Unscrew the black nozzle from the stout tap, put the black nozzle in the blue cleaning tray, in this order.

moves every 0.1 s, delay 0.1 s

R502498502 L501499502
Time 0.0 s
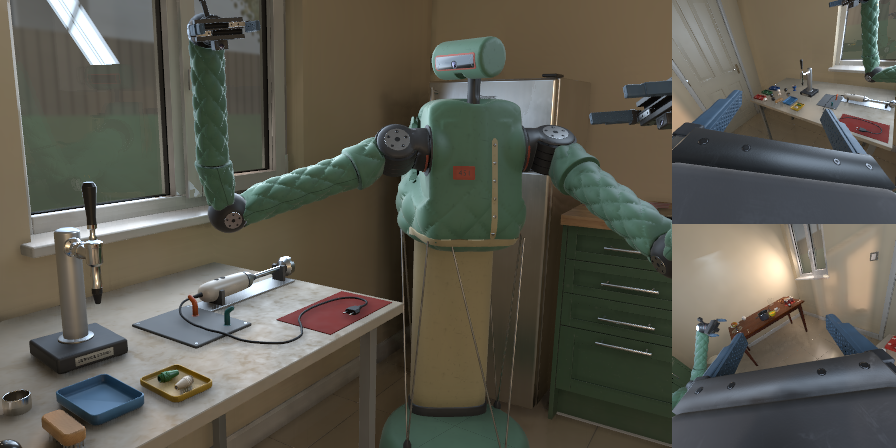C511 R444454575545507411411512456110e422568665 L616495510401507493496537593110e705580597

R501498502 L501497502
Re503502498 L501495501e496496498
Re504503497 L501492501e495492498
R502499502e505503497 L502489502e495490499
Re507503497 L502486502e496487499
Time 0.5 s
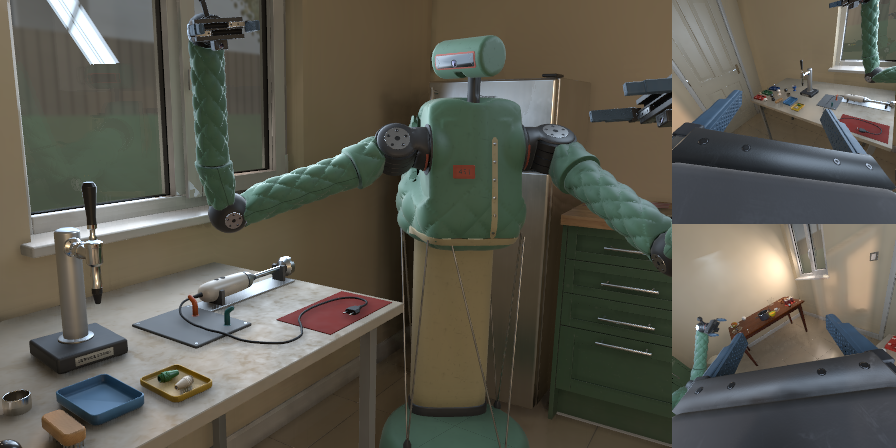C511 R443454576545507411411512456110e423568665 L616493510401507493496537593110e704578596

Re507502497 L501484502e496484498
Re508502498 L501482501e496483498
Re509502498 L501481501e495481498
Re510501498 L501479502e496479498
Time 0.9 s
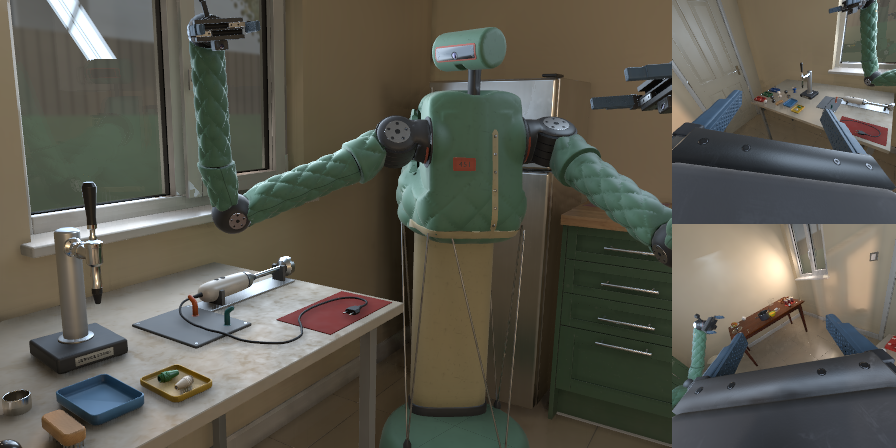C511 R444454576545507411411512456110e426568664 L616486510401507493496537593110e704571596

Re510501498 L502478502e496479498
Re510500499 L502477502e495478498
Re511500500 L501477501e495477498
Re511499500 L501478501e496478498
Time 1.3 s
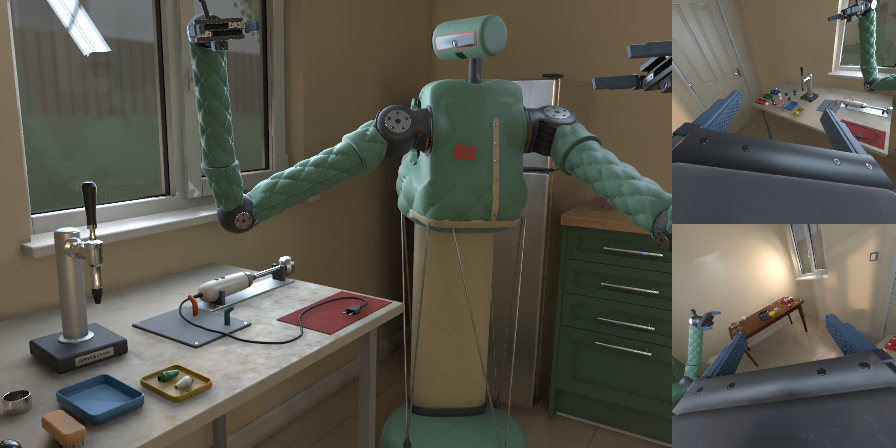C511 R444454576545507411411512456110e431568664 L616477510401507493496537593110e704562596

Re511499500 L502479502e496479498
Re510498501 L502480502e495480499
R502498501e509499501 L501483502e495482499
Re508498500 L501485501e495485498
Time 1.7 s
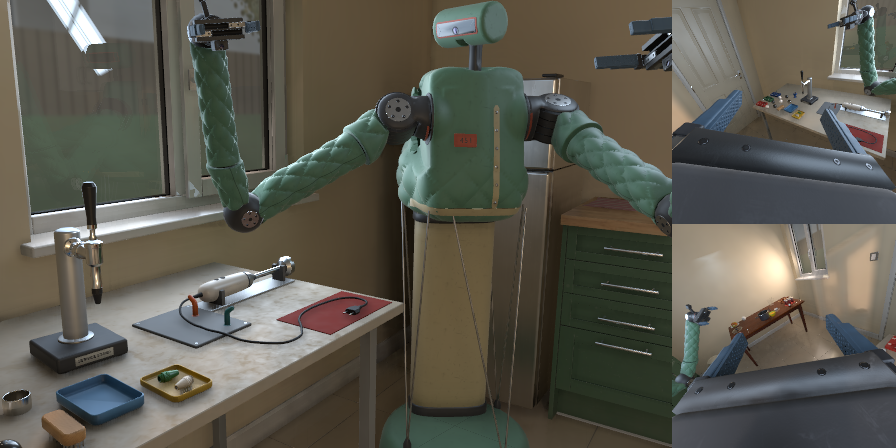C511 R444454576545507411411512456110e435567665 L616469510401507493496537593110e705554597

R501498501e506499500 L501487501e495487498
Re505499500 L501489501e496490498
R501497502 L501492502
hold
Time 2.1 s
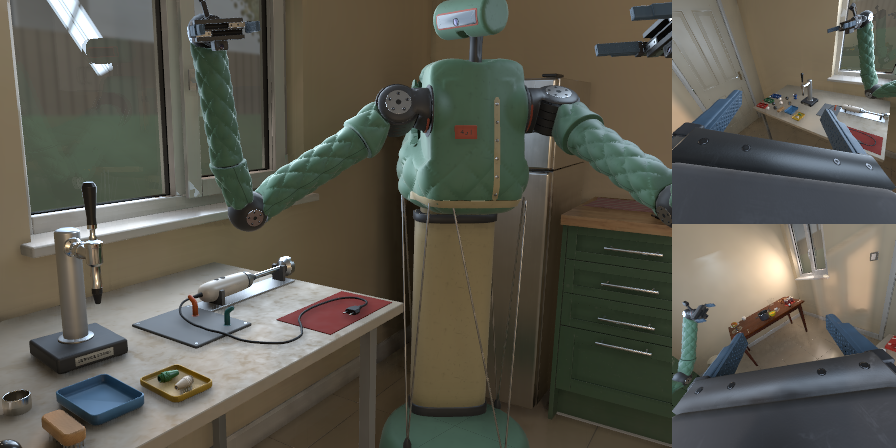C511 R444454575545507411411512456110e437567666 L616464510401507493496537593110e705550596

hold
L502498501
hold
hold
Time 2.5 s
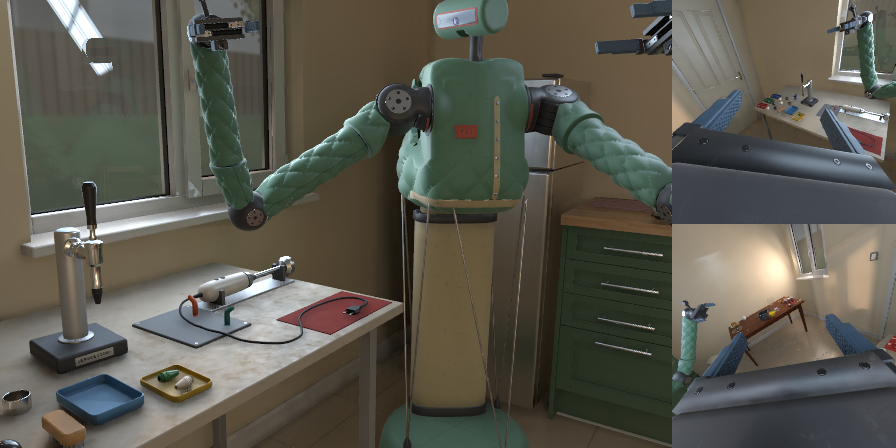C511 R444454576545507411411512456110e436567666 L616464510401507493496537593110e705550596

hold
R502498501
R504498499499499500500e501500501
R506497496498498501500e499499503
R509498492497497501500e498499505
R512499489496496500500e496498508
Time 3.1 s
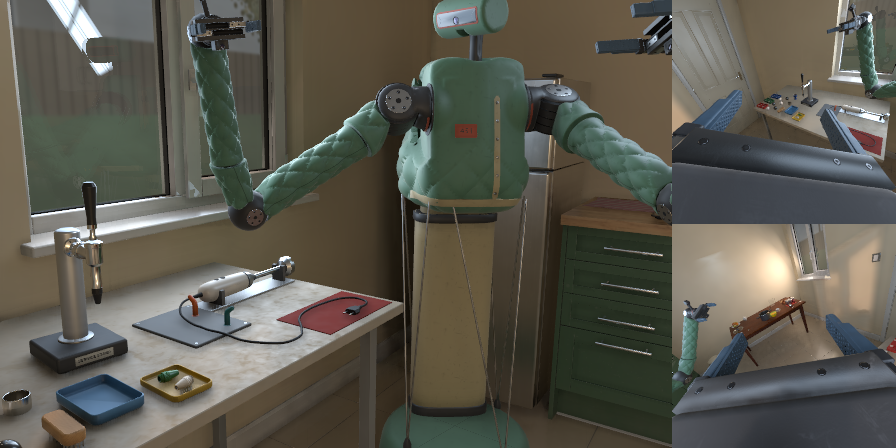C511 R445454574546506412412510454110e436566667 L616464510401507493496537593110e705549597

R513499486496496500500e495497509
R515500484495496500500e494496509
R516502481494495499500e494496511
R517504478494495499500e493494513
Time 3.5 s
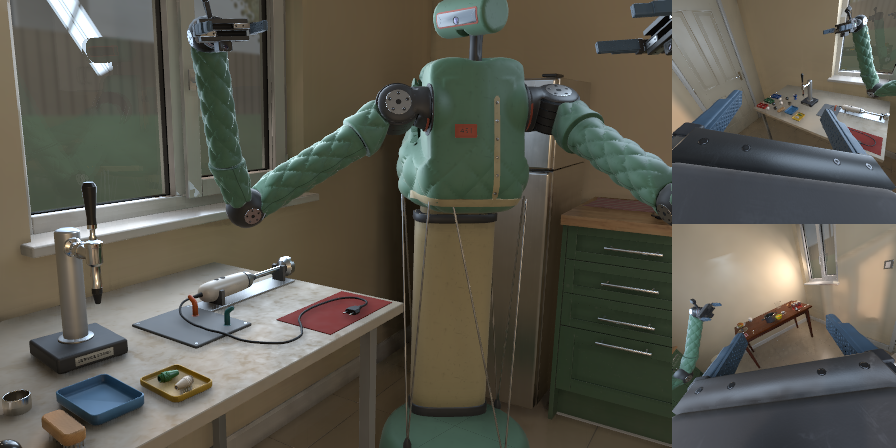C511 R451455567552500415415507448110e433565673 L616464510401507493496537593110e705549597

R516506476494495498500e492493514
R515510475493496496500e492494515
R514514472493498495500e491493517
R511518471494499494500e490489516
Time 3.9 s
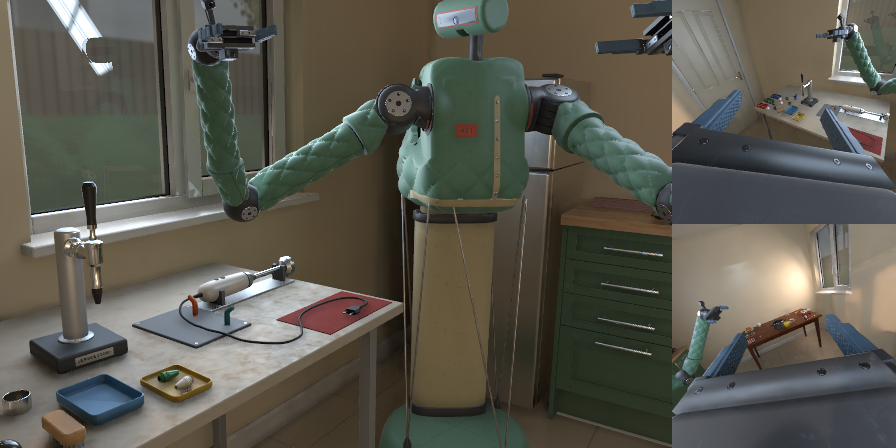C511 R457459555557490419419506442110e429561680 L616464510401507493496537593110e705549597

R507522470495501493500e490487516
R502529468497503492500e490487515
R498535468498506492500e490486514
R492542469499509492500e491485513
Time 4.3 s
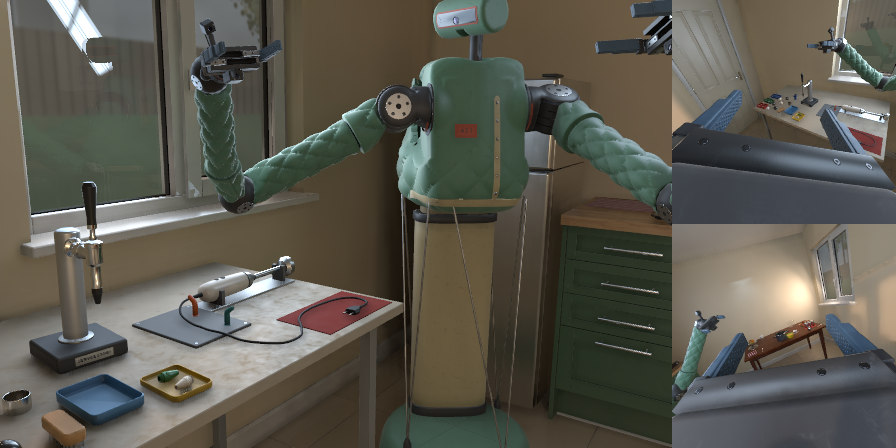C511 R459471541554479418418511443110e424555689 L616464510401507493496537593110e705549597

R486549469500511492500e491484513
R481556471502514493500e491483511
R476563475504516495500e492484509
R472568481506517496500e493484508
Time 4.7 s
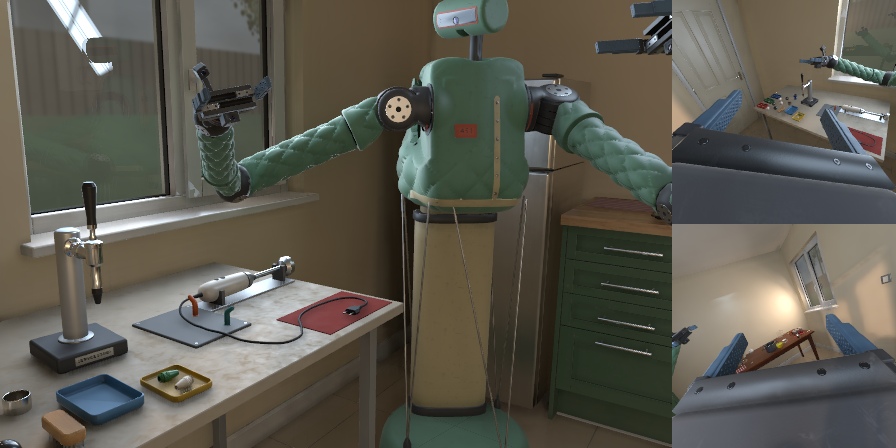C511 R452494527536475410411521459110e419548696 L616464510401507493496537593110e705549597

R467573486508519497500e493483506
R465574493509520499500e493482504
R463577500510521501500e493482503
R462576507511521502500e493481502
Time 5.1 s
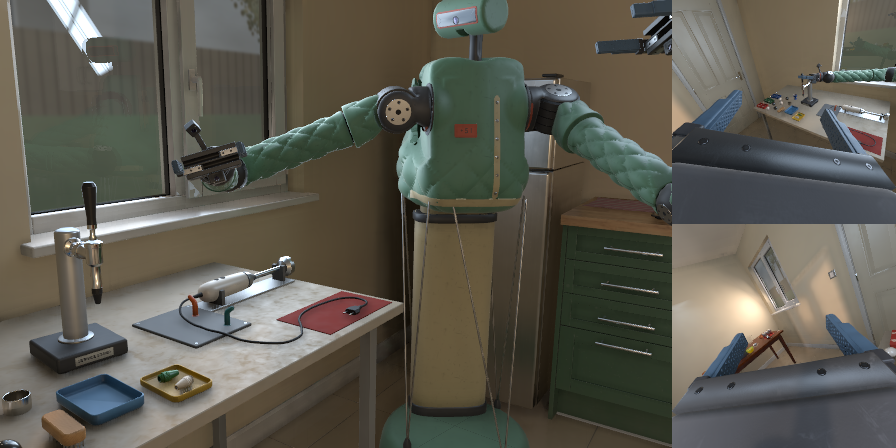C511 R438526521508486401404527488110e416541702 L616464510401507493496537593110e705549597

R461575514512520503500e494483500
R461570519513519505500e495483499
R464563523513518505500e496485497
R466556527512516505500e496486496
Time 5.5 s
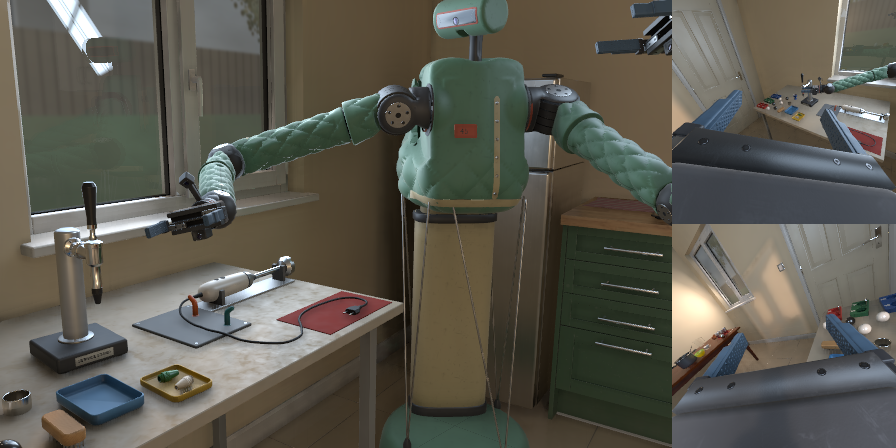C511 R420559526480503402404520520110e414533704 L616464510401507493496537593110e705549597

R470551529512514505500e497490496
R474540527511512505500
R477534526509511505500
R482525522507509504500
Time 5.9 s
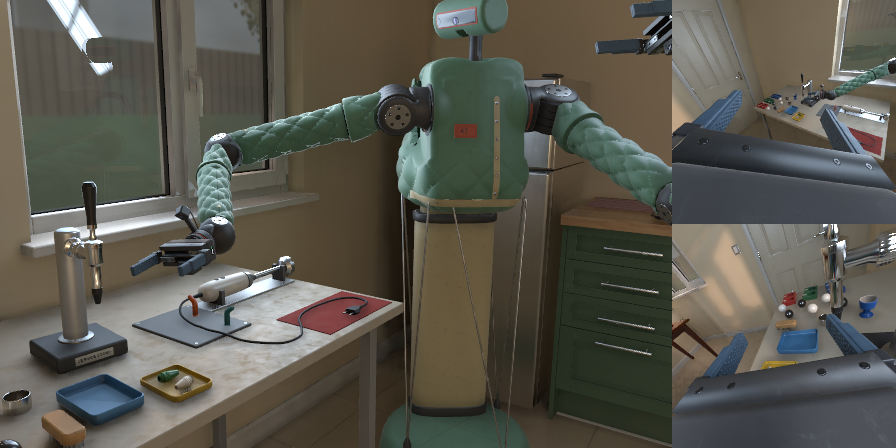C511 R407581537460516410409507542110e412527705 L616464510401507493496537593110e705549597

R487518518506507503500
R491509513504504502500
R496504508502502501500
hold
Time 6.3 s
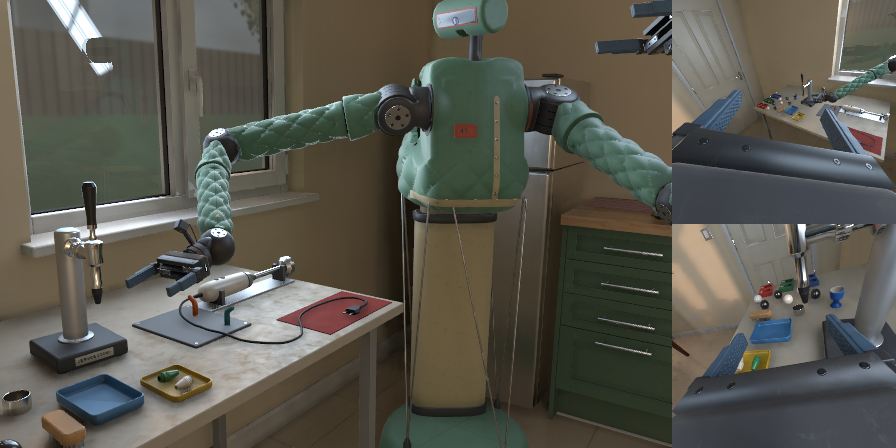C511 R402589543452521415413500549110e411524704 L616464510401507493496537593110e705549597

hold
hold
R500497503
R499497503500500500460
R491495504500499500460
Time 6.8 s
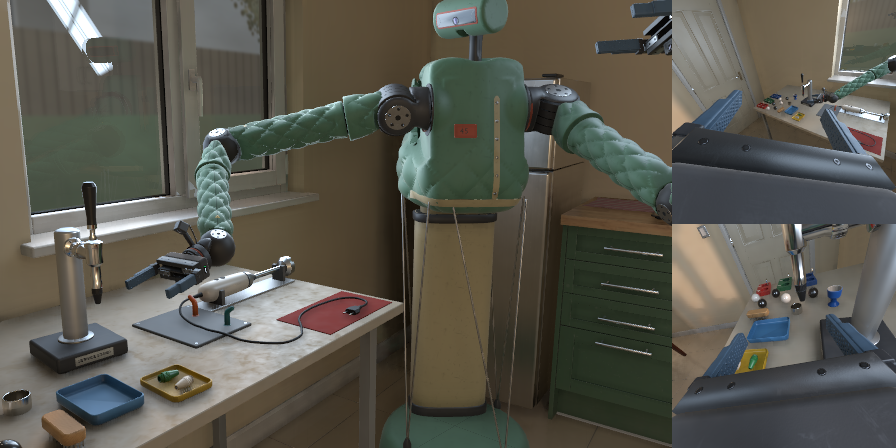C511 R402589543451521415413500550110e411524704 L616464510401507493496537593110e705549597

R481494505500498501460
R470493503498494501460
R462491499496489502476
R469494495497489502500
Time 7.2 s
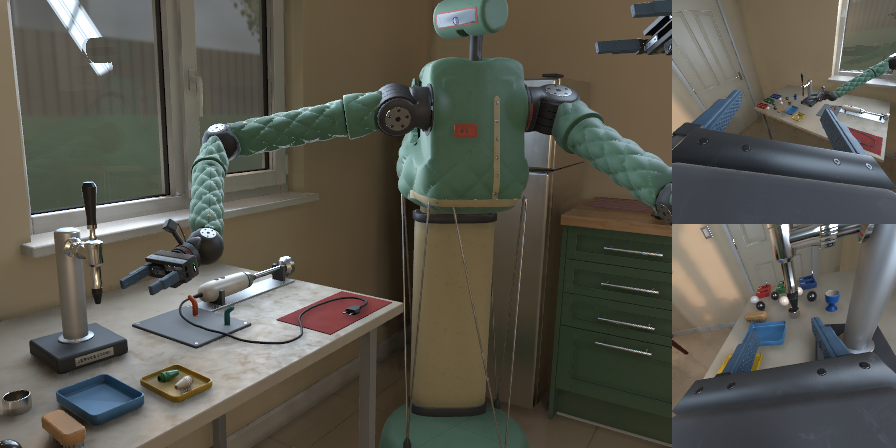C511 R392587542457519412410500544060e411524707 L617464510401507493496537593110e705549597

R480497493498492501500
R492496494
R499497499 L502499501
R501497502500499500500
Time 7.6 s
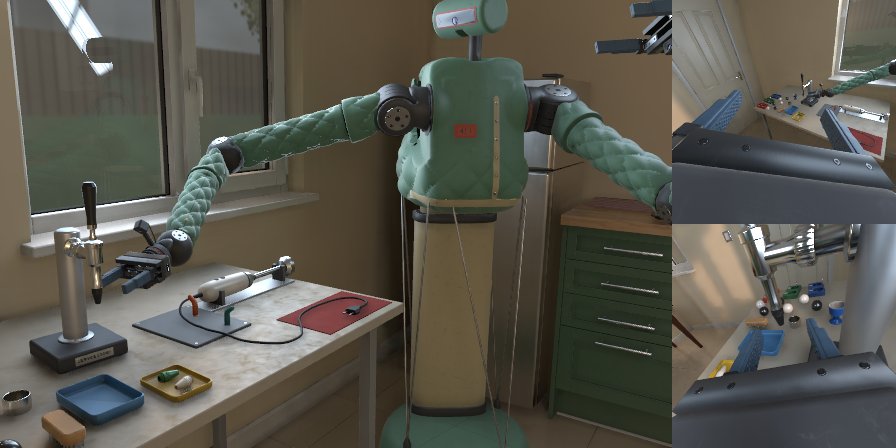C511 R384587539466516407406500535060e413531708 L616464510401507493496537593110e705549597

R501497503
hold
hold
hold
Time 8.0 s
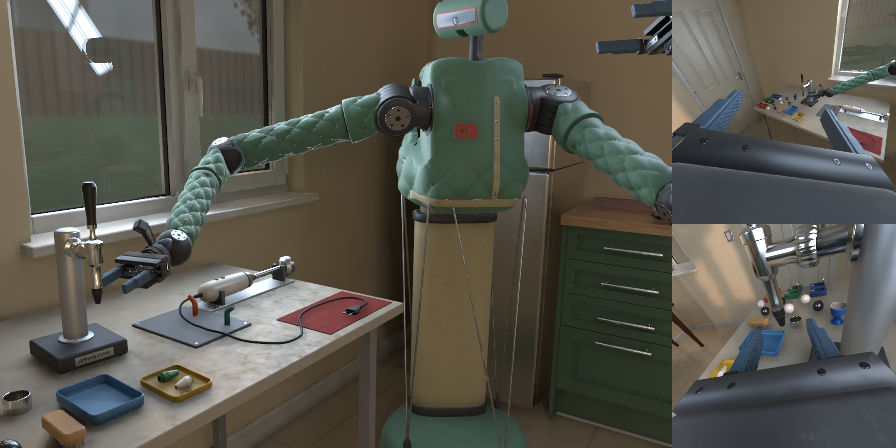C511 R384587539467516407406500534060e413532709 L617464510401507493496537593110e705549597

R501497503
R502495504
hold
R501496504
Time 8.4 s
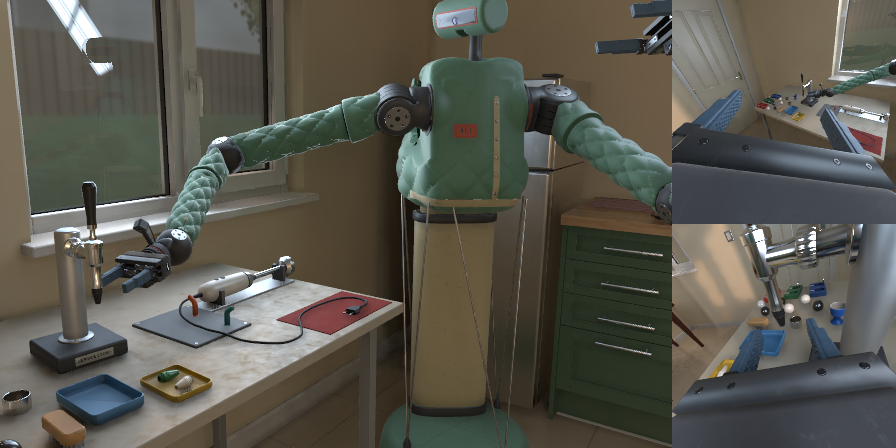C511 R384586539467516407406500534060e413531709 L616464510401507493496537593110e705549597

hold
hold
R500498498500500501482
R499498492
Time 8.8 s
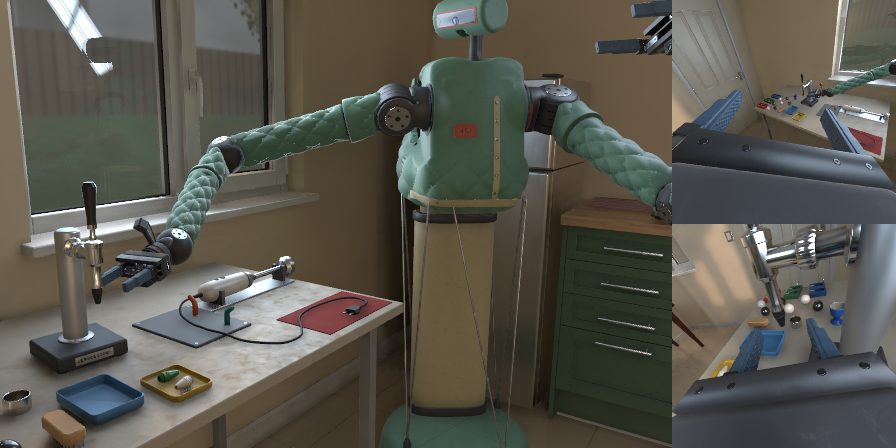C511 R384586538467516407406500534052e413531708 L616464510401507493496537593110e705549597

R498498486
R497499483
R496499481
R494499482
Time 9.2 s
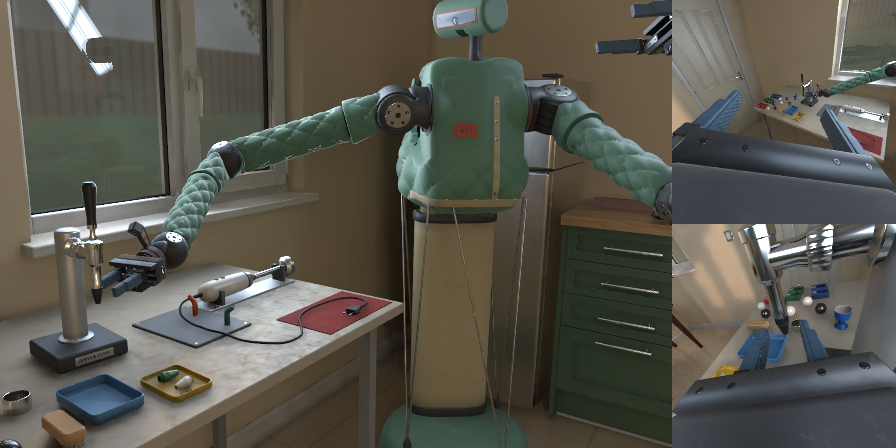C511 R383587530467516407406499534042e414536701 L616464510401507493496537593110e705549597

R495499486
R497499491
R499499497 L501498502
hold
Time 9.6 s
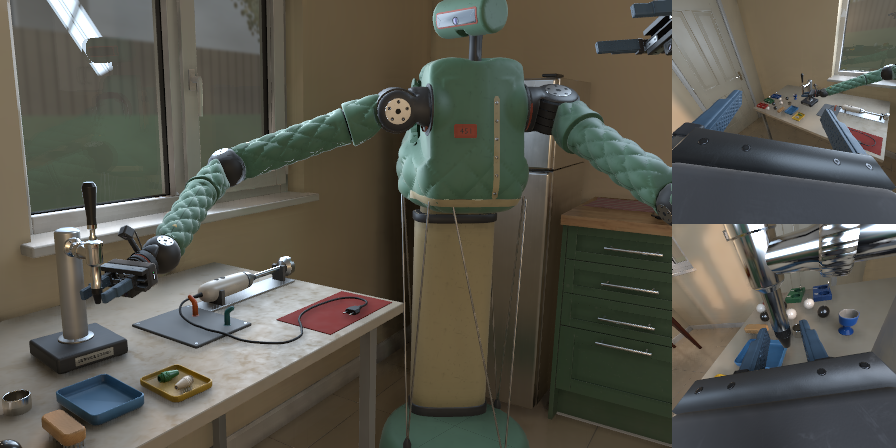C511 R381587525467516407406500534042e416540697 L616464510401507493496537593110e705549597

hold
R500497502
hold
R501498502500501500460
R501498503500501500460 L502498502
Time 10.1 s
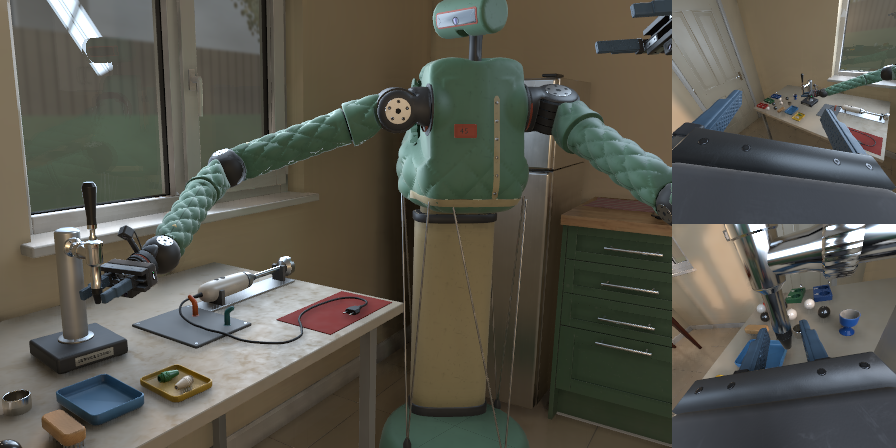C511 R381587525467516407406500534042e416539696 L616464510401507493496537593110e705549597

R500497502499500500460 L502498502
R500497502499500500466
hold
R501498502
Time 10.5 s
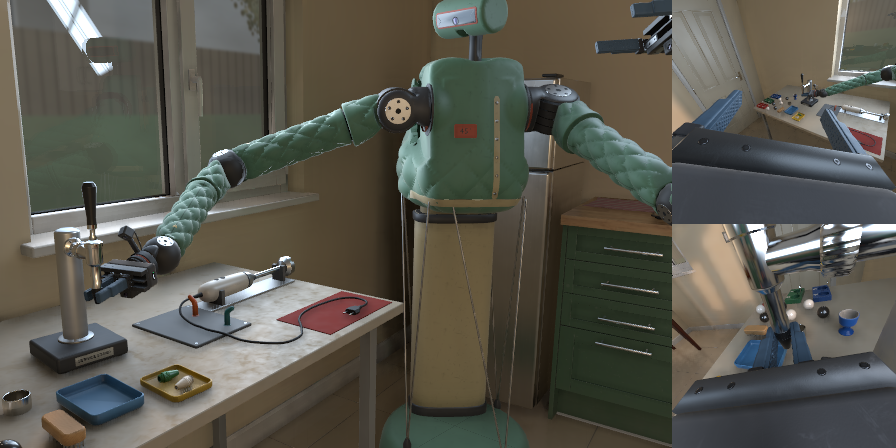C511 R381587525466515407406500534019e416540697 L616464510401507493496537593110e705549597

hold
R501498502500504500500
R500498502500510500500
R499497503500518500500
R498498503500526500500
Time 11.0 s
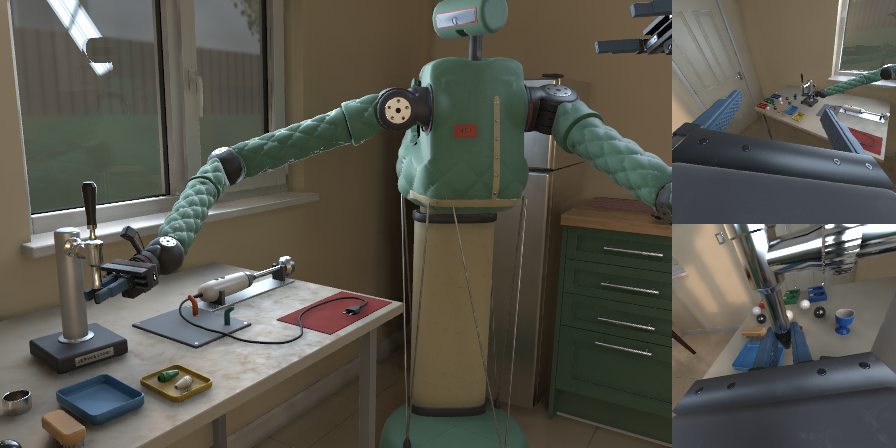C511 R381587525457515411410500544019e416537693 L616464510401507493496537593110e705549597

R498498503500530500500
R498498503500531500500
R498498504500531500500 L501498503
R498498505500532500500
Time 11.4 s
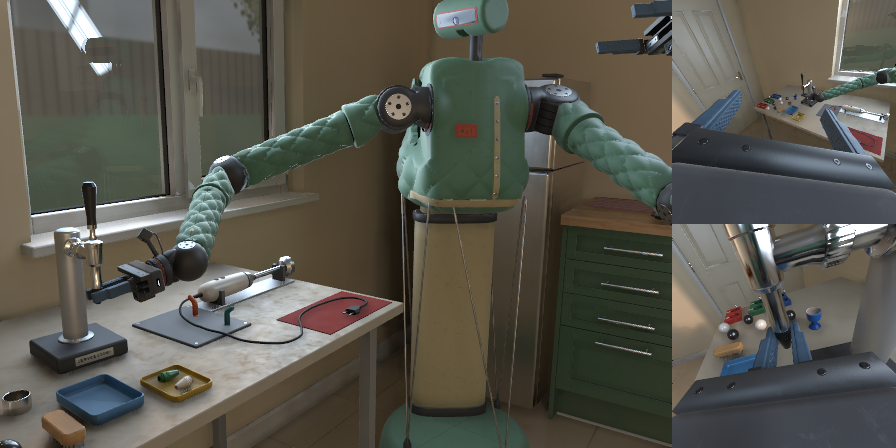C511 R379587526422515439439500579019e423551682 L616464510401507493496537593110e705549597

R499498505501532500500
R499498505501532500500
R499498505500532500500
R500498506500532499500
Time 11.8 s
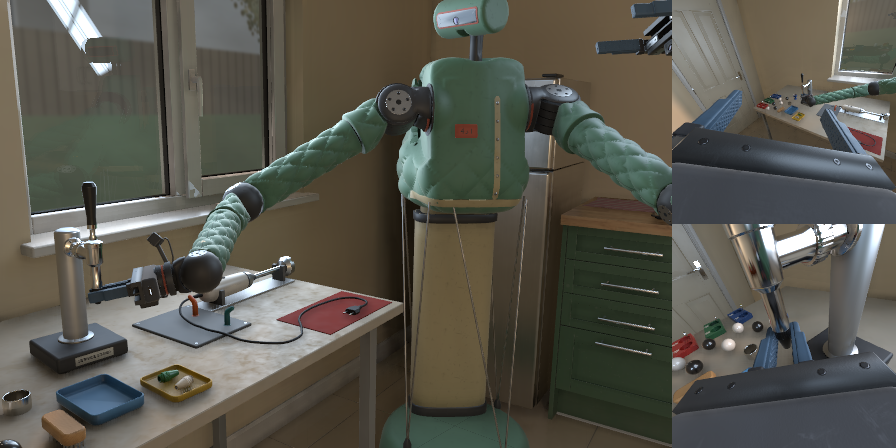C511 R379588528403515482482500598019e438566662 L616464510401507493496537593110e705549597

R500498506500532499500 L501498502
R500498505500531500500
R501499505500530500500
R501500505500528500500e550481424
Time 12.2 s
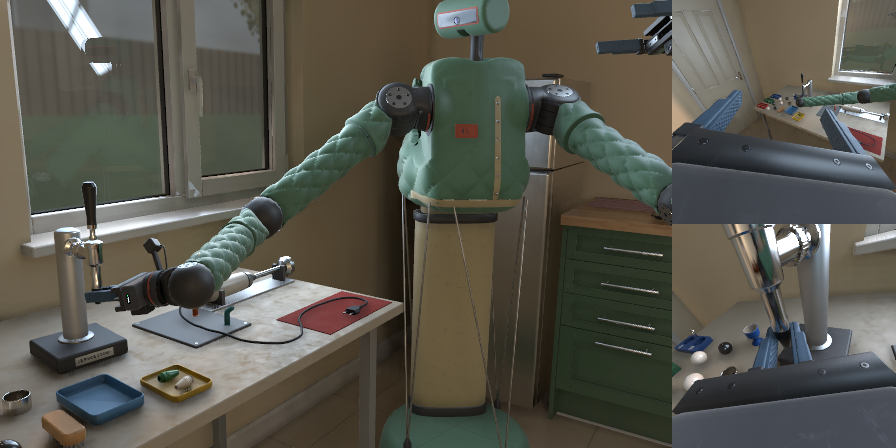C511 R379588529406515530530501595019e455567636 L617464510401507493496537593110e705549597

R501500504500522500500e546478434
R502501503500514499500e535478449
R501501503500507499500
L500497502
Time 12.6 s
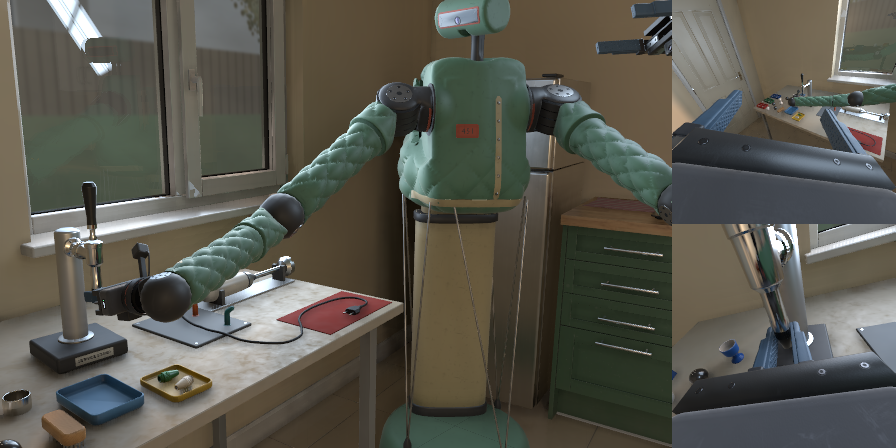C511 R379588530418516555556501583019e466561619 L616464510401507493496537593110e705549596

R500501503
L501499501
R501500502500500500523
R501499502
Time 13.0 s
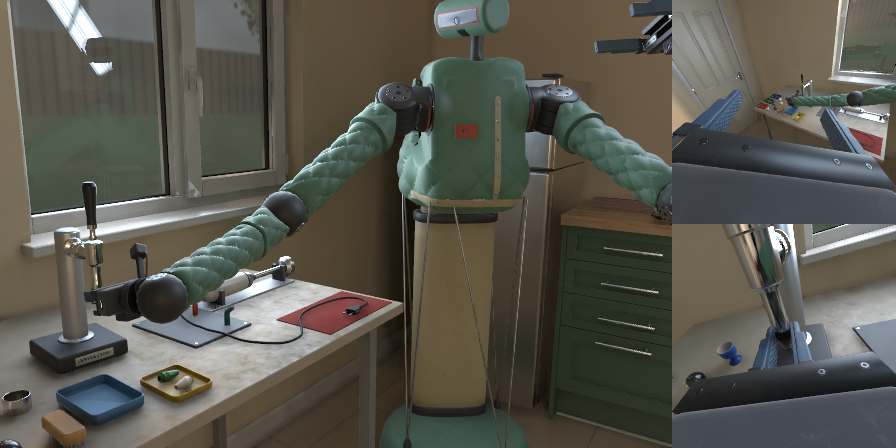C511 R379588530419515556557501582019e466560619 L616464510401507493496537593110e705549597

R501498502500499499500 L502498501
R500495502500495500500
R500495502500489500500
R500495501500481501500
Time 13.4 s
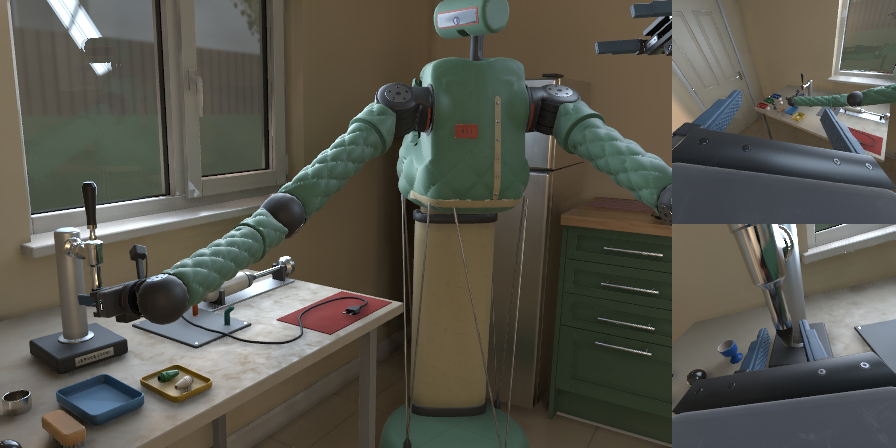C511 R379588530416515552552500585042e463564625 L616464510401507493496537593110e705549597

R500497499501473503500e474517545
R500498498501469504500 L501499501
R500498497501466505500
R500498497501464505500
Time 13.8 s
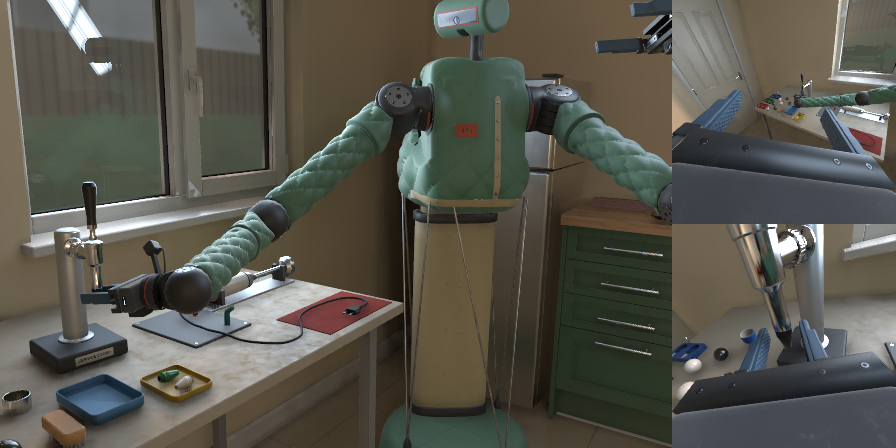C511 R379587529402511514514501599042e447570651 L616464510401507493496537593110e705549597

R500498497500462504500
R501498498500462501500
R502498498501463498500 L502498502
R502498498502462496500
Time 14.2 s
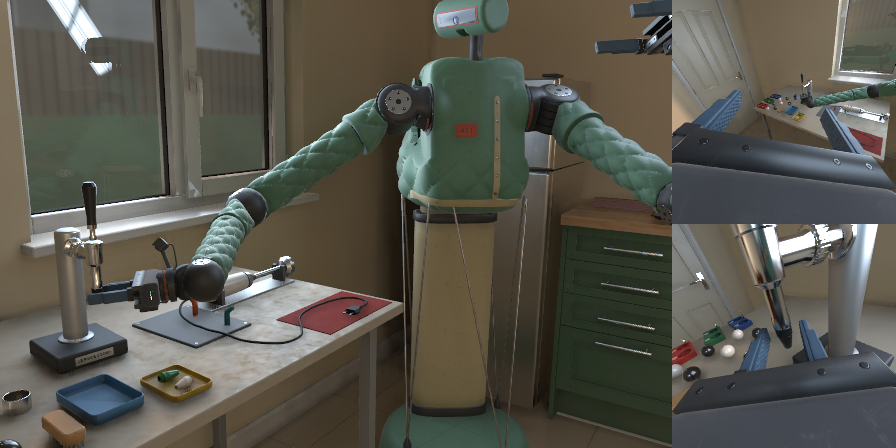C511 R380587527409508460460500592042e428559677 L616464510401507493496537593110e705549597

R502498498503462494500
R502498498504463495500
R502497499504464496500
R502499501504470497500 L502499501
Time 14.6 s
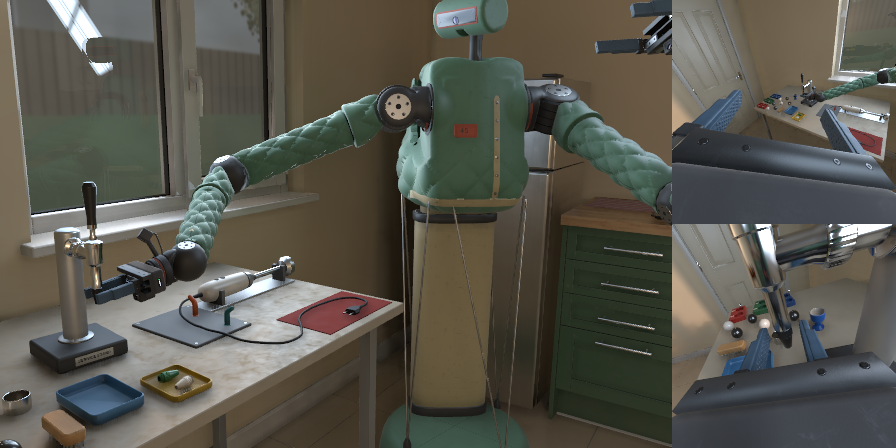C511 R381587525443516419418500557042e416537692 L616464510401507493496537593110e705549597

R501498502502480499500
R500498502501489500500
R500499502500495500500
R500497502
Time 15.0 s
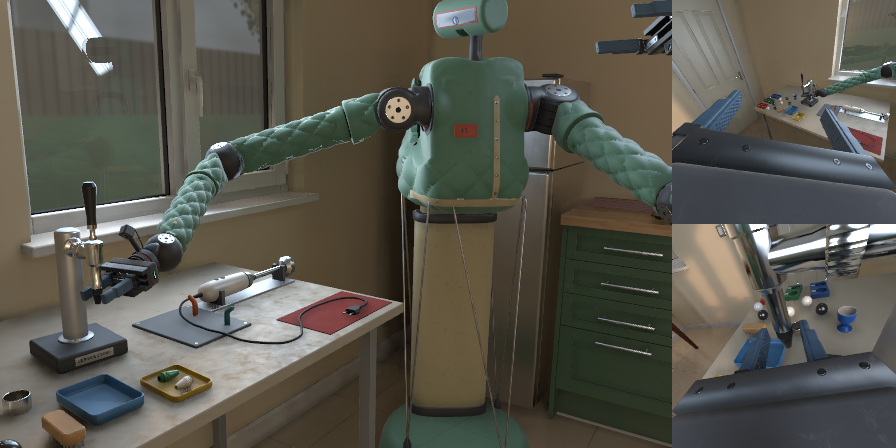C511 R381588525466519408406500535042e415535695 L616464510401507493496537593110e705549597

hold
R500497503
hold
R500497502500500500460
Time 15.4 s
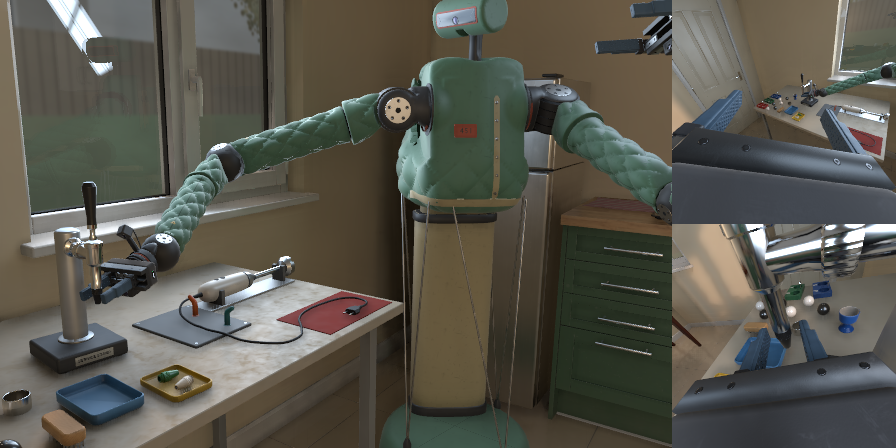C511 R381588525467519408406500534042e415535696 L616464510401507493496537593110e705549597

R500497502500500500460
R500498503500501500460
R501498503500501500480
R501498503500501500500 L501498502
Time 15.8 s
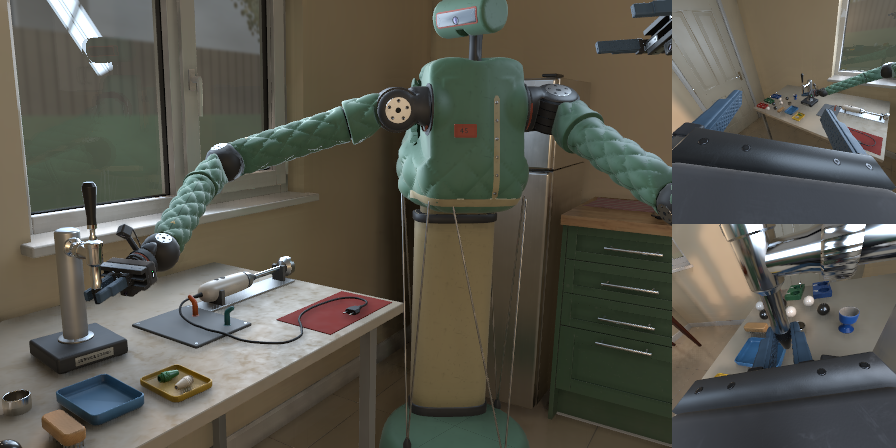C511 R381587525466519408406500534019e415535695 L617464510401507493496537593110e705549597

R500498503500504500500
R500498503500510500500
R498498503500519500500
R498498503500527500500
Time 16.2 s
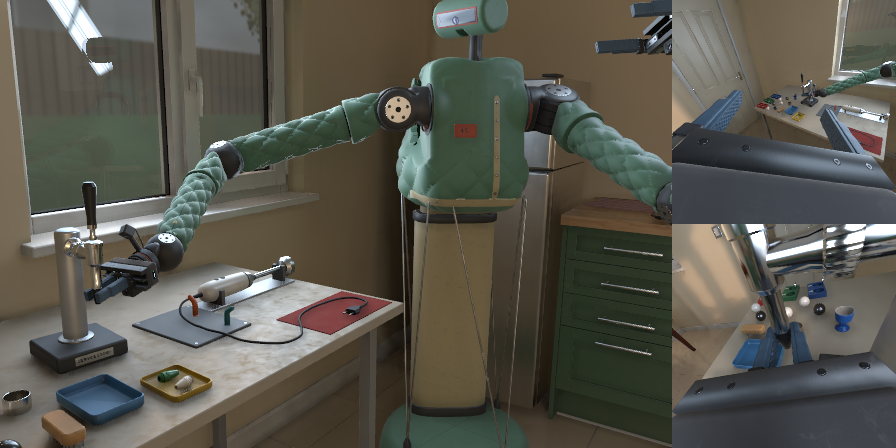C511 R381587525456519412411500545019e415533692 L617464510401507493496537593110e705549597

R498498504500530500500
R498498504500531500500 L501498502
R498498505500531500500
R498498506500532500500
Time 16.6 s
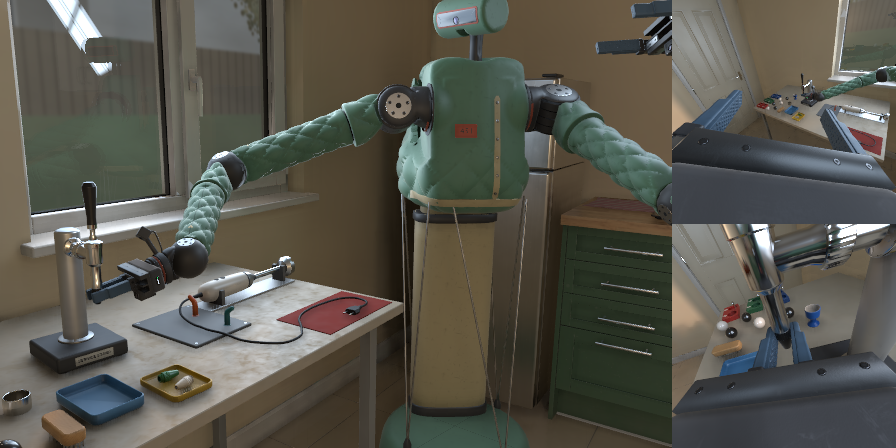C511 R379588526422519441440501580019e422548681 L616464510401507493496537593110e705549597

R498498506501532500500
R498498506501532500500
R499498507500533500500
R499498507500532500500
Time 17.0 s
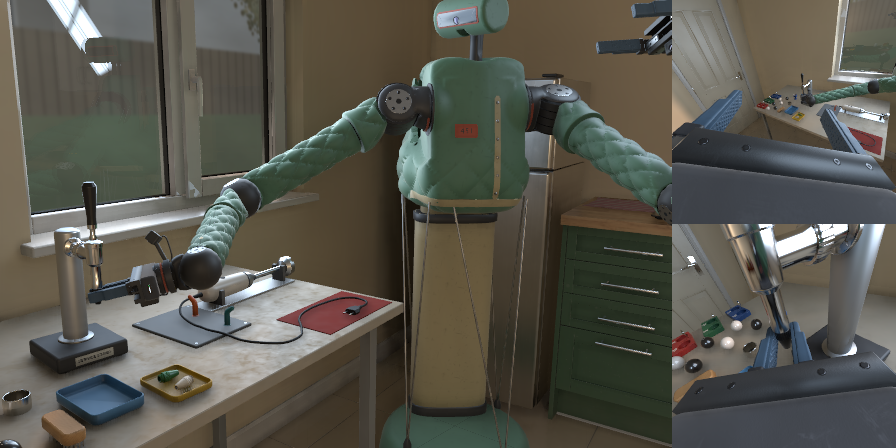C511 R379588528403519483483500599019e436563661 L617464510401507493496537593110e705549597

R499498507500533500500
R500499507500532500500 L500498503
R500500507500531499500
R501501507500528499500
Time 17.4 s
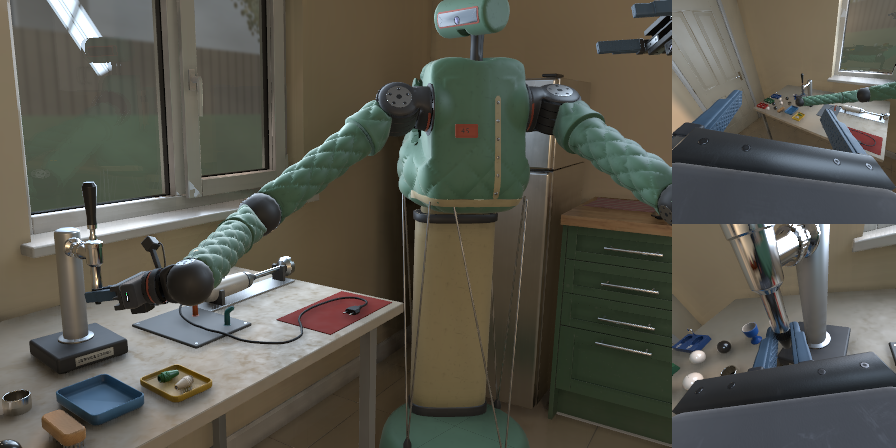C511 R379588529406519530531500595019e453564636 L616464510401507493496537593110e705549597

R501501506500522500500
R501501505500513500500
hold
R500501505500502499500
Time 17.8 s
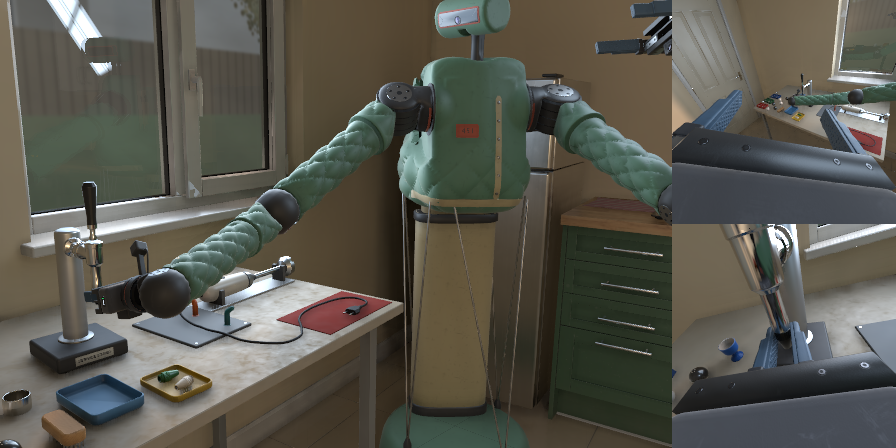C511 R379588530418519555556500583019e462559621 L616464510401507493496537593110e705549597

hold
L502498501
R501500504500500500523
R501499504
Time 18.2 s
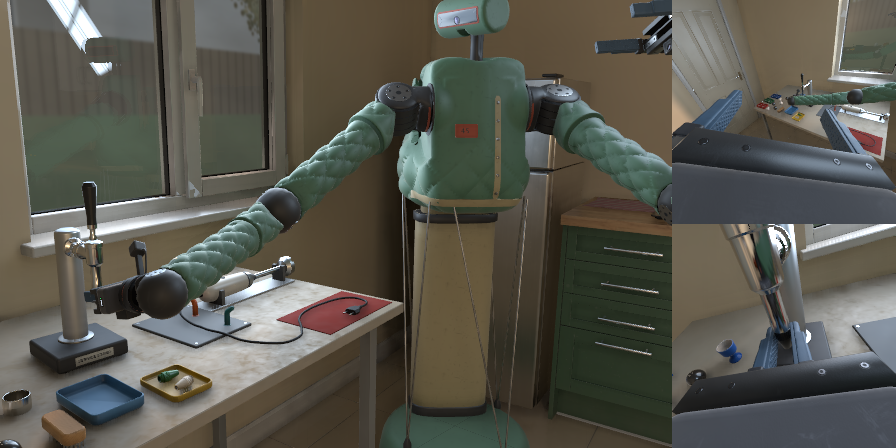C511 R379588530419519555556500583019e462559621 L616464510401507493496537593110e705549597

R500498503500499499500
R500496502500495499500 L502498502
R501496501500488500500
R501496499500479501500e479513533
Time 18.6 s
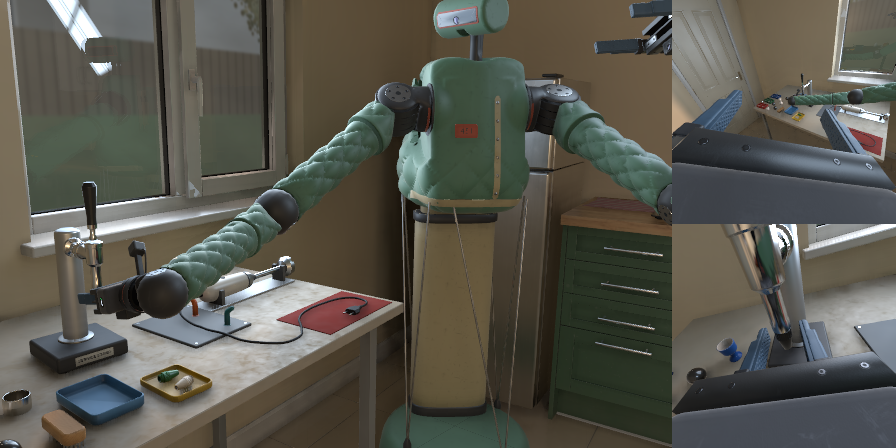C511 R379588530416519550551500586042e458562628 L616464510401507493496537593110e705549597

R500496497500471502500e470511546
R499497497500466503500
R500498497500463503500
R500498497500463503500
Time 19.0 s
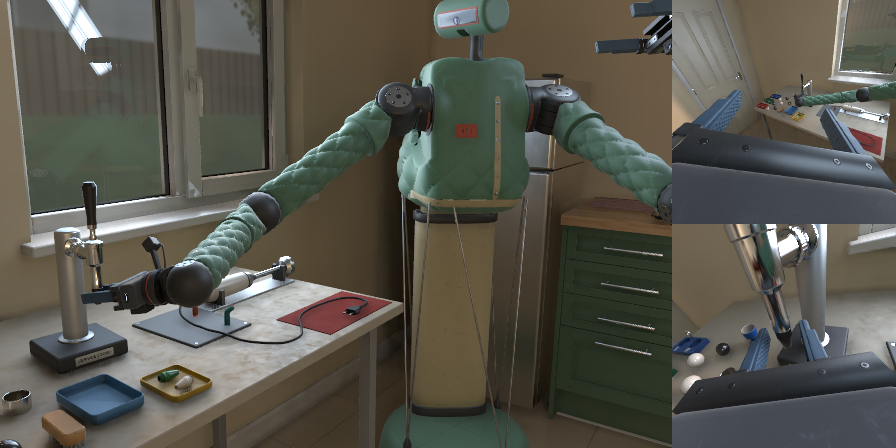C511 R379587529402516510510500600042e440564654 L616464510401507493496537593110e705549597

R500498497500462502500
R501498497500462500500
R502497498500462499500
R503497498501462498500 L502499501
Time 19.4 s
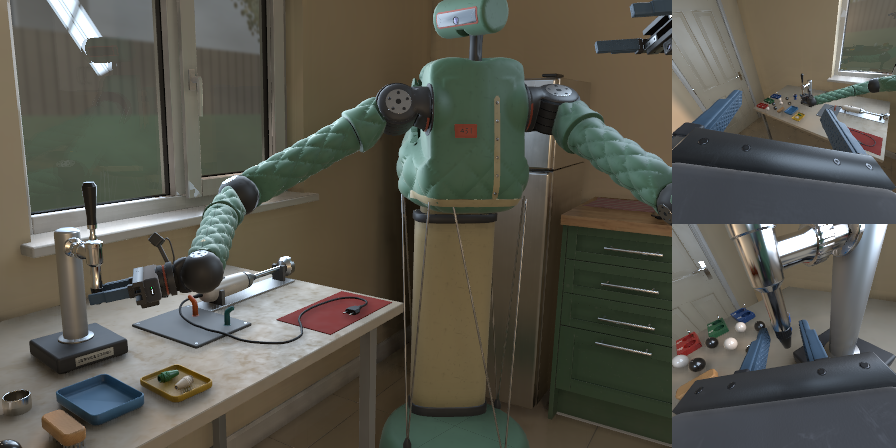C511 R379587527411514456456500590042e423549678 L616464510401507493496537593110e705549597

R503498498502461498500
R503497498502463498500
R502497500502466498500
R501498501501473499500
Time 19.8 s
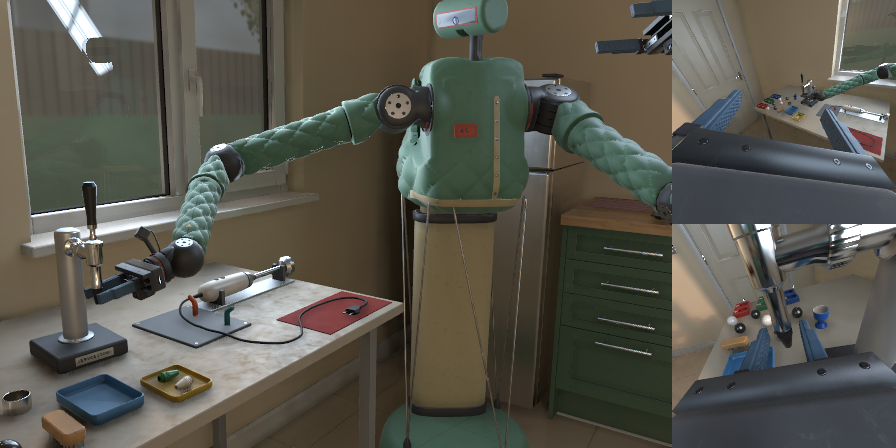C511 R381587525447518417416500554042e414530691 L616464510401507493496537593110e705549597

R501500502501483499500
R501500503501492500500
R500497502500497500500
L502498502
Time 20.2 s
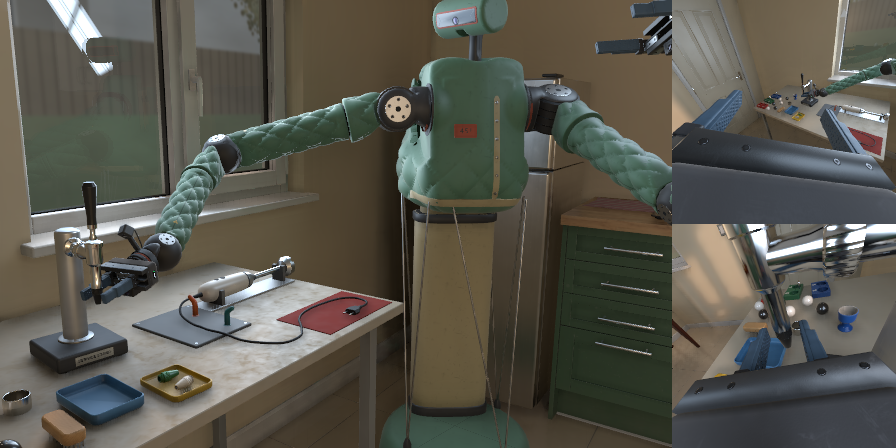C511 R381588525466519408406500534042e413529694 L616464510401507493496537593110e705549597

hold
R500497503500500500460
R500497503500500500460
R500497503500500501465
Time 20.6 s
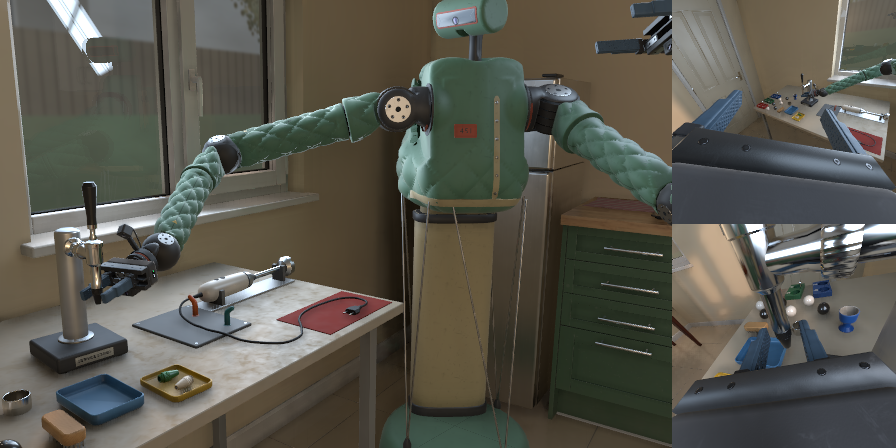C511 R381588525467520408406500534025e413529694 L616464510401507493496537593110e705549597

hold
R500498502500501500500
R500497502500505500500
R499497502499510500500
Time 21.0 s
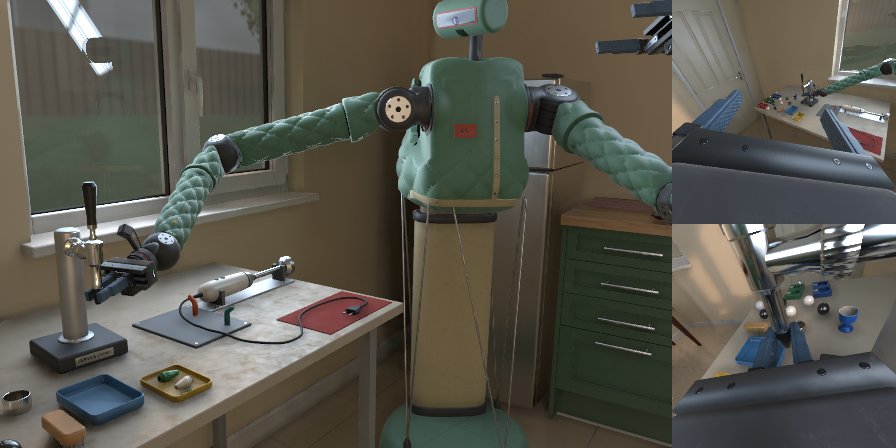C511 R381587525466519408406500535019e413528693 L617464510401507493496537593110e705549597

R498497502499518500500
R498497503500526500500
R498497503500530500500
R498497503500531501500 L501498503
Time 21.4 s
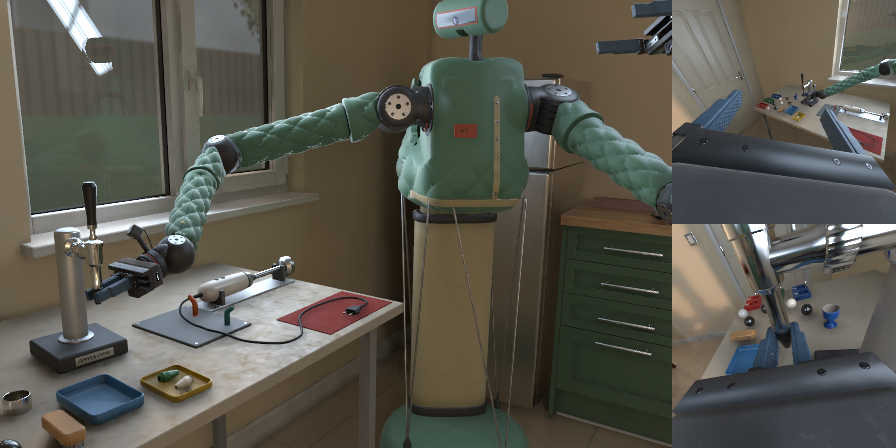C511 R380588526439519423422500562019e416534687 L617464510401507493496537593110e705549597

R498497504500532500500
R498497504500532500500
R498498505500533500500
R498498505500532500500 L501498502
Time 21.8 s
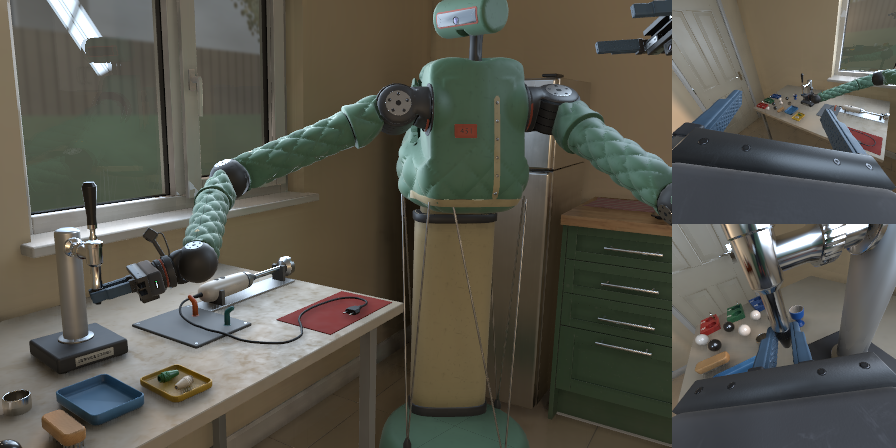C511 R379588527410519461460500592019e427553672 L617464510401507493496537593110e705549597

R499498505500531500500
R499498505500532500500
R499498505500532500500
R500498505500532500500
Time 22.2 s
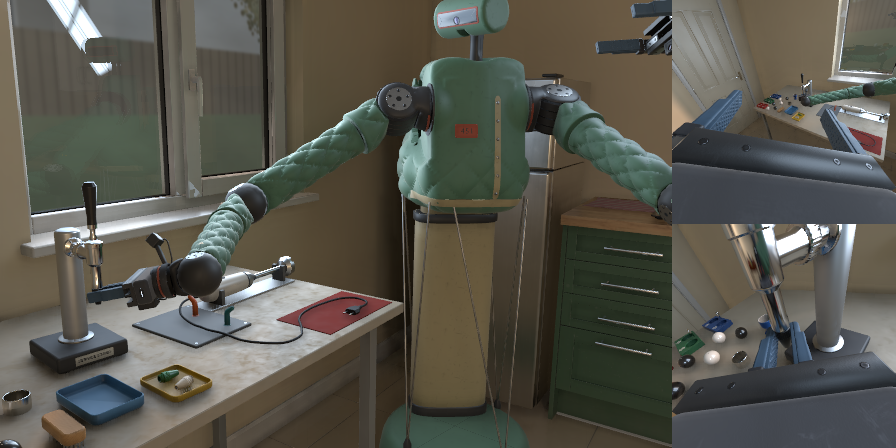C511 R379588529402519507507500600019e443563649 L617464510401507493496537593110e705549597

R500499505500531500500
R501500505500528500500
R501500504501521500500
R501500504501514500500
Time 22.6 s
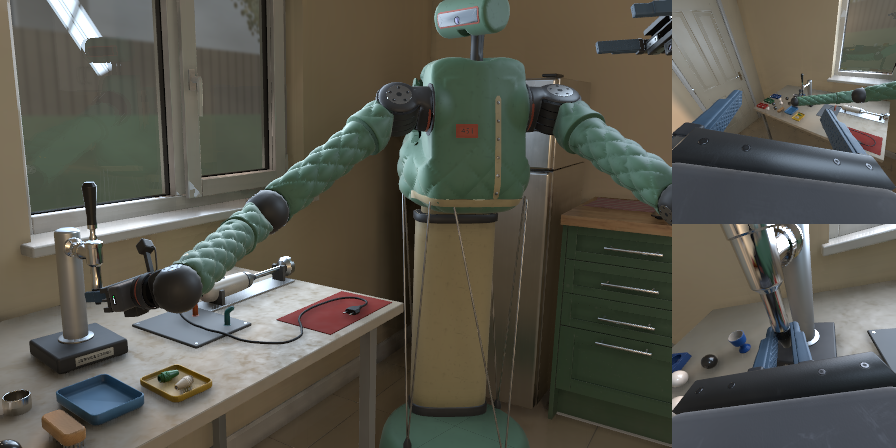C511 R379588530414519548549500587019e459559625 L617464510401507493496537593110e705549597

hold
L500498502
R500500503500500499500
hold
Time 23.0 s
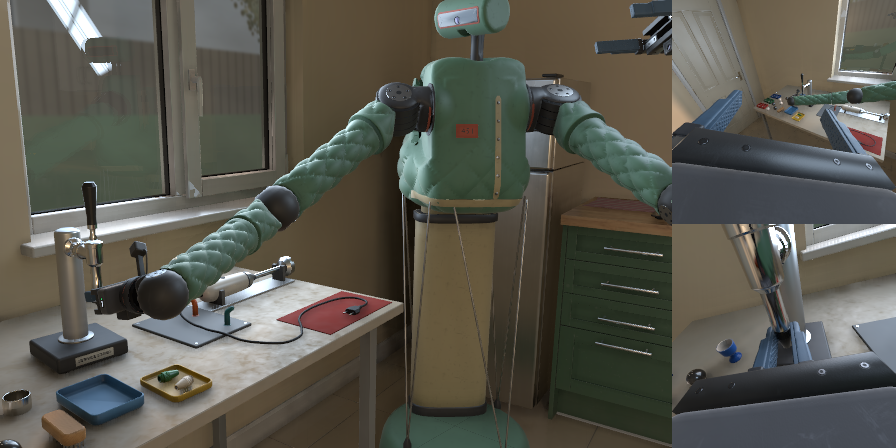C511 R380588530419519555556500583019e461557621 L616464510401507493496537593110e705549597

R500500502500500500523 L503499500
R501499502
R501498502
R500497501500495499500
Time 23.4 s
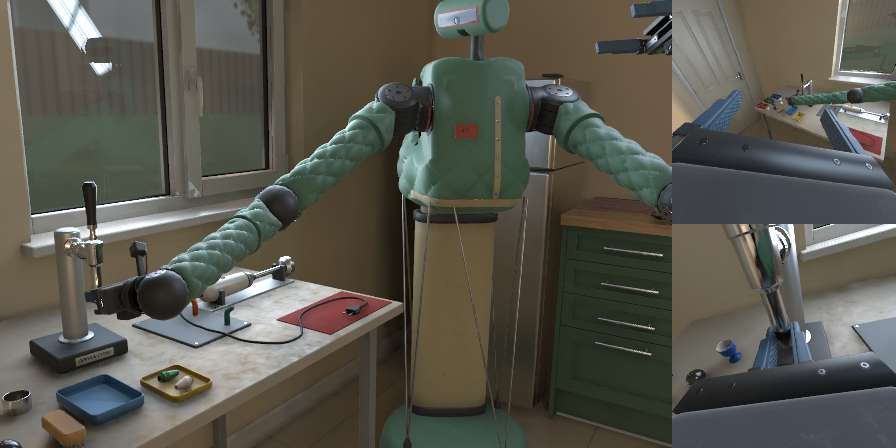C511 R380588530419518555556500583036e461557621 L616464510401507493496537593110e705549597

R500496501499488500500
R499496501499480500500
R499497499500473500500
R499497498500468500500
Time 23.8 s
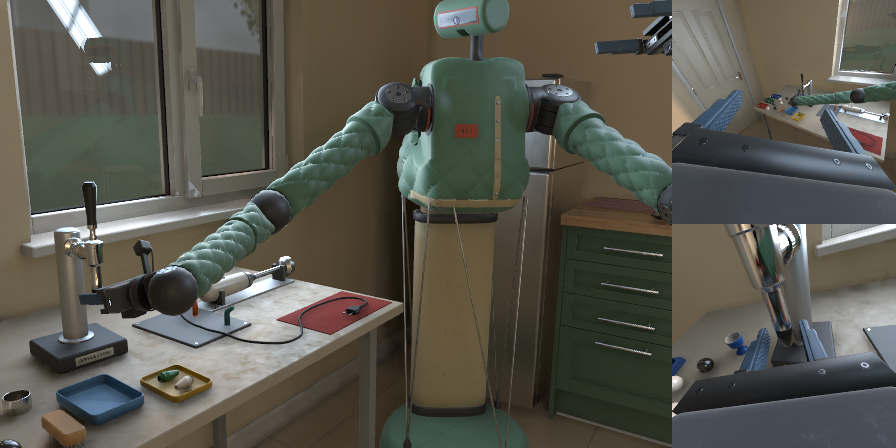C511 R379588529409519535536500593042e449563639 L616464510401507493496537593110e705549597

R500498497500465500500 L501499501
R500499497500463501500
R500499497500462501500
R501498497500462500500
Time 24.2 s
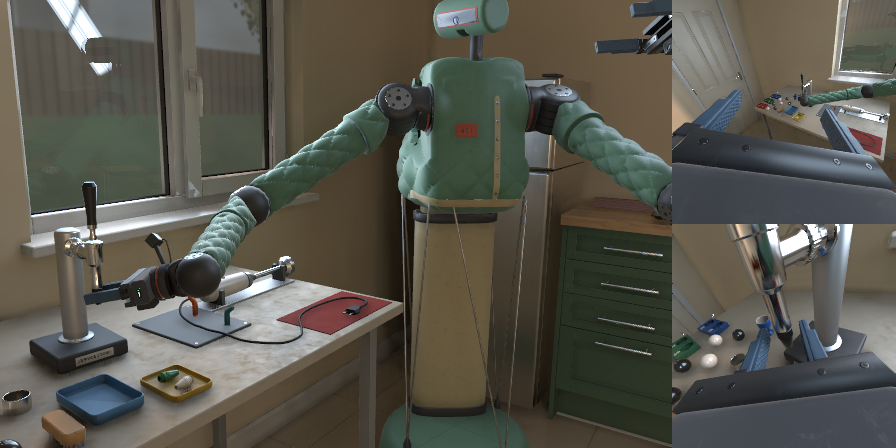C511 R379588527403519485485500599042e431558666 L616464510401507493496537593110e705549597

R502497498500462499500
R502498498500461499500
R503498498500461500500 L502499501
R503498498500463500500
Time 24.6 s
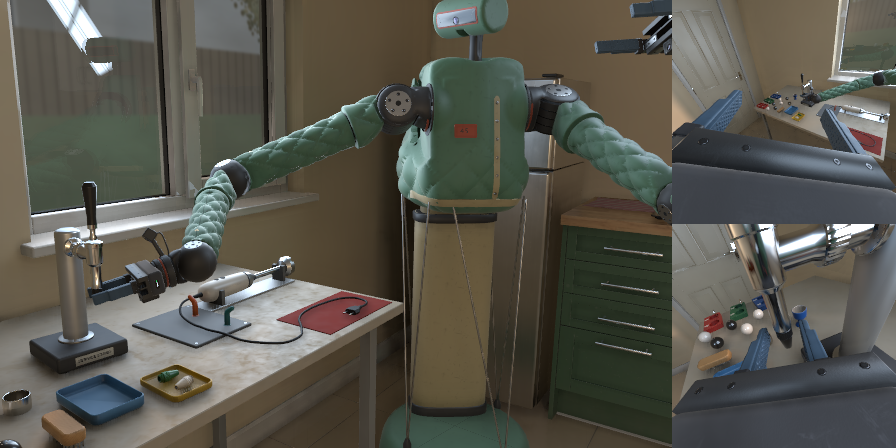C511 R380587526426519436435500576042e417538685 L616464510401507493496537593110e705549597

R502497499500464500500
R502498501500472499500
R502500503501481499500
R501500503500490500500e502508499 L502498502
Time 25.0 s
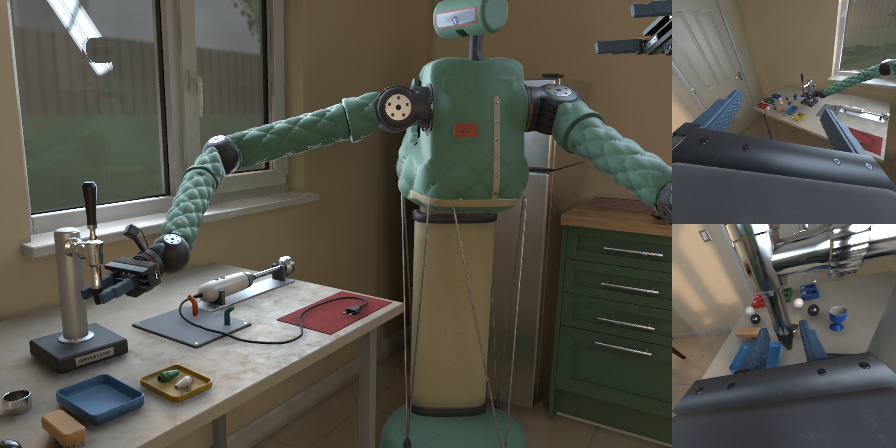C511 R381587525462519410408500539042e413529693 L616464510401507493496537593110e705549597

hold
R500496502500499500500
hold
R500497502500500500460
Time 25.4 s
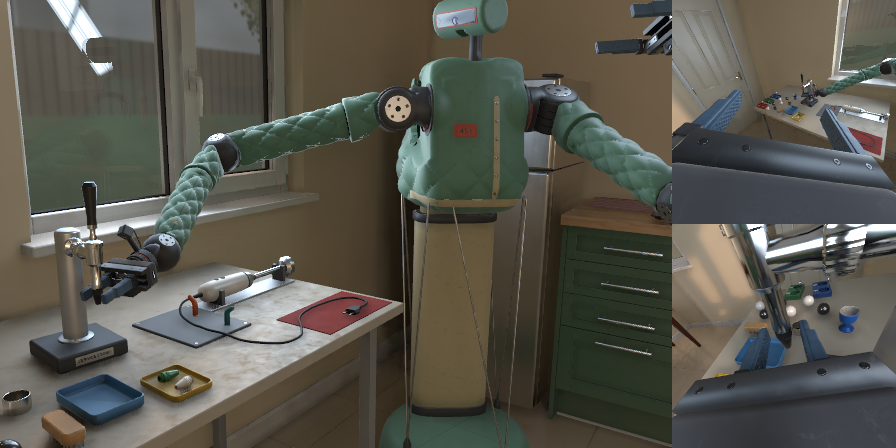C511 R381588525467519408406500534042e413527693 L616464510401507493496537593110e705549597

R500498502500500500460
R500498503500500500460 L501498501
R500498503500500500480
R501498503500501500500
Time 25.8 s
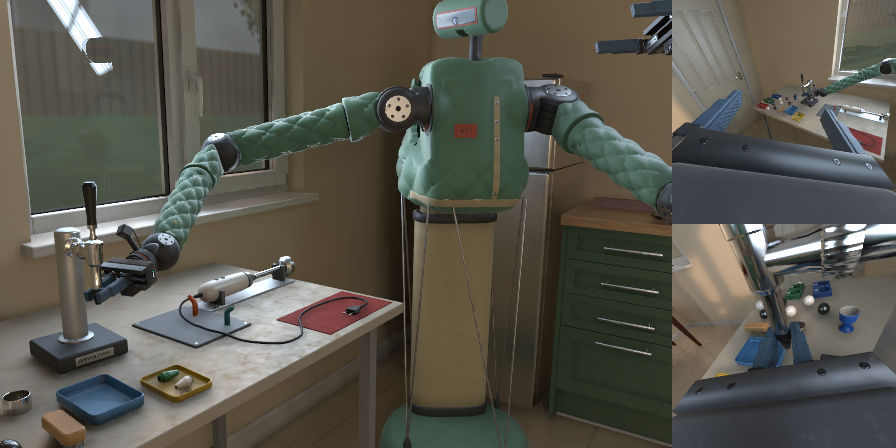C511 R381588525467519408406500534019e413528693 L616464510401507493496537593110e705549597

R500498503500504500500
R500498503500508500500
R499497503499516501500
R498497503499525501500
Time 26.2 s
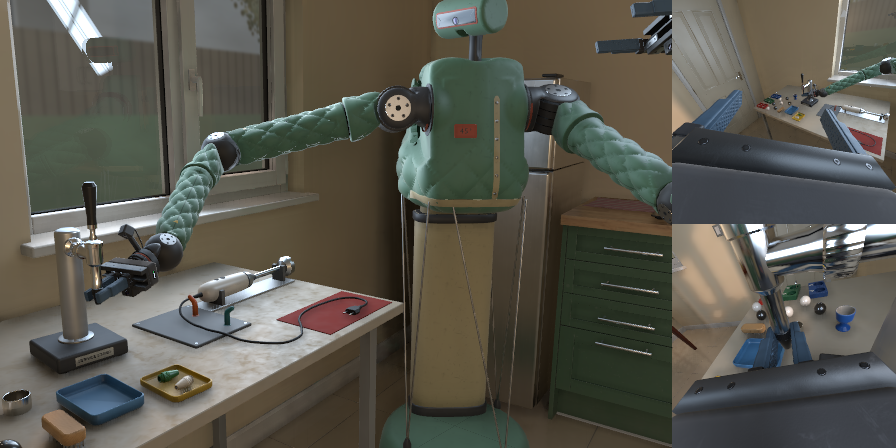C511 R381588525459519411409500542019e413527691 L616464510401507493496537593110e705549597

R498498503500530500500 L502499502
R498498503500531500500 L502498503
R498498504500531500500
R498498505501531500500
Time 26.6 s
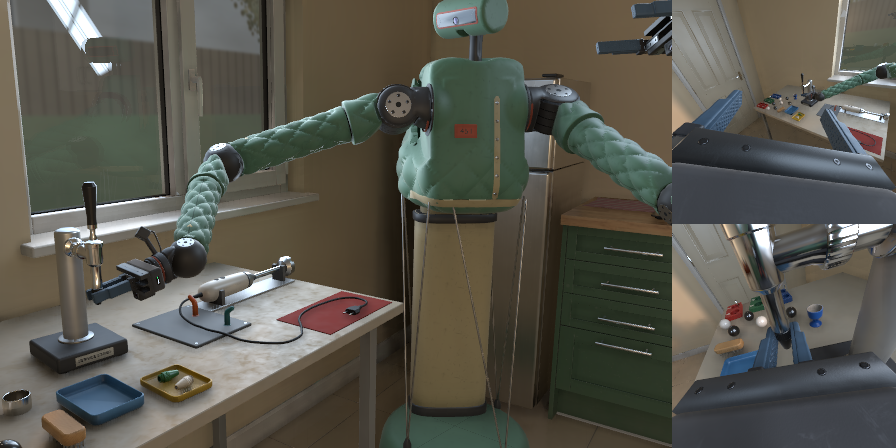C511 R379588526424519438437500578019e419541681 L617464510401507493496537593110e705549597

R498498505501532500500 L501498502
R499498505500532500500
R499498505500533500500
R499498506500533500500
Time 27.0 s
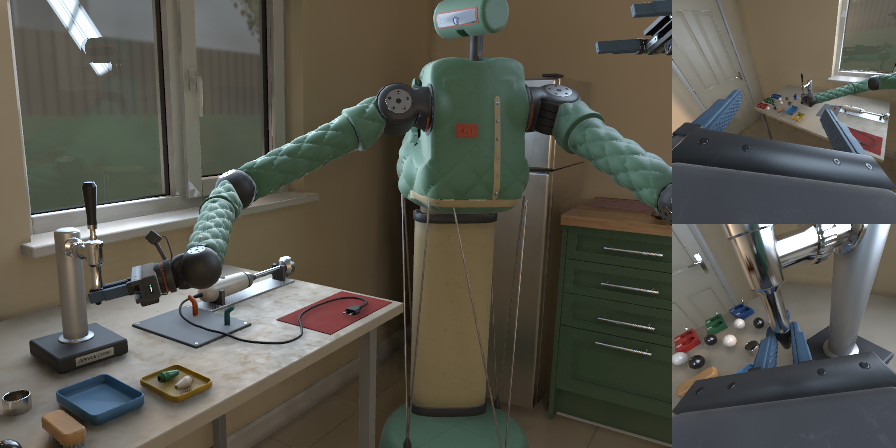C511 R379588528404519480480500598019e433558662 L616464510401507493496537593110e705549597

R500498505500532500500
R500498506500532499500
R501499505500531499500
R501500505500530500500
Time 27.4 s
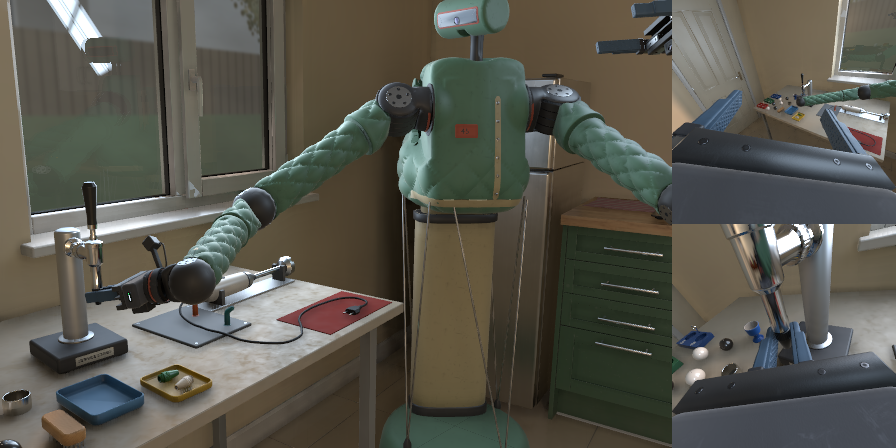C511 R379588529406519528529500596019e450562637 L617464510401507493496537593110e705549597

R502501504500522500500
R501501504500515500500
R501501503500508500500
L500498502
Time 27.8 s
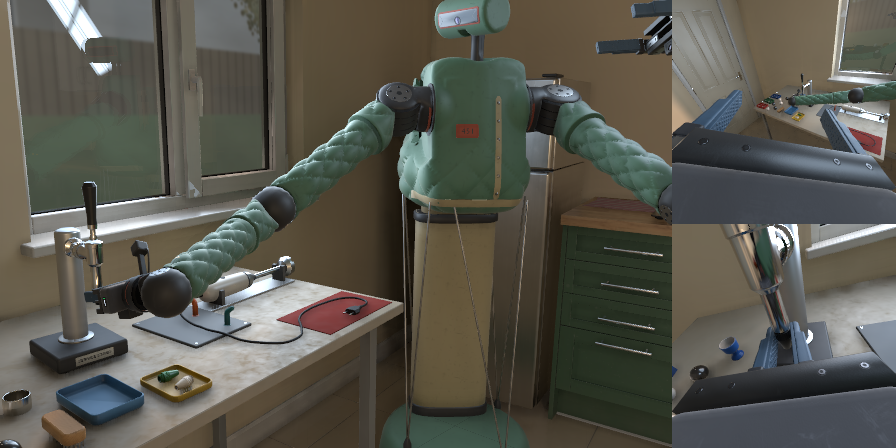C511 R379588530418519555556500583019e461557621 L617464510401507493496537593110e705549597

hold
hold
R500499502500499500523
R501498502
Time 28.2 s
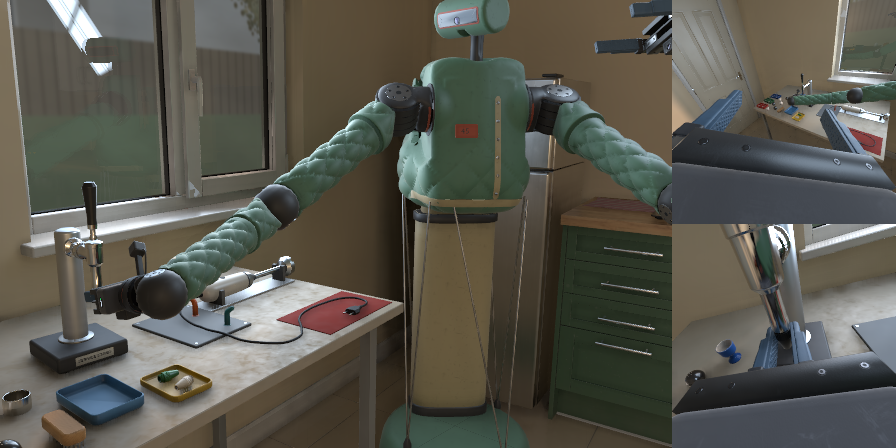C511 R379588531419519556557500582019e461557621 L616464510401507493496537593110e705549597

R500498501500495500500
R500496501500489500500
R500495501500480500500 L503497504
R500496499499472500500
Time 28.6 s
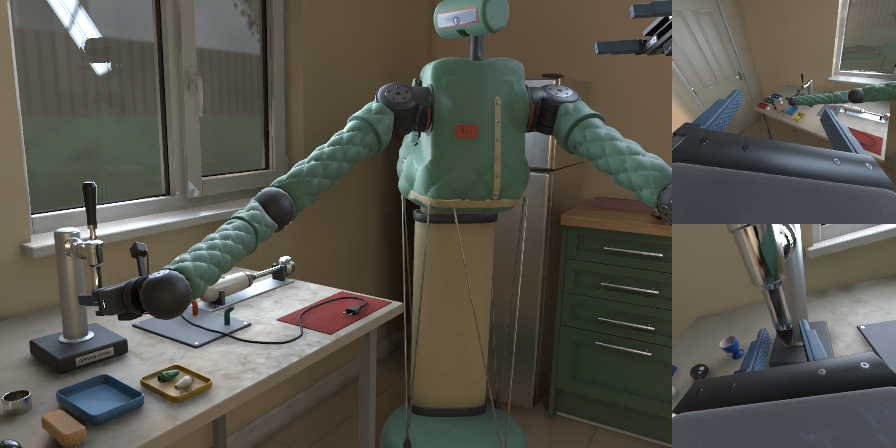C511 R379588529413519545546500589042e453561632 L616464510401507493496537593110e705549597

R499497498499468500500
R500498497500465500500 L501499501
R500499497500463500500
R500499497500462500500
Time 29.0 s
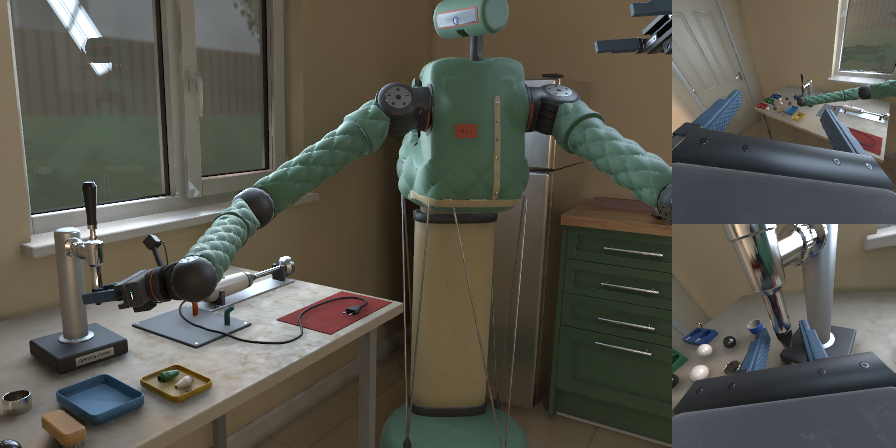C511 R379588528402519498498500600042e435560659 L616464510401507493496537593110e705549597

R501498497500463500500 L502499501
R502498497500462500500
R502497498500461500500
R503497499500462499500 L502498501
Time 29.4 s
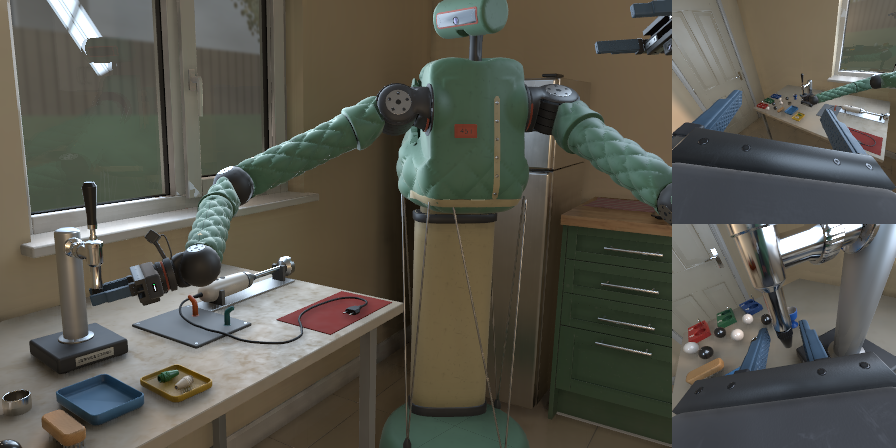C511 R380588526417519447446499584042e420542682 L616464510401507493496537593110e705549597

R503497499500463499500
R503498499500464500500
R502498500500472500500
R501499502501481499500
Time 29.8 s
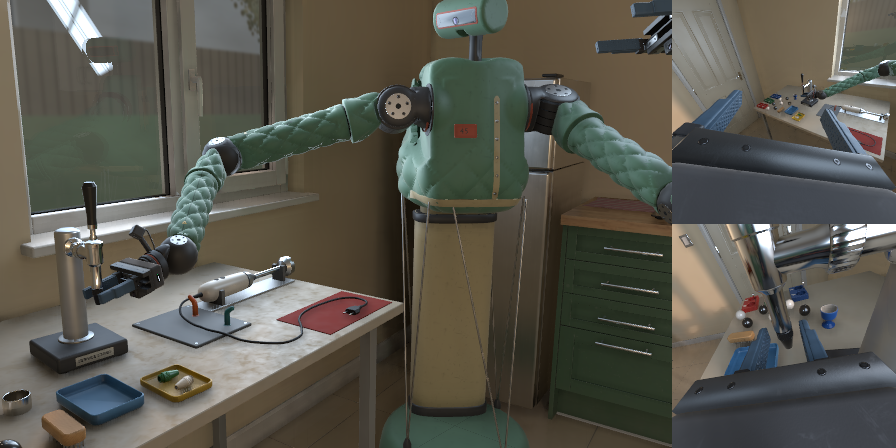C511 R381587525455519413411499546042e413528692 L617464510401507493496537593110e705549597

R500499502500490499500
hold
hold
R501496502500500501500
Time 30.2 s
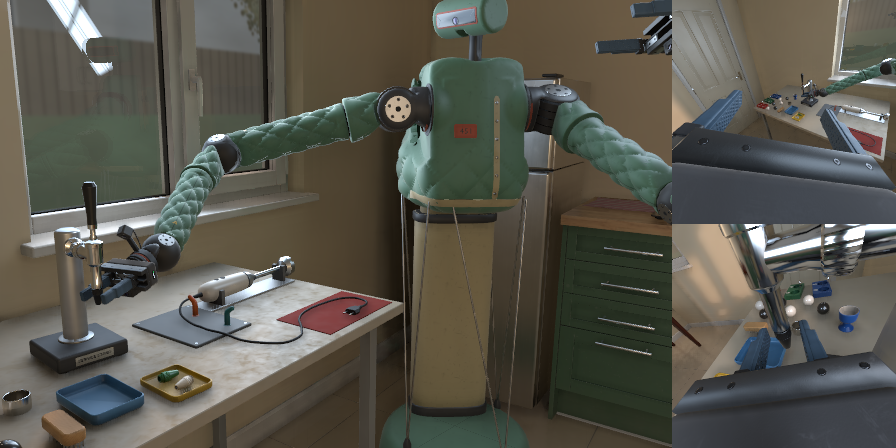C511 R381588525467519408406500534042e413528693 L616464510401507493496537593110e705549597

hold
R500497502500500500500
hold
R500498503500500500460
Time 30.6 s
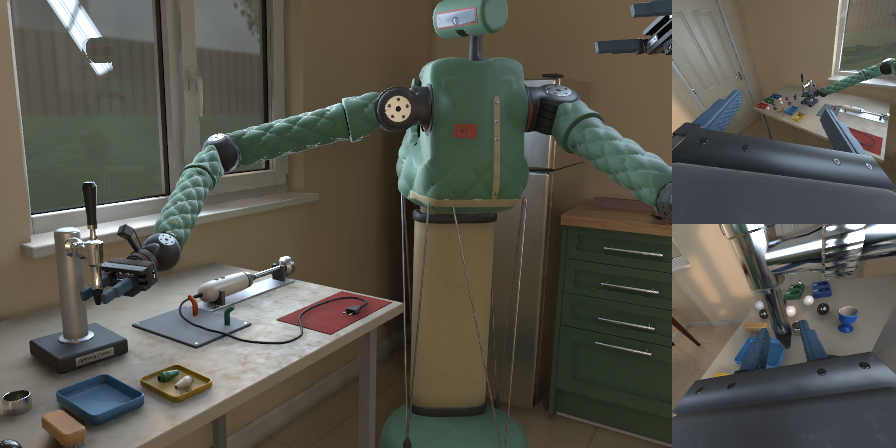C511 R381588525467519408406500534042e413528693 L616464510401507493496537593110e705549597

R500498503500500500460
R500498502500500500460
R501497502500500500469
hold
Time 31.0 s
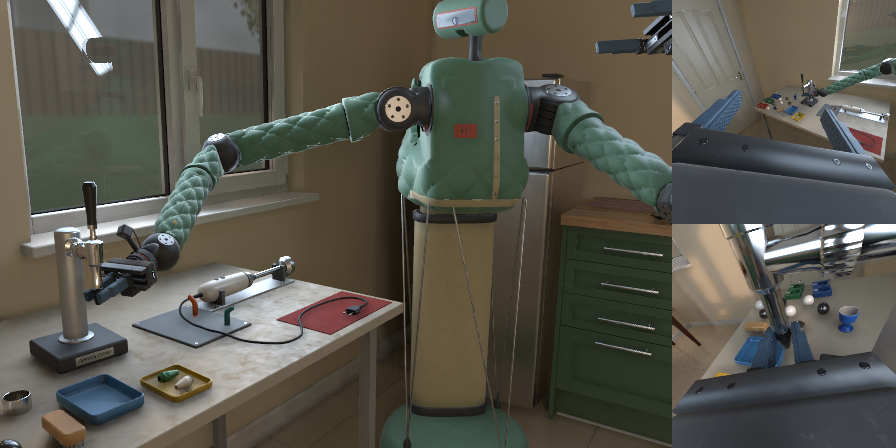C511 R381588525467520408406500534019e413528693 L617464510401507493496537593110e705549597

hold
hold
R500497502499504500500
R499497503499509500500
R498497503500516501500
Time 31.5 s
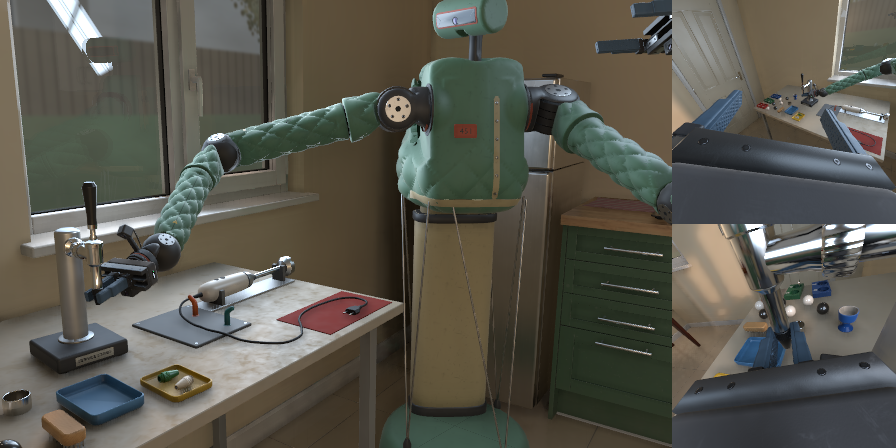C511 R381588525463519409407500538019e413527692 L617464510401507493496537593110e705549597

R498497503500524501500
R497497503500530500500
R498497504500532500500 L501498503
R497497504500532500500
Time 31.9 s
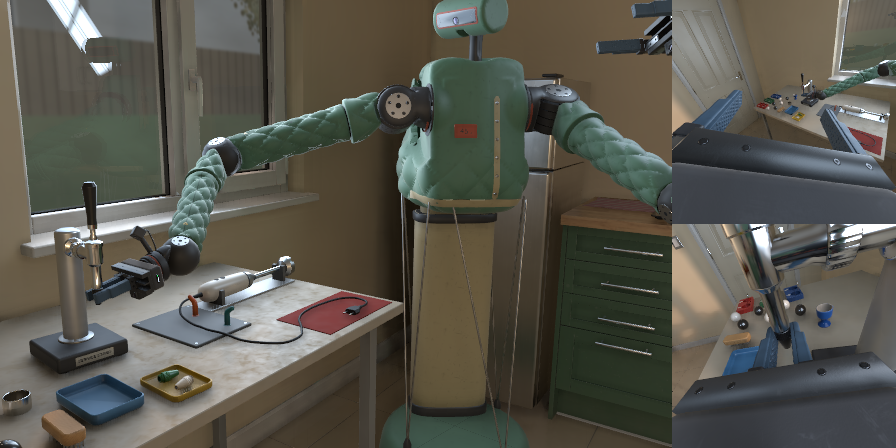C511 R380588526432519429428500569019e417537684 L616464510401507493496537593110e705549597

R498497505500532500500
R498497505500532500500
R498497506500532501500 L501498502
R498497506500532501500
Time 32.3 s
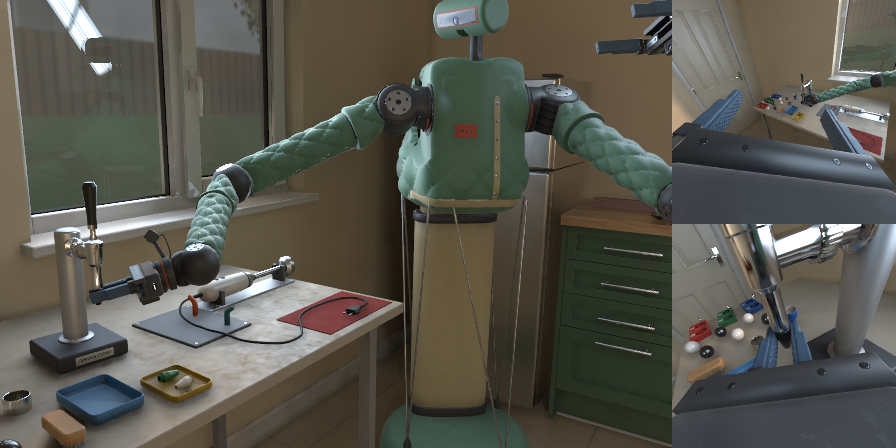C511 R379588527407519469468500595019e429555668 L617464510401507493496537593110e706549597

R499497506500533500500
R499498506500532500500
R500498506500532500500
R500499506500532500500
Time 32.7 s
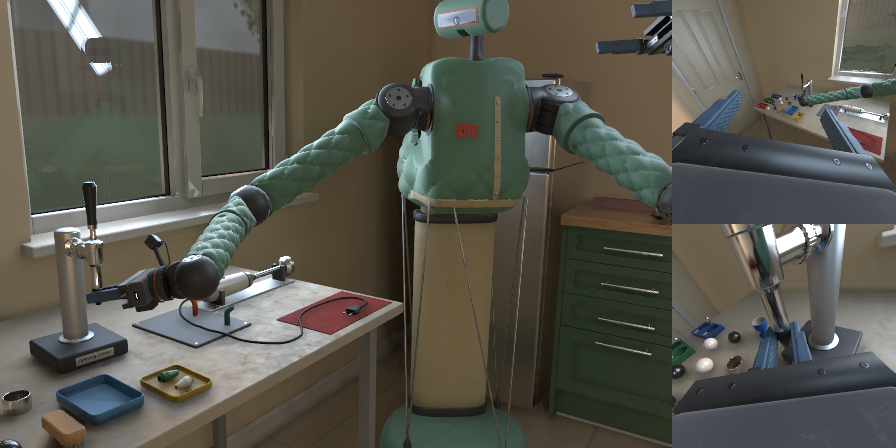C511 R379588529403519516516500599019e446563644 L617464510401507493496537593110e705549597

R501499506500529500500
R501500505501522500500
R501500505501515500500
R500500504500507500500
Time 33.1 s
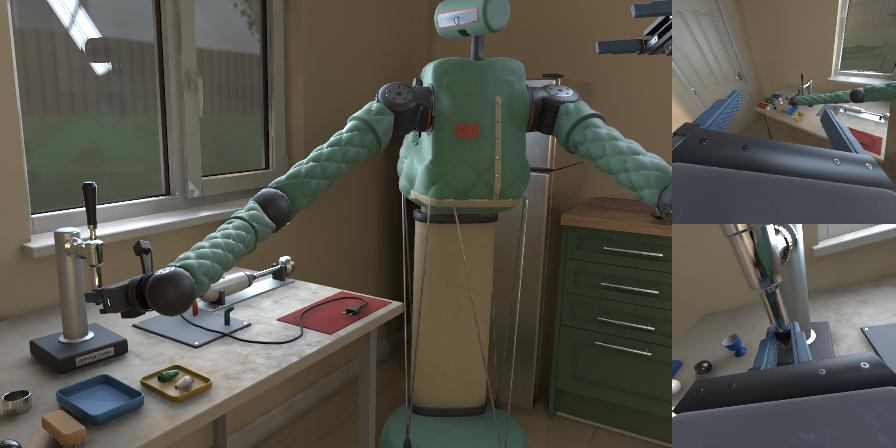C511 R379588530416519552553500585019e459558623 L616464510401507493496537593110e705549597

R500500504500503500500 L500498502
hold
hold
R500499503500500500523
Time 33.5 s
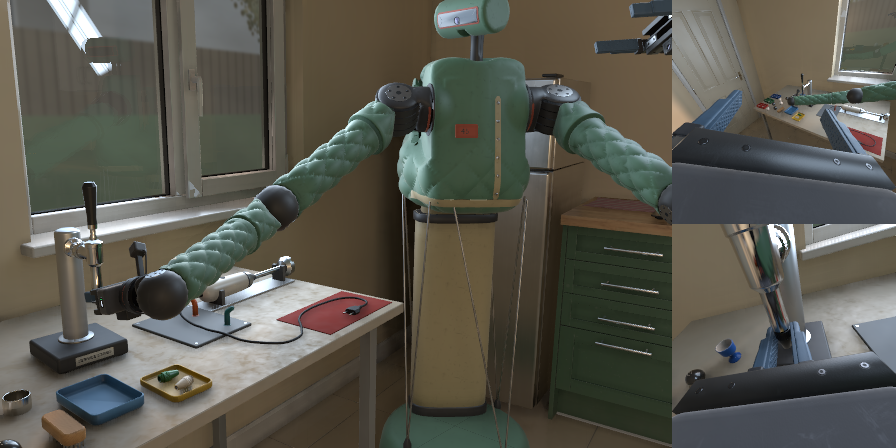C511 R379588530419519555556500583019e461557621 L616464510401507493496537593110e705549597

R500498503500499500500 L502499501
R500497502500494500500
R500496501500488500500
R500497500500480500500 L502497503
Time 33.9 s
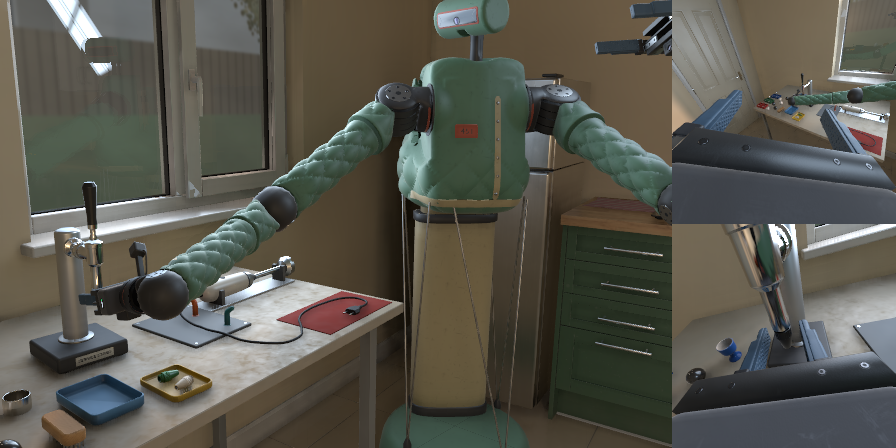C511 R379588530416519551551500586042e456560627 L616464510401507493496537593110e705549597

R500497498500472500500
R500497497500466500500
R500498497500464500500
R500499497500462500500
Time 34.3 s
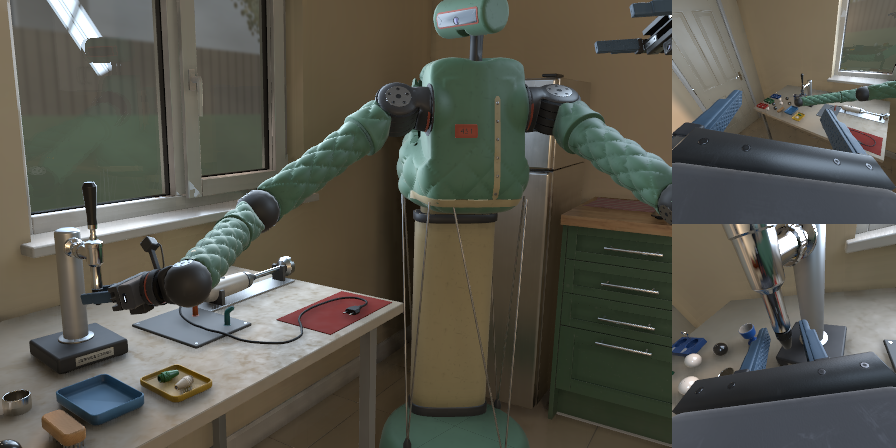C511 R379588529402519510510500599042e439562654 L616464510401507493496537593110e705549597

R501499497500463500500
R501498497500463500500
R502498498500462499500 L502499501
R502497498500462499500
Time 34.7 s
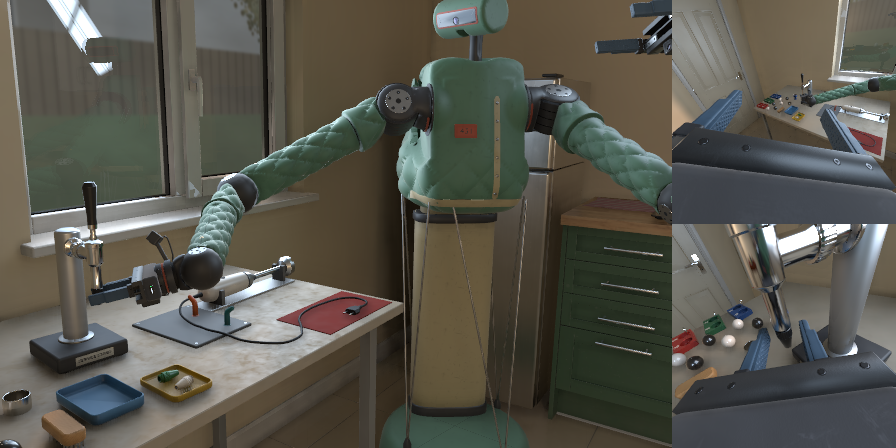C511 R379588527411519458457499590042e423548677 L616464510401507493496537593110e705549597

R503497498499462500500
R503498499499463500500
R503498500500465499500
R502498501501473499500
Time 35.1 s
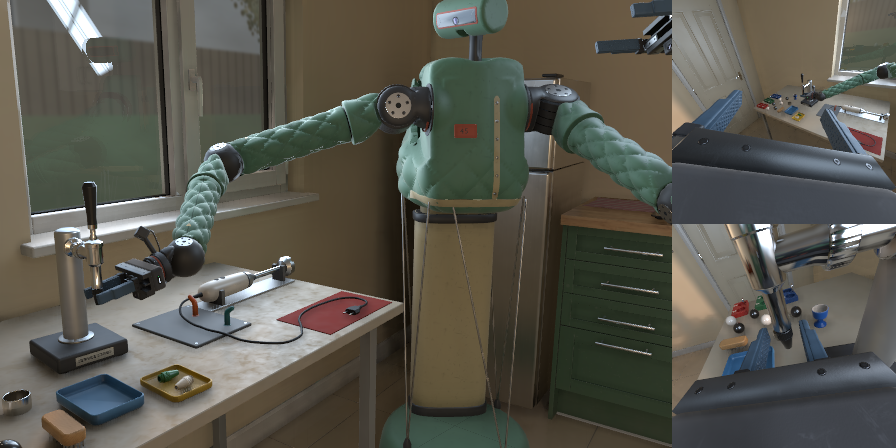C511 R381587525446518418416500555042e414529691 L616464510401507493496537593110e705549597

R502500502501482500500
R501500502501490500500
hold
L502498502
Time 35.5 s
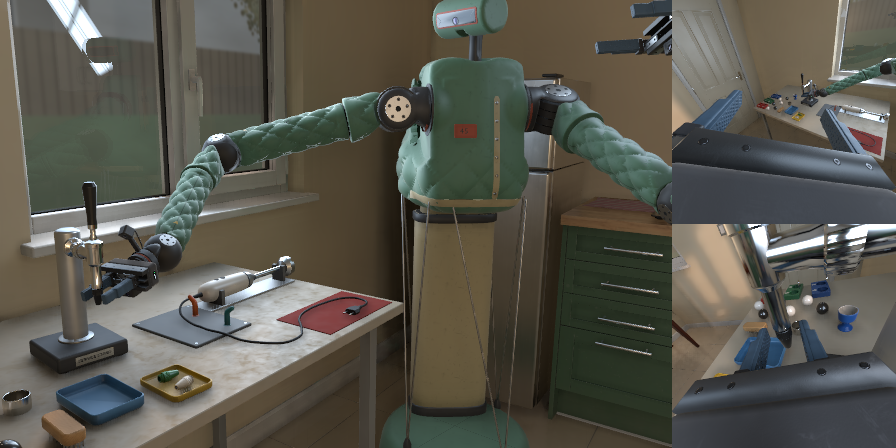C511 R381588525467520408406500534042e413528693 L616464510401507493496537593110e705549597

hold
R501497503499500500460
R500497503499500500460
R500498502500500500460
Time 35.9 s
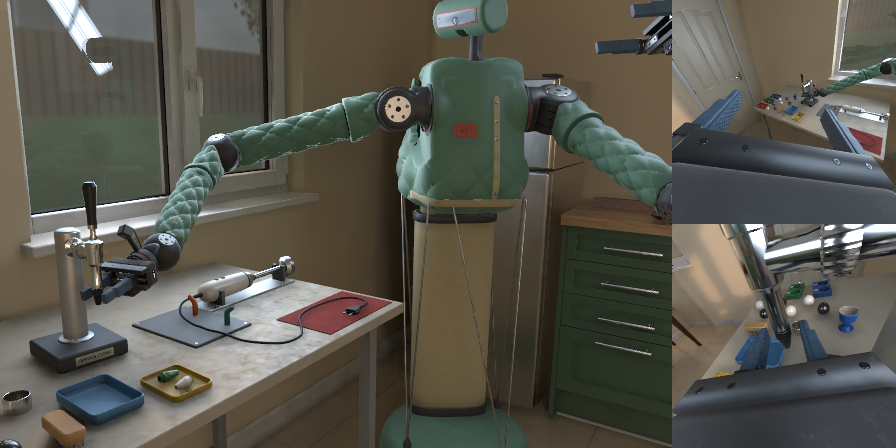C511 R381588525467519408406500534038e413528694 L616464510401507493496537593110e706549597

R500498502500500500462
hold
hold
R500498503500501501500
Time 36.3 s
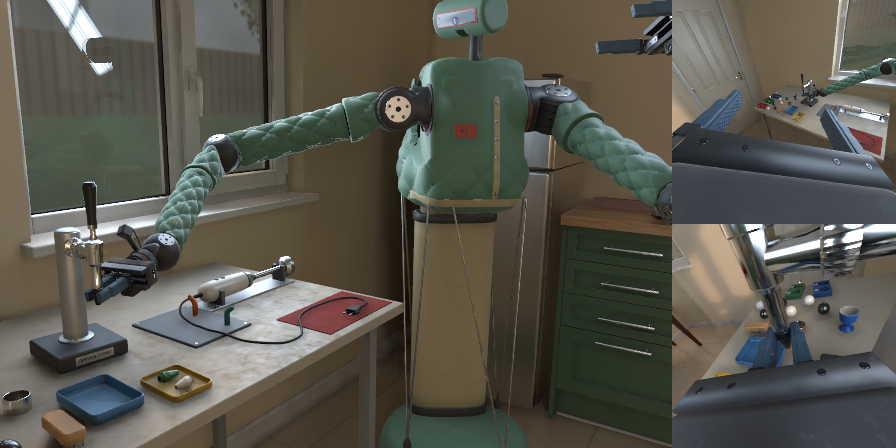C511 R381588525467519408406500534019e413528694 L617464510401507493496537593110e706549597

R500498502500505501500
R500498502500509500500
R499497502500517500500
R498498503500525501500
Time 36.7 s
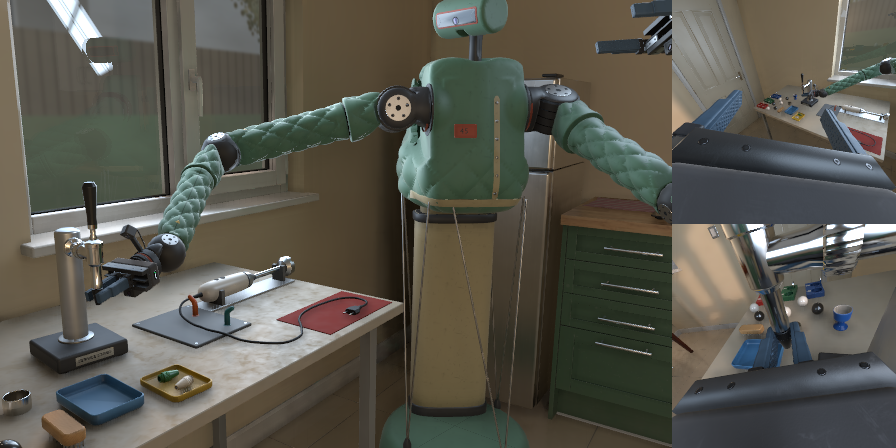C511 R381588525454519413412500547019e413528691 L617464510401507493496537593110e706549597

R498498503500530500500
R498498503500531500500
R498498504500532500500
R498498504500531500500
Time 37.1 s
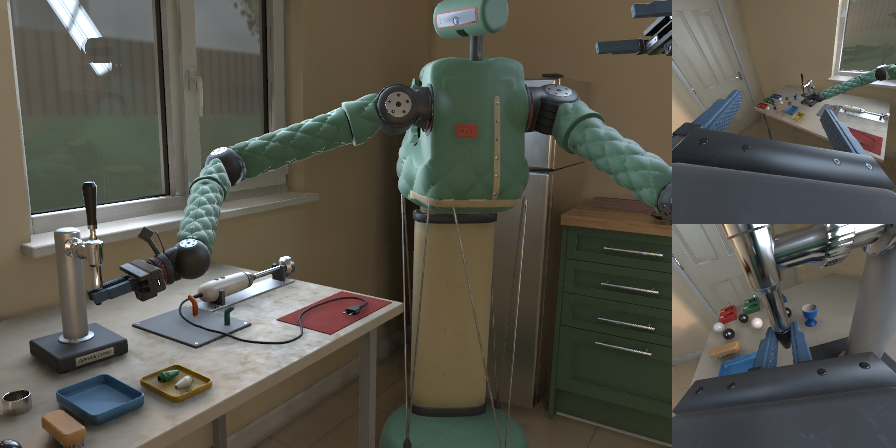C511 R380588526420519444443500582019e420542681 L616464510401507493496537593110e705549597

R498498505501532500500
R499498505501532500500
R499498505500532500500
R499498506500532500500
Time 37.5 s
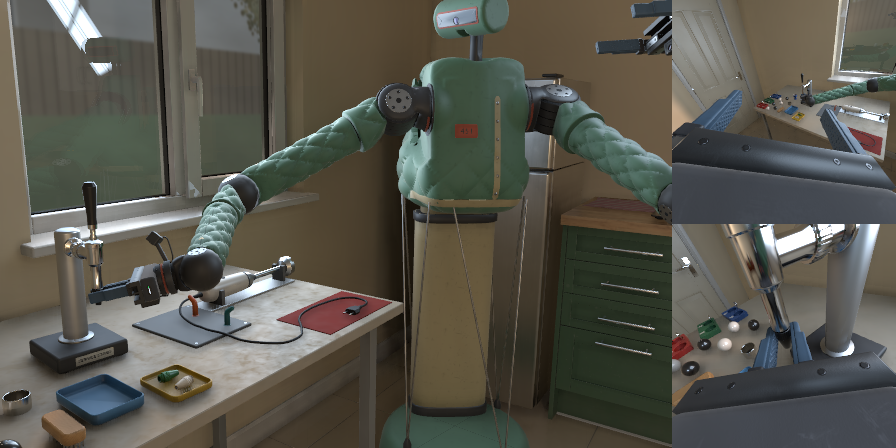C511 R379588528403519488487500599019e433559662 L617464510401507493496537593110e706549597

R499498506500532500500
R500498506500533500500
R501499505500532500500
R501500505500529500500
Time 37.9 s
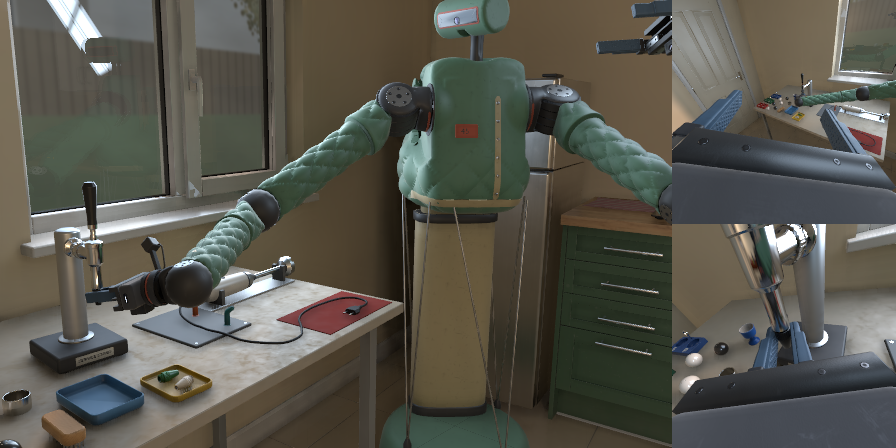C511 R379588530408519535535500594019e451562636 L617464510401507493496537593110e705549597

R501500505500521499500
R501500504500514499500
R501500504500507500500 L500498502
hold
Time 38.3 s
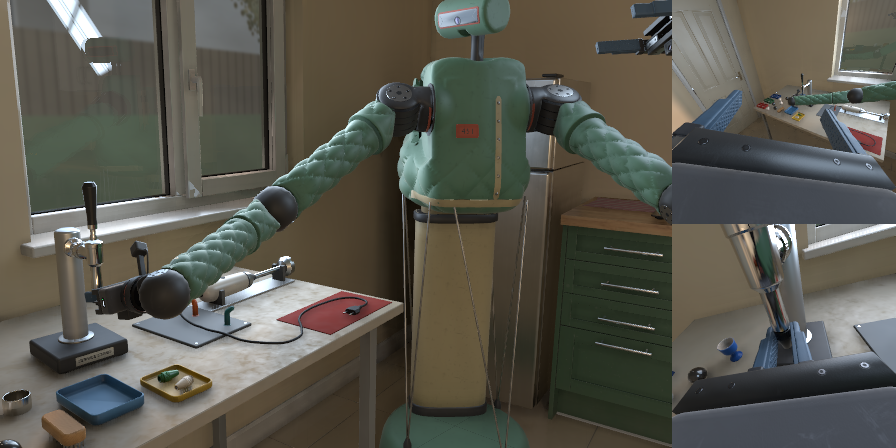C511 R380588530419519555556500583019e461557621 L616464510401507493496537593110e705549597

hold
hold
R501499503500500499523
R501498502
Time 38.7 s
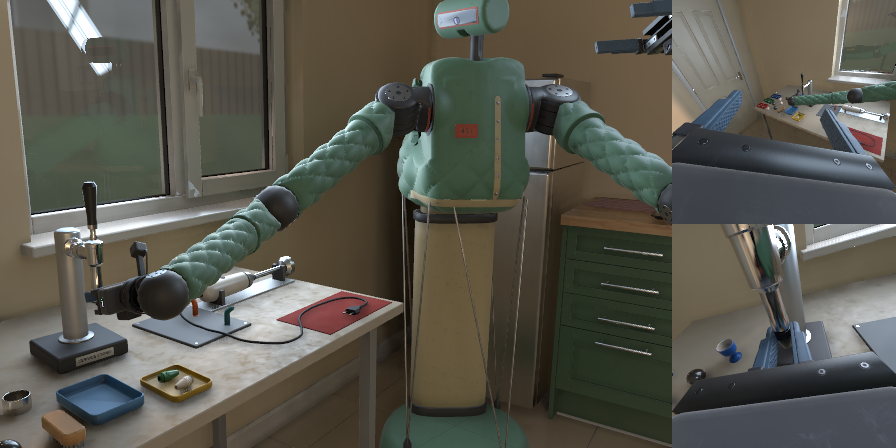C511 R380588530419519555556500583019e461557621 L616464510401507493496537593110e705549597

R500498501500495500500
R500497501500489500500
R499496501500480500500 L502497503
R500496499500472500500
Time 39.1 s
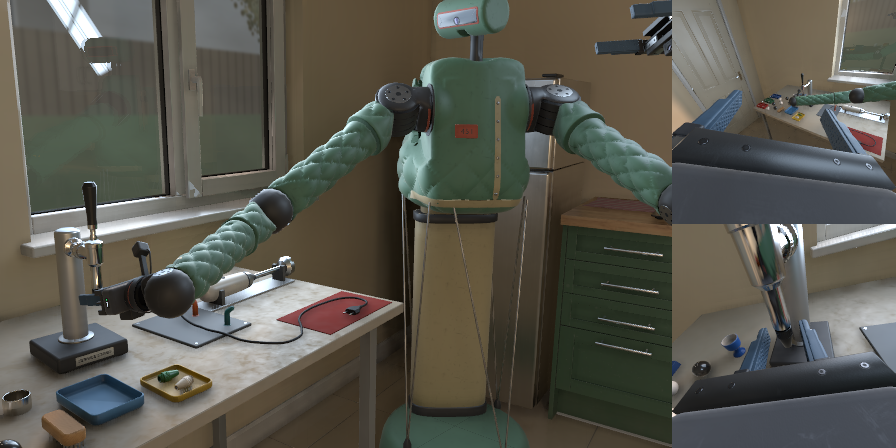C511 R379588529411519541541500591042e453561632 L616464510401507493496537593110e705549597

R499497498500466500500
R500498497500463500500
R500498497500462500500e462486557
R501498497500463500500
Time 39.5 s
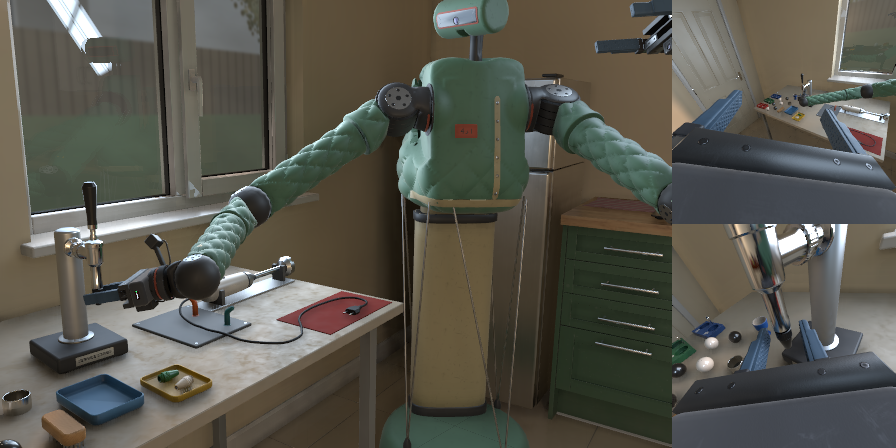C511 R379588528402519489489499599042e435560660 L616464510401507493496537593110e706549597

R501498497500463500500
R501499497500462500500 L502499501
R502498498500462499500
R503497499500462499500
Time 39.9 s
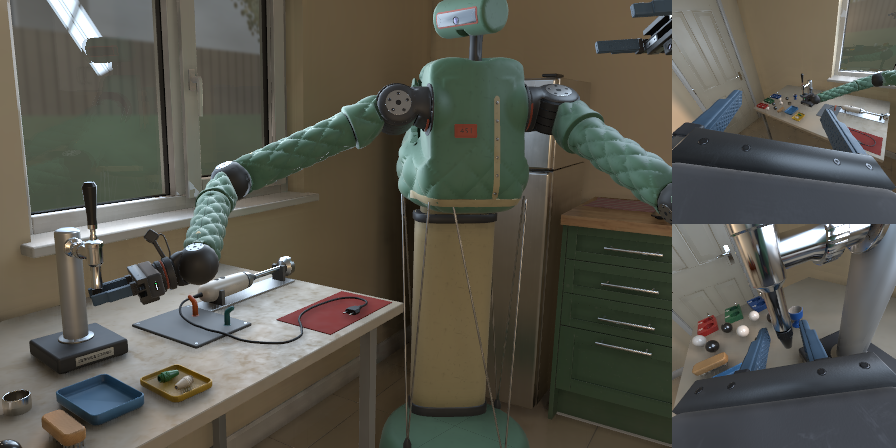C511 R380588526423519440438499579042e419541682 L616464510401507493496537593110e706549597

R503497499499464499500
R502498499500465500500
R502498500501472500500
R501499502501482500500
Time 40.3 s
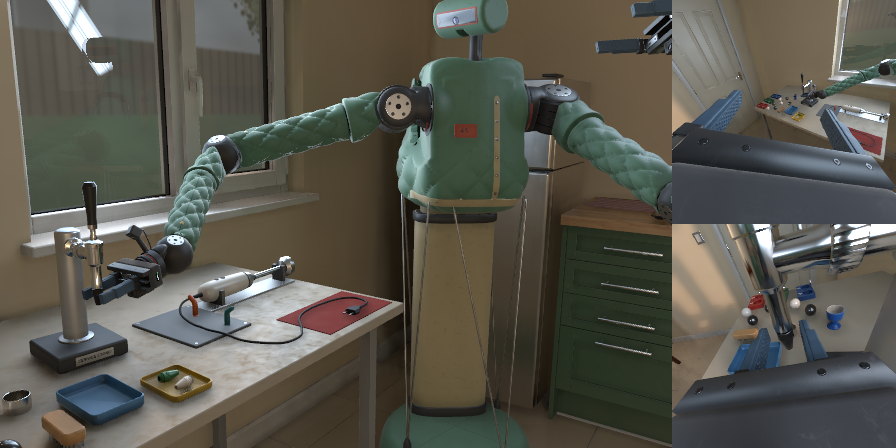C511 R381587525459519411409500541042e413528692 L617464510401507493496537593110e706549597

R501499503500491499500
R500498503
hold
hold
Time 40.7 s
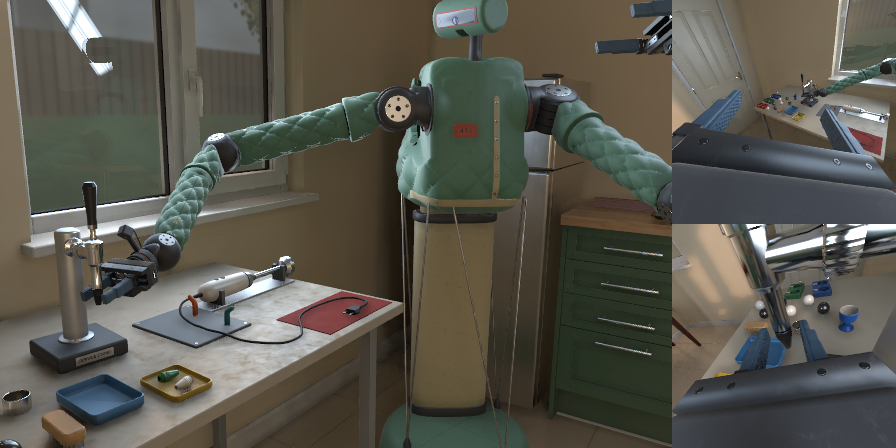C511 R381588525467520408406500534042e413528693 L616464510401507493496537593110e705549597

R500498502500500501460
R500498502500500501460
R500497502500500500460
hold
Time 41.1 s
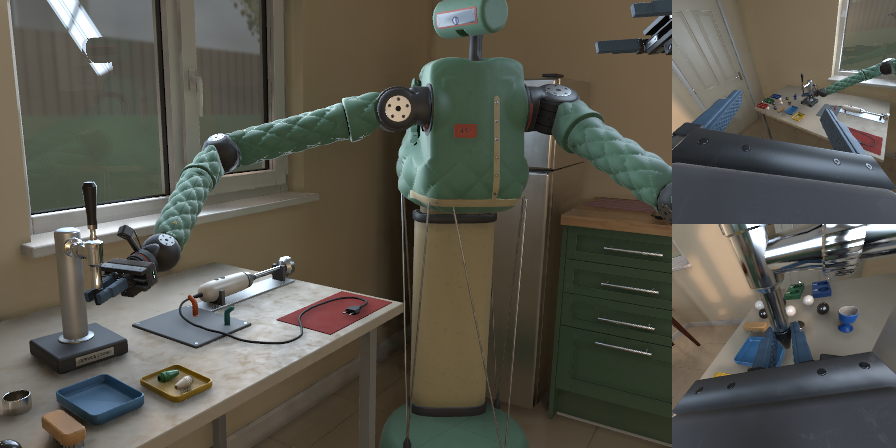C511 R381588525467520408406500534019e413528693 L616464510401507493496537593110e706549597

L501499502
R500497503499504500500
R500497503499509500500
R499497502500518500500
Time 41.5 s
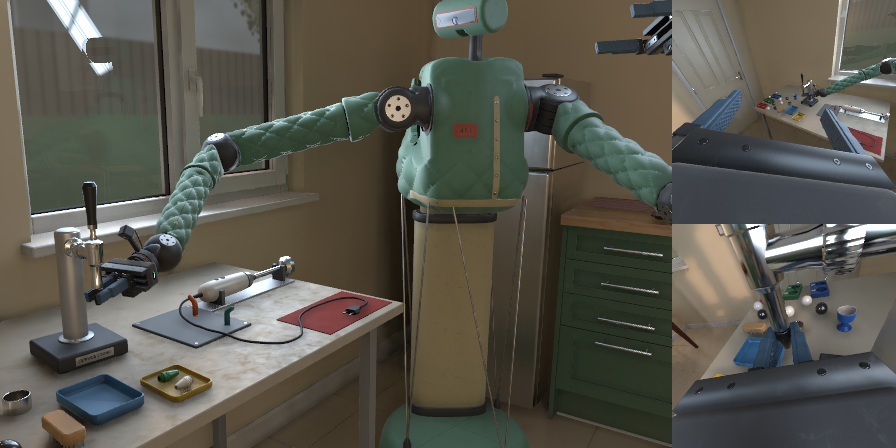C511 R381588525461519410408500540019e413527692 L616464510401507493496537593110e706549597

R498497503500525500500
R498497503500529500500 L502498502
R498497503500531500500
R498497504500532500500
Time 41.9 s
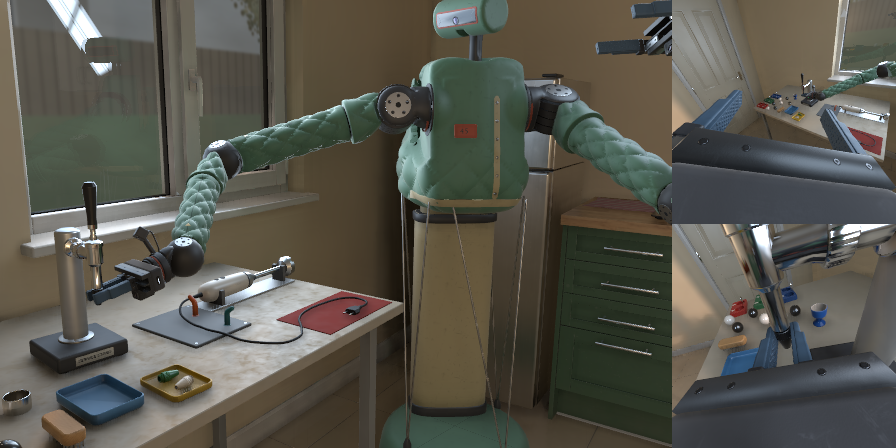C511 R380588526427519434433500574019e417537684 L617464510401507493496537593110e706549597

R498497504500531501500 L501498502
R498497505500532500500
R499497505500533500500 L501498502
R499497505500533500500
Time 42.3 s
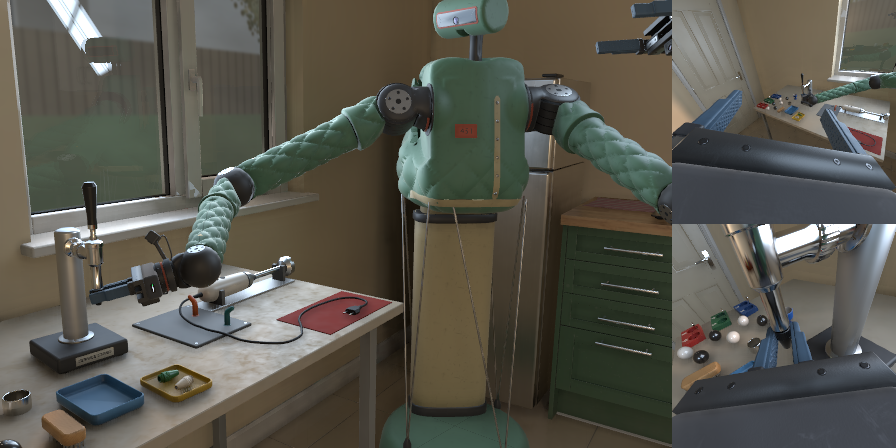C511 R379588528405519475475500597019e429555667 L617464510401507493496537593110e706549597

R499497505500532500500
R500497505500532500500
R500497505500532500500
R501498505500531500500
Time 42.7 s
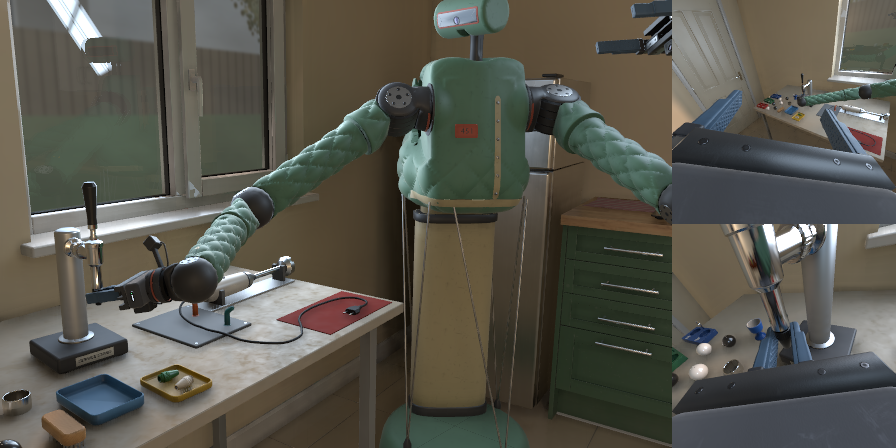C511 R379588529405519523524500597019e446562643 L617464510401507493496537593110e706549597

R501499505501528500500
R501499504501521500500
R501499503500514500500
R501499503500507500500
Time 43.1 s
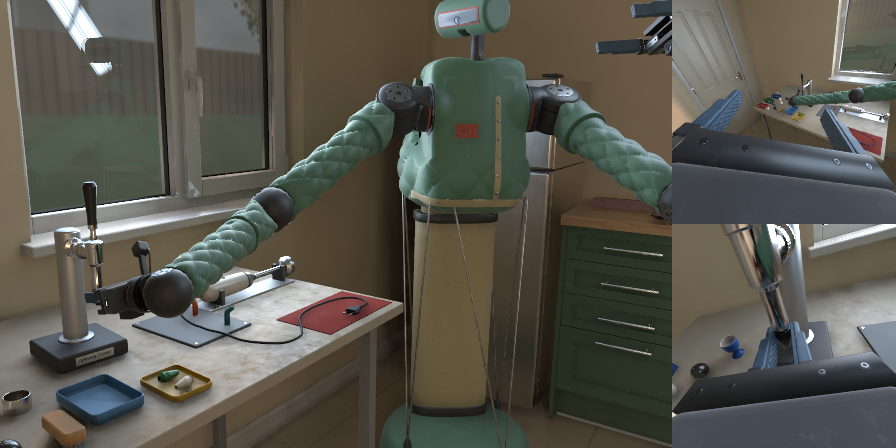C511 R379588530418519554555500584019e460557622 L616464510401507493496537593110e705549597

L500498502
hold
R500499503
R501499502500500500523
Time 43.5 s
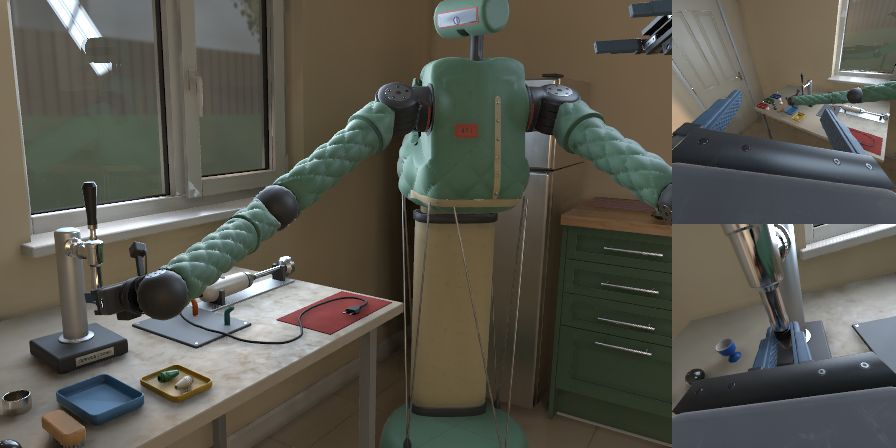C511 R379588530419519555556500583019e461557621 L616464510401507493496537593110e705549597

R501498502
R501497501500499500500 L502498501
R500497501500495500500
R500497501500490500500
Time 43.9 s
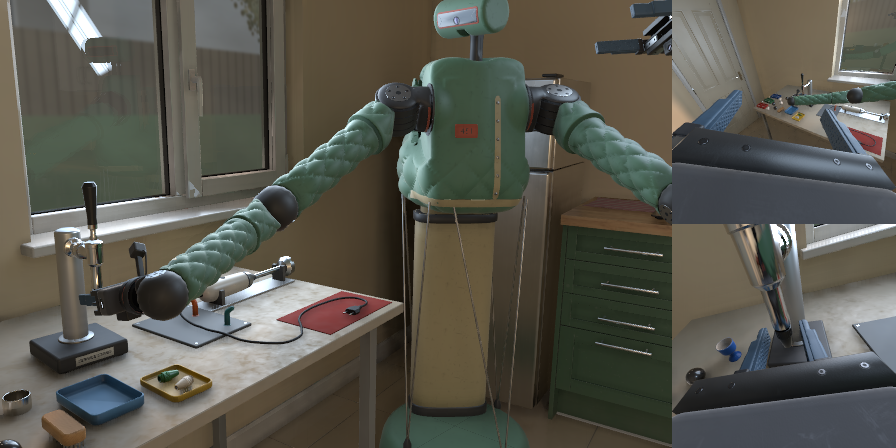C511 R379588530417519553554500584042e459558623 L616464510401507493496537593110e706549597

R499497501500481500500
R500497498500472500500
R499497498500466500500
R500498497500464500500 L501499502
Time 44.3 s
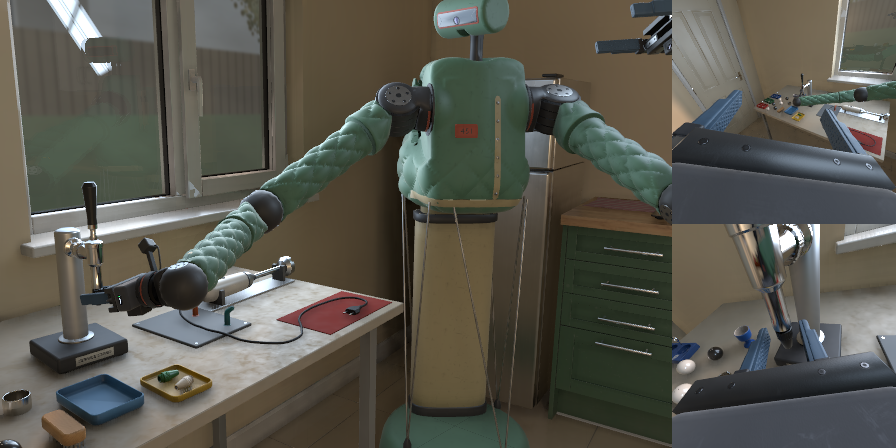C511 R379588529404519518518499598042e445563645 L616464510401507493496537593110e706549597

R500498497500463500500
R501498497499463500500e463477554
R501498498499462500500 L502499500
R501498498500462500500
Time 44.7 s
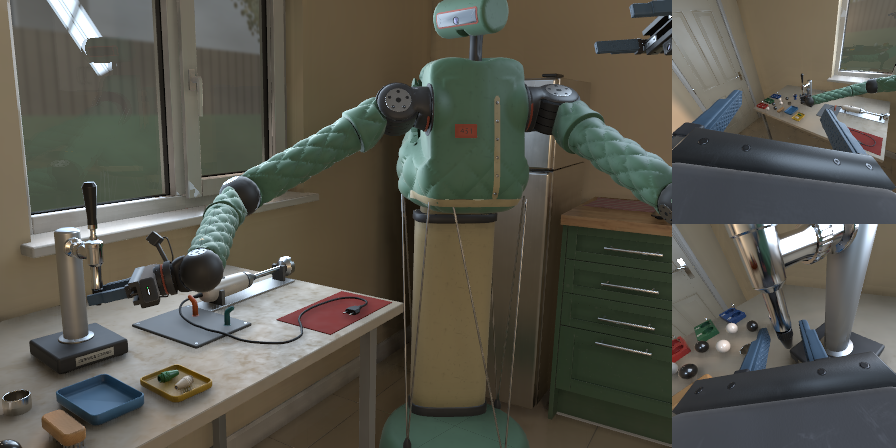C511 R379588527408519465465500594042e426552671 L616464510401507493496537593110e706549597

R502498498500462500500
R503498498500462499500
R503498498500462499500
R503498499500464500500
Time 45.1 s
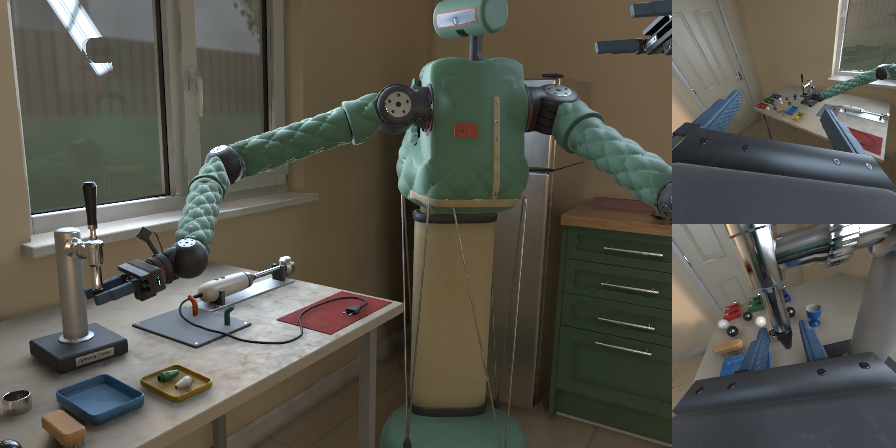C511 R381588525440519422421500561042e415532688 L616464510401507493496537593110e706549597

R503499501501472500500
R502499502501481499500
R501498502500490500500
R500498503500496500500
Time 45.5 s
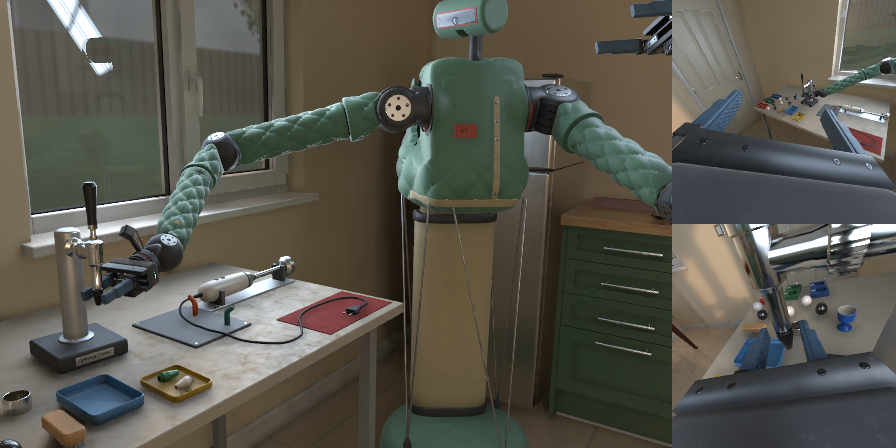C511 R381588525466519408406500535042e413527693 L616464510401507493496537593110e706549597

L502498502
hold
R500498503500500500460
R500498503500500500460
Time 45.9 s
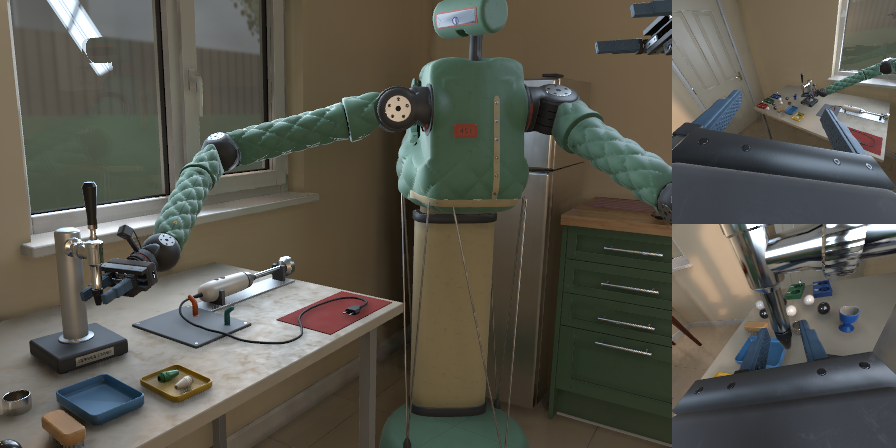C511 R381588525467520408406500534040e413527693 L616464510401507493496537593110e706549597

R500498502500500500460 Le491500497
hold
R500497502500501500500
R500497502500504500500 L501498501
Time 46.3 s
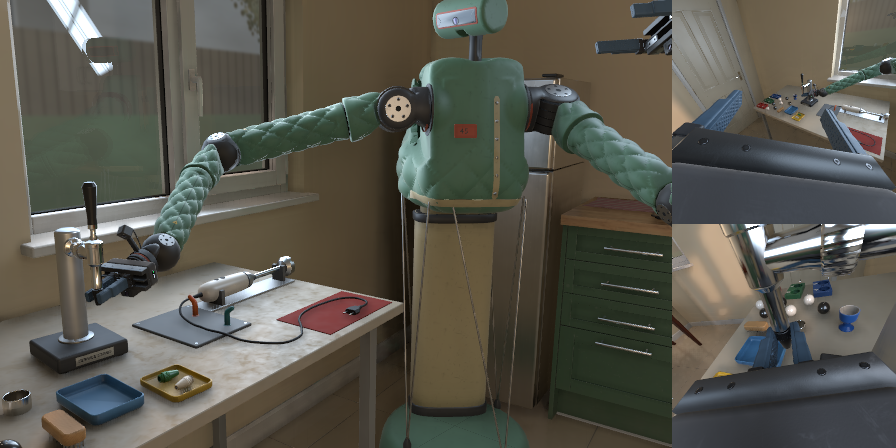C511 R381588525467520408406500534019e413527693 L616464510401507493496537593110e705550597

R499497502499508501500
R498497502499517501500
R497497502500525500500
R497497502500529500500
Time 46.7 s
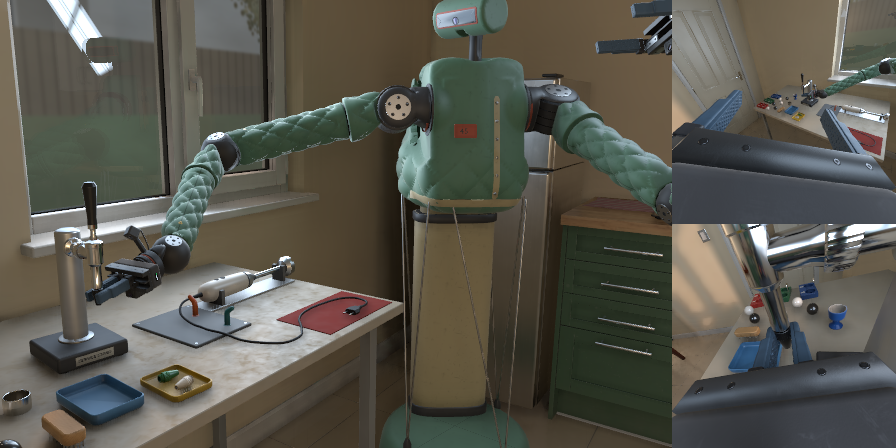C511 R380588526445519419417500556019e414529689 L617464510401507493496537593110e705549597

R498497503500530500500 L501498502
R497497504500532500500
R497497504500533500500
R498497504500533500500
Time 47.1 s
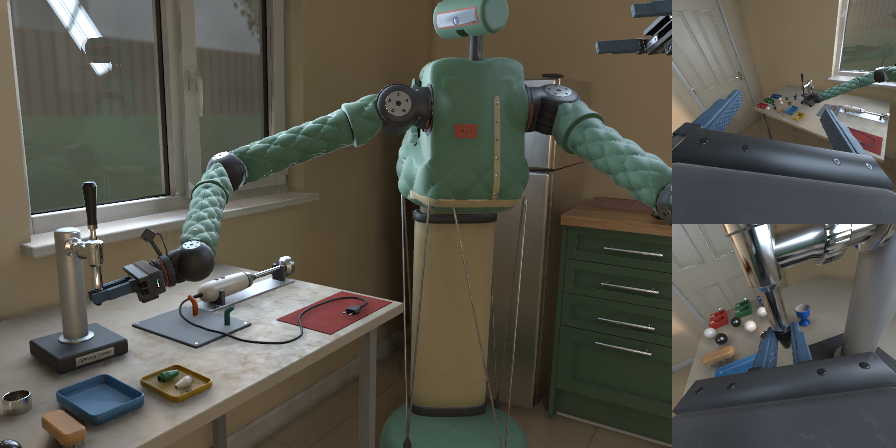C511 R379588527414519453452500588019e422546677 L617464510401507493496537593110e705549597

R498497504500531500500
R498497505500533500500
R498497505500532500500
R499498505500532500500
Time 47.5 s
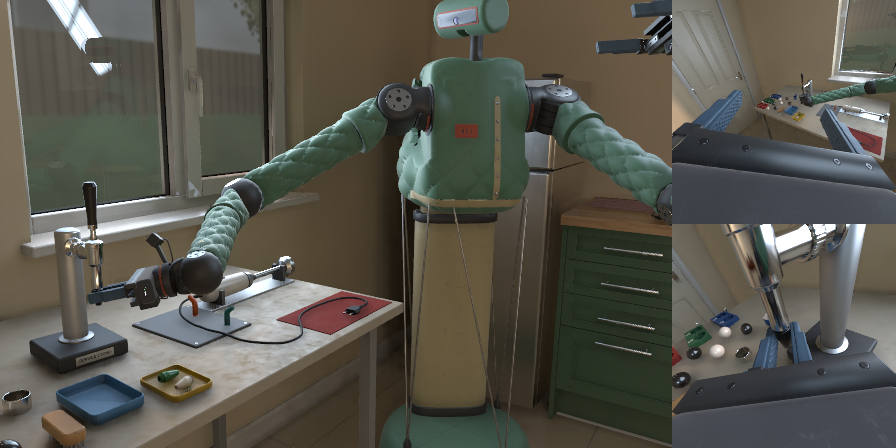C511 R379588528402519498498500600019e437560656 L617464510401507493496537593110e705549597

R499498506501532500500
R500499505501530500500 L500498502
R500500505500530500500
R501500504500523500500
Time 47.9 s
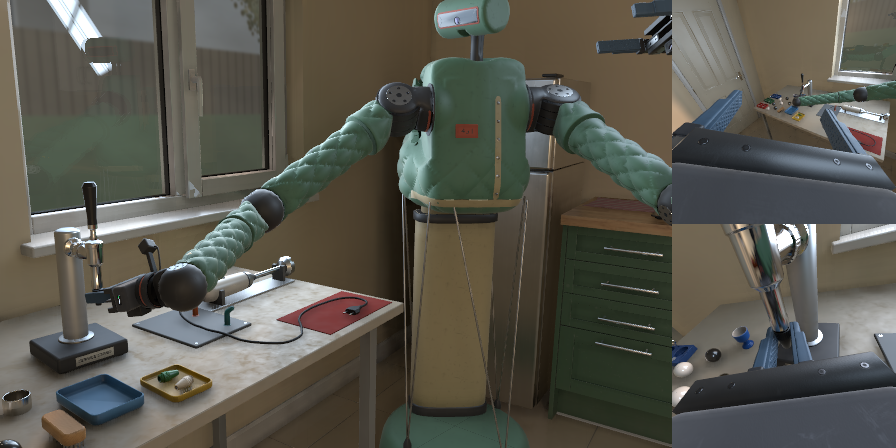C511 R379588530412519544544500590019e455560630 L617464510401507493496537593110e705549596

R501500504500514500500
R500500504500507500500
L501498503
hold
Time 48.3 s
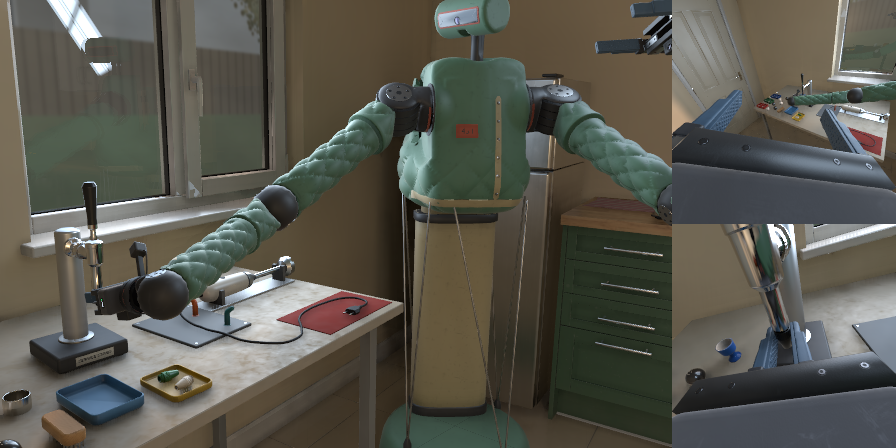C511 R380588530419519555556500583019e461557621 L616464510401507493496537593110e705549596

L501499501
R500500503500500500523
R500499502
R500498502 L502498501
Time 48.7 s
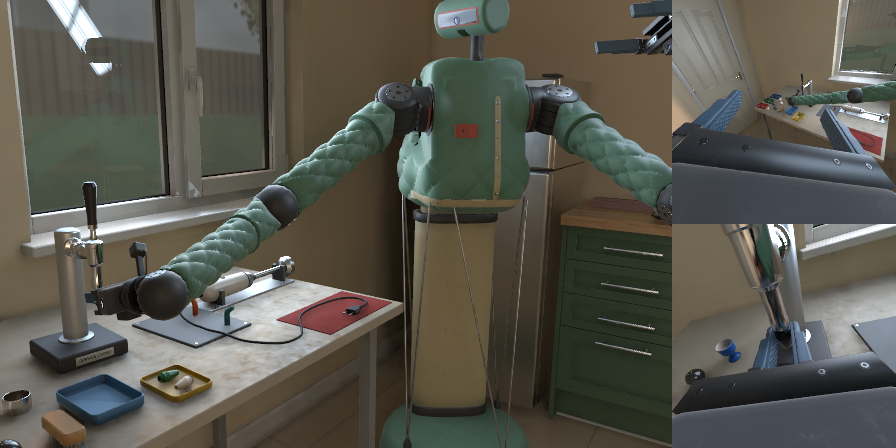C511 R379588530419519555556500583029e461557621 L616464510401507493496537593110e705549596

R500496501500496500500
R501495501500490500500
R500496501500481500500
R500497499500473500500 L502498503
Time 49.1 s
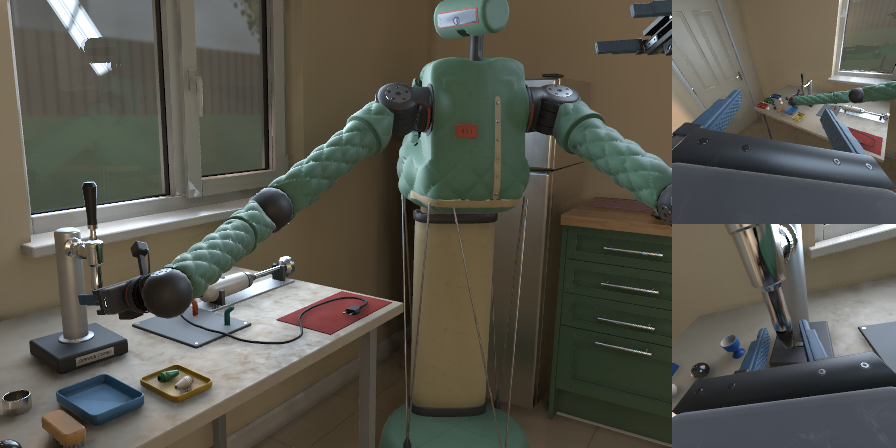C511 R379588530412519542543499590042e454561631 L616464510401507493496537593110e705549596

R499498498500467500500
R500498497500464500500
R500499497500463500500
R501499497499463500500
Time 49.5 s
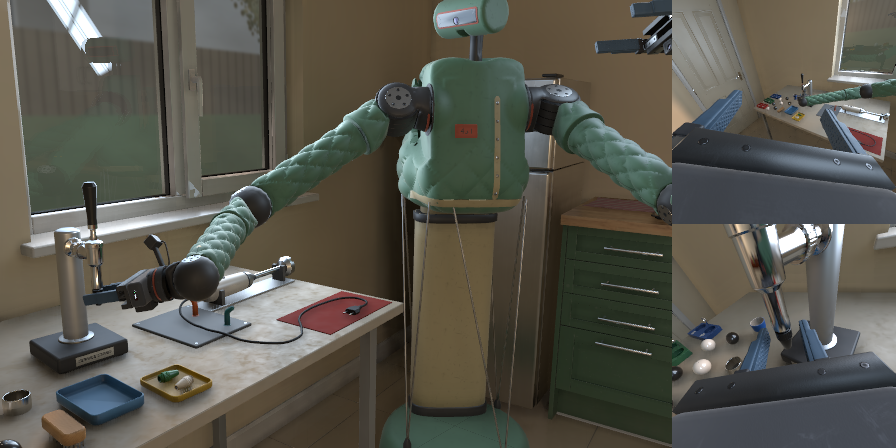C511 R379588528402519493493499600042e435560659 L616464510401507493496537593110e705549597

R501498497499462500500
R502497497500462500500
R502497498500462500500
R503498498500462500500
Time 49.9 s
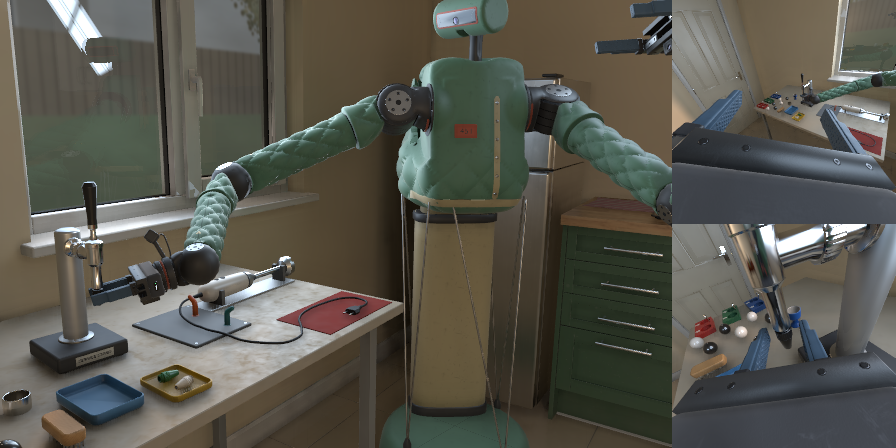C511 R380588526421519442441500581042e420543681 L616464510401507493496537593110e705549597

R503498498500463500500
R503498499500465499500 L502499501
R502499501500471499500
R501499502501480500500
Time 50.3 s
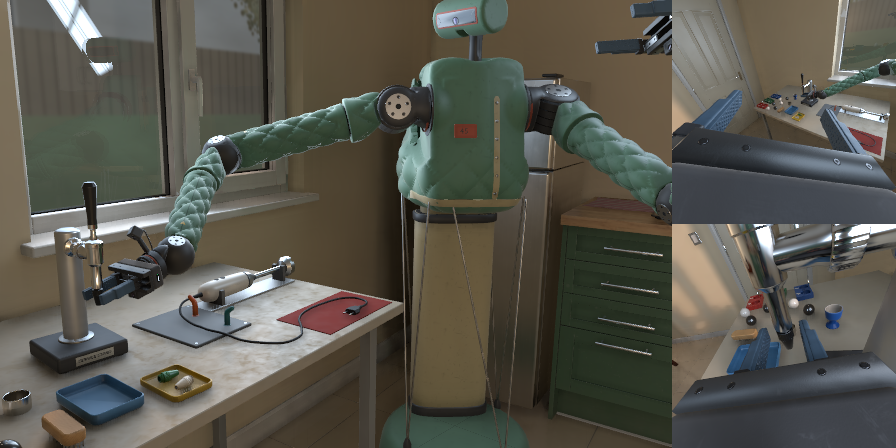C511 R381588525458518411410500543042e413528691 L616464510401507493496537593110e705550597

R501499502501489500500
R500497502 L502498502
hold
L502498502
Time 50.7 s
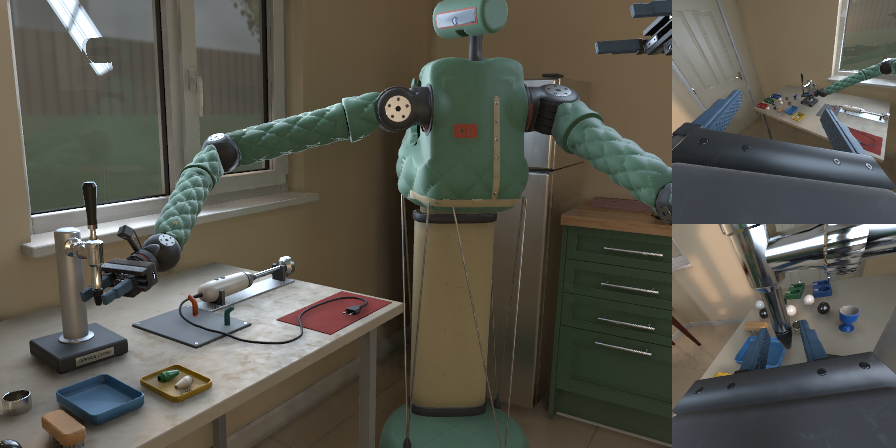C511 R381588525467519408406500534042e413528693 L616464510401507493496537593110e705549597

R500498503500500500460
R500498503500500500460
R500498502500500500460
R500497502500500500460
hold
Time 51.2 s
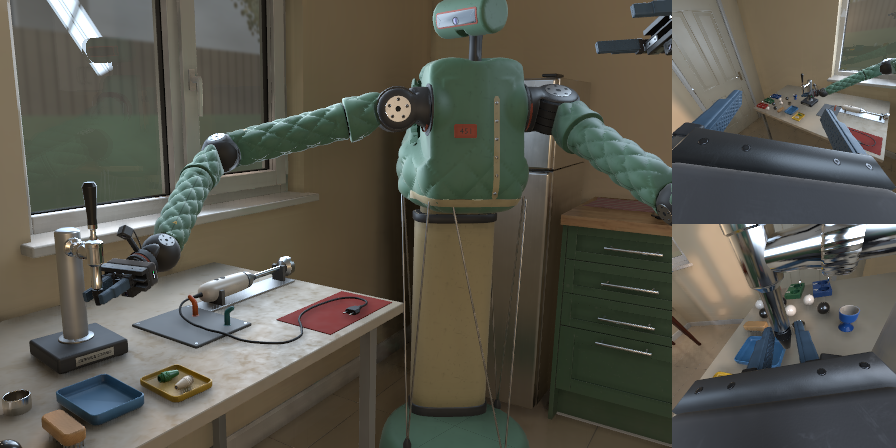C511 R381588525467520408406500534019e413528693 L616464510401507493496537593110e705549597

hold
hold
R500497502499504500500
R500497502499508500500
R499497502500516500500
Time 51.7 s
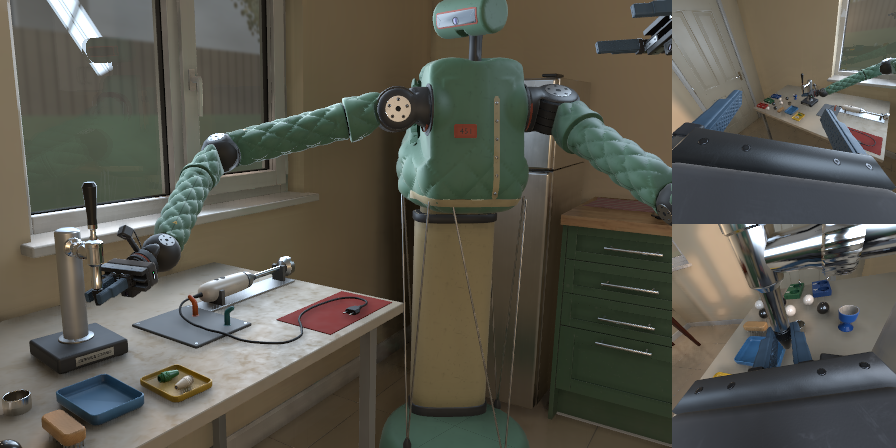C511 R381588525463519409407500538019e413527692 L617464510401507493496537593110e705549597

R498497503500524501500
R497497503500529501500
R498497503500531500500
R498497504500531500500
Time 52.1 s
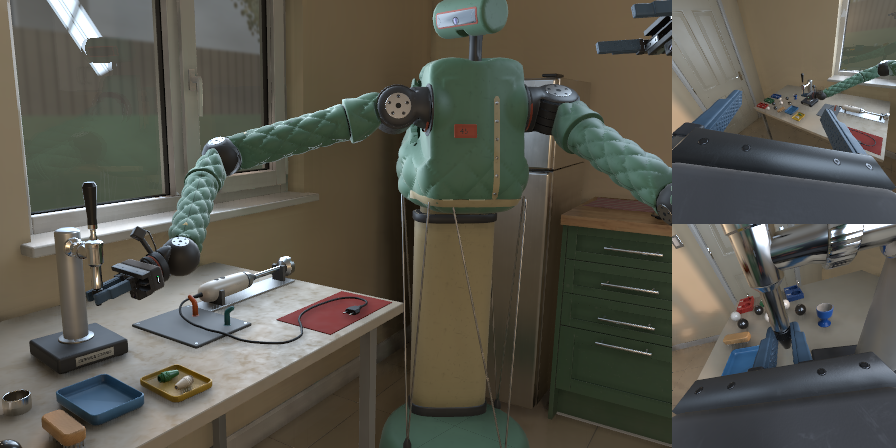C511 R380588526433519429427500569019e417536684 L617464510401507493496537593110e705549597

R498497504500531500500
R498497505500532500500
R498497505500532500500
R498497505500532500500
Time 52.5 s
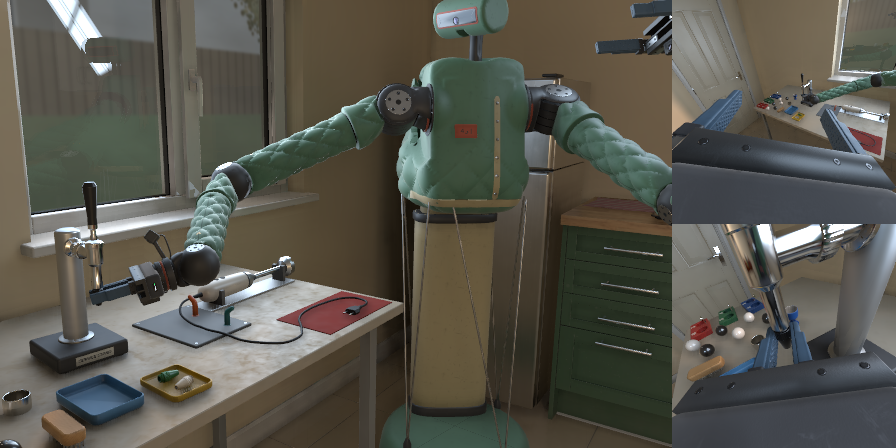C511 R379588527407519468467500594019e428554668 L616464510401507493496537593110e705549597

R499497505500532500500
R499498506500532501500
R499498506500533501500
R500499505500532500500
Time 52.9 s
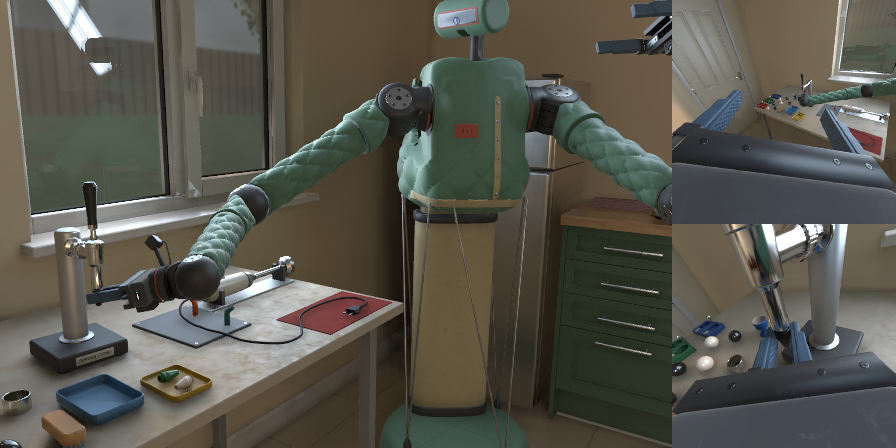C511 R379588529403519515515500599019e445562644 L617464510401507493496537593110e705549597

R501500505500530500500
R501500504500523500500
R501500504500515500500
R500500504500508500500 L500498502
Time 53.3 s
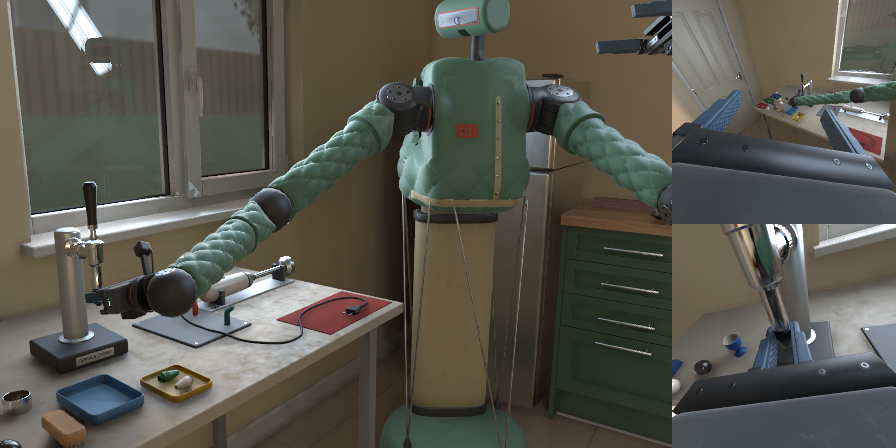C511 R379588530416519551552500585019e459558623 L617464510401507493496537593110e705549596

hold
hold
hold
R500499502500500499523
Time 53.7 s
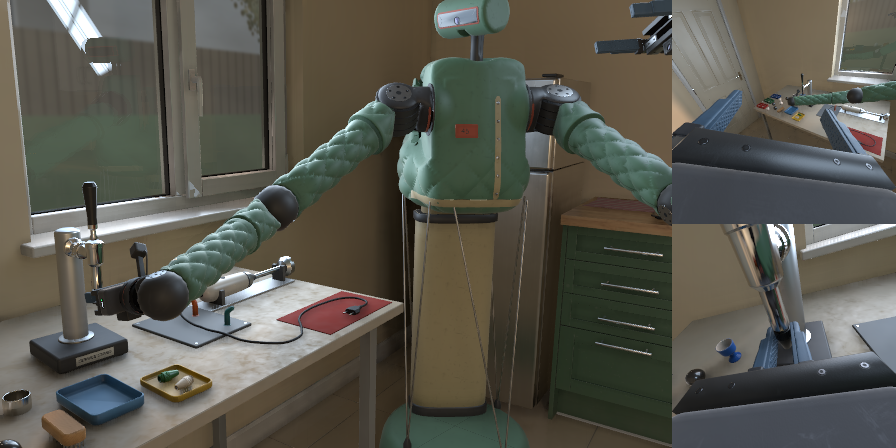C511 R379588531419519555556500583019e461557621 L616464510401507493496537593110e705549597

R500498502
R500497501500495500500
R499497500500488500500
R499497500500479500500
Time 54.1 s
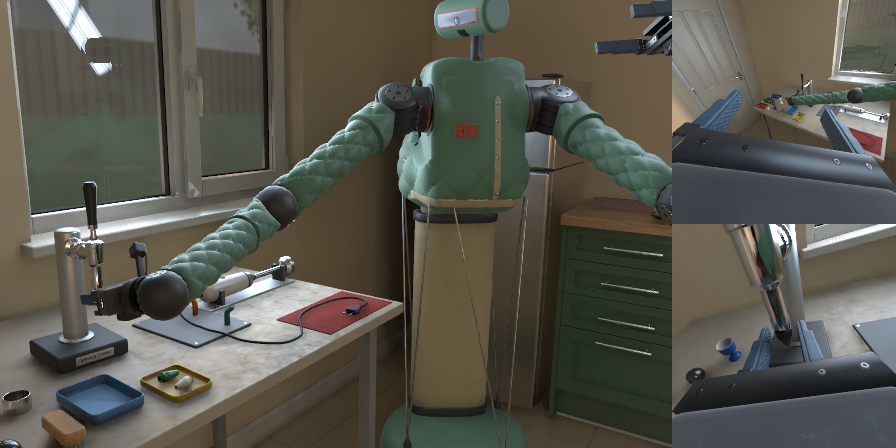C511 R379588530416519551552500586042e457559627 L616464510401507493496537593110e705549596

R500496498500471500500
R500496498500466500500
R501497498500464500500e463495555
R501499497500462500500
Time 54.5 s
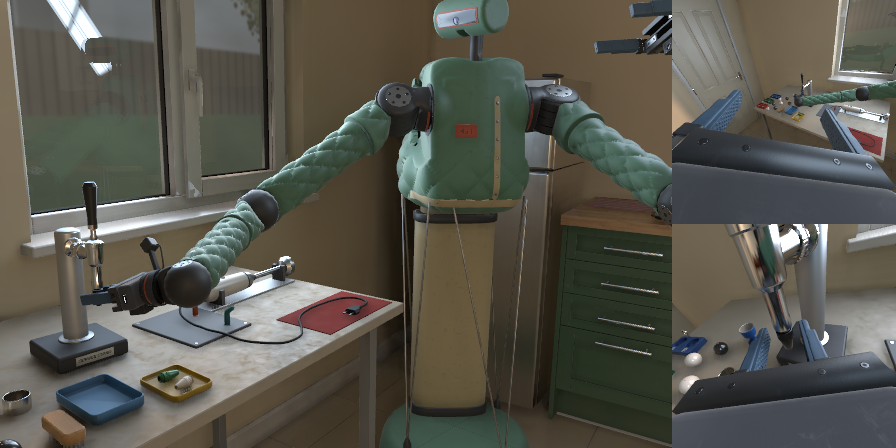C511 R379588529402519511511500599042e439561653 L616464511401507493496537593110e705549597

R501499497500462500500
R501499497500463500500
R502498497500463500500
R503498498500462499500 L502499501
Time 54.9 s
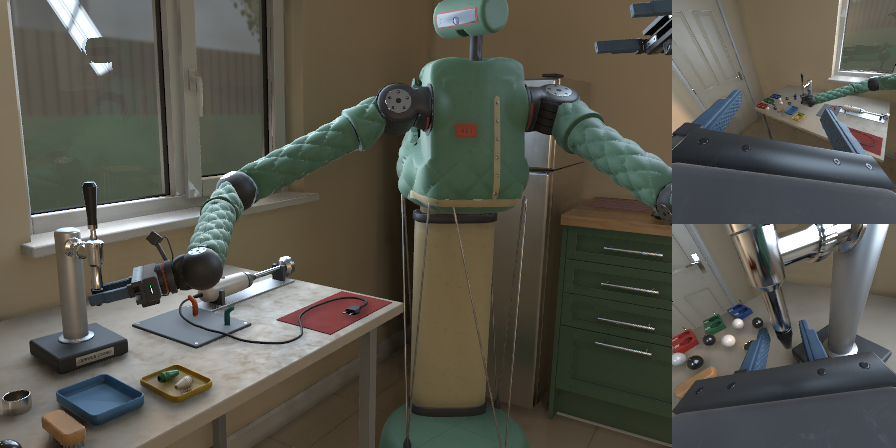C511 R379588527411519458457499590042e422546677 L616464510401507493496537593110e705549597

R503497498500461499500
R503497499499463499500
R503498500500465499500
R502499501501473500500
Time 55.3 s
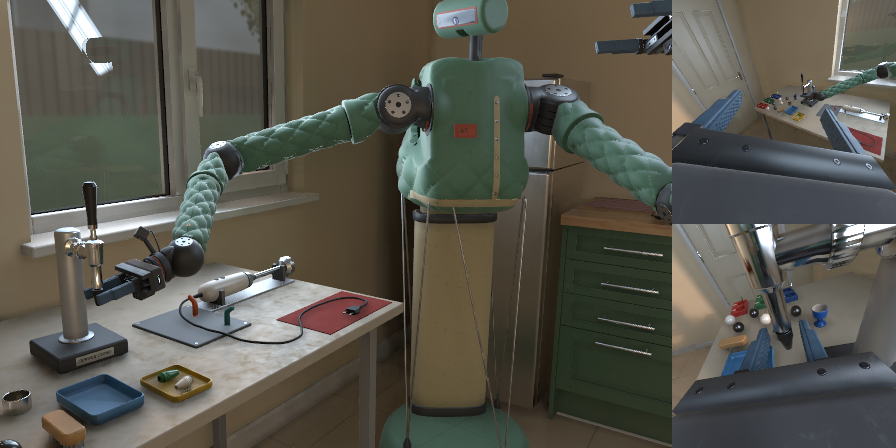C511 R381588525446519418416500555042e414528690 L616464510401507493496537593110e705549597

R501499501501481500500
R501499502500490500500
L502498502
hold
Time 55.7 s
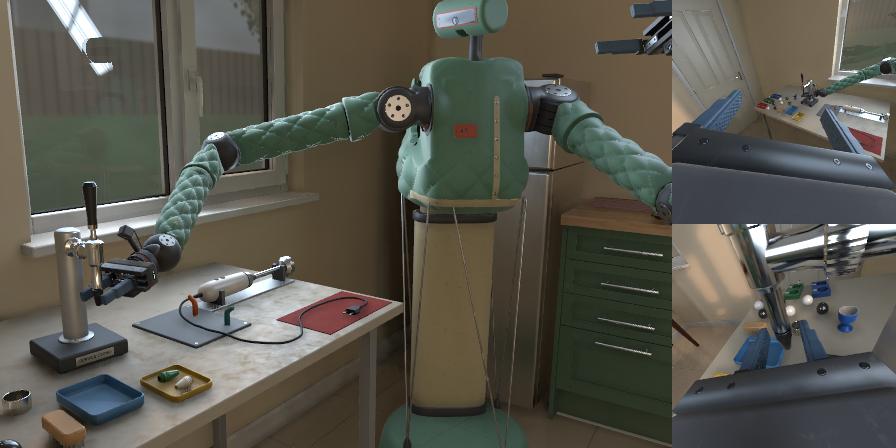C511 R381588525467519408406499534042e413527693 L616464510401507493496537593110e705549597

L502498502
R500497502500500500460
R500498502500500500460
R500498502500500500460
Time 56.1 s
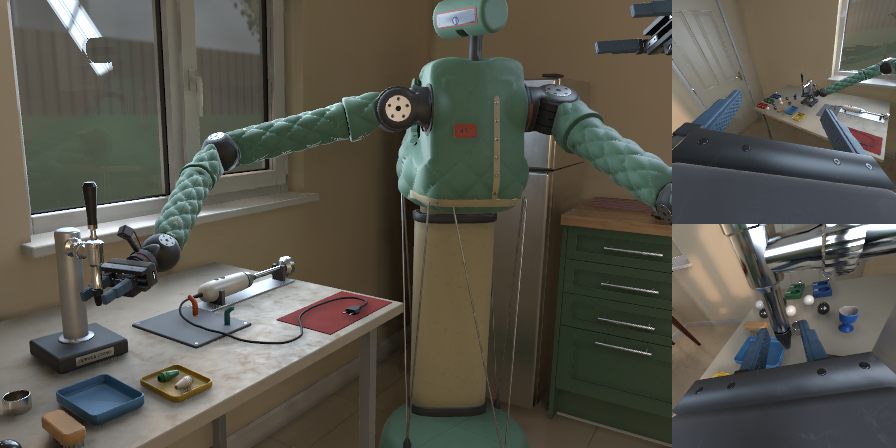C511 R381588525467519408406499534033e413527693 L616464510401507493496537593110e705549597

R500498503500500500467
hold
hold
R500497502500501500500
R500497502500505500500
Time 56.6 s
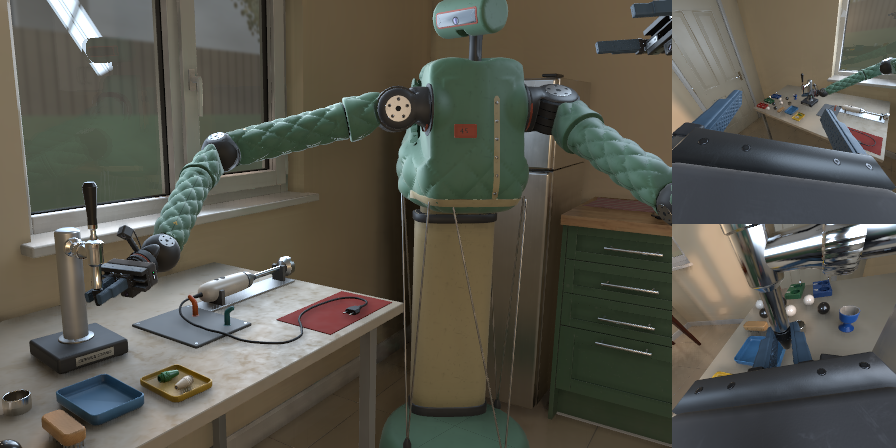C511 R381588525467519408406500534019e413527693 L616464510401507493496537593110e705549597

R499497502499509500500
R498497502499517500500
R498497503500525500500
R498497503500529500500
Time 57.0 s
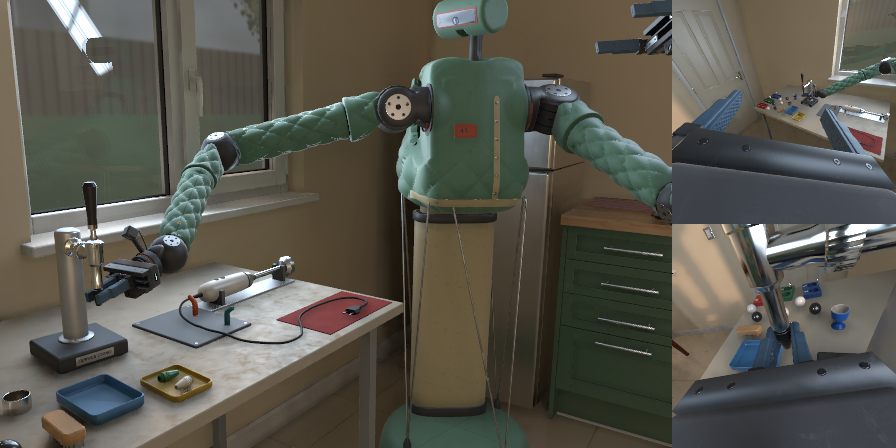C511 R381588525449519416414500552019e414529689 L617464510401507493496537593110e705549597

R498497503500531500500
R498497504500531500500 L502498503
R498497504500532500500
R498497505500533501500 L502498502
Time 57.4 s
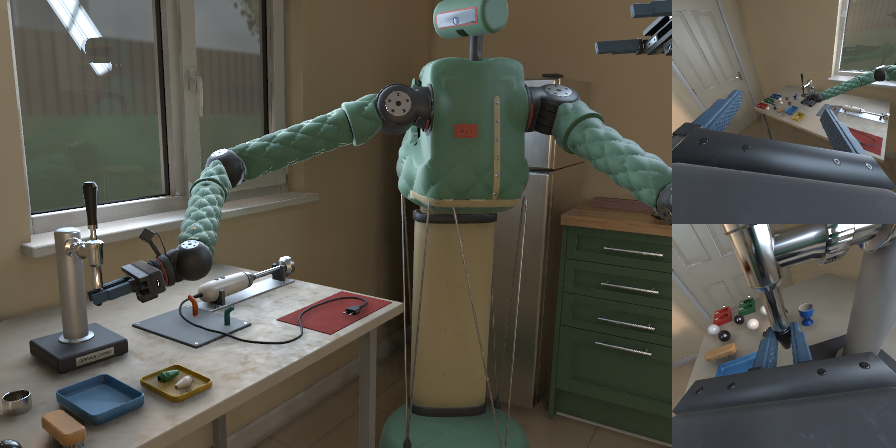C511 R379588527417519448447500585019e422546677 L616464510401507493496537593110e705549597

R498497505500532501500
R498497505500532500500
R499497506500533500500
R500497505500532500500
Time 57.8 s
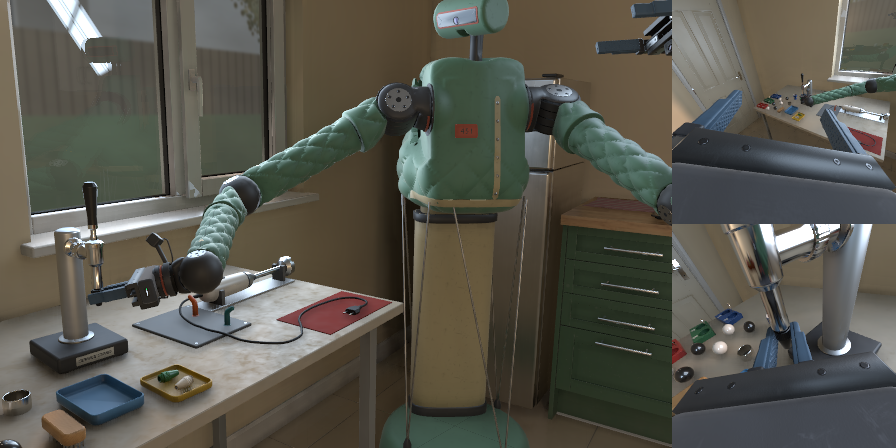C511 R379588528402519493493500600019e437560656 L617464510401507493496537593110e705549597

R500498505500532500500
R500499505500531500500
R501499505500528500500 L501498502
R501500504501522500500
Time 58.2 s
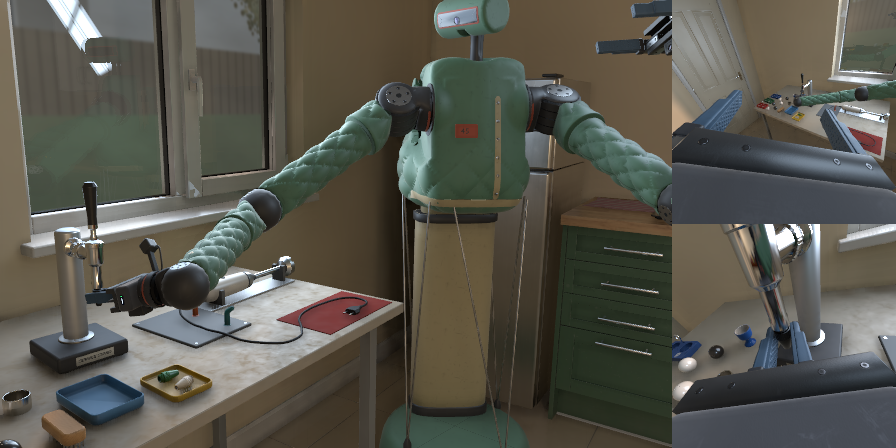C511 R379588530410519539539500592019e454560631 L617464510401507493496537593110e705549597

R501500504501515500500
R501500503500507500500
R500500503500502500500 L500498502
hold
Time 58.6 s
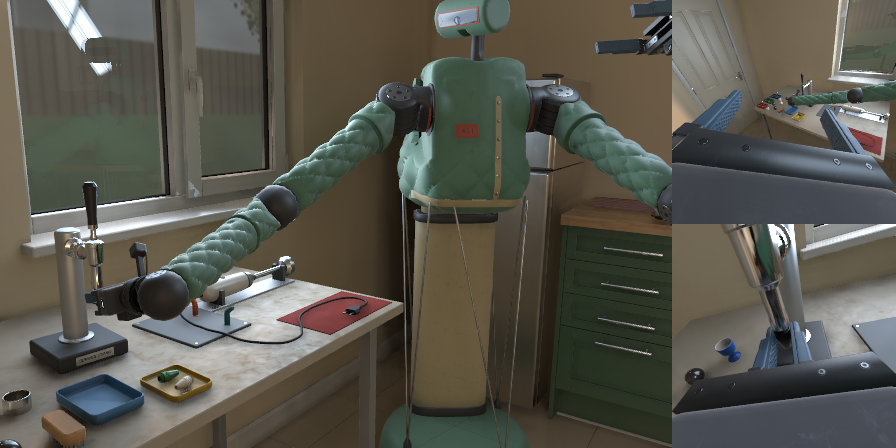C511 R379588531419519556556500583019e461557621 L616464510401507493496537593110e705549596

hold
R500498502500500500523
R500497502500499500500
R500497501500494500500 L502499501
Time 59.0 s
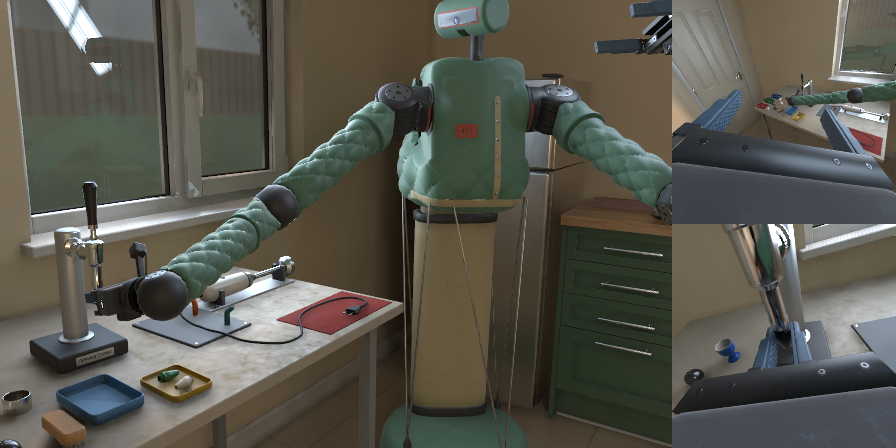C511 R379588531419519556557500582025e461557621 L616464510401507493496537593110e705549597

R500497500500488500500
R500497499500480500500
R500497498500472500500 L502497503
R500497498499466500500
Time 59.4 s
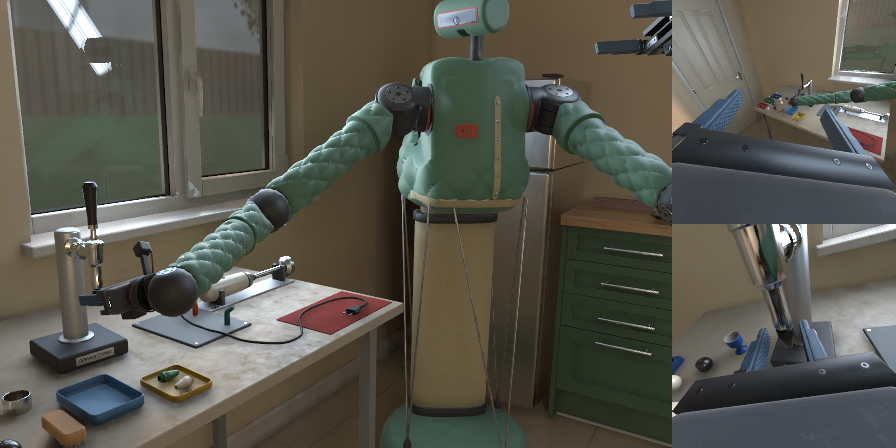C511 R379588529409519536536499593042e449562639 L616464510401507493496537593110e705549597

R500497498499463500500
R500498498500463500500 L501499501
R500499497500462501500e463475553
R501499496500462500500
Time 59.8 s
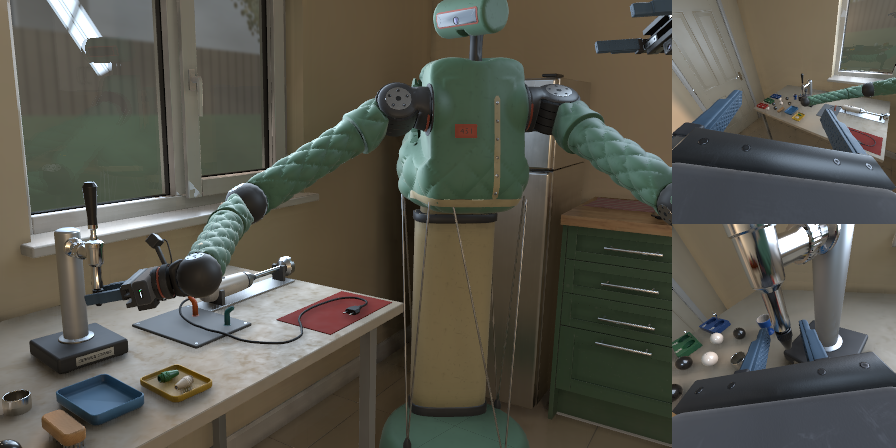C511 R379588528403519484483500599042e430555666 L616464510401507493496537593110e705549597

R502498497500462500500 L502499501
R503497498500461499500
R503497498500462499500
R503497499500463500500
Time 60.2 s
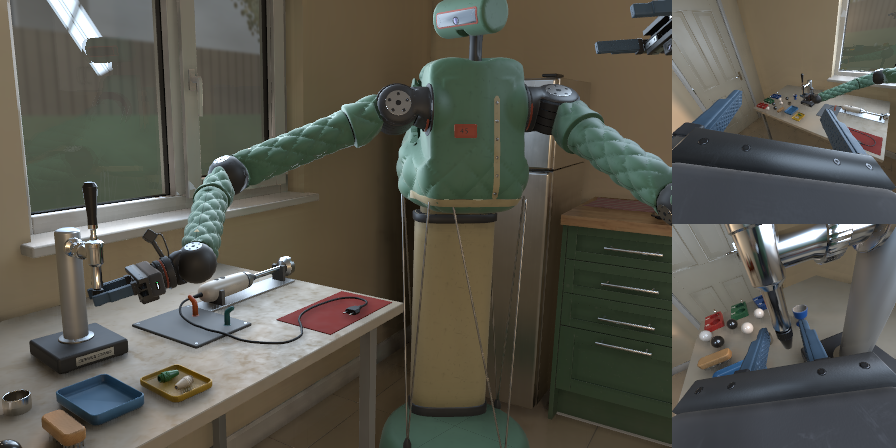C511 R380588526427519435433500575042e416535685 L616464510401507493496537593110e705549597

R504499499500465500500
R503499501500473499500
R501499502501482499500
R500499502501491500500
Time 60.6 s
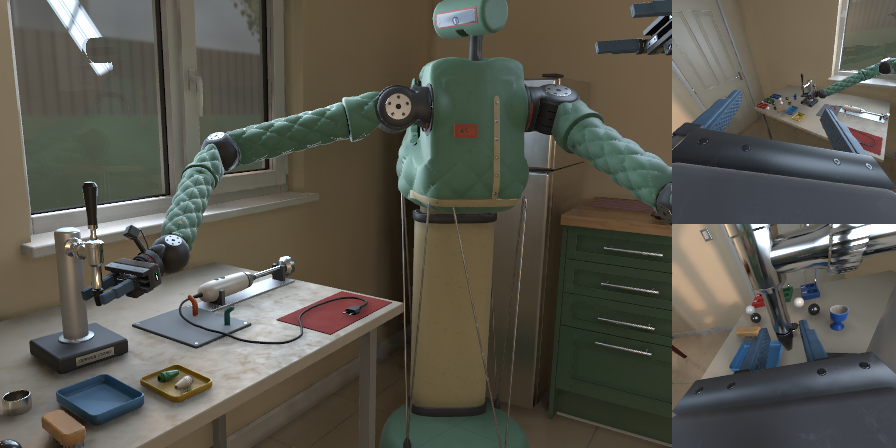C511 R381588525462519410408500539042e413526692 L616464510401507493496537593110e705549597

hold
R501498503500499500500
hold
hold
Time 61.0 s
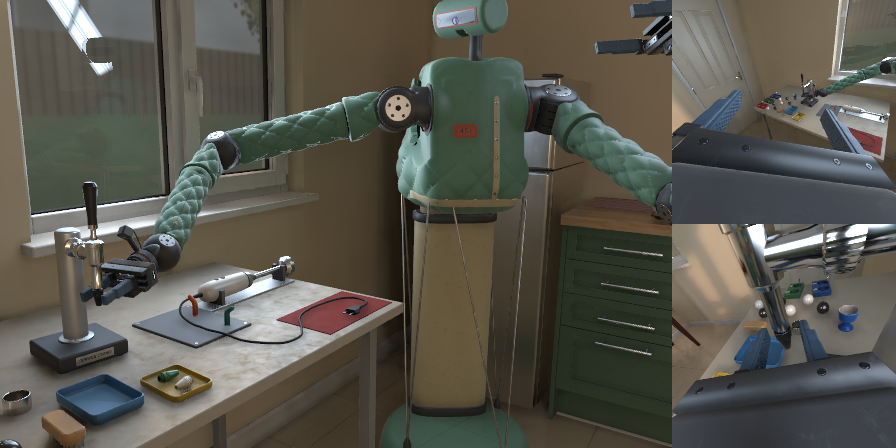C511 R381588525467520408406500534042e413526693 L616464510401507493496537593110e705549597

R500497502499500500460
R500498502499500500460
R501498502500500500460
R501498502500500500465 L501498501
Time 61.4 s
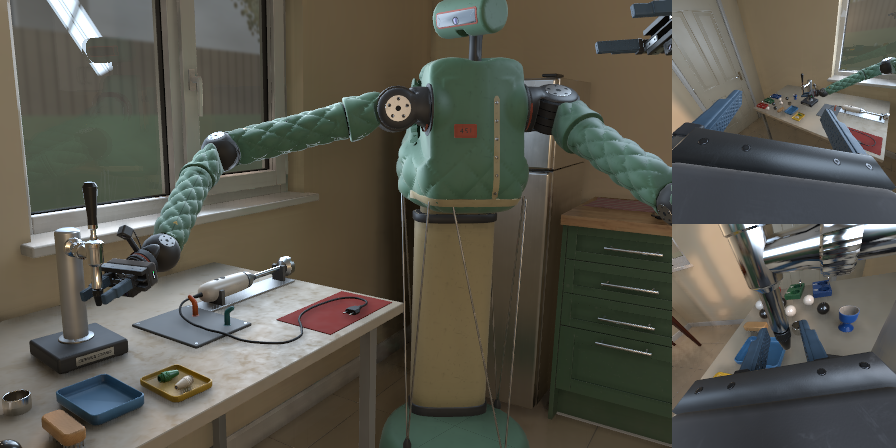C511 R381588525467519408406500534025e413527693 L616464510401507493496537593110e705549597

R500497502
hold
hold
R500497502500504501500
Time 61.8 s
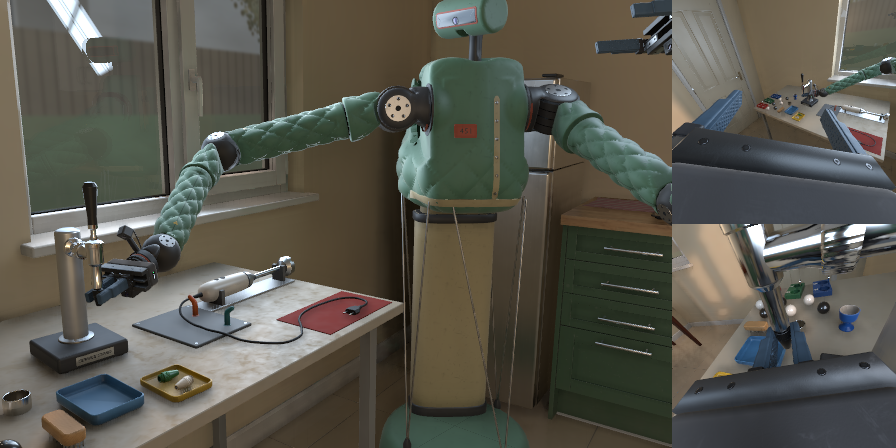C511 R381588525467519408406500534019e413527693 L616464510401507493496537593110e705549597

R499497502500510501500
R499497502500518500500
R498497502500524500500
R498497503500529501500 L502498502
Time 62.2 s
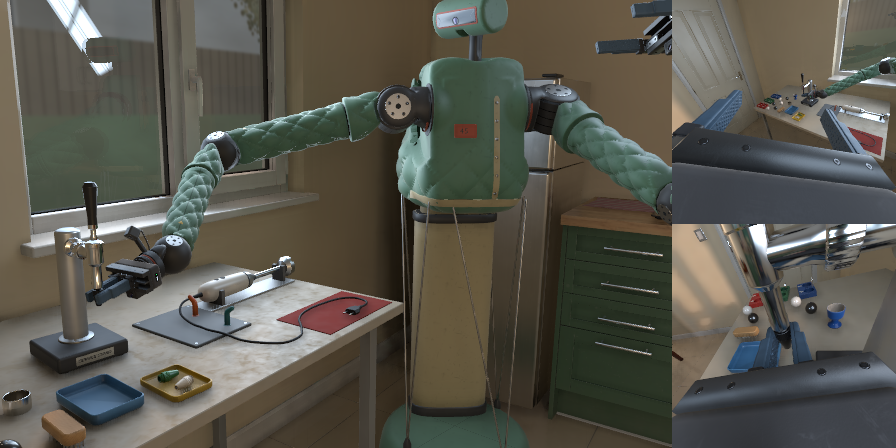C511 R380588526444519419418500557019e414528688 L616464510401507493496537593110e705549597

R498497503500531501500 L502498503
R498497504500532500500
R498497504500532500500
R498497504500532500500
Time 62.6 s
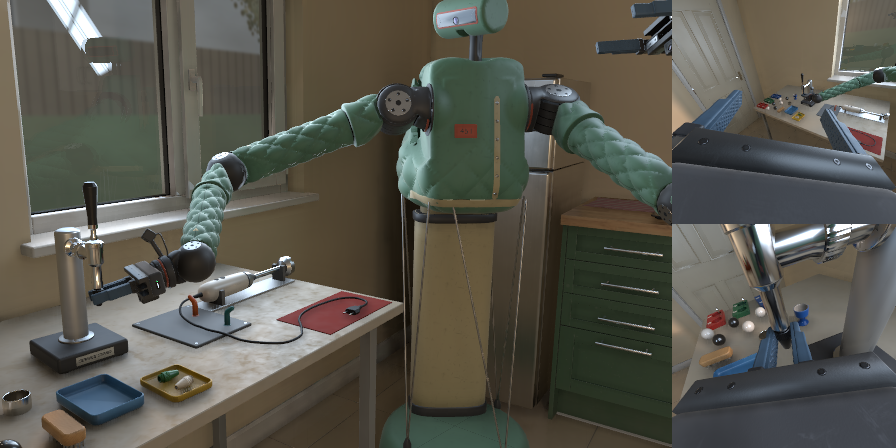C511 R379588527414519453452500588019e422545677 L616464510401507493496537593110e705549597

R499497505500533500500
R499497505500532501500 L501498502
R499497505500532501500
R500497505500532500500
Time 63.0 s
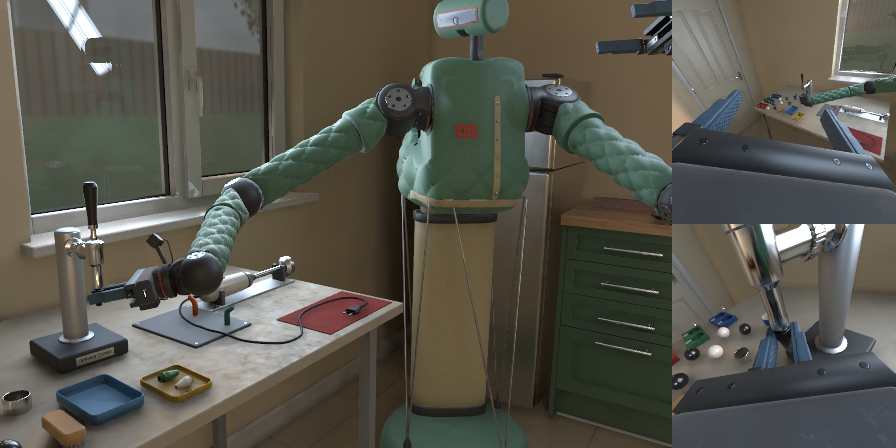C511 R379588529402519500500500600019e437560656 L617464510401507493496537593110e705549597

R500498505500532500500
R501498505500531500500
R501499504500528500500
R501500503500522500500
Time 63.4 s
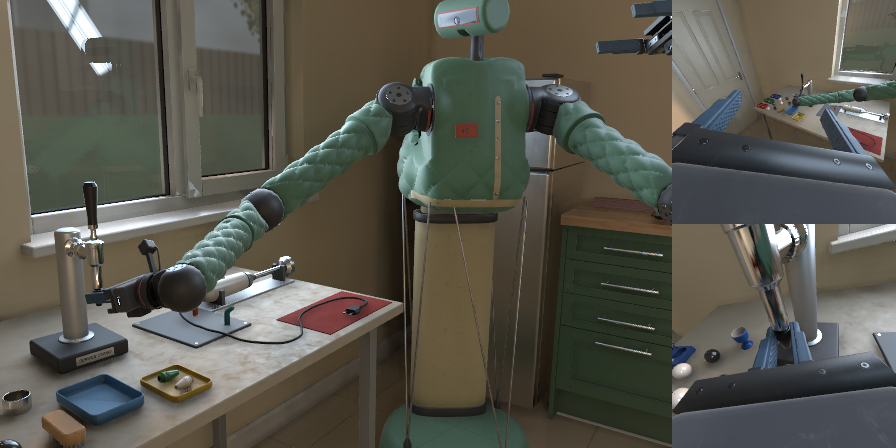C511 R379588530412519544545500590019e454560630 L617464510401507493496537593110e705549597

R501500503500514500500
R501500503500506500500
L499498502
L500498502
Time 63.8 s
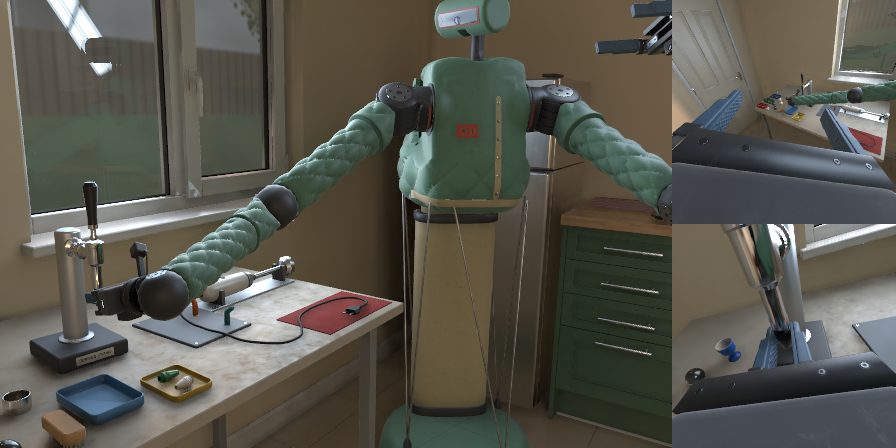C511 R380588531419519555556500583019e460557622 L616464510401507493496537593110e705549597

R500500502500500500500
hold
R501500501 L502499500
R501500501500500500523
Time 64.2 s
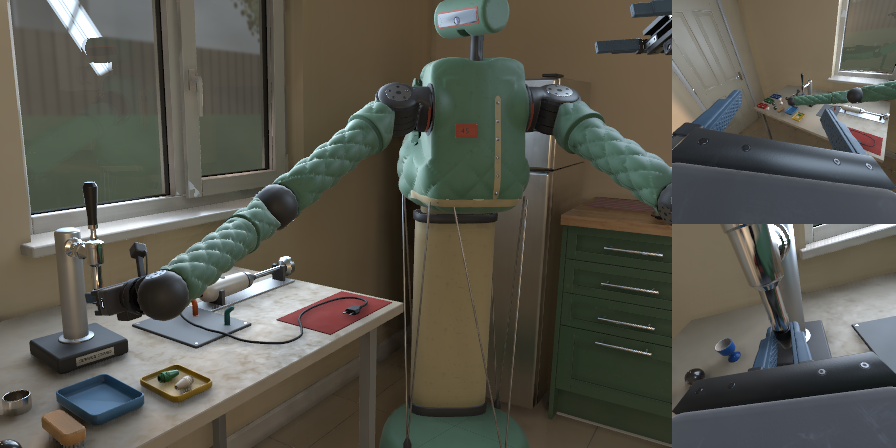C511 R380588531419519555556500583019e461556621 L616464510401507493496537593110e705549597

R501498501
R501497501500499500500
R501496502500495500500
R500496502500489500500
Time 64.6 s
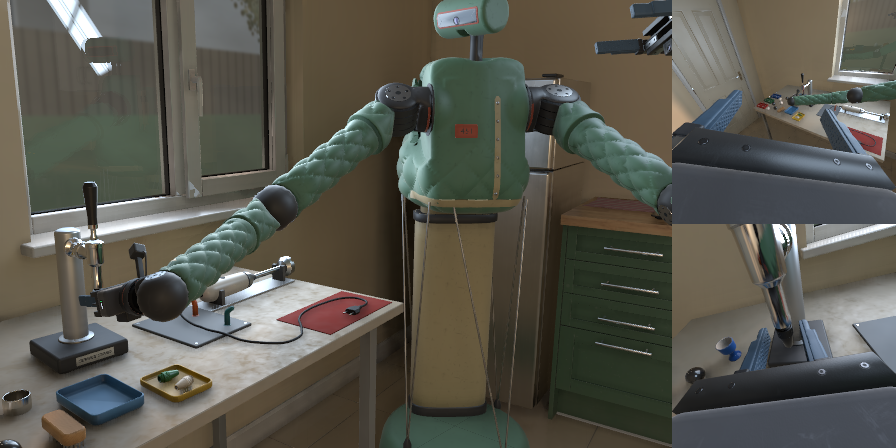C511 R380589530417519553554499584042e459557623 L616464510401507493496537593110e705549597

R499496500500480500500
R500497498500472500500
R500498498500467500500
R500498498499464500500
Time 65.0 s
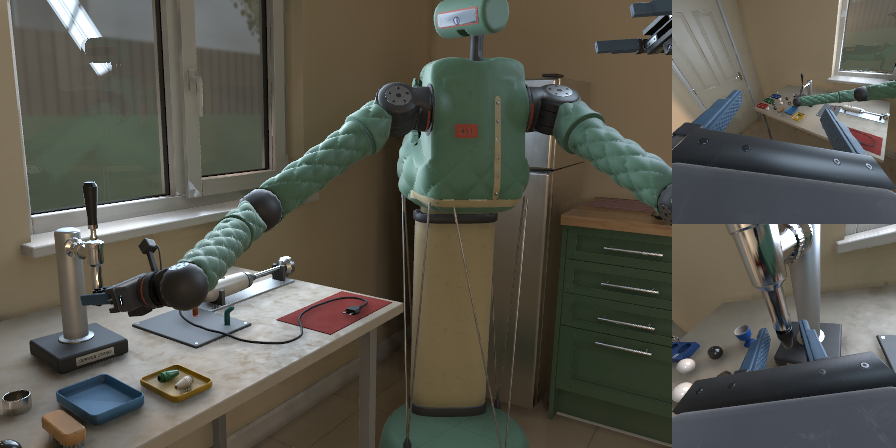C511 R379588529404519518519499598042e444562645 L616464510401507493496537593110e705549597

R500498497500463500500
R500498497500463500500
R501498497500462500500
R502498497500462500500 L502499501
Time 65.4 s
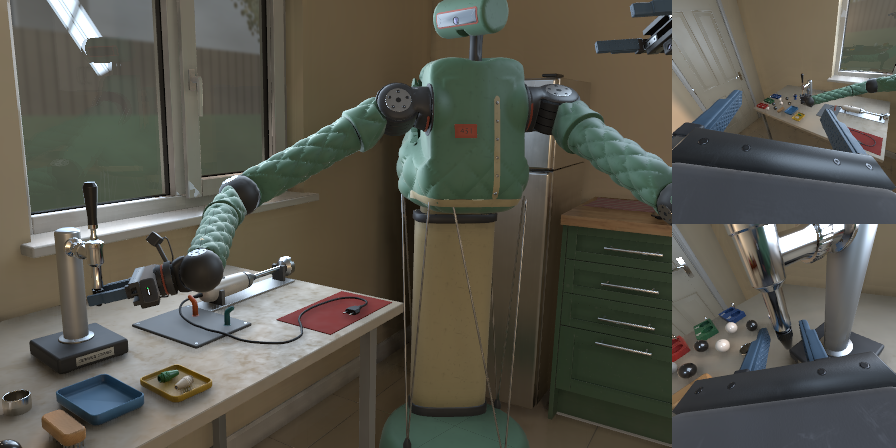C511 R379588527408519465464499593042e426552672 L616464510401507493496537593110e705549597

R503499498500462500500
R503498498499462500500
R502497498499462499500
R502498499500465499500
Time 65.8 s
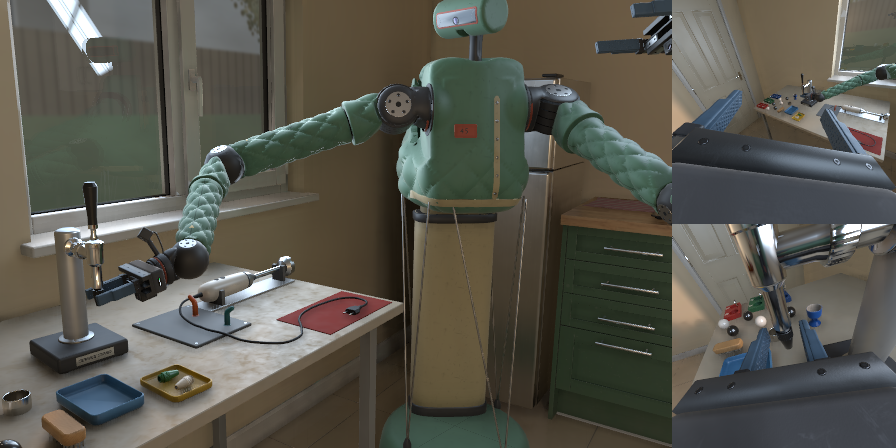C511 R381588525440518422421500561042e415532688 L616464510401507493496537593110e705549597

R502498501501472500500
R502500502501481500500
R501499502501490500500
hold
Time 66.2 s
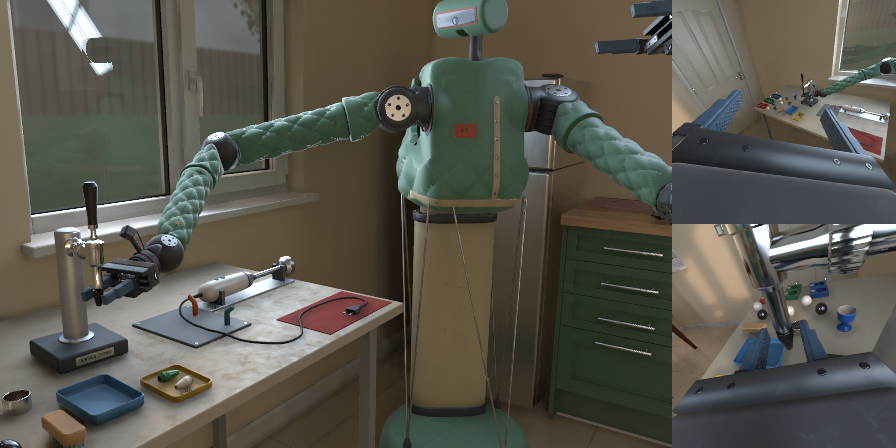C511 R382588525466520408406499534042e413527692 L616464510401507493496537593110e705549597

L502498502
R500497503
R500497503499500500460
R500498503499500500460 L501498502
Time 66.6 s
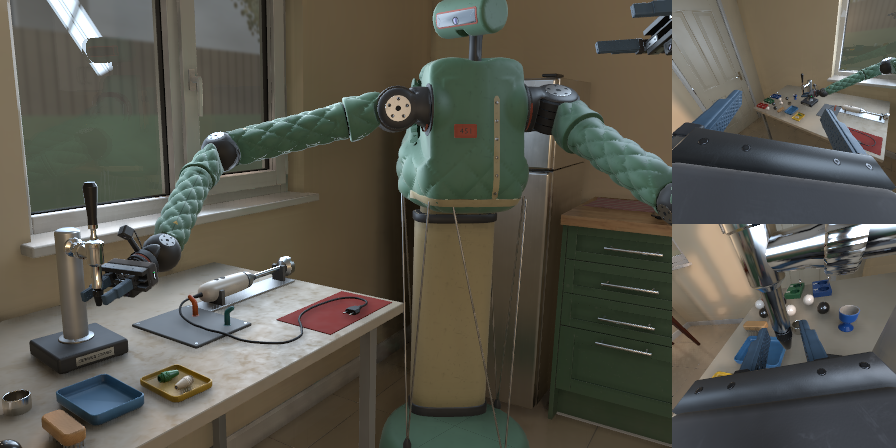C511 R381588525467519408406500534040e413527693 L616464510401507493496537593110e705549597

R500499502500500500460
hold
hold
R500497502500504500500
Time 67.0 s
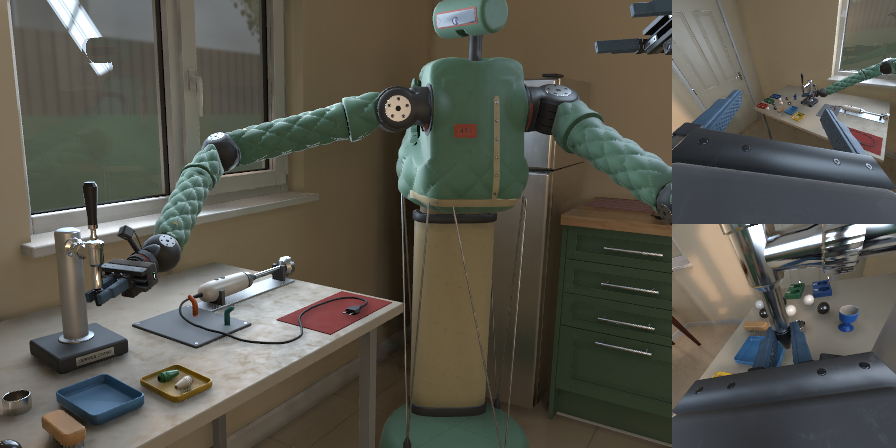C511 R381588525467519408406500534019e413527693 L616464510401507493496537593110e705549597

R499497502500509500500
R498497502500516500500
R497497502500524500500
R497497503500529500500 L502498502
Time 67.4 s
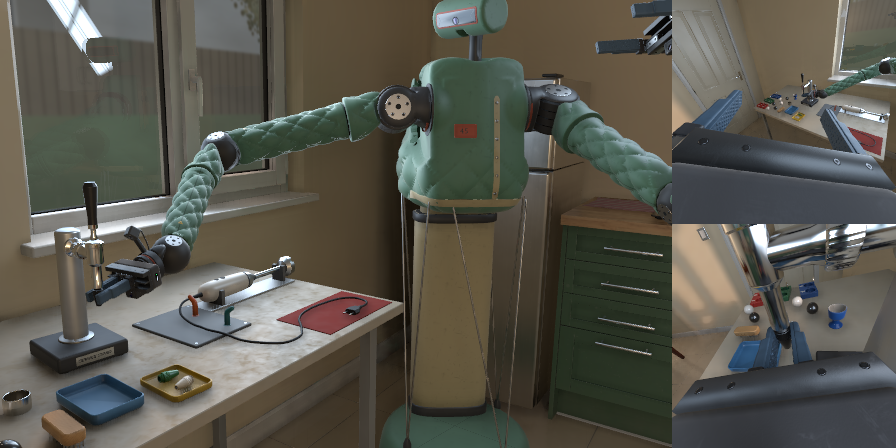C511 R381588526446519418417500555019e414528689 L617464510401507493496537593110e705549597

R497497503500531500500
R497497503500532500500
R497497504500532501500 L501498503
R497497505500532501500
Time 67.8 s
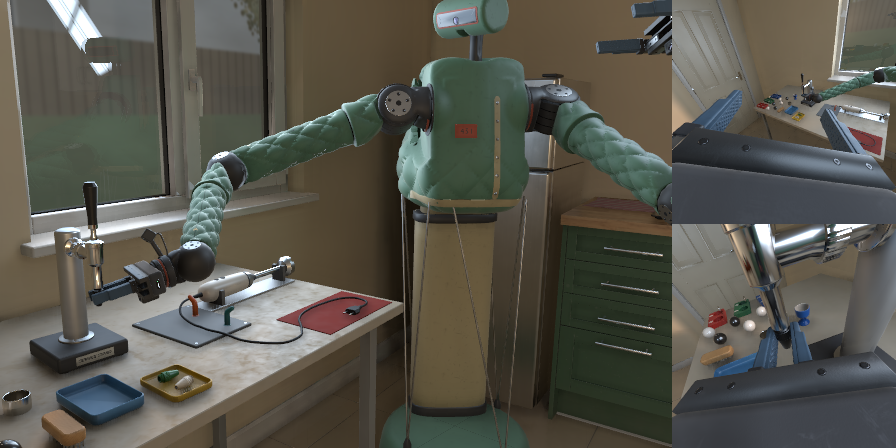C511 R380588527414519452451500587019e422545677 L617464510401507493496537593110e705549597

R497497505500533500500
R498497505500532500500
R498497505500532500500
R498497506500532500500
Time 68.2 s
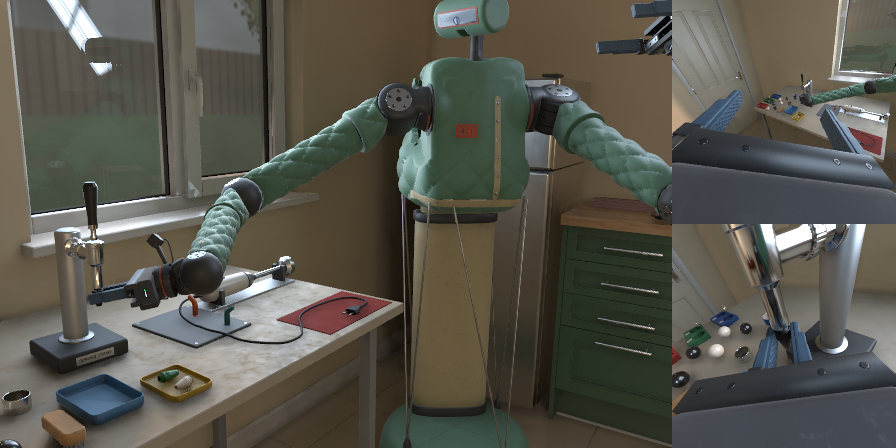C511 R379588528402519498498500600019e437560656 L617464510401507493496537593110e705549597

R499498506500532500500 L501498502
R499499506500532500500 L500498502
R500500505500529500500
R500500505500523500500
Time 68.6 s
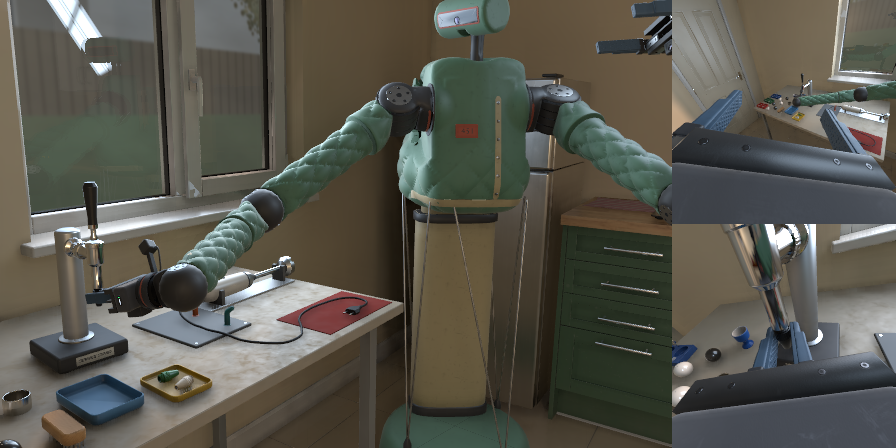C511 R379588530412519543544500590019e454560631 L617464510401507493496537593110e705549597

R500500505501515500500
R500500504501508500500
hold
hold
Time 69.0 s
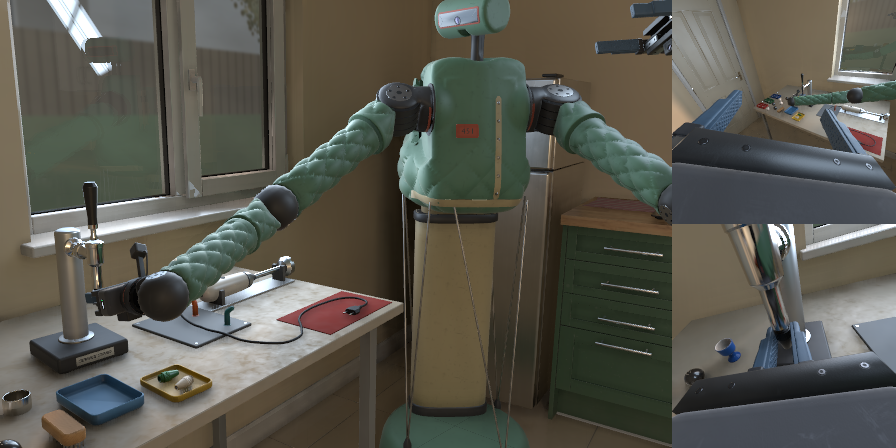C511 R380588531419518555556500583019e461557621 L616464510401507493496537593110e705549596

R499500504
hold
R500500503500500500523
R500499503
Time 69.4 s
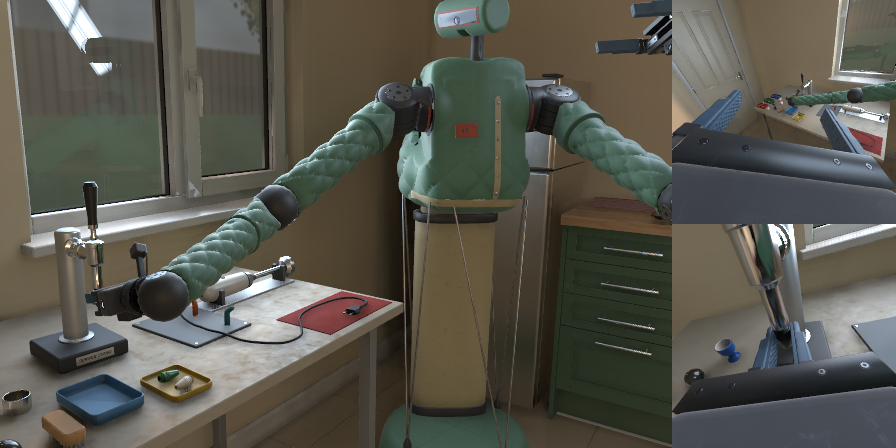C511 R380589531419518555556500583027e461557621 L617464510401507493496537593110e705549597

R500497502
R501494502499495500500
R501495501499490500500
R499497500500482500500
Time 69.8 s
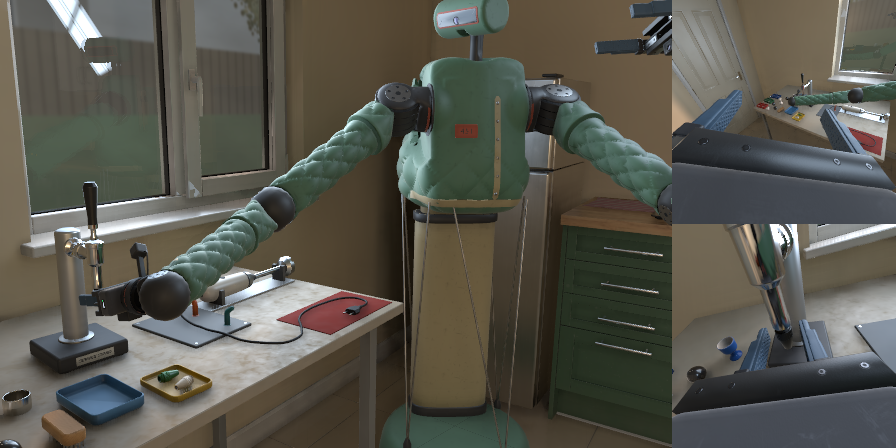C511 R379588530415519549550500586042e457559627 L616464510401507493496537593110e705549597

R500497497500473500500 L502498502
R500498498500467500500e465505553
R500498497500464500500
R500498497500462500500
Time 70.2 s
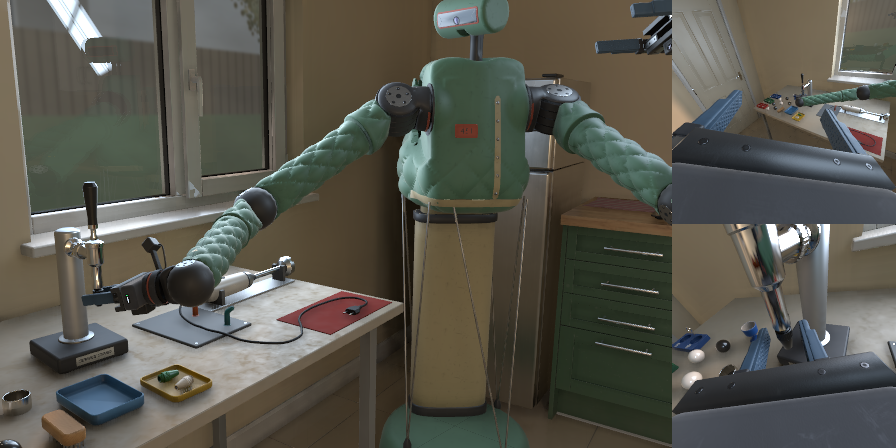C511 R379588528402519506506500600042e439560652 L616464510401507493496537593110e705549597

R501498497500463500500
R501498498500463500500
R502498497500462500500
R503498498500461499500 L502499501
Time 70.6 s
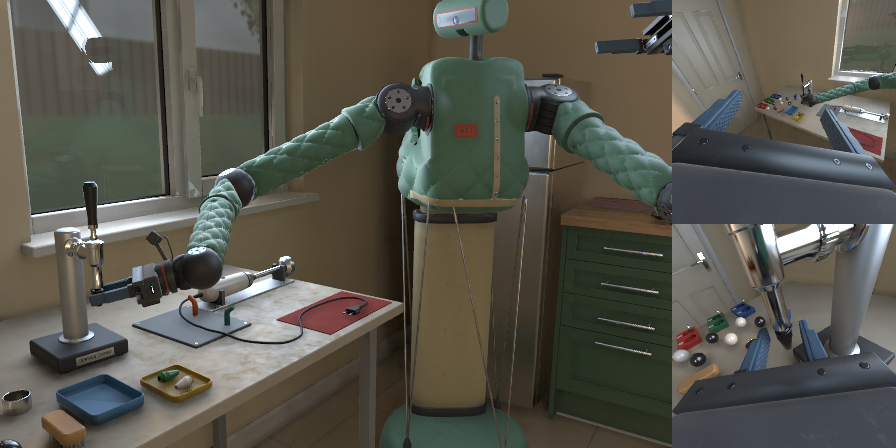C511 R379588527413518454453499588042e423546676 L616464510401507493496537593110e705549597

R503498498500462499500
R503498499500463500500
R503498499500464500500
R503499501501470500500
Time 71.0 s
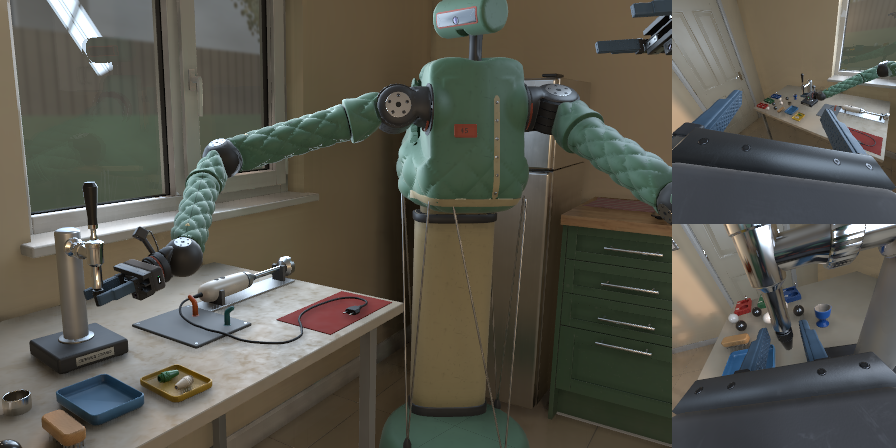C511 R381588525450518416414500551042e414528689 L616464510401507493496537593110e705549597

R503500502501480499500
R501499503500489499500
R500498503500496500500 L502498502
hold
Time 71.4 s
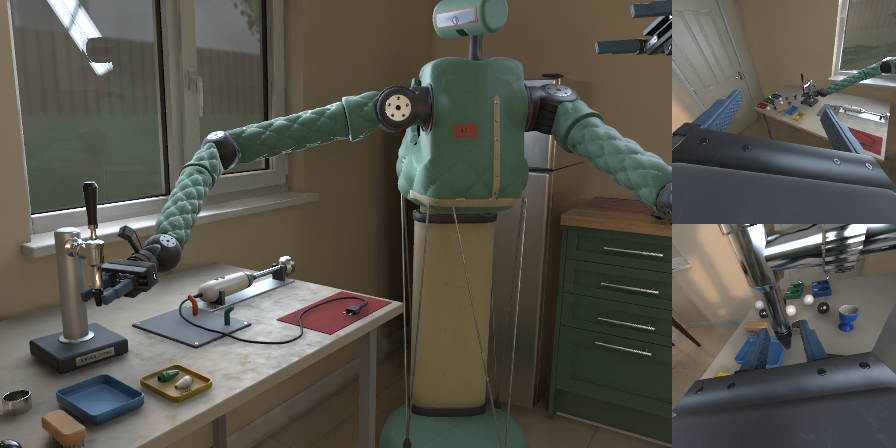C511 R381589525467520408406500534042e413526693 L616464510401507493496537593110e705549597

hold
R500497502500500500460
R500497502500500500460
R500497502500500500462
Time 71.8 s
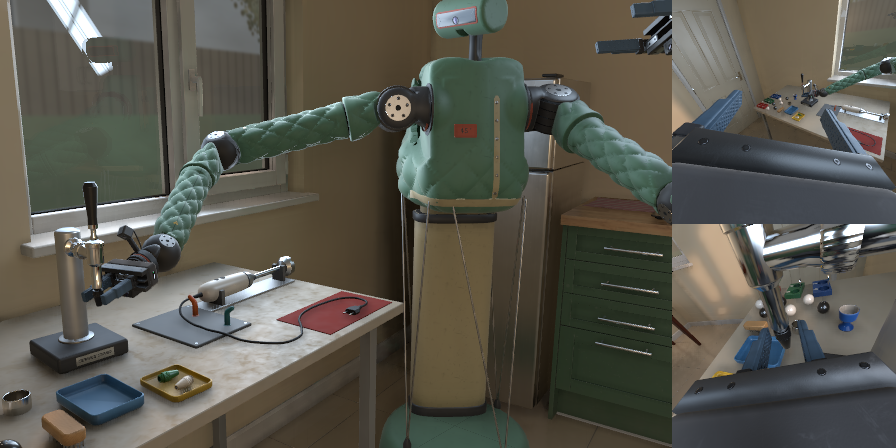C511 R381588525467520408406500534019e413526693 L617464510401507493496537593110e705549597

hold
hold
R500497502500504500500
R499497502500508501500
R499497502499515501500
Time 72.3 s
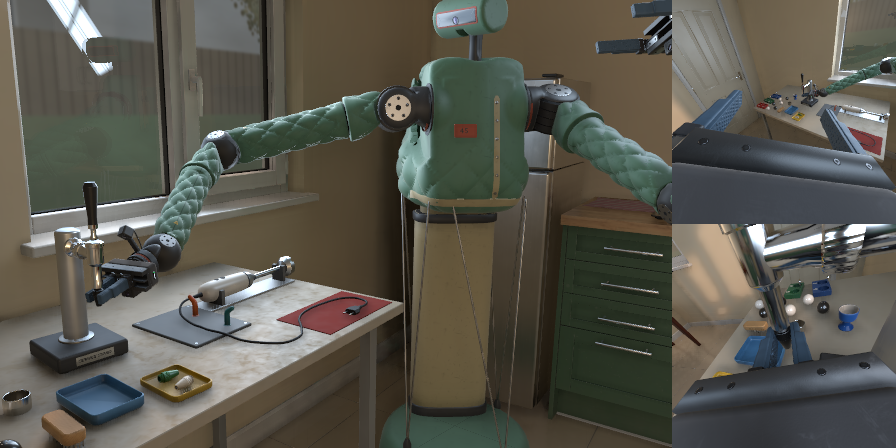C511 R381588525463520409407500537019e413525692 L617464510401507493496537593110e705549597

R498497502499524500500
R498497502500529500500
R498497503500530500500
R498497503500530500500
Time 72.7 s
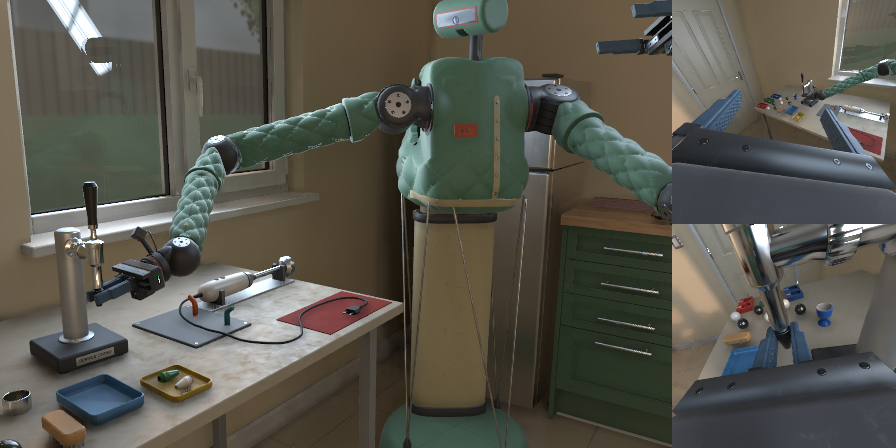C511 R380588526433519429427500569019e416535684 L617464510401507493496537593110e705549597

R498497504500532501500
R498497504500532501500
R499497504500532500500
R499497505500532500500
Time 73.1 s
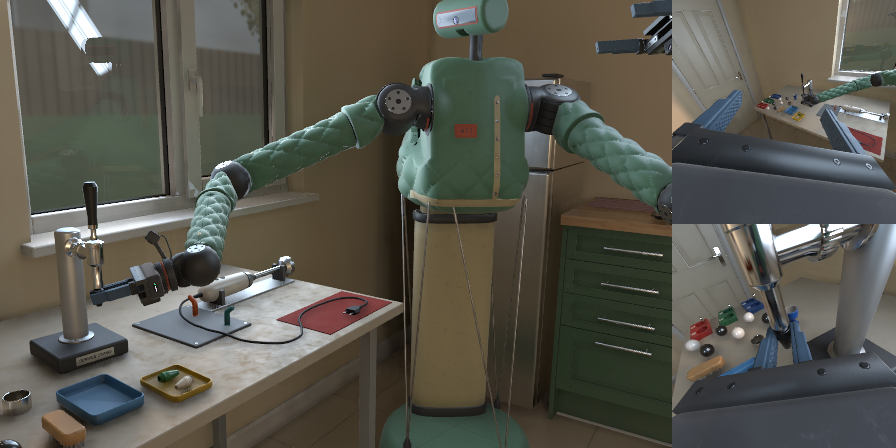C511 R379588527407519467467500594019e428553668 L617464510401507493496537593110e705549597

R499498505500532500500 L501498502
R499498505500532500500
R500498505500533500500
R500499504500531500500
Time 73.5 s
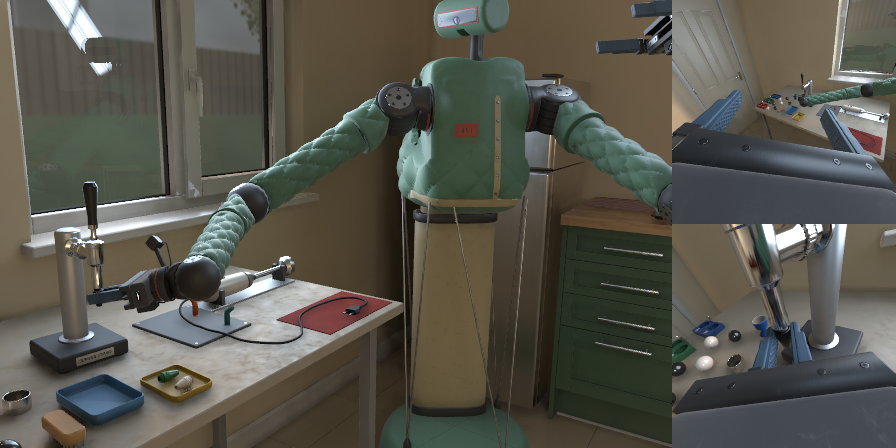C511 R379589529403519515515500599019e445561644 L617464510401507493496537593110e705549597

R501500504500529500500
R501500504501524500500
R501500503501516500500
R501500503500508500500
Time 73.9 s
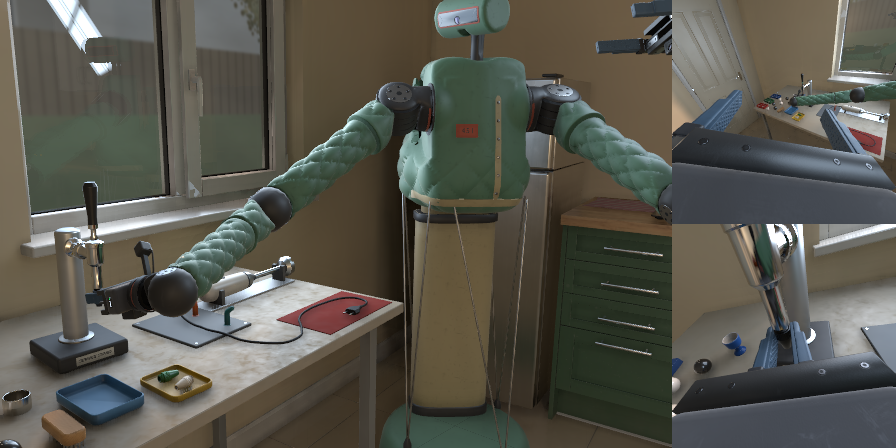C511 R380589530416519552552500585019e460557623 L617464510401507493496537593110e705549597

L500498502
R500500503500500500500
R501500501
R500500502
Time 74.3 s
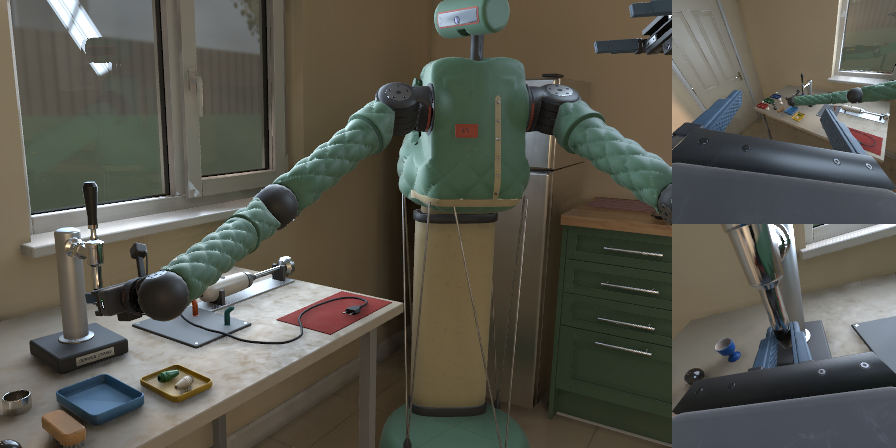C511 R380589531419519555556500583019e461556621 L616464510401507493496537593110e705549597

R501500501500500500523
hold
R501498501500499500500
R501496501500495500500 L502498502
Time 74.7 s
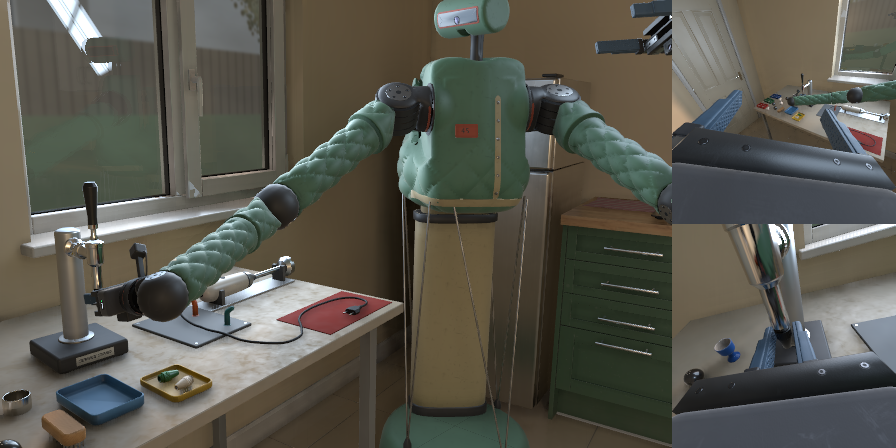C511 R380589530419519556557500582042e461556620 L616464510401507493496537593110e705549597

R500495502500490500500
R499496502500483500500
R500496499500475500500
R499497498499469500500 L501498502
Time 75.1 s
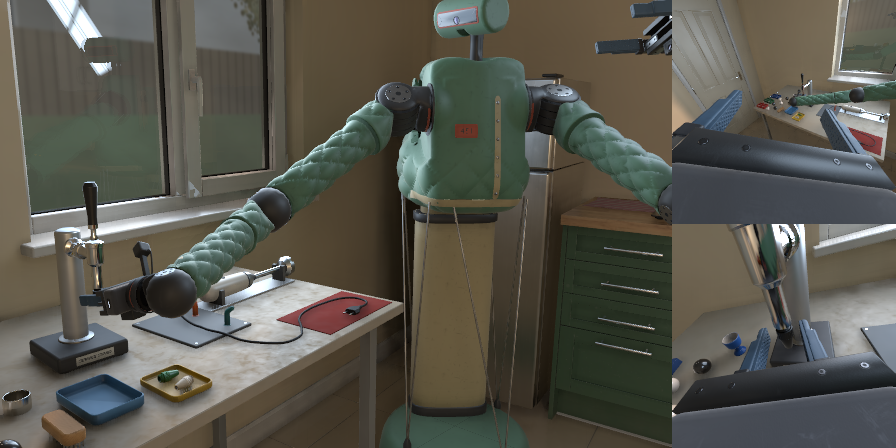C511 R379588530410519539539499592042e450561637 L616464510401507493496537593110e706549597

R499498497499465500500
R500499497500463500500
R501498497500462500500
R501498497500462500500e464469551
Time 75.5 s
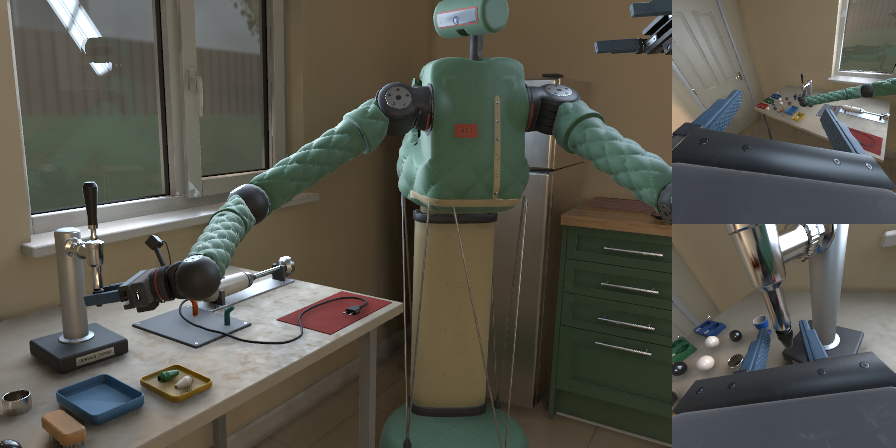C511 R379588528403519489488500599042e431557664 L616464510401507493496537593110e705549597

R501498498500462500500 L502499501
R502498498500462500500
R503498498500462499500
R503498498500462499500
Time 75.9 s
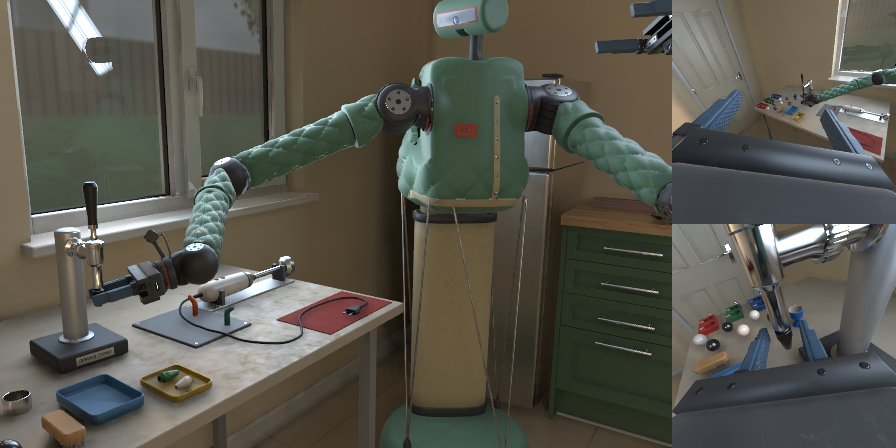C511 R380588526423519439438499578042e417536684 L616464510401507493496537593110e705549597

R502497499500464500500
R502498500500470500500
R502499502501478499500
R501500502501487499500
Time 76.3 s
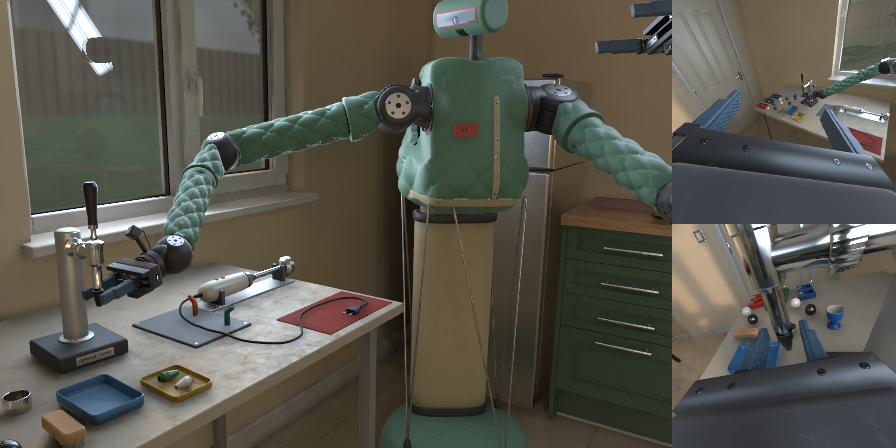C511 R382588525460519410409500541042e413526691 L616464510401507493496537593110e705549597

R500498502500495500500
hold
R500497502
hold
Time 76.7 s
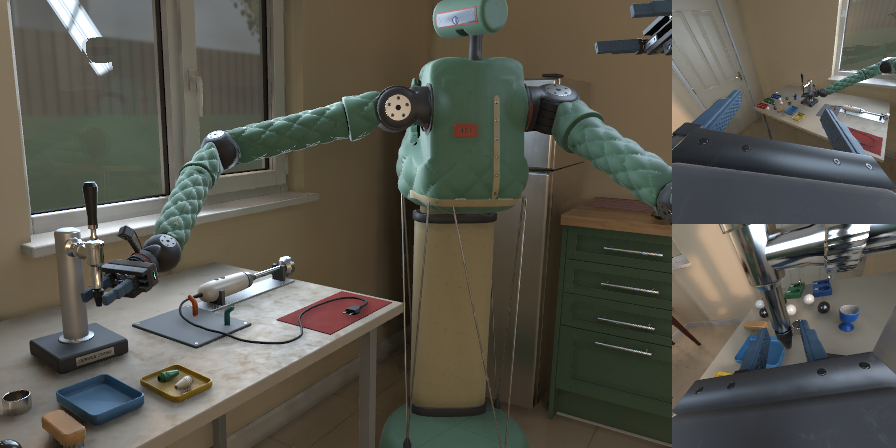C511 R381588525467520408406500534042e413526692 L616464510401507493496537593110e705549597

R500497503500500500460
R500498503500500500460
R500498502500500500460
R501498502500500500475
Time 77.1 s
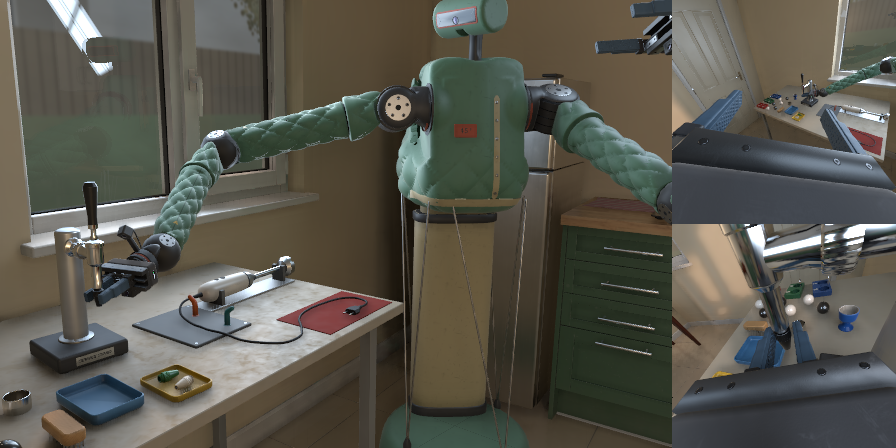C511 R381588525467520408406500534019e413526692 L616464510401507493496537593110e705549597

hold
hold
R500497502500502500500
R500497502499507500500
R499497502499514501500
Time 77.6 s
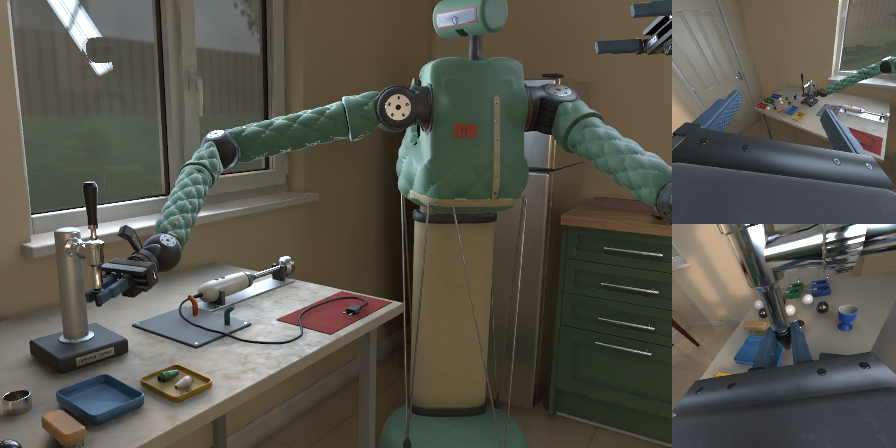C511 R381588525462520409408500538019e413525692 L616464510401507493496537593110e705549597

R498497502500522501500
R497497503500527500500
R497497503500531500500 L502498502
R497497504500532501500
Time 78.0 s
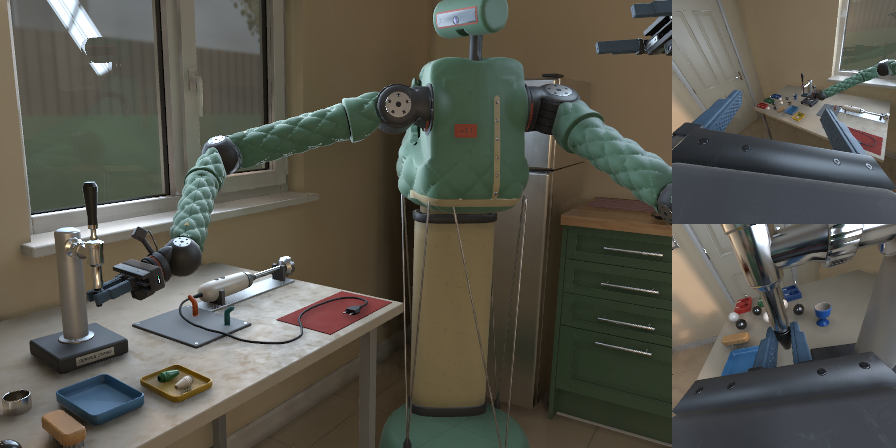C511 R380588526431519431429500571019e416533685 L617464510401507493496537593110e706549597

R498497504500532500500
R498497504500532500500
R498498505500532501500 L501498503
R498498505500533500500
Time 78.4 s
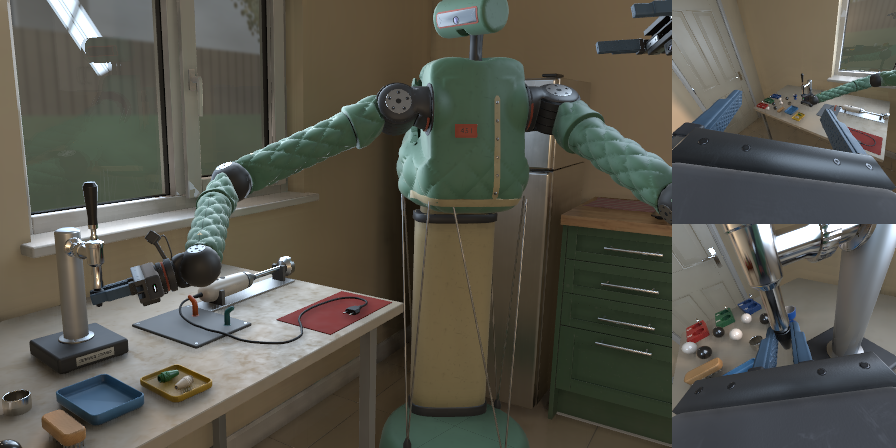C511 R379588528406519471470500595019e427552669 L617464510401507493496537593110e706549597

R498498505500532500500 L501498502
R499498505500532500500
R499498506500532500500
R499499505500531500500
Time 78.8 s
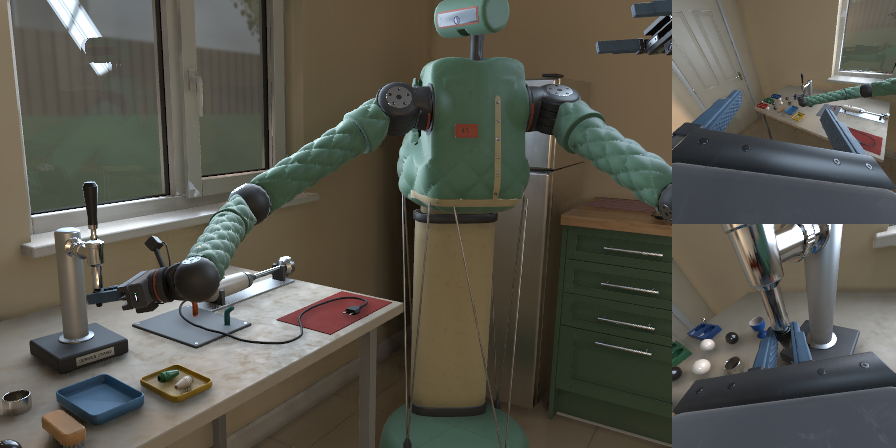C511 R379589529404519518519499598019e443561646 L617464510401507493496537593110e705549597

R500500505500530501500
R500500505500526501500
R501499504500518500500 L501499501
R503498504500510500500
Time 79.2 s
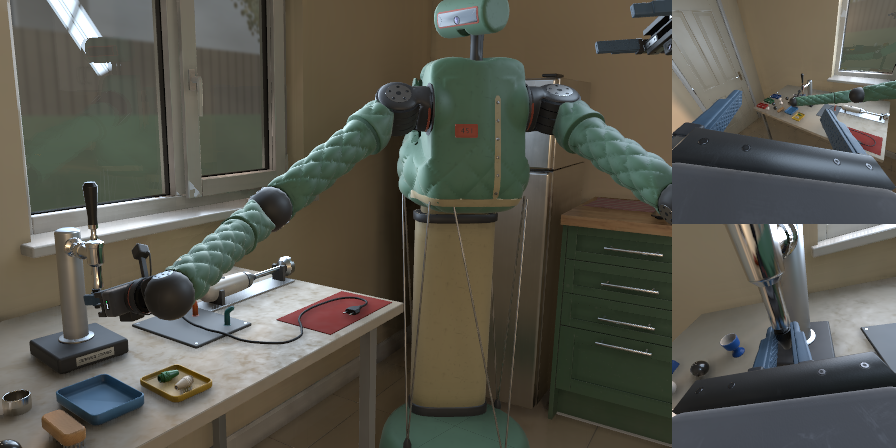C511 R379590531417519552553499585019e459557624 L616464510401507493496537593110e705549597

R504496503
hold
hold
L500499501
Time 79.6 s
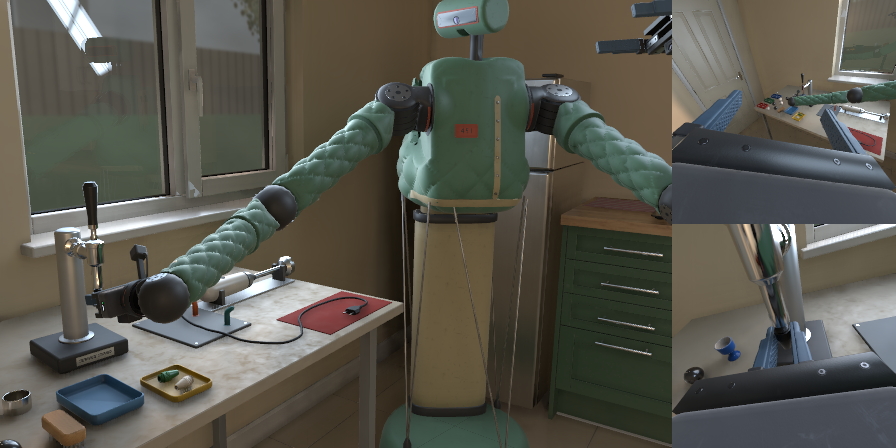C511 R380589530418518555556499583019e460557621 L617464510401507493496537593110e706549597

R501504500500499500500
R502514496499495499500
R505519489498489497500
R507518482496483493500 L502498502
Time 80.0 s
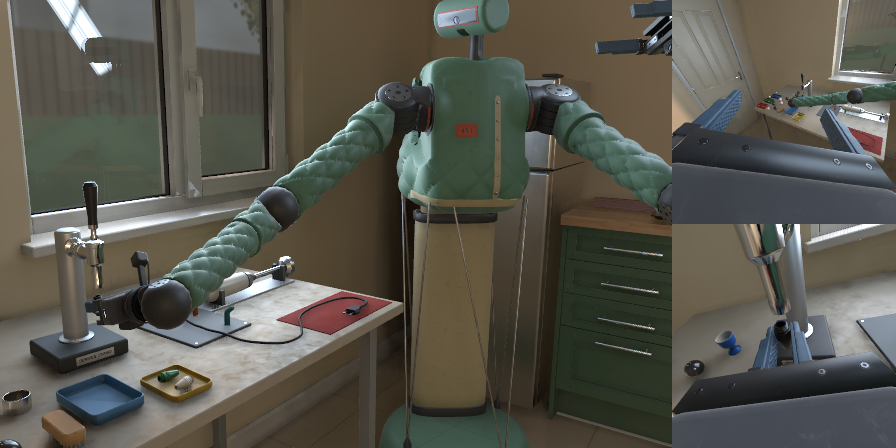C511 R380595527415521548549499587019e461559623 L616464510401507493496537593110e705549597

R508514478495480490500
R508508477495480488500
R509506477496480486500 L501498502
R510507476496480484500
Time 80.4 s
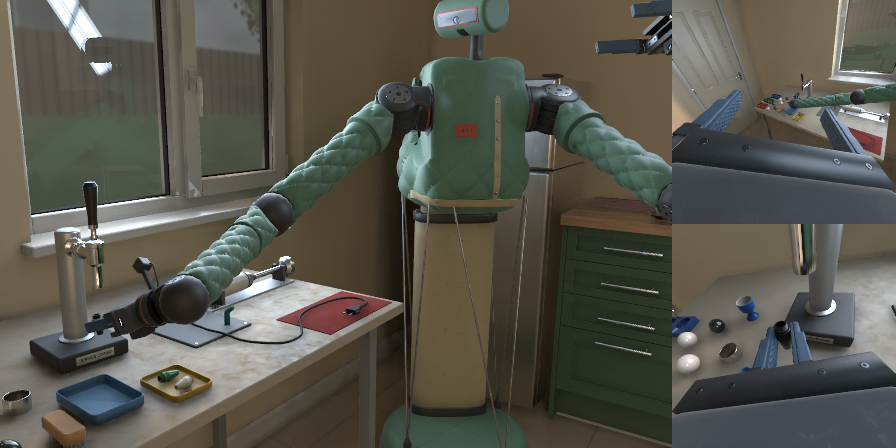C511 R384601517410539520521499598019e456563631 L616464510401507493496537593110e706549597

R509507477497481484500
R509507477498481484500
R509508478500482483500
R509508478501483482500
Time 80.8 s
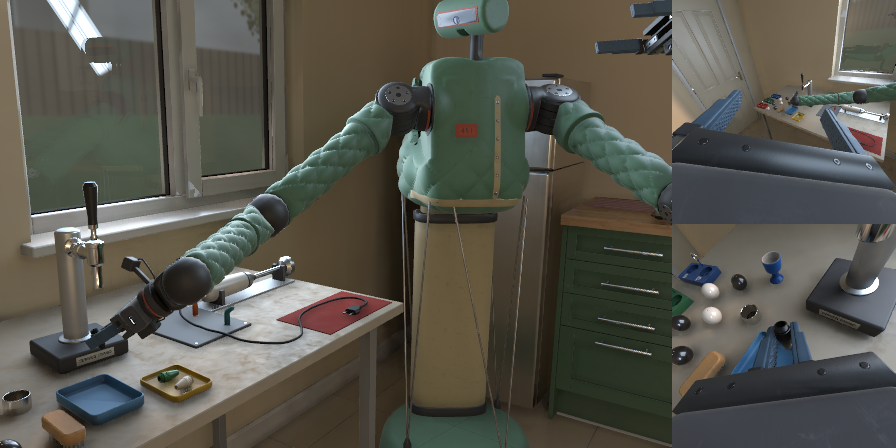C511 R387605506420560495493499600019e453564635 L616464510401507493496537593110e705549597

R511509477502483482500
R512512477503483481500
R511517478503486482500
R510522480504490483500
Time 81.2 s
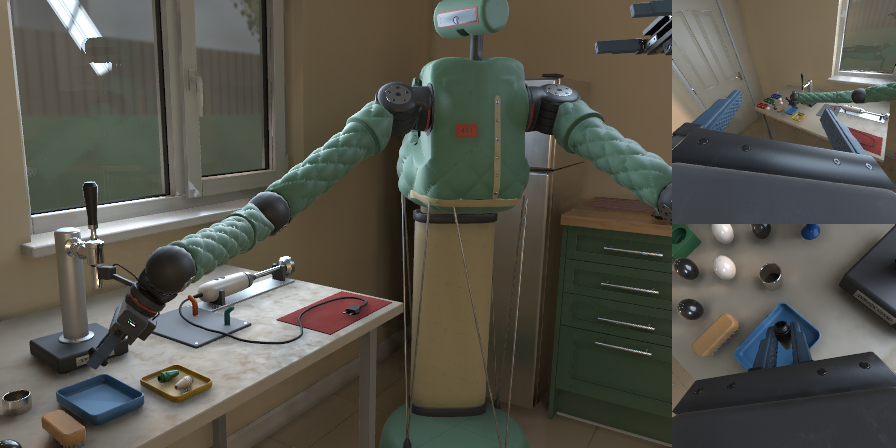C511 R392612496442580482469499595019e456561629 L616464510401507493496537593110e705549597

R508522487504494488500
R506516495502498494500
R503509501500500498500
hold
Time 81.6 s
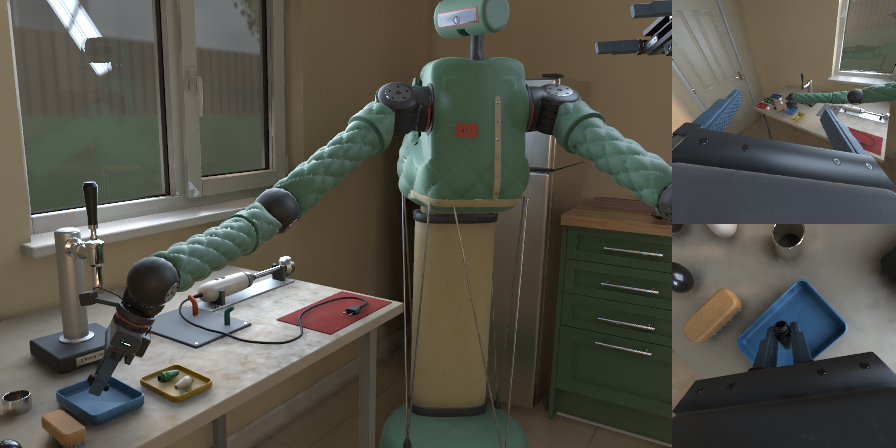C511 R394620492453587483465499593019e462559622 L616464510401507493496537593110e705549597

R500498503
hold
R501497502
R502498502
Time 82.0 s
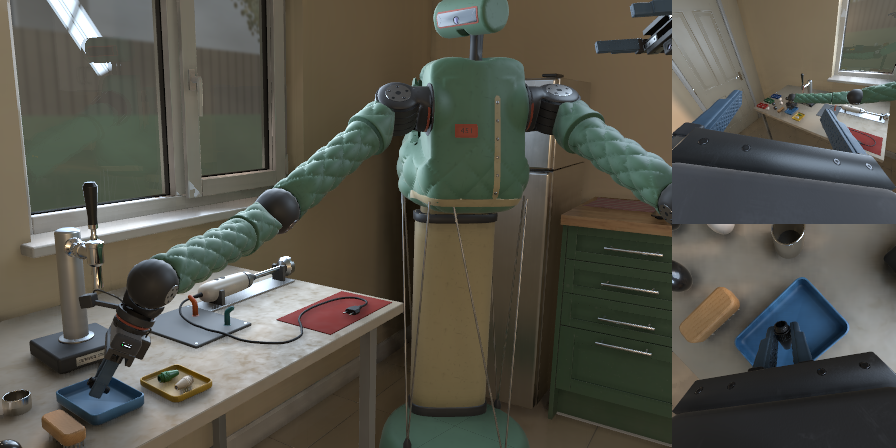C511 R394621492453587483464500593019e462559622 L616464510401507493496537593110e706549597

R501501502
R501503502
R501503503
R501503503 L502498502
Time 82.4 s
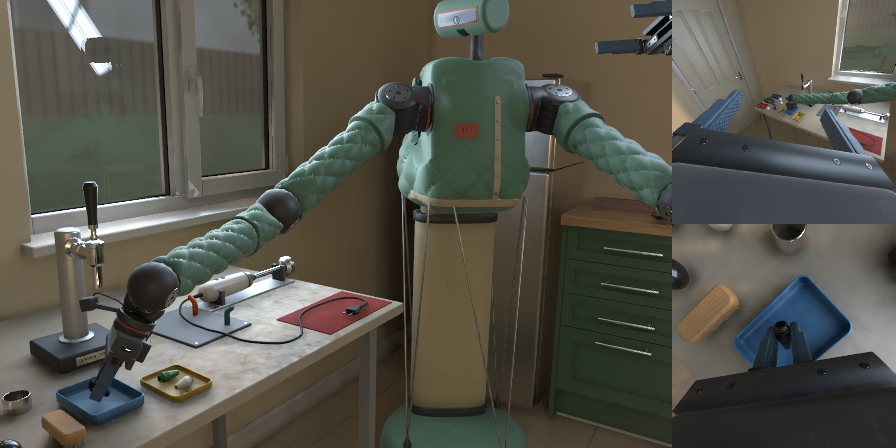C511 R394622492453587483464499593019e462559621 L616464510401507493496537593110e705549597

R501503503
R501503502
R501503502
R502503502
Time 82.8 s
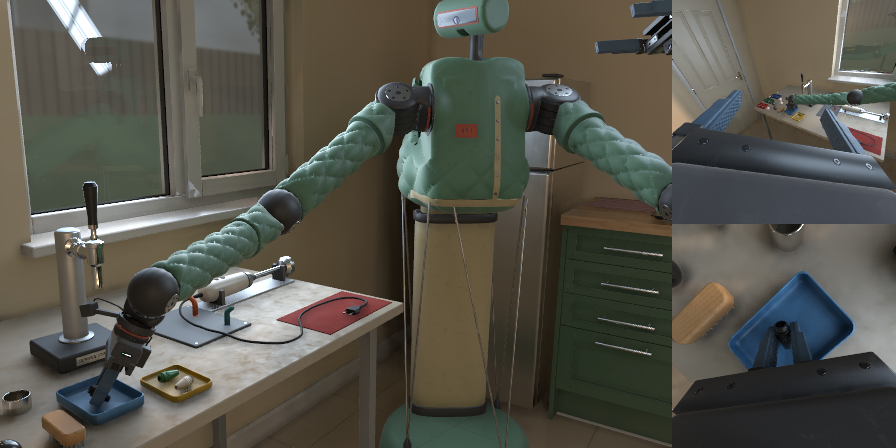C511 R394625492453587483464499593019e463559620 L616464510401507493496537593110e706549597

R502497503 L501499502
hold
hold
R501497502
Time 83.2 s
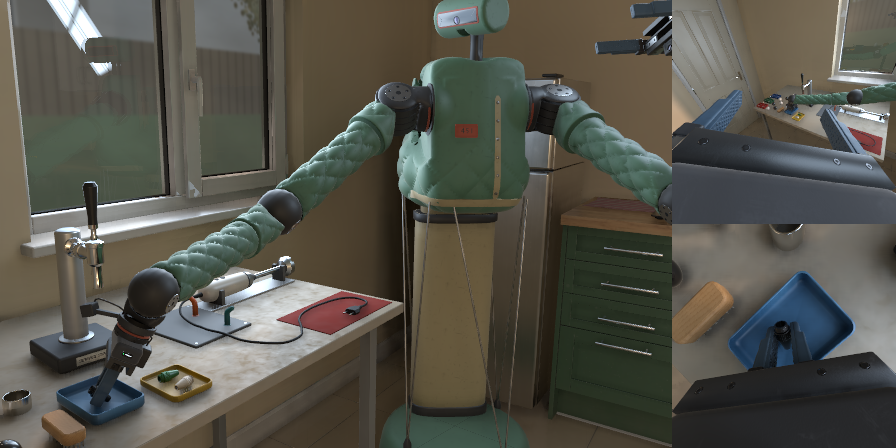C511 R394625492453587483464499593019e463559621 L616464510401507493496537593110e706549597

hold
hold
R501497502500500500519
hold
R502497502
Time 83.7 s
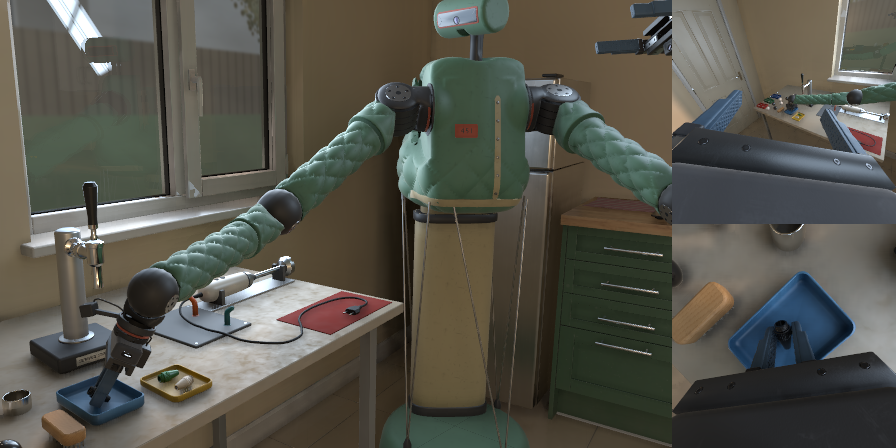C511 R394624492453587483464499593038e463559620 L616464510401507493496537593110e706549597

hold
R502495503
R503487503499500501500
R505477504499500503500
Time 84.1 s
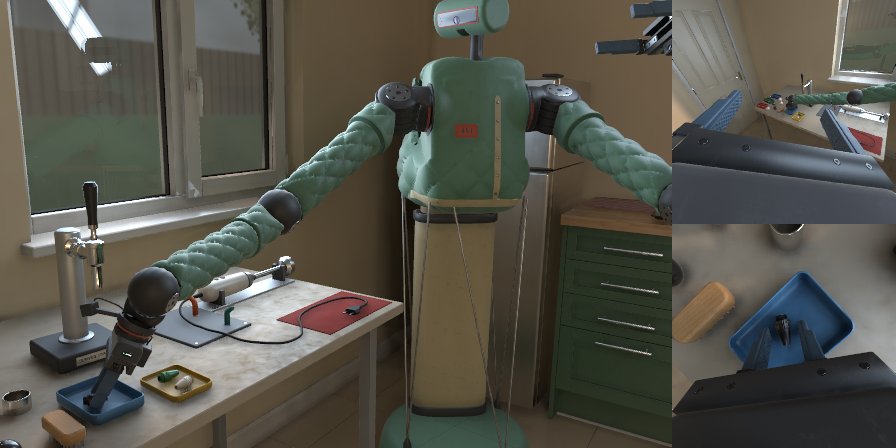C511 R394623492453586482464500593038e462560622 L616464510401507493496537593110e706549597

R507465505498501506500
R509457504496501508500
R511455505496500509500
R512457505497500508500
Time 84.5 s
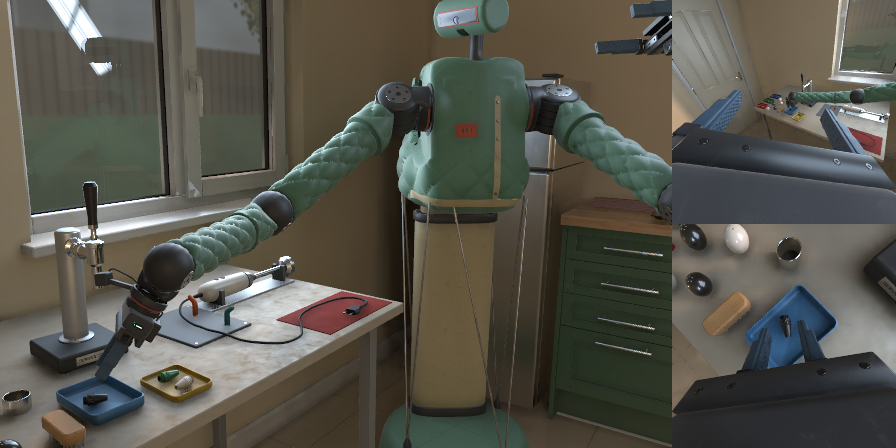C511 R398606493444580479465500594038e455562630 L616464510401507493496537593110e706549597

R510465504498501505500
R508476504499501502500
R505488503
hold
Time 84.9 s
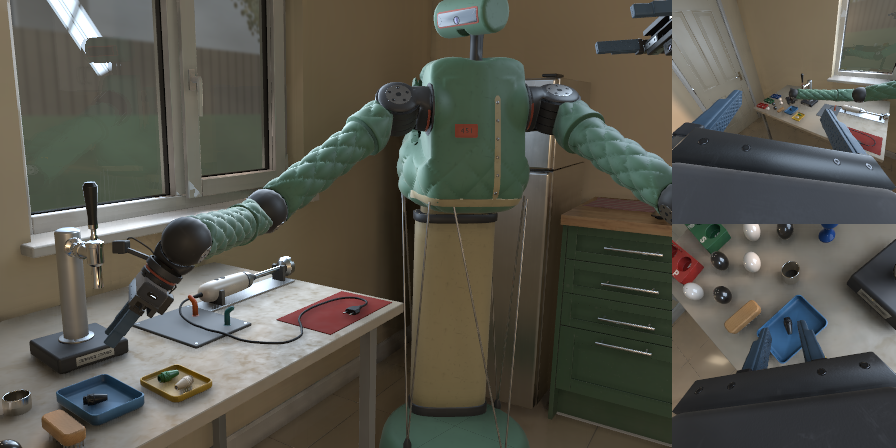C511 R401596494440577478466500594038e453561633 L616464510401507493496537593110e706549597

hold
hold
hold
hold
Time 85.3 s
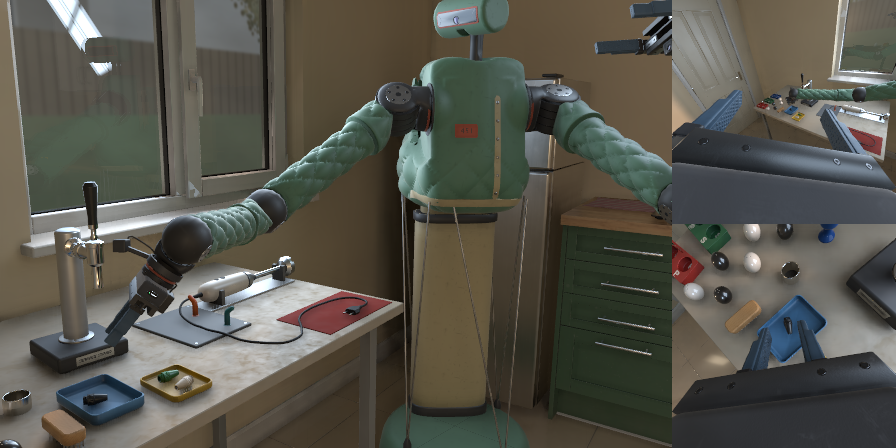C511 R401596494440577478466500594038e452561633 L616464510401507493496537593110e706549597

hold
hold
hold
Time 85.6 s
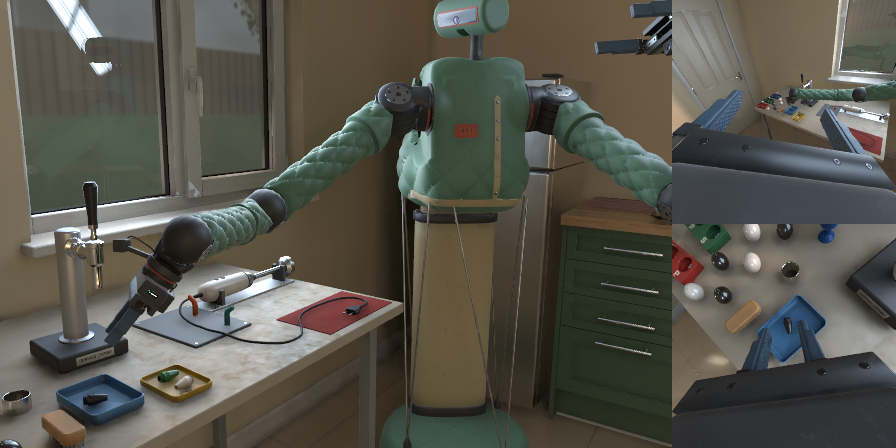C511 R401596495440577478466500594038e452561633 L616464510401507493496537593110e706549597

R501497501
done
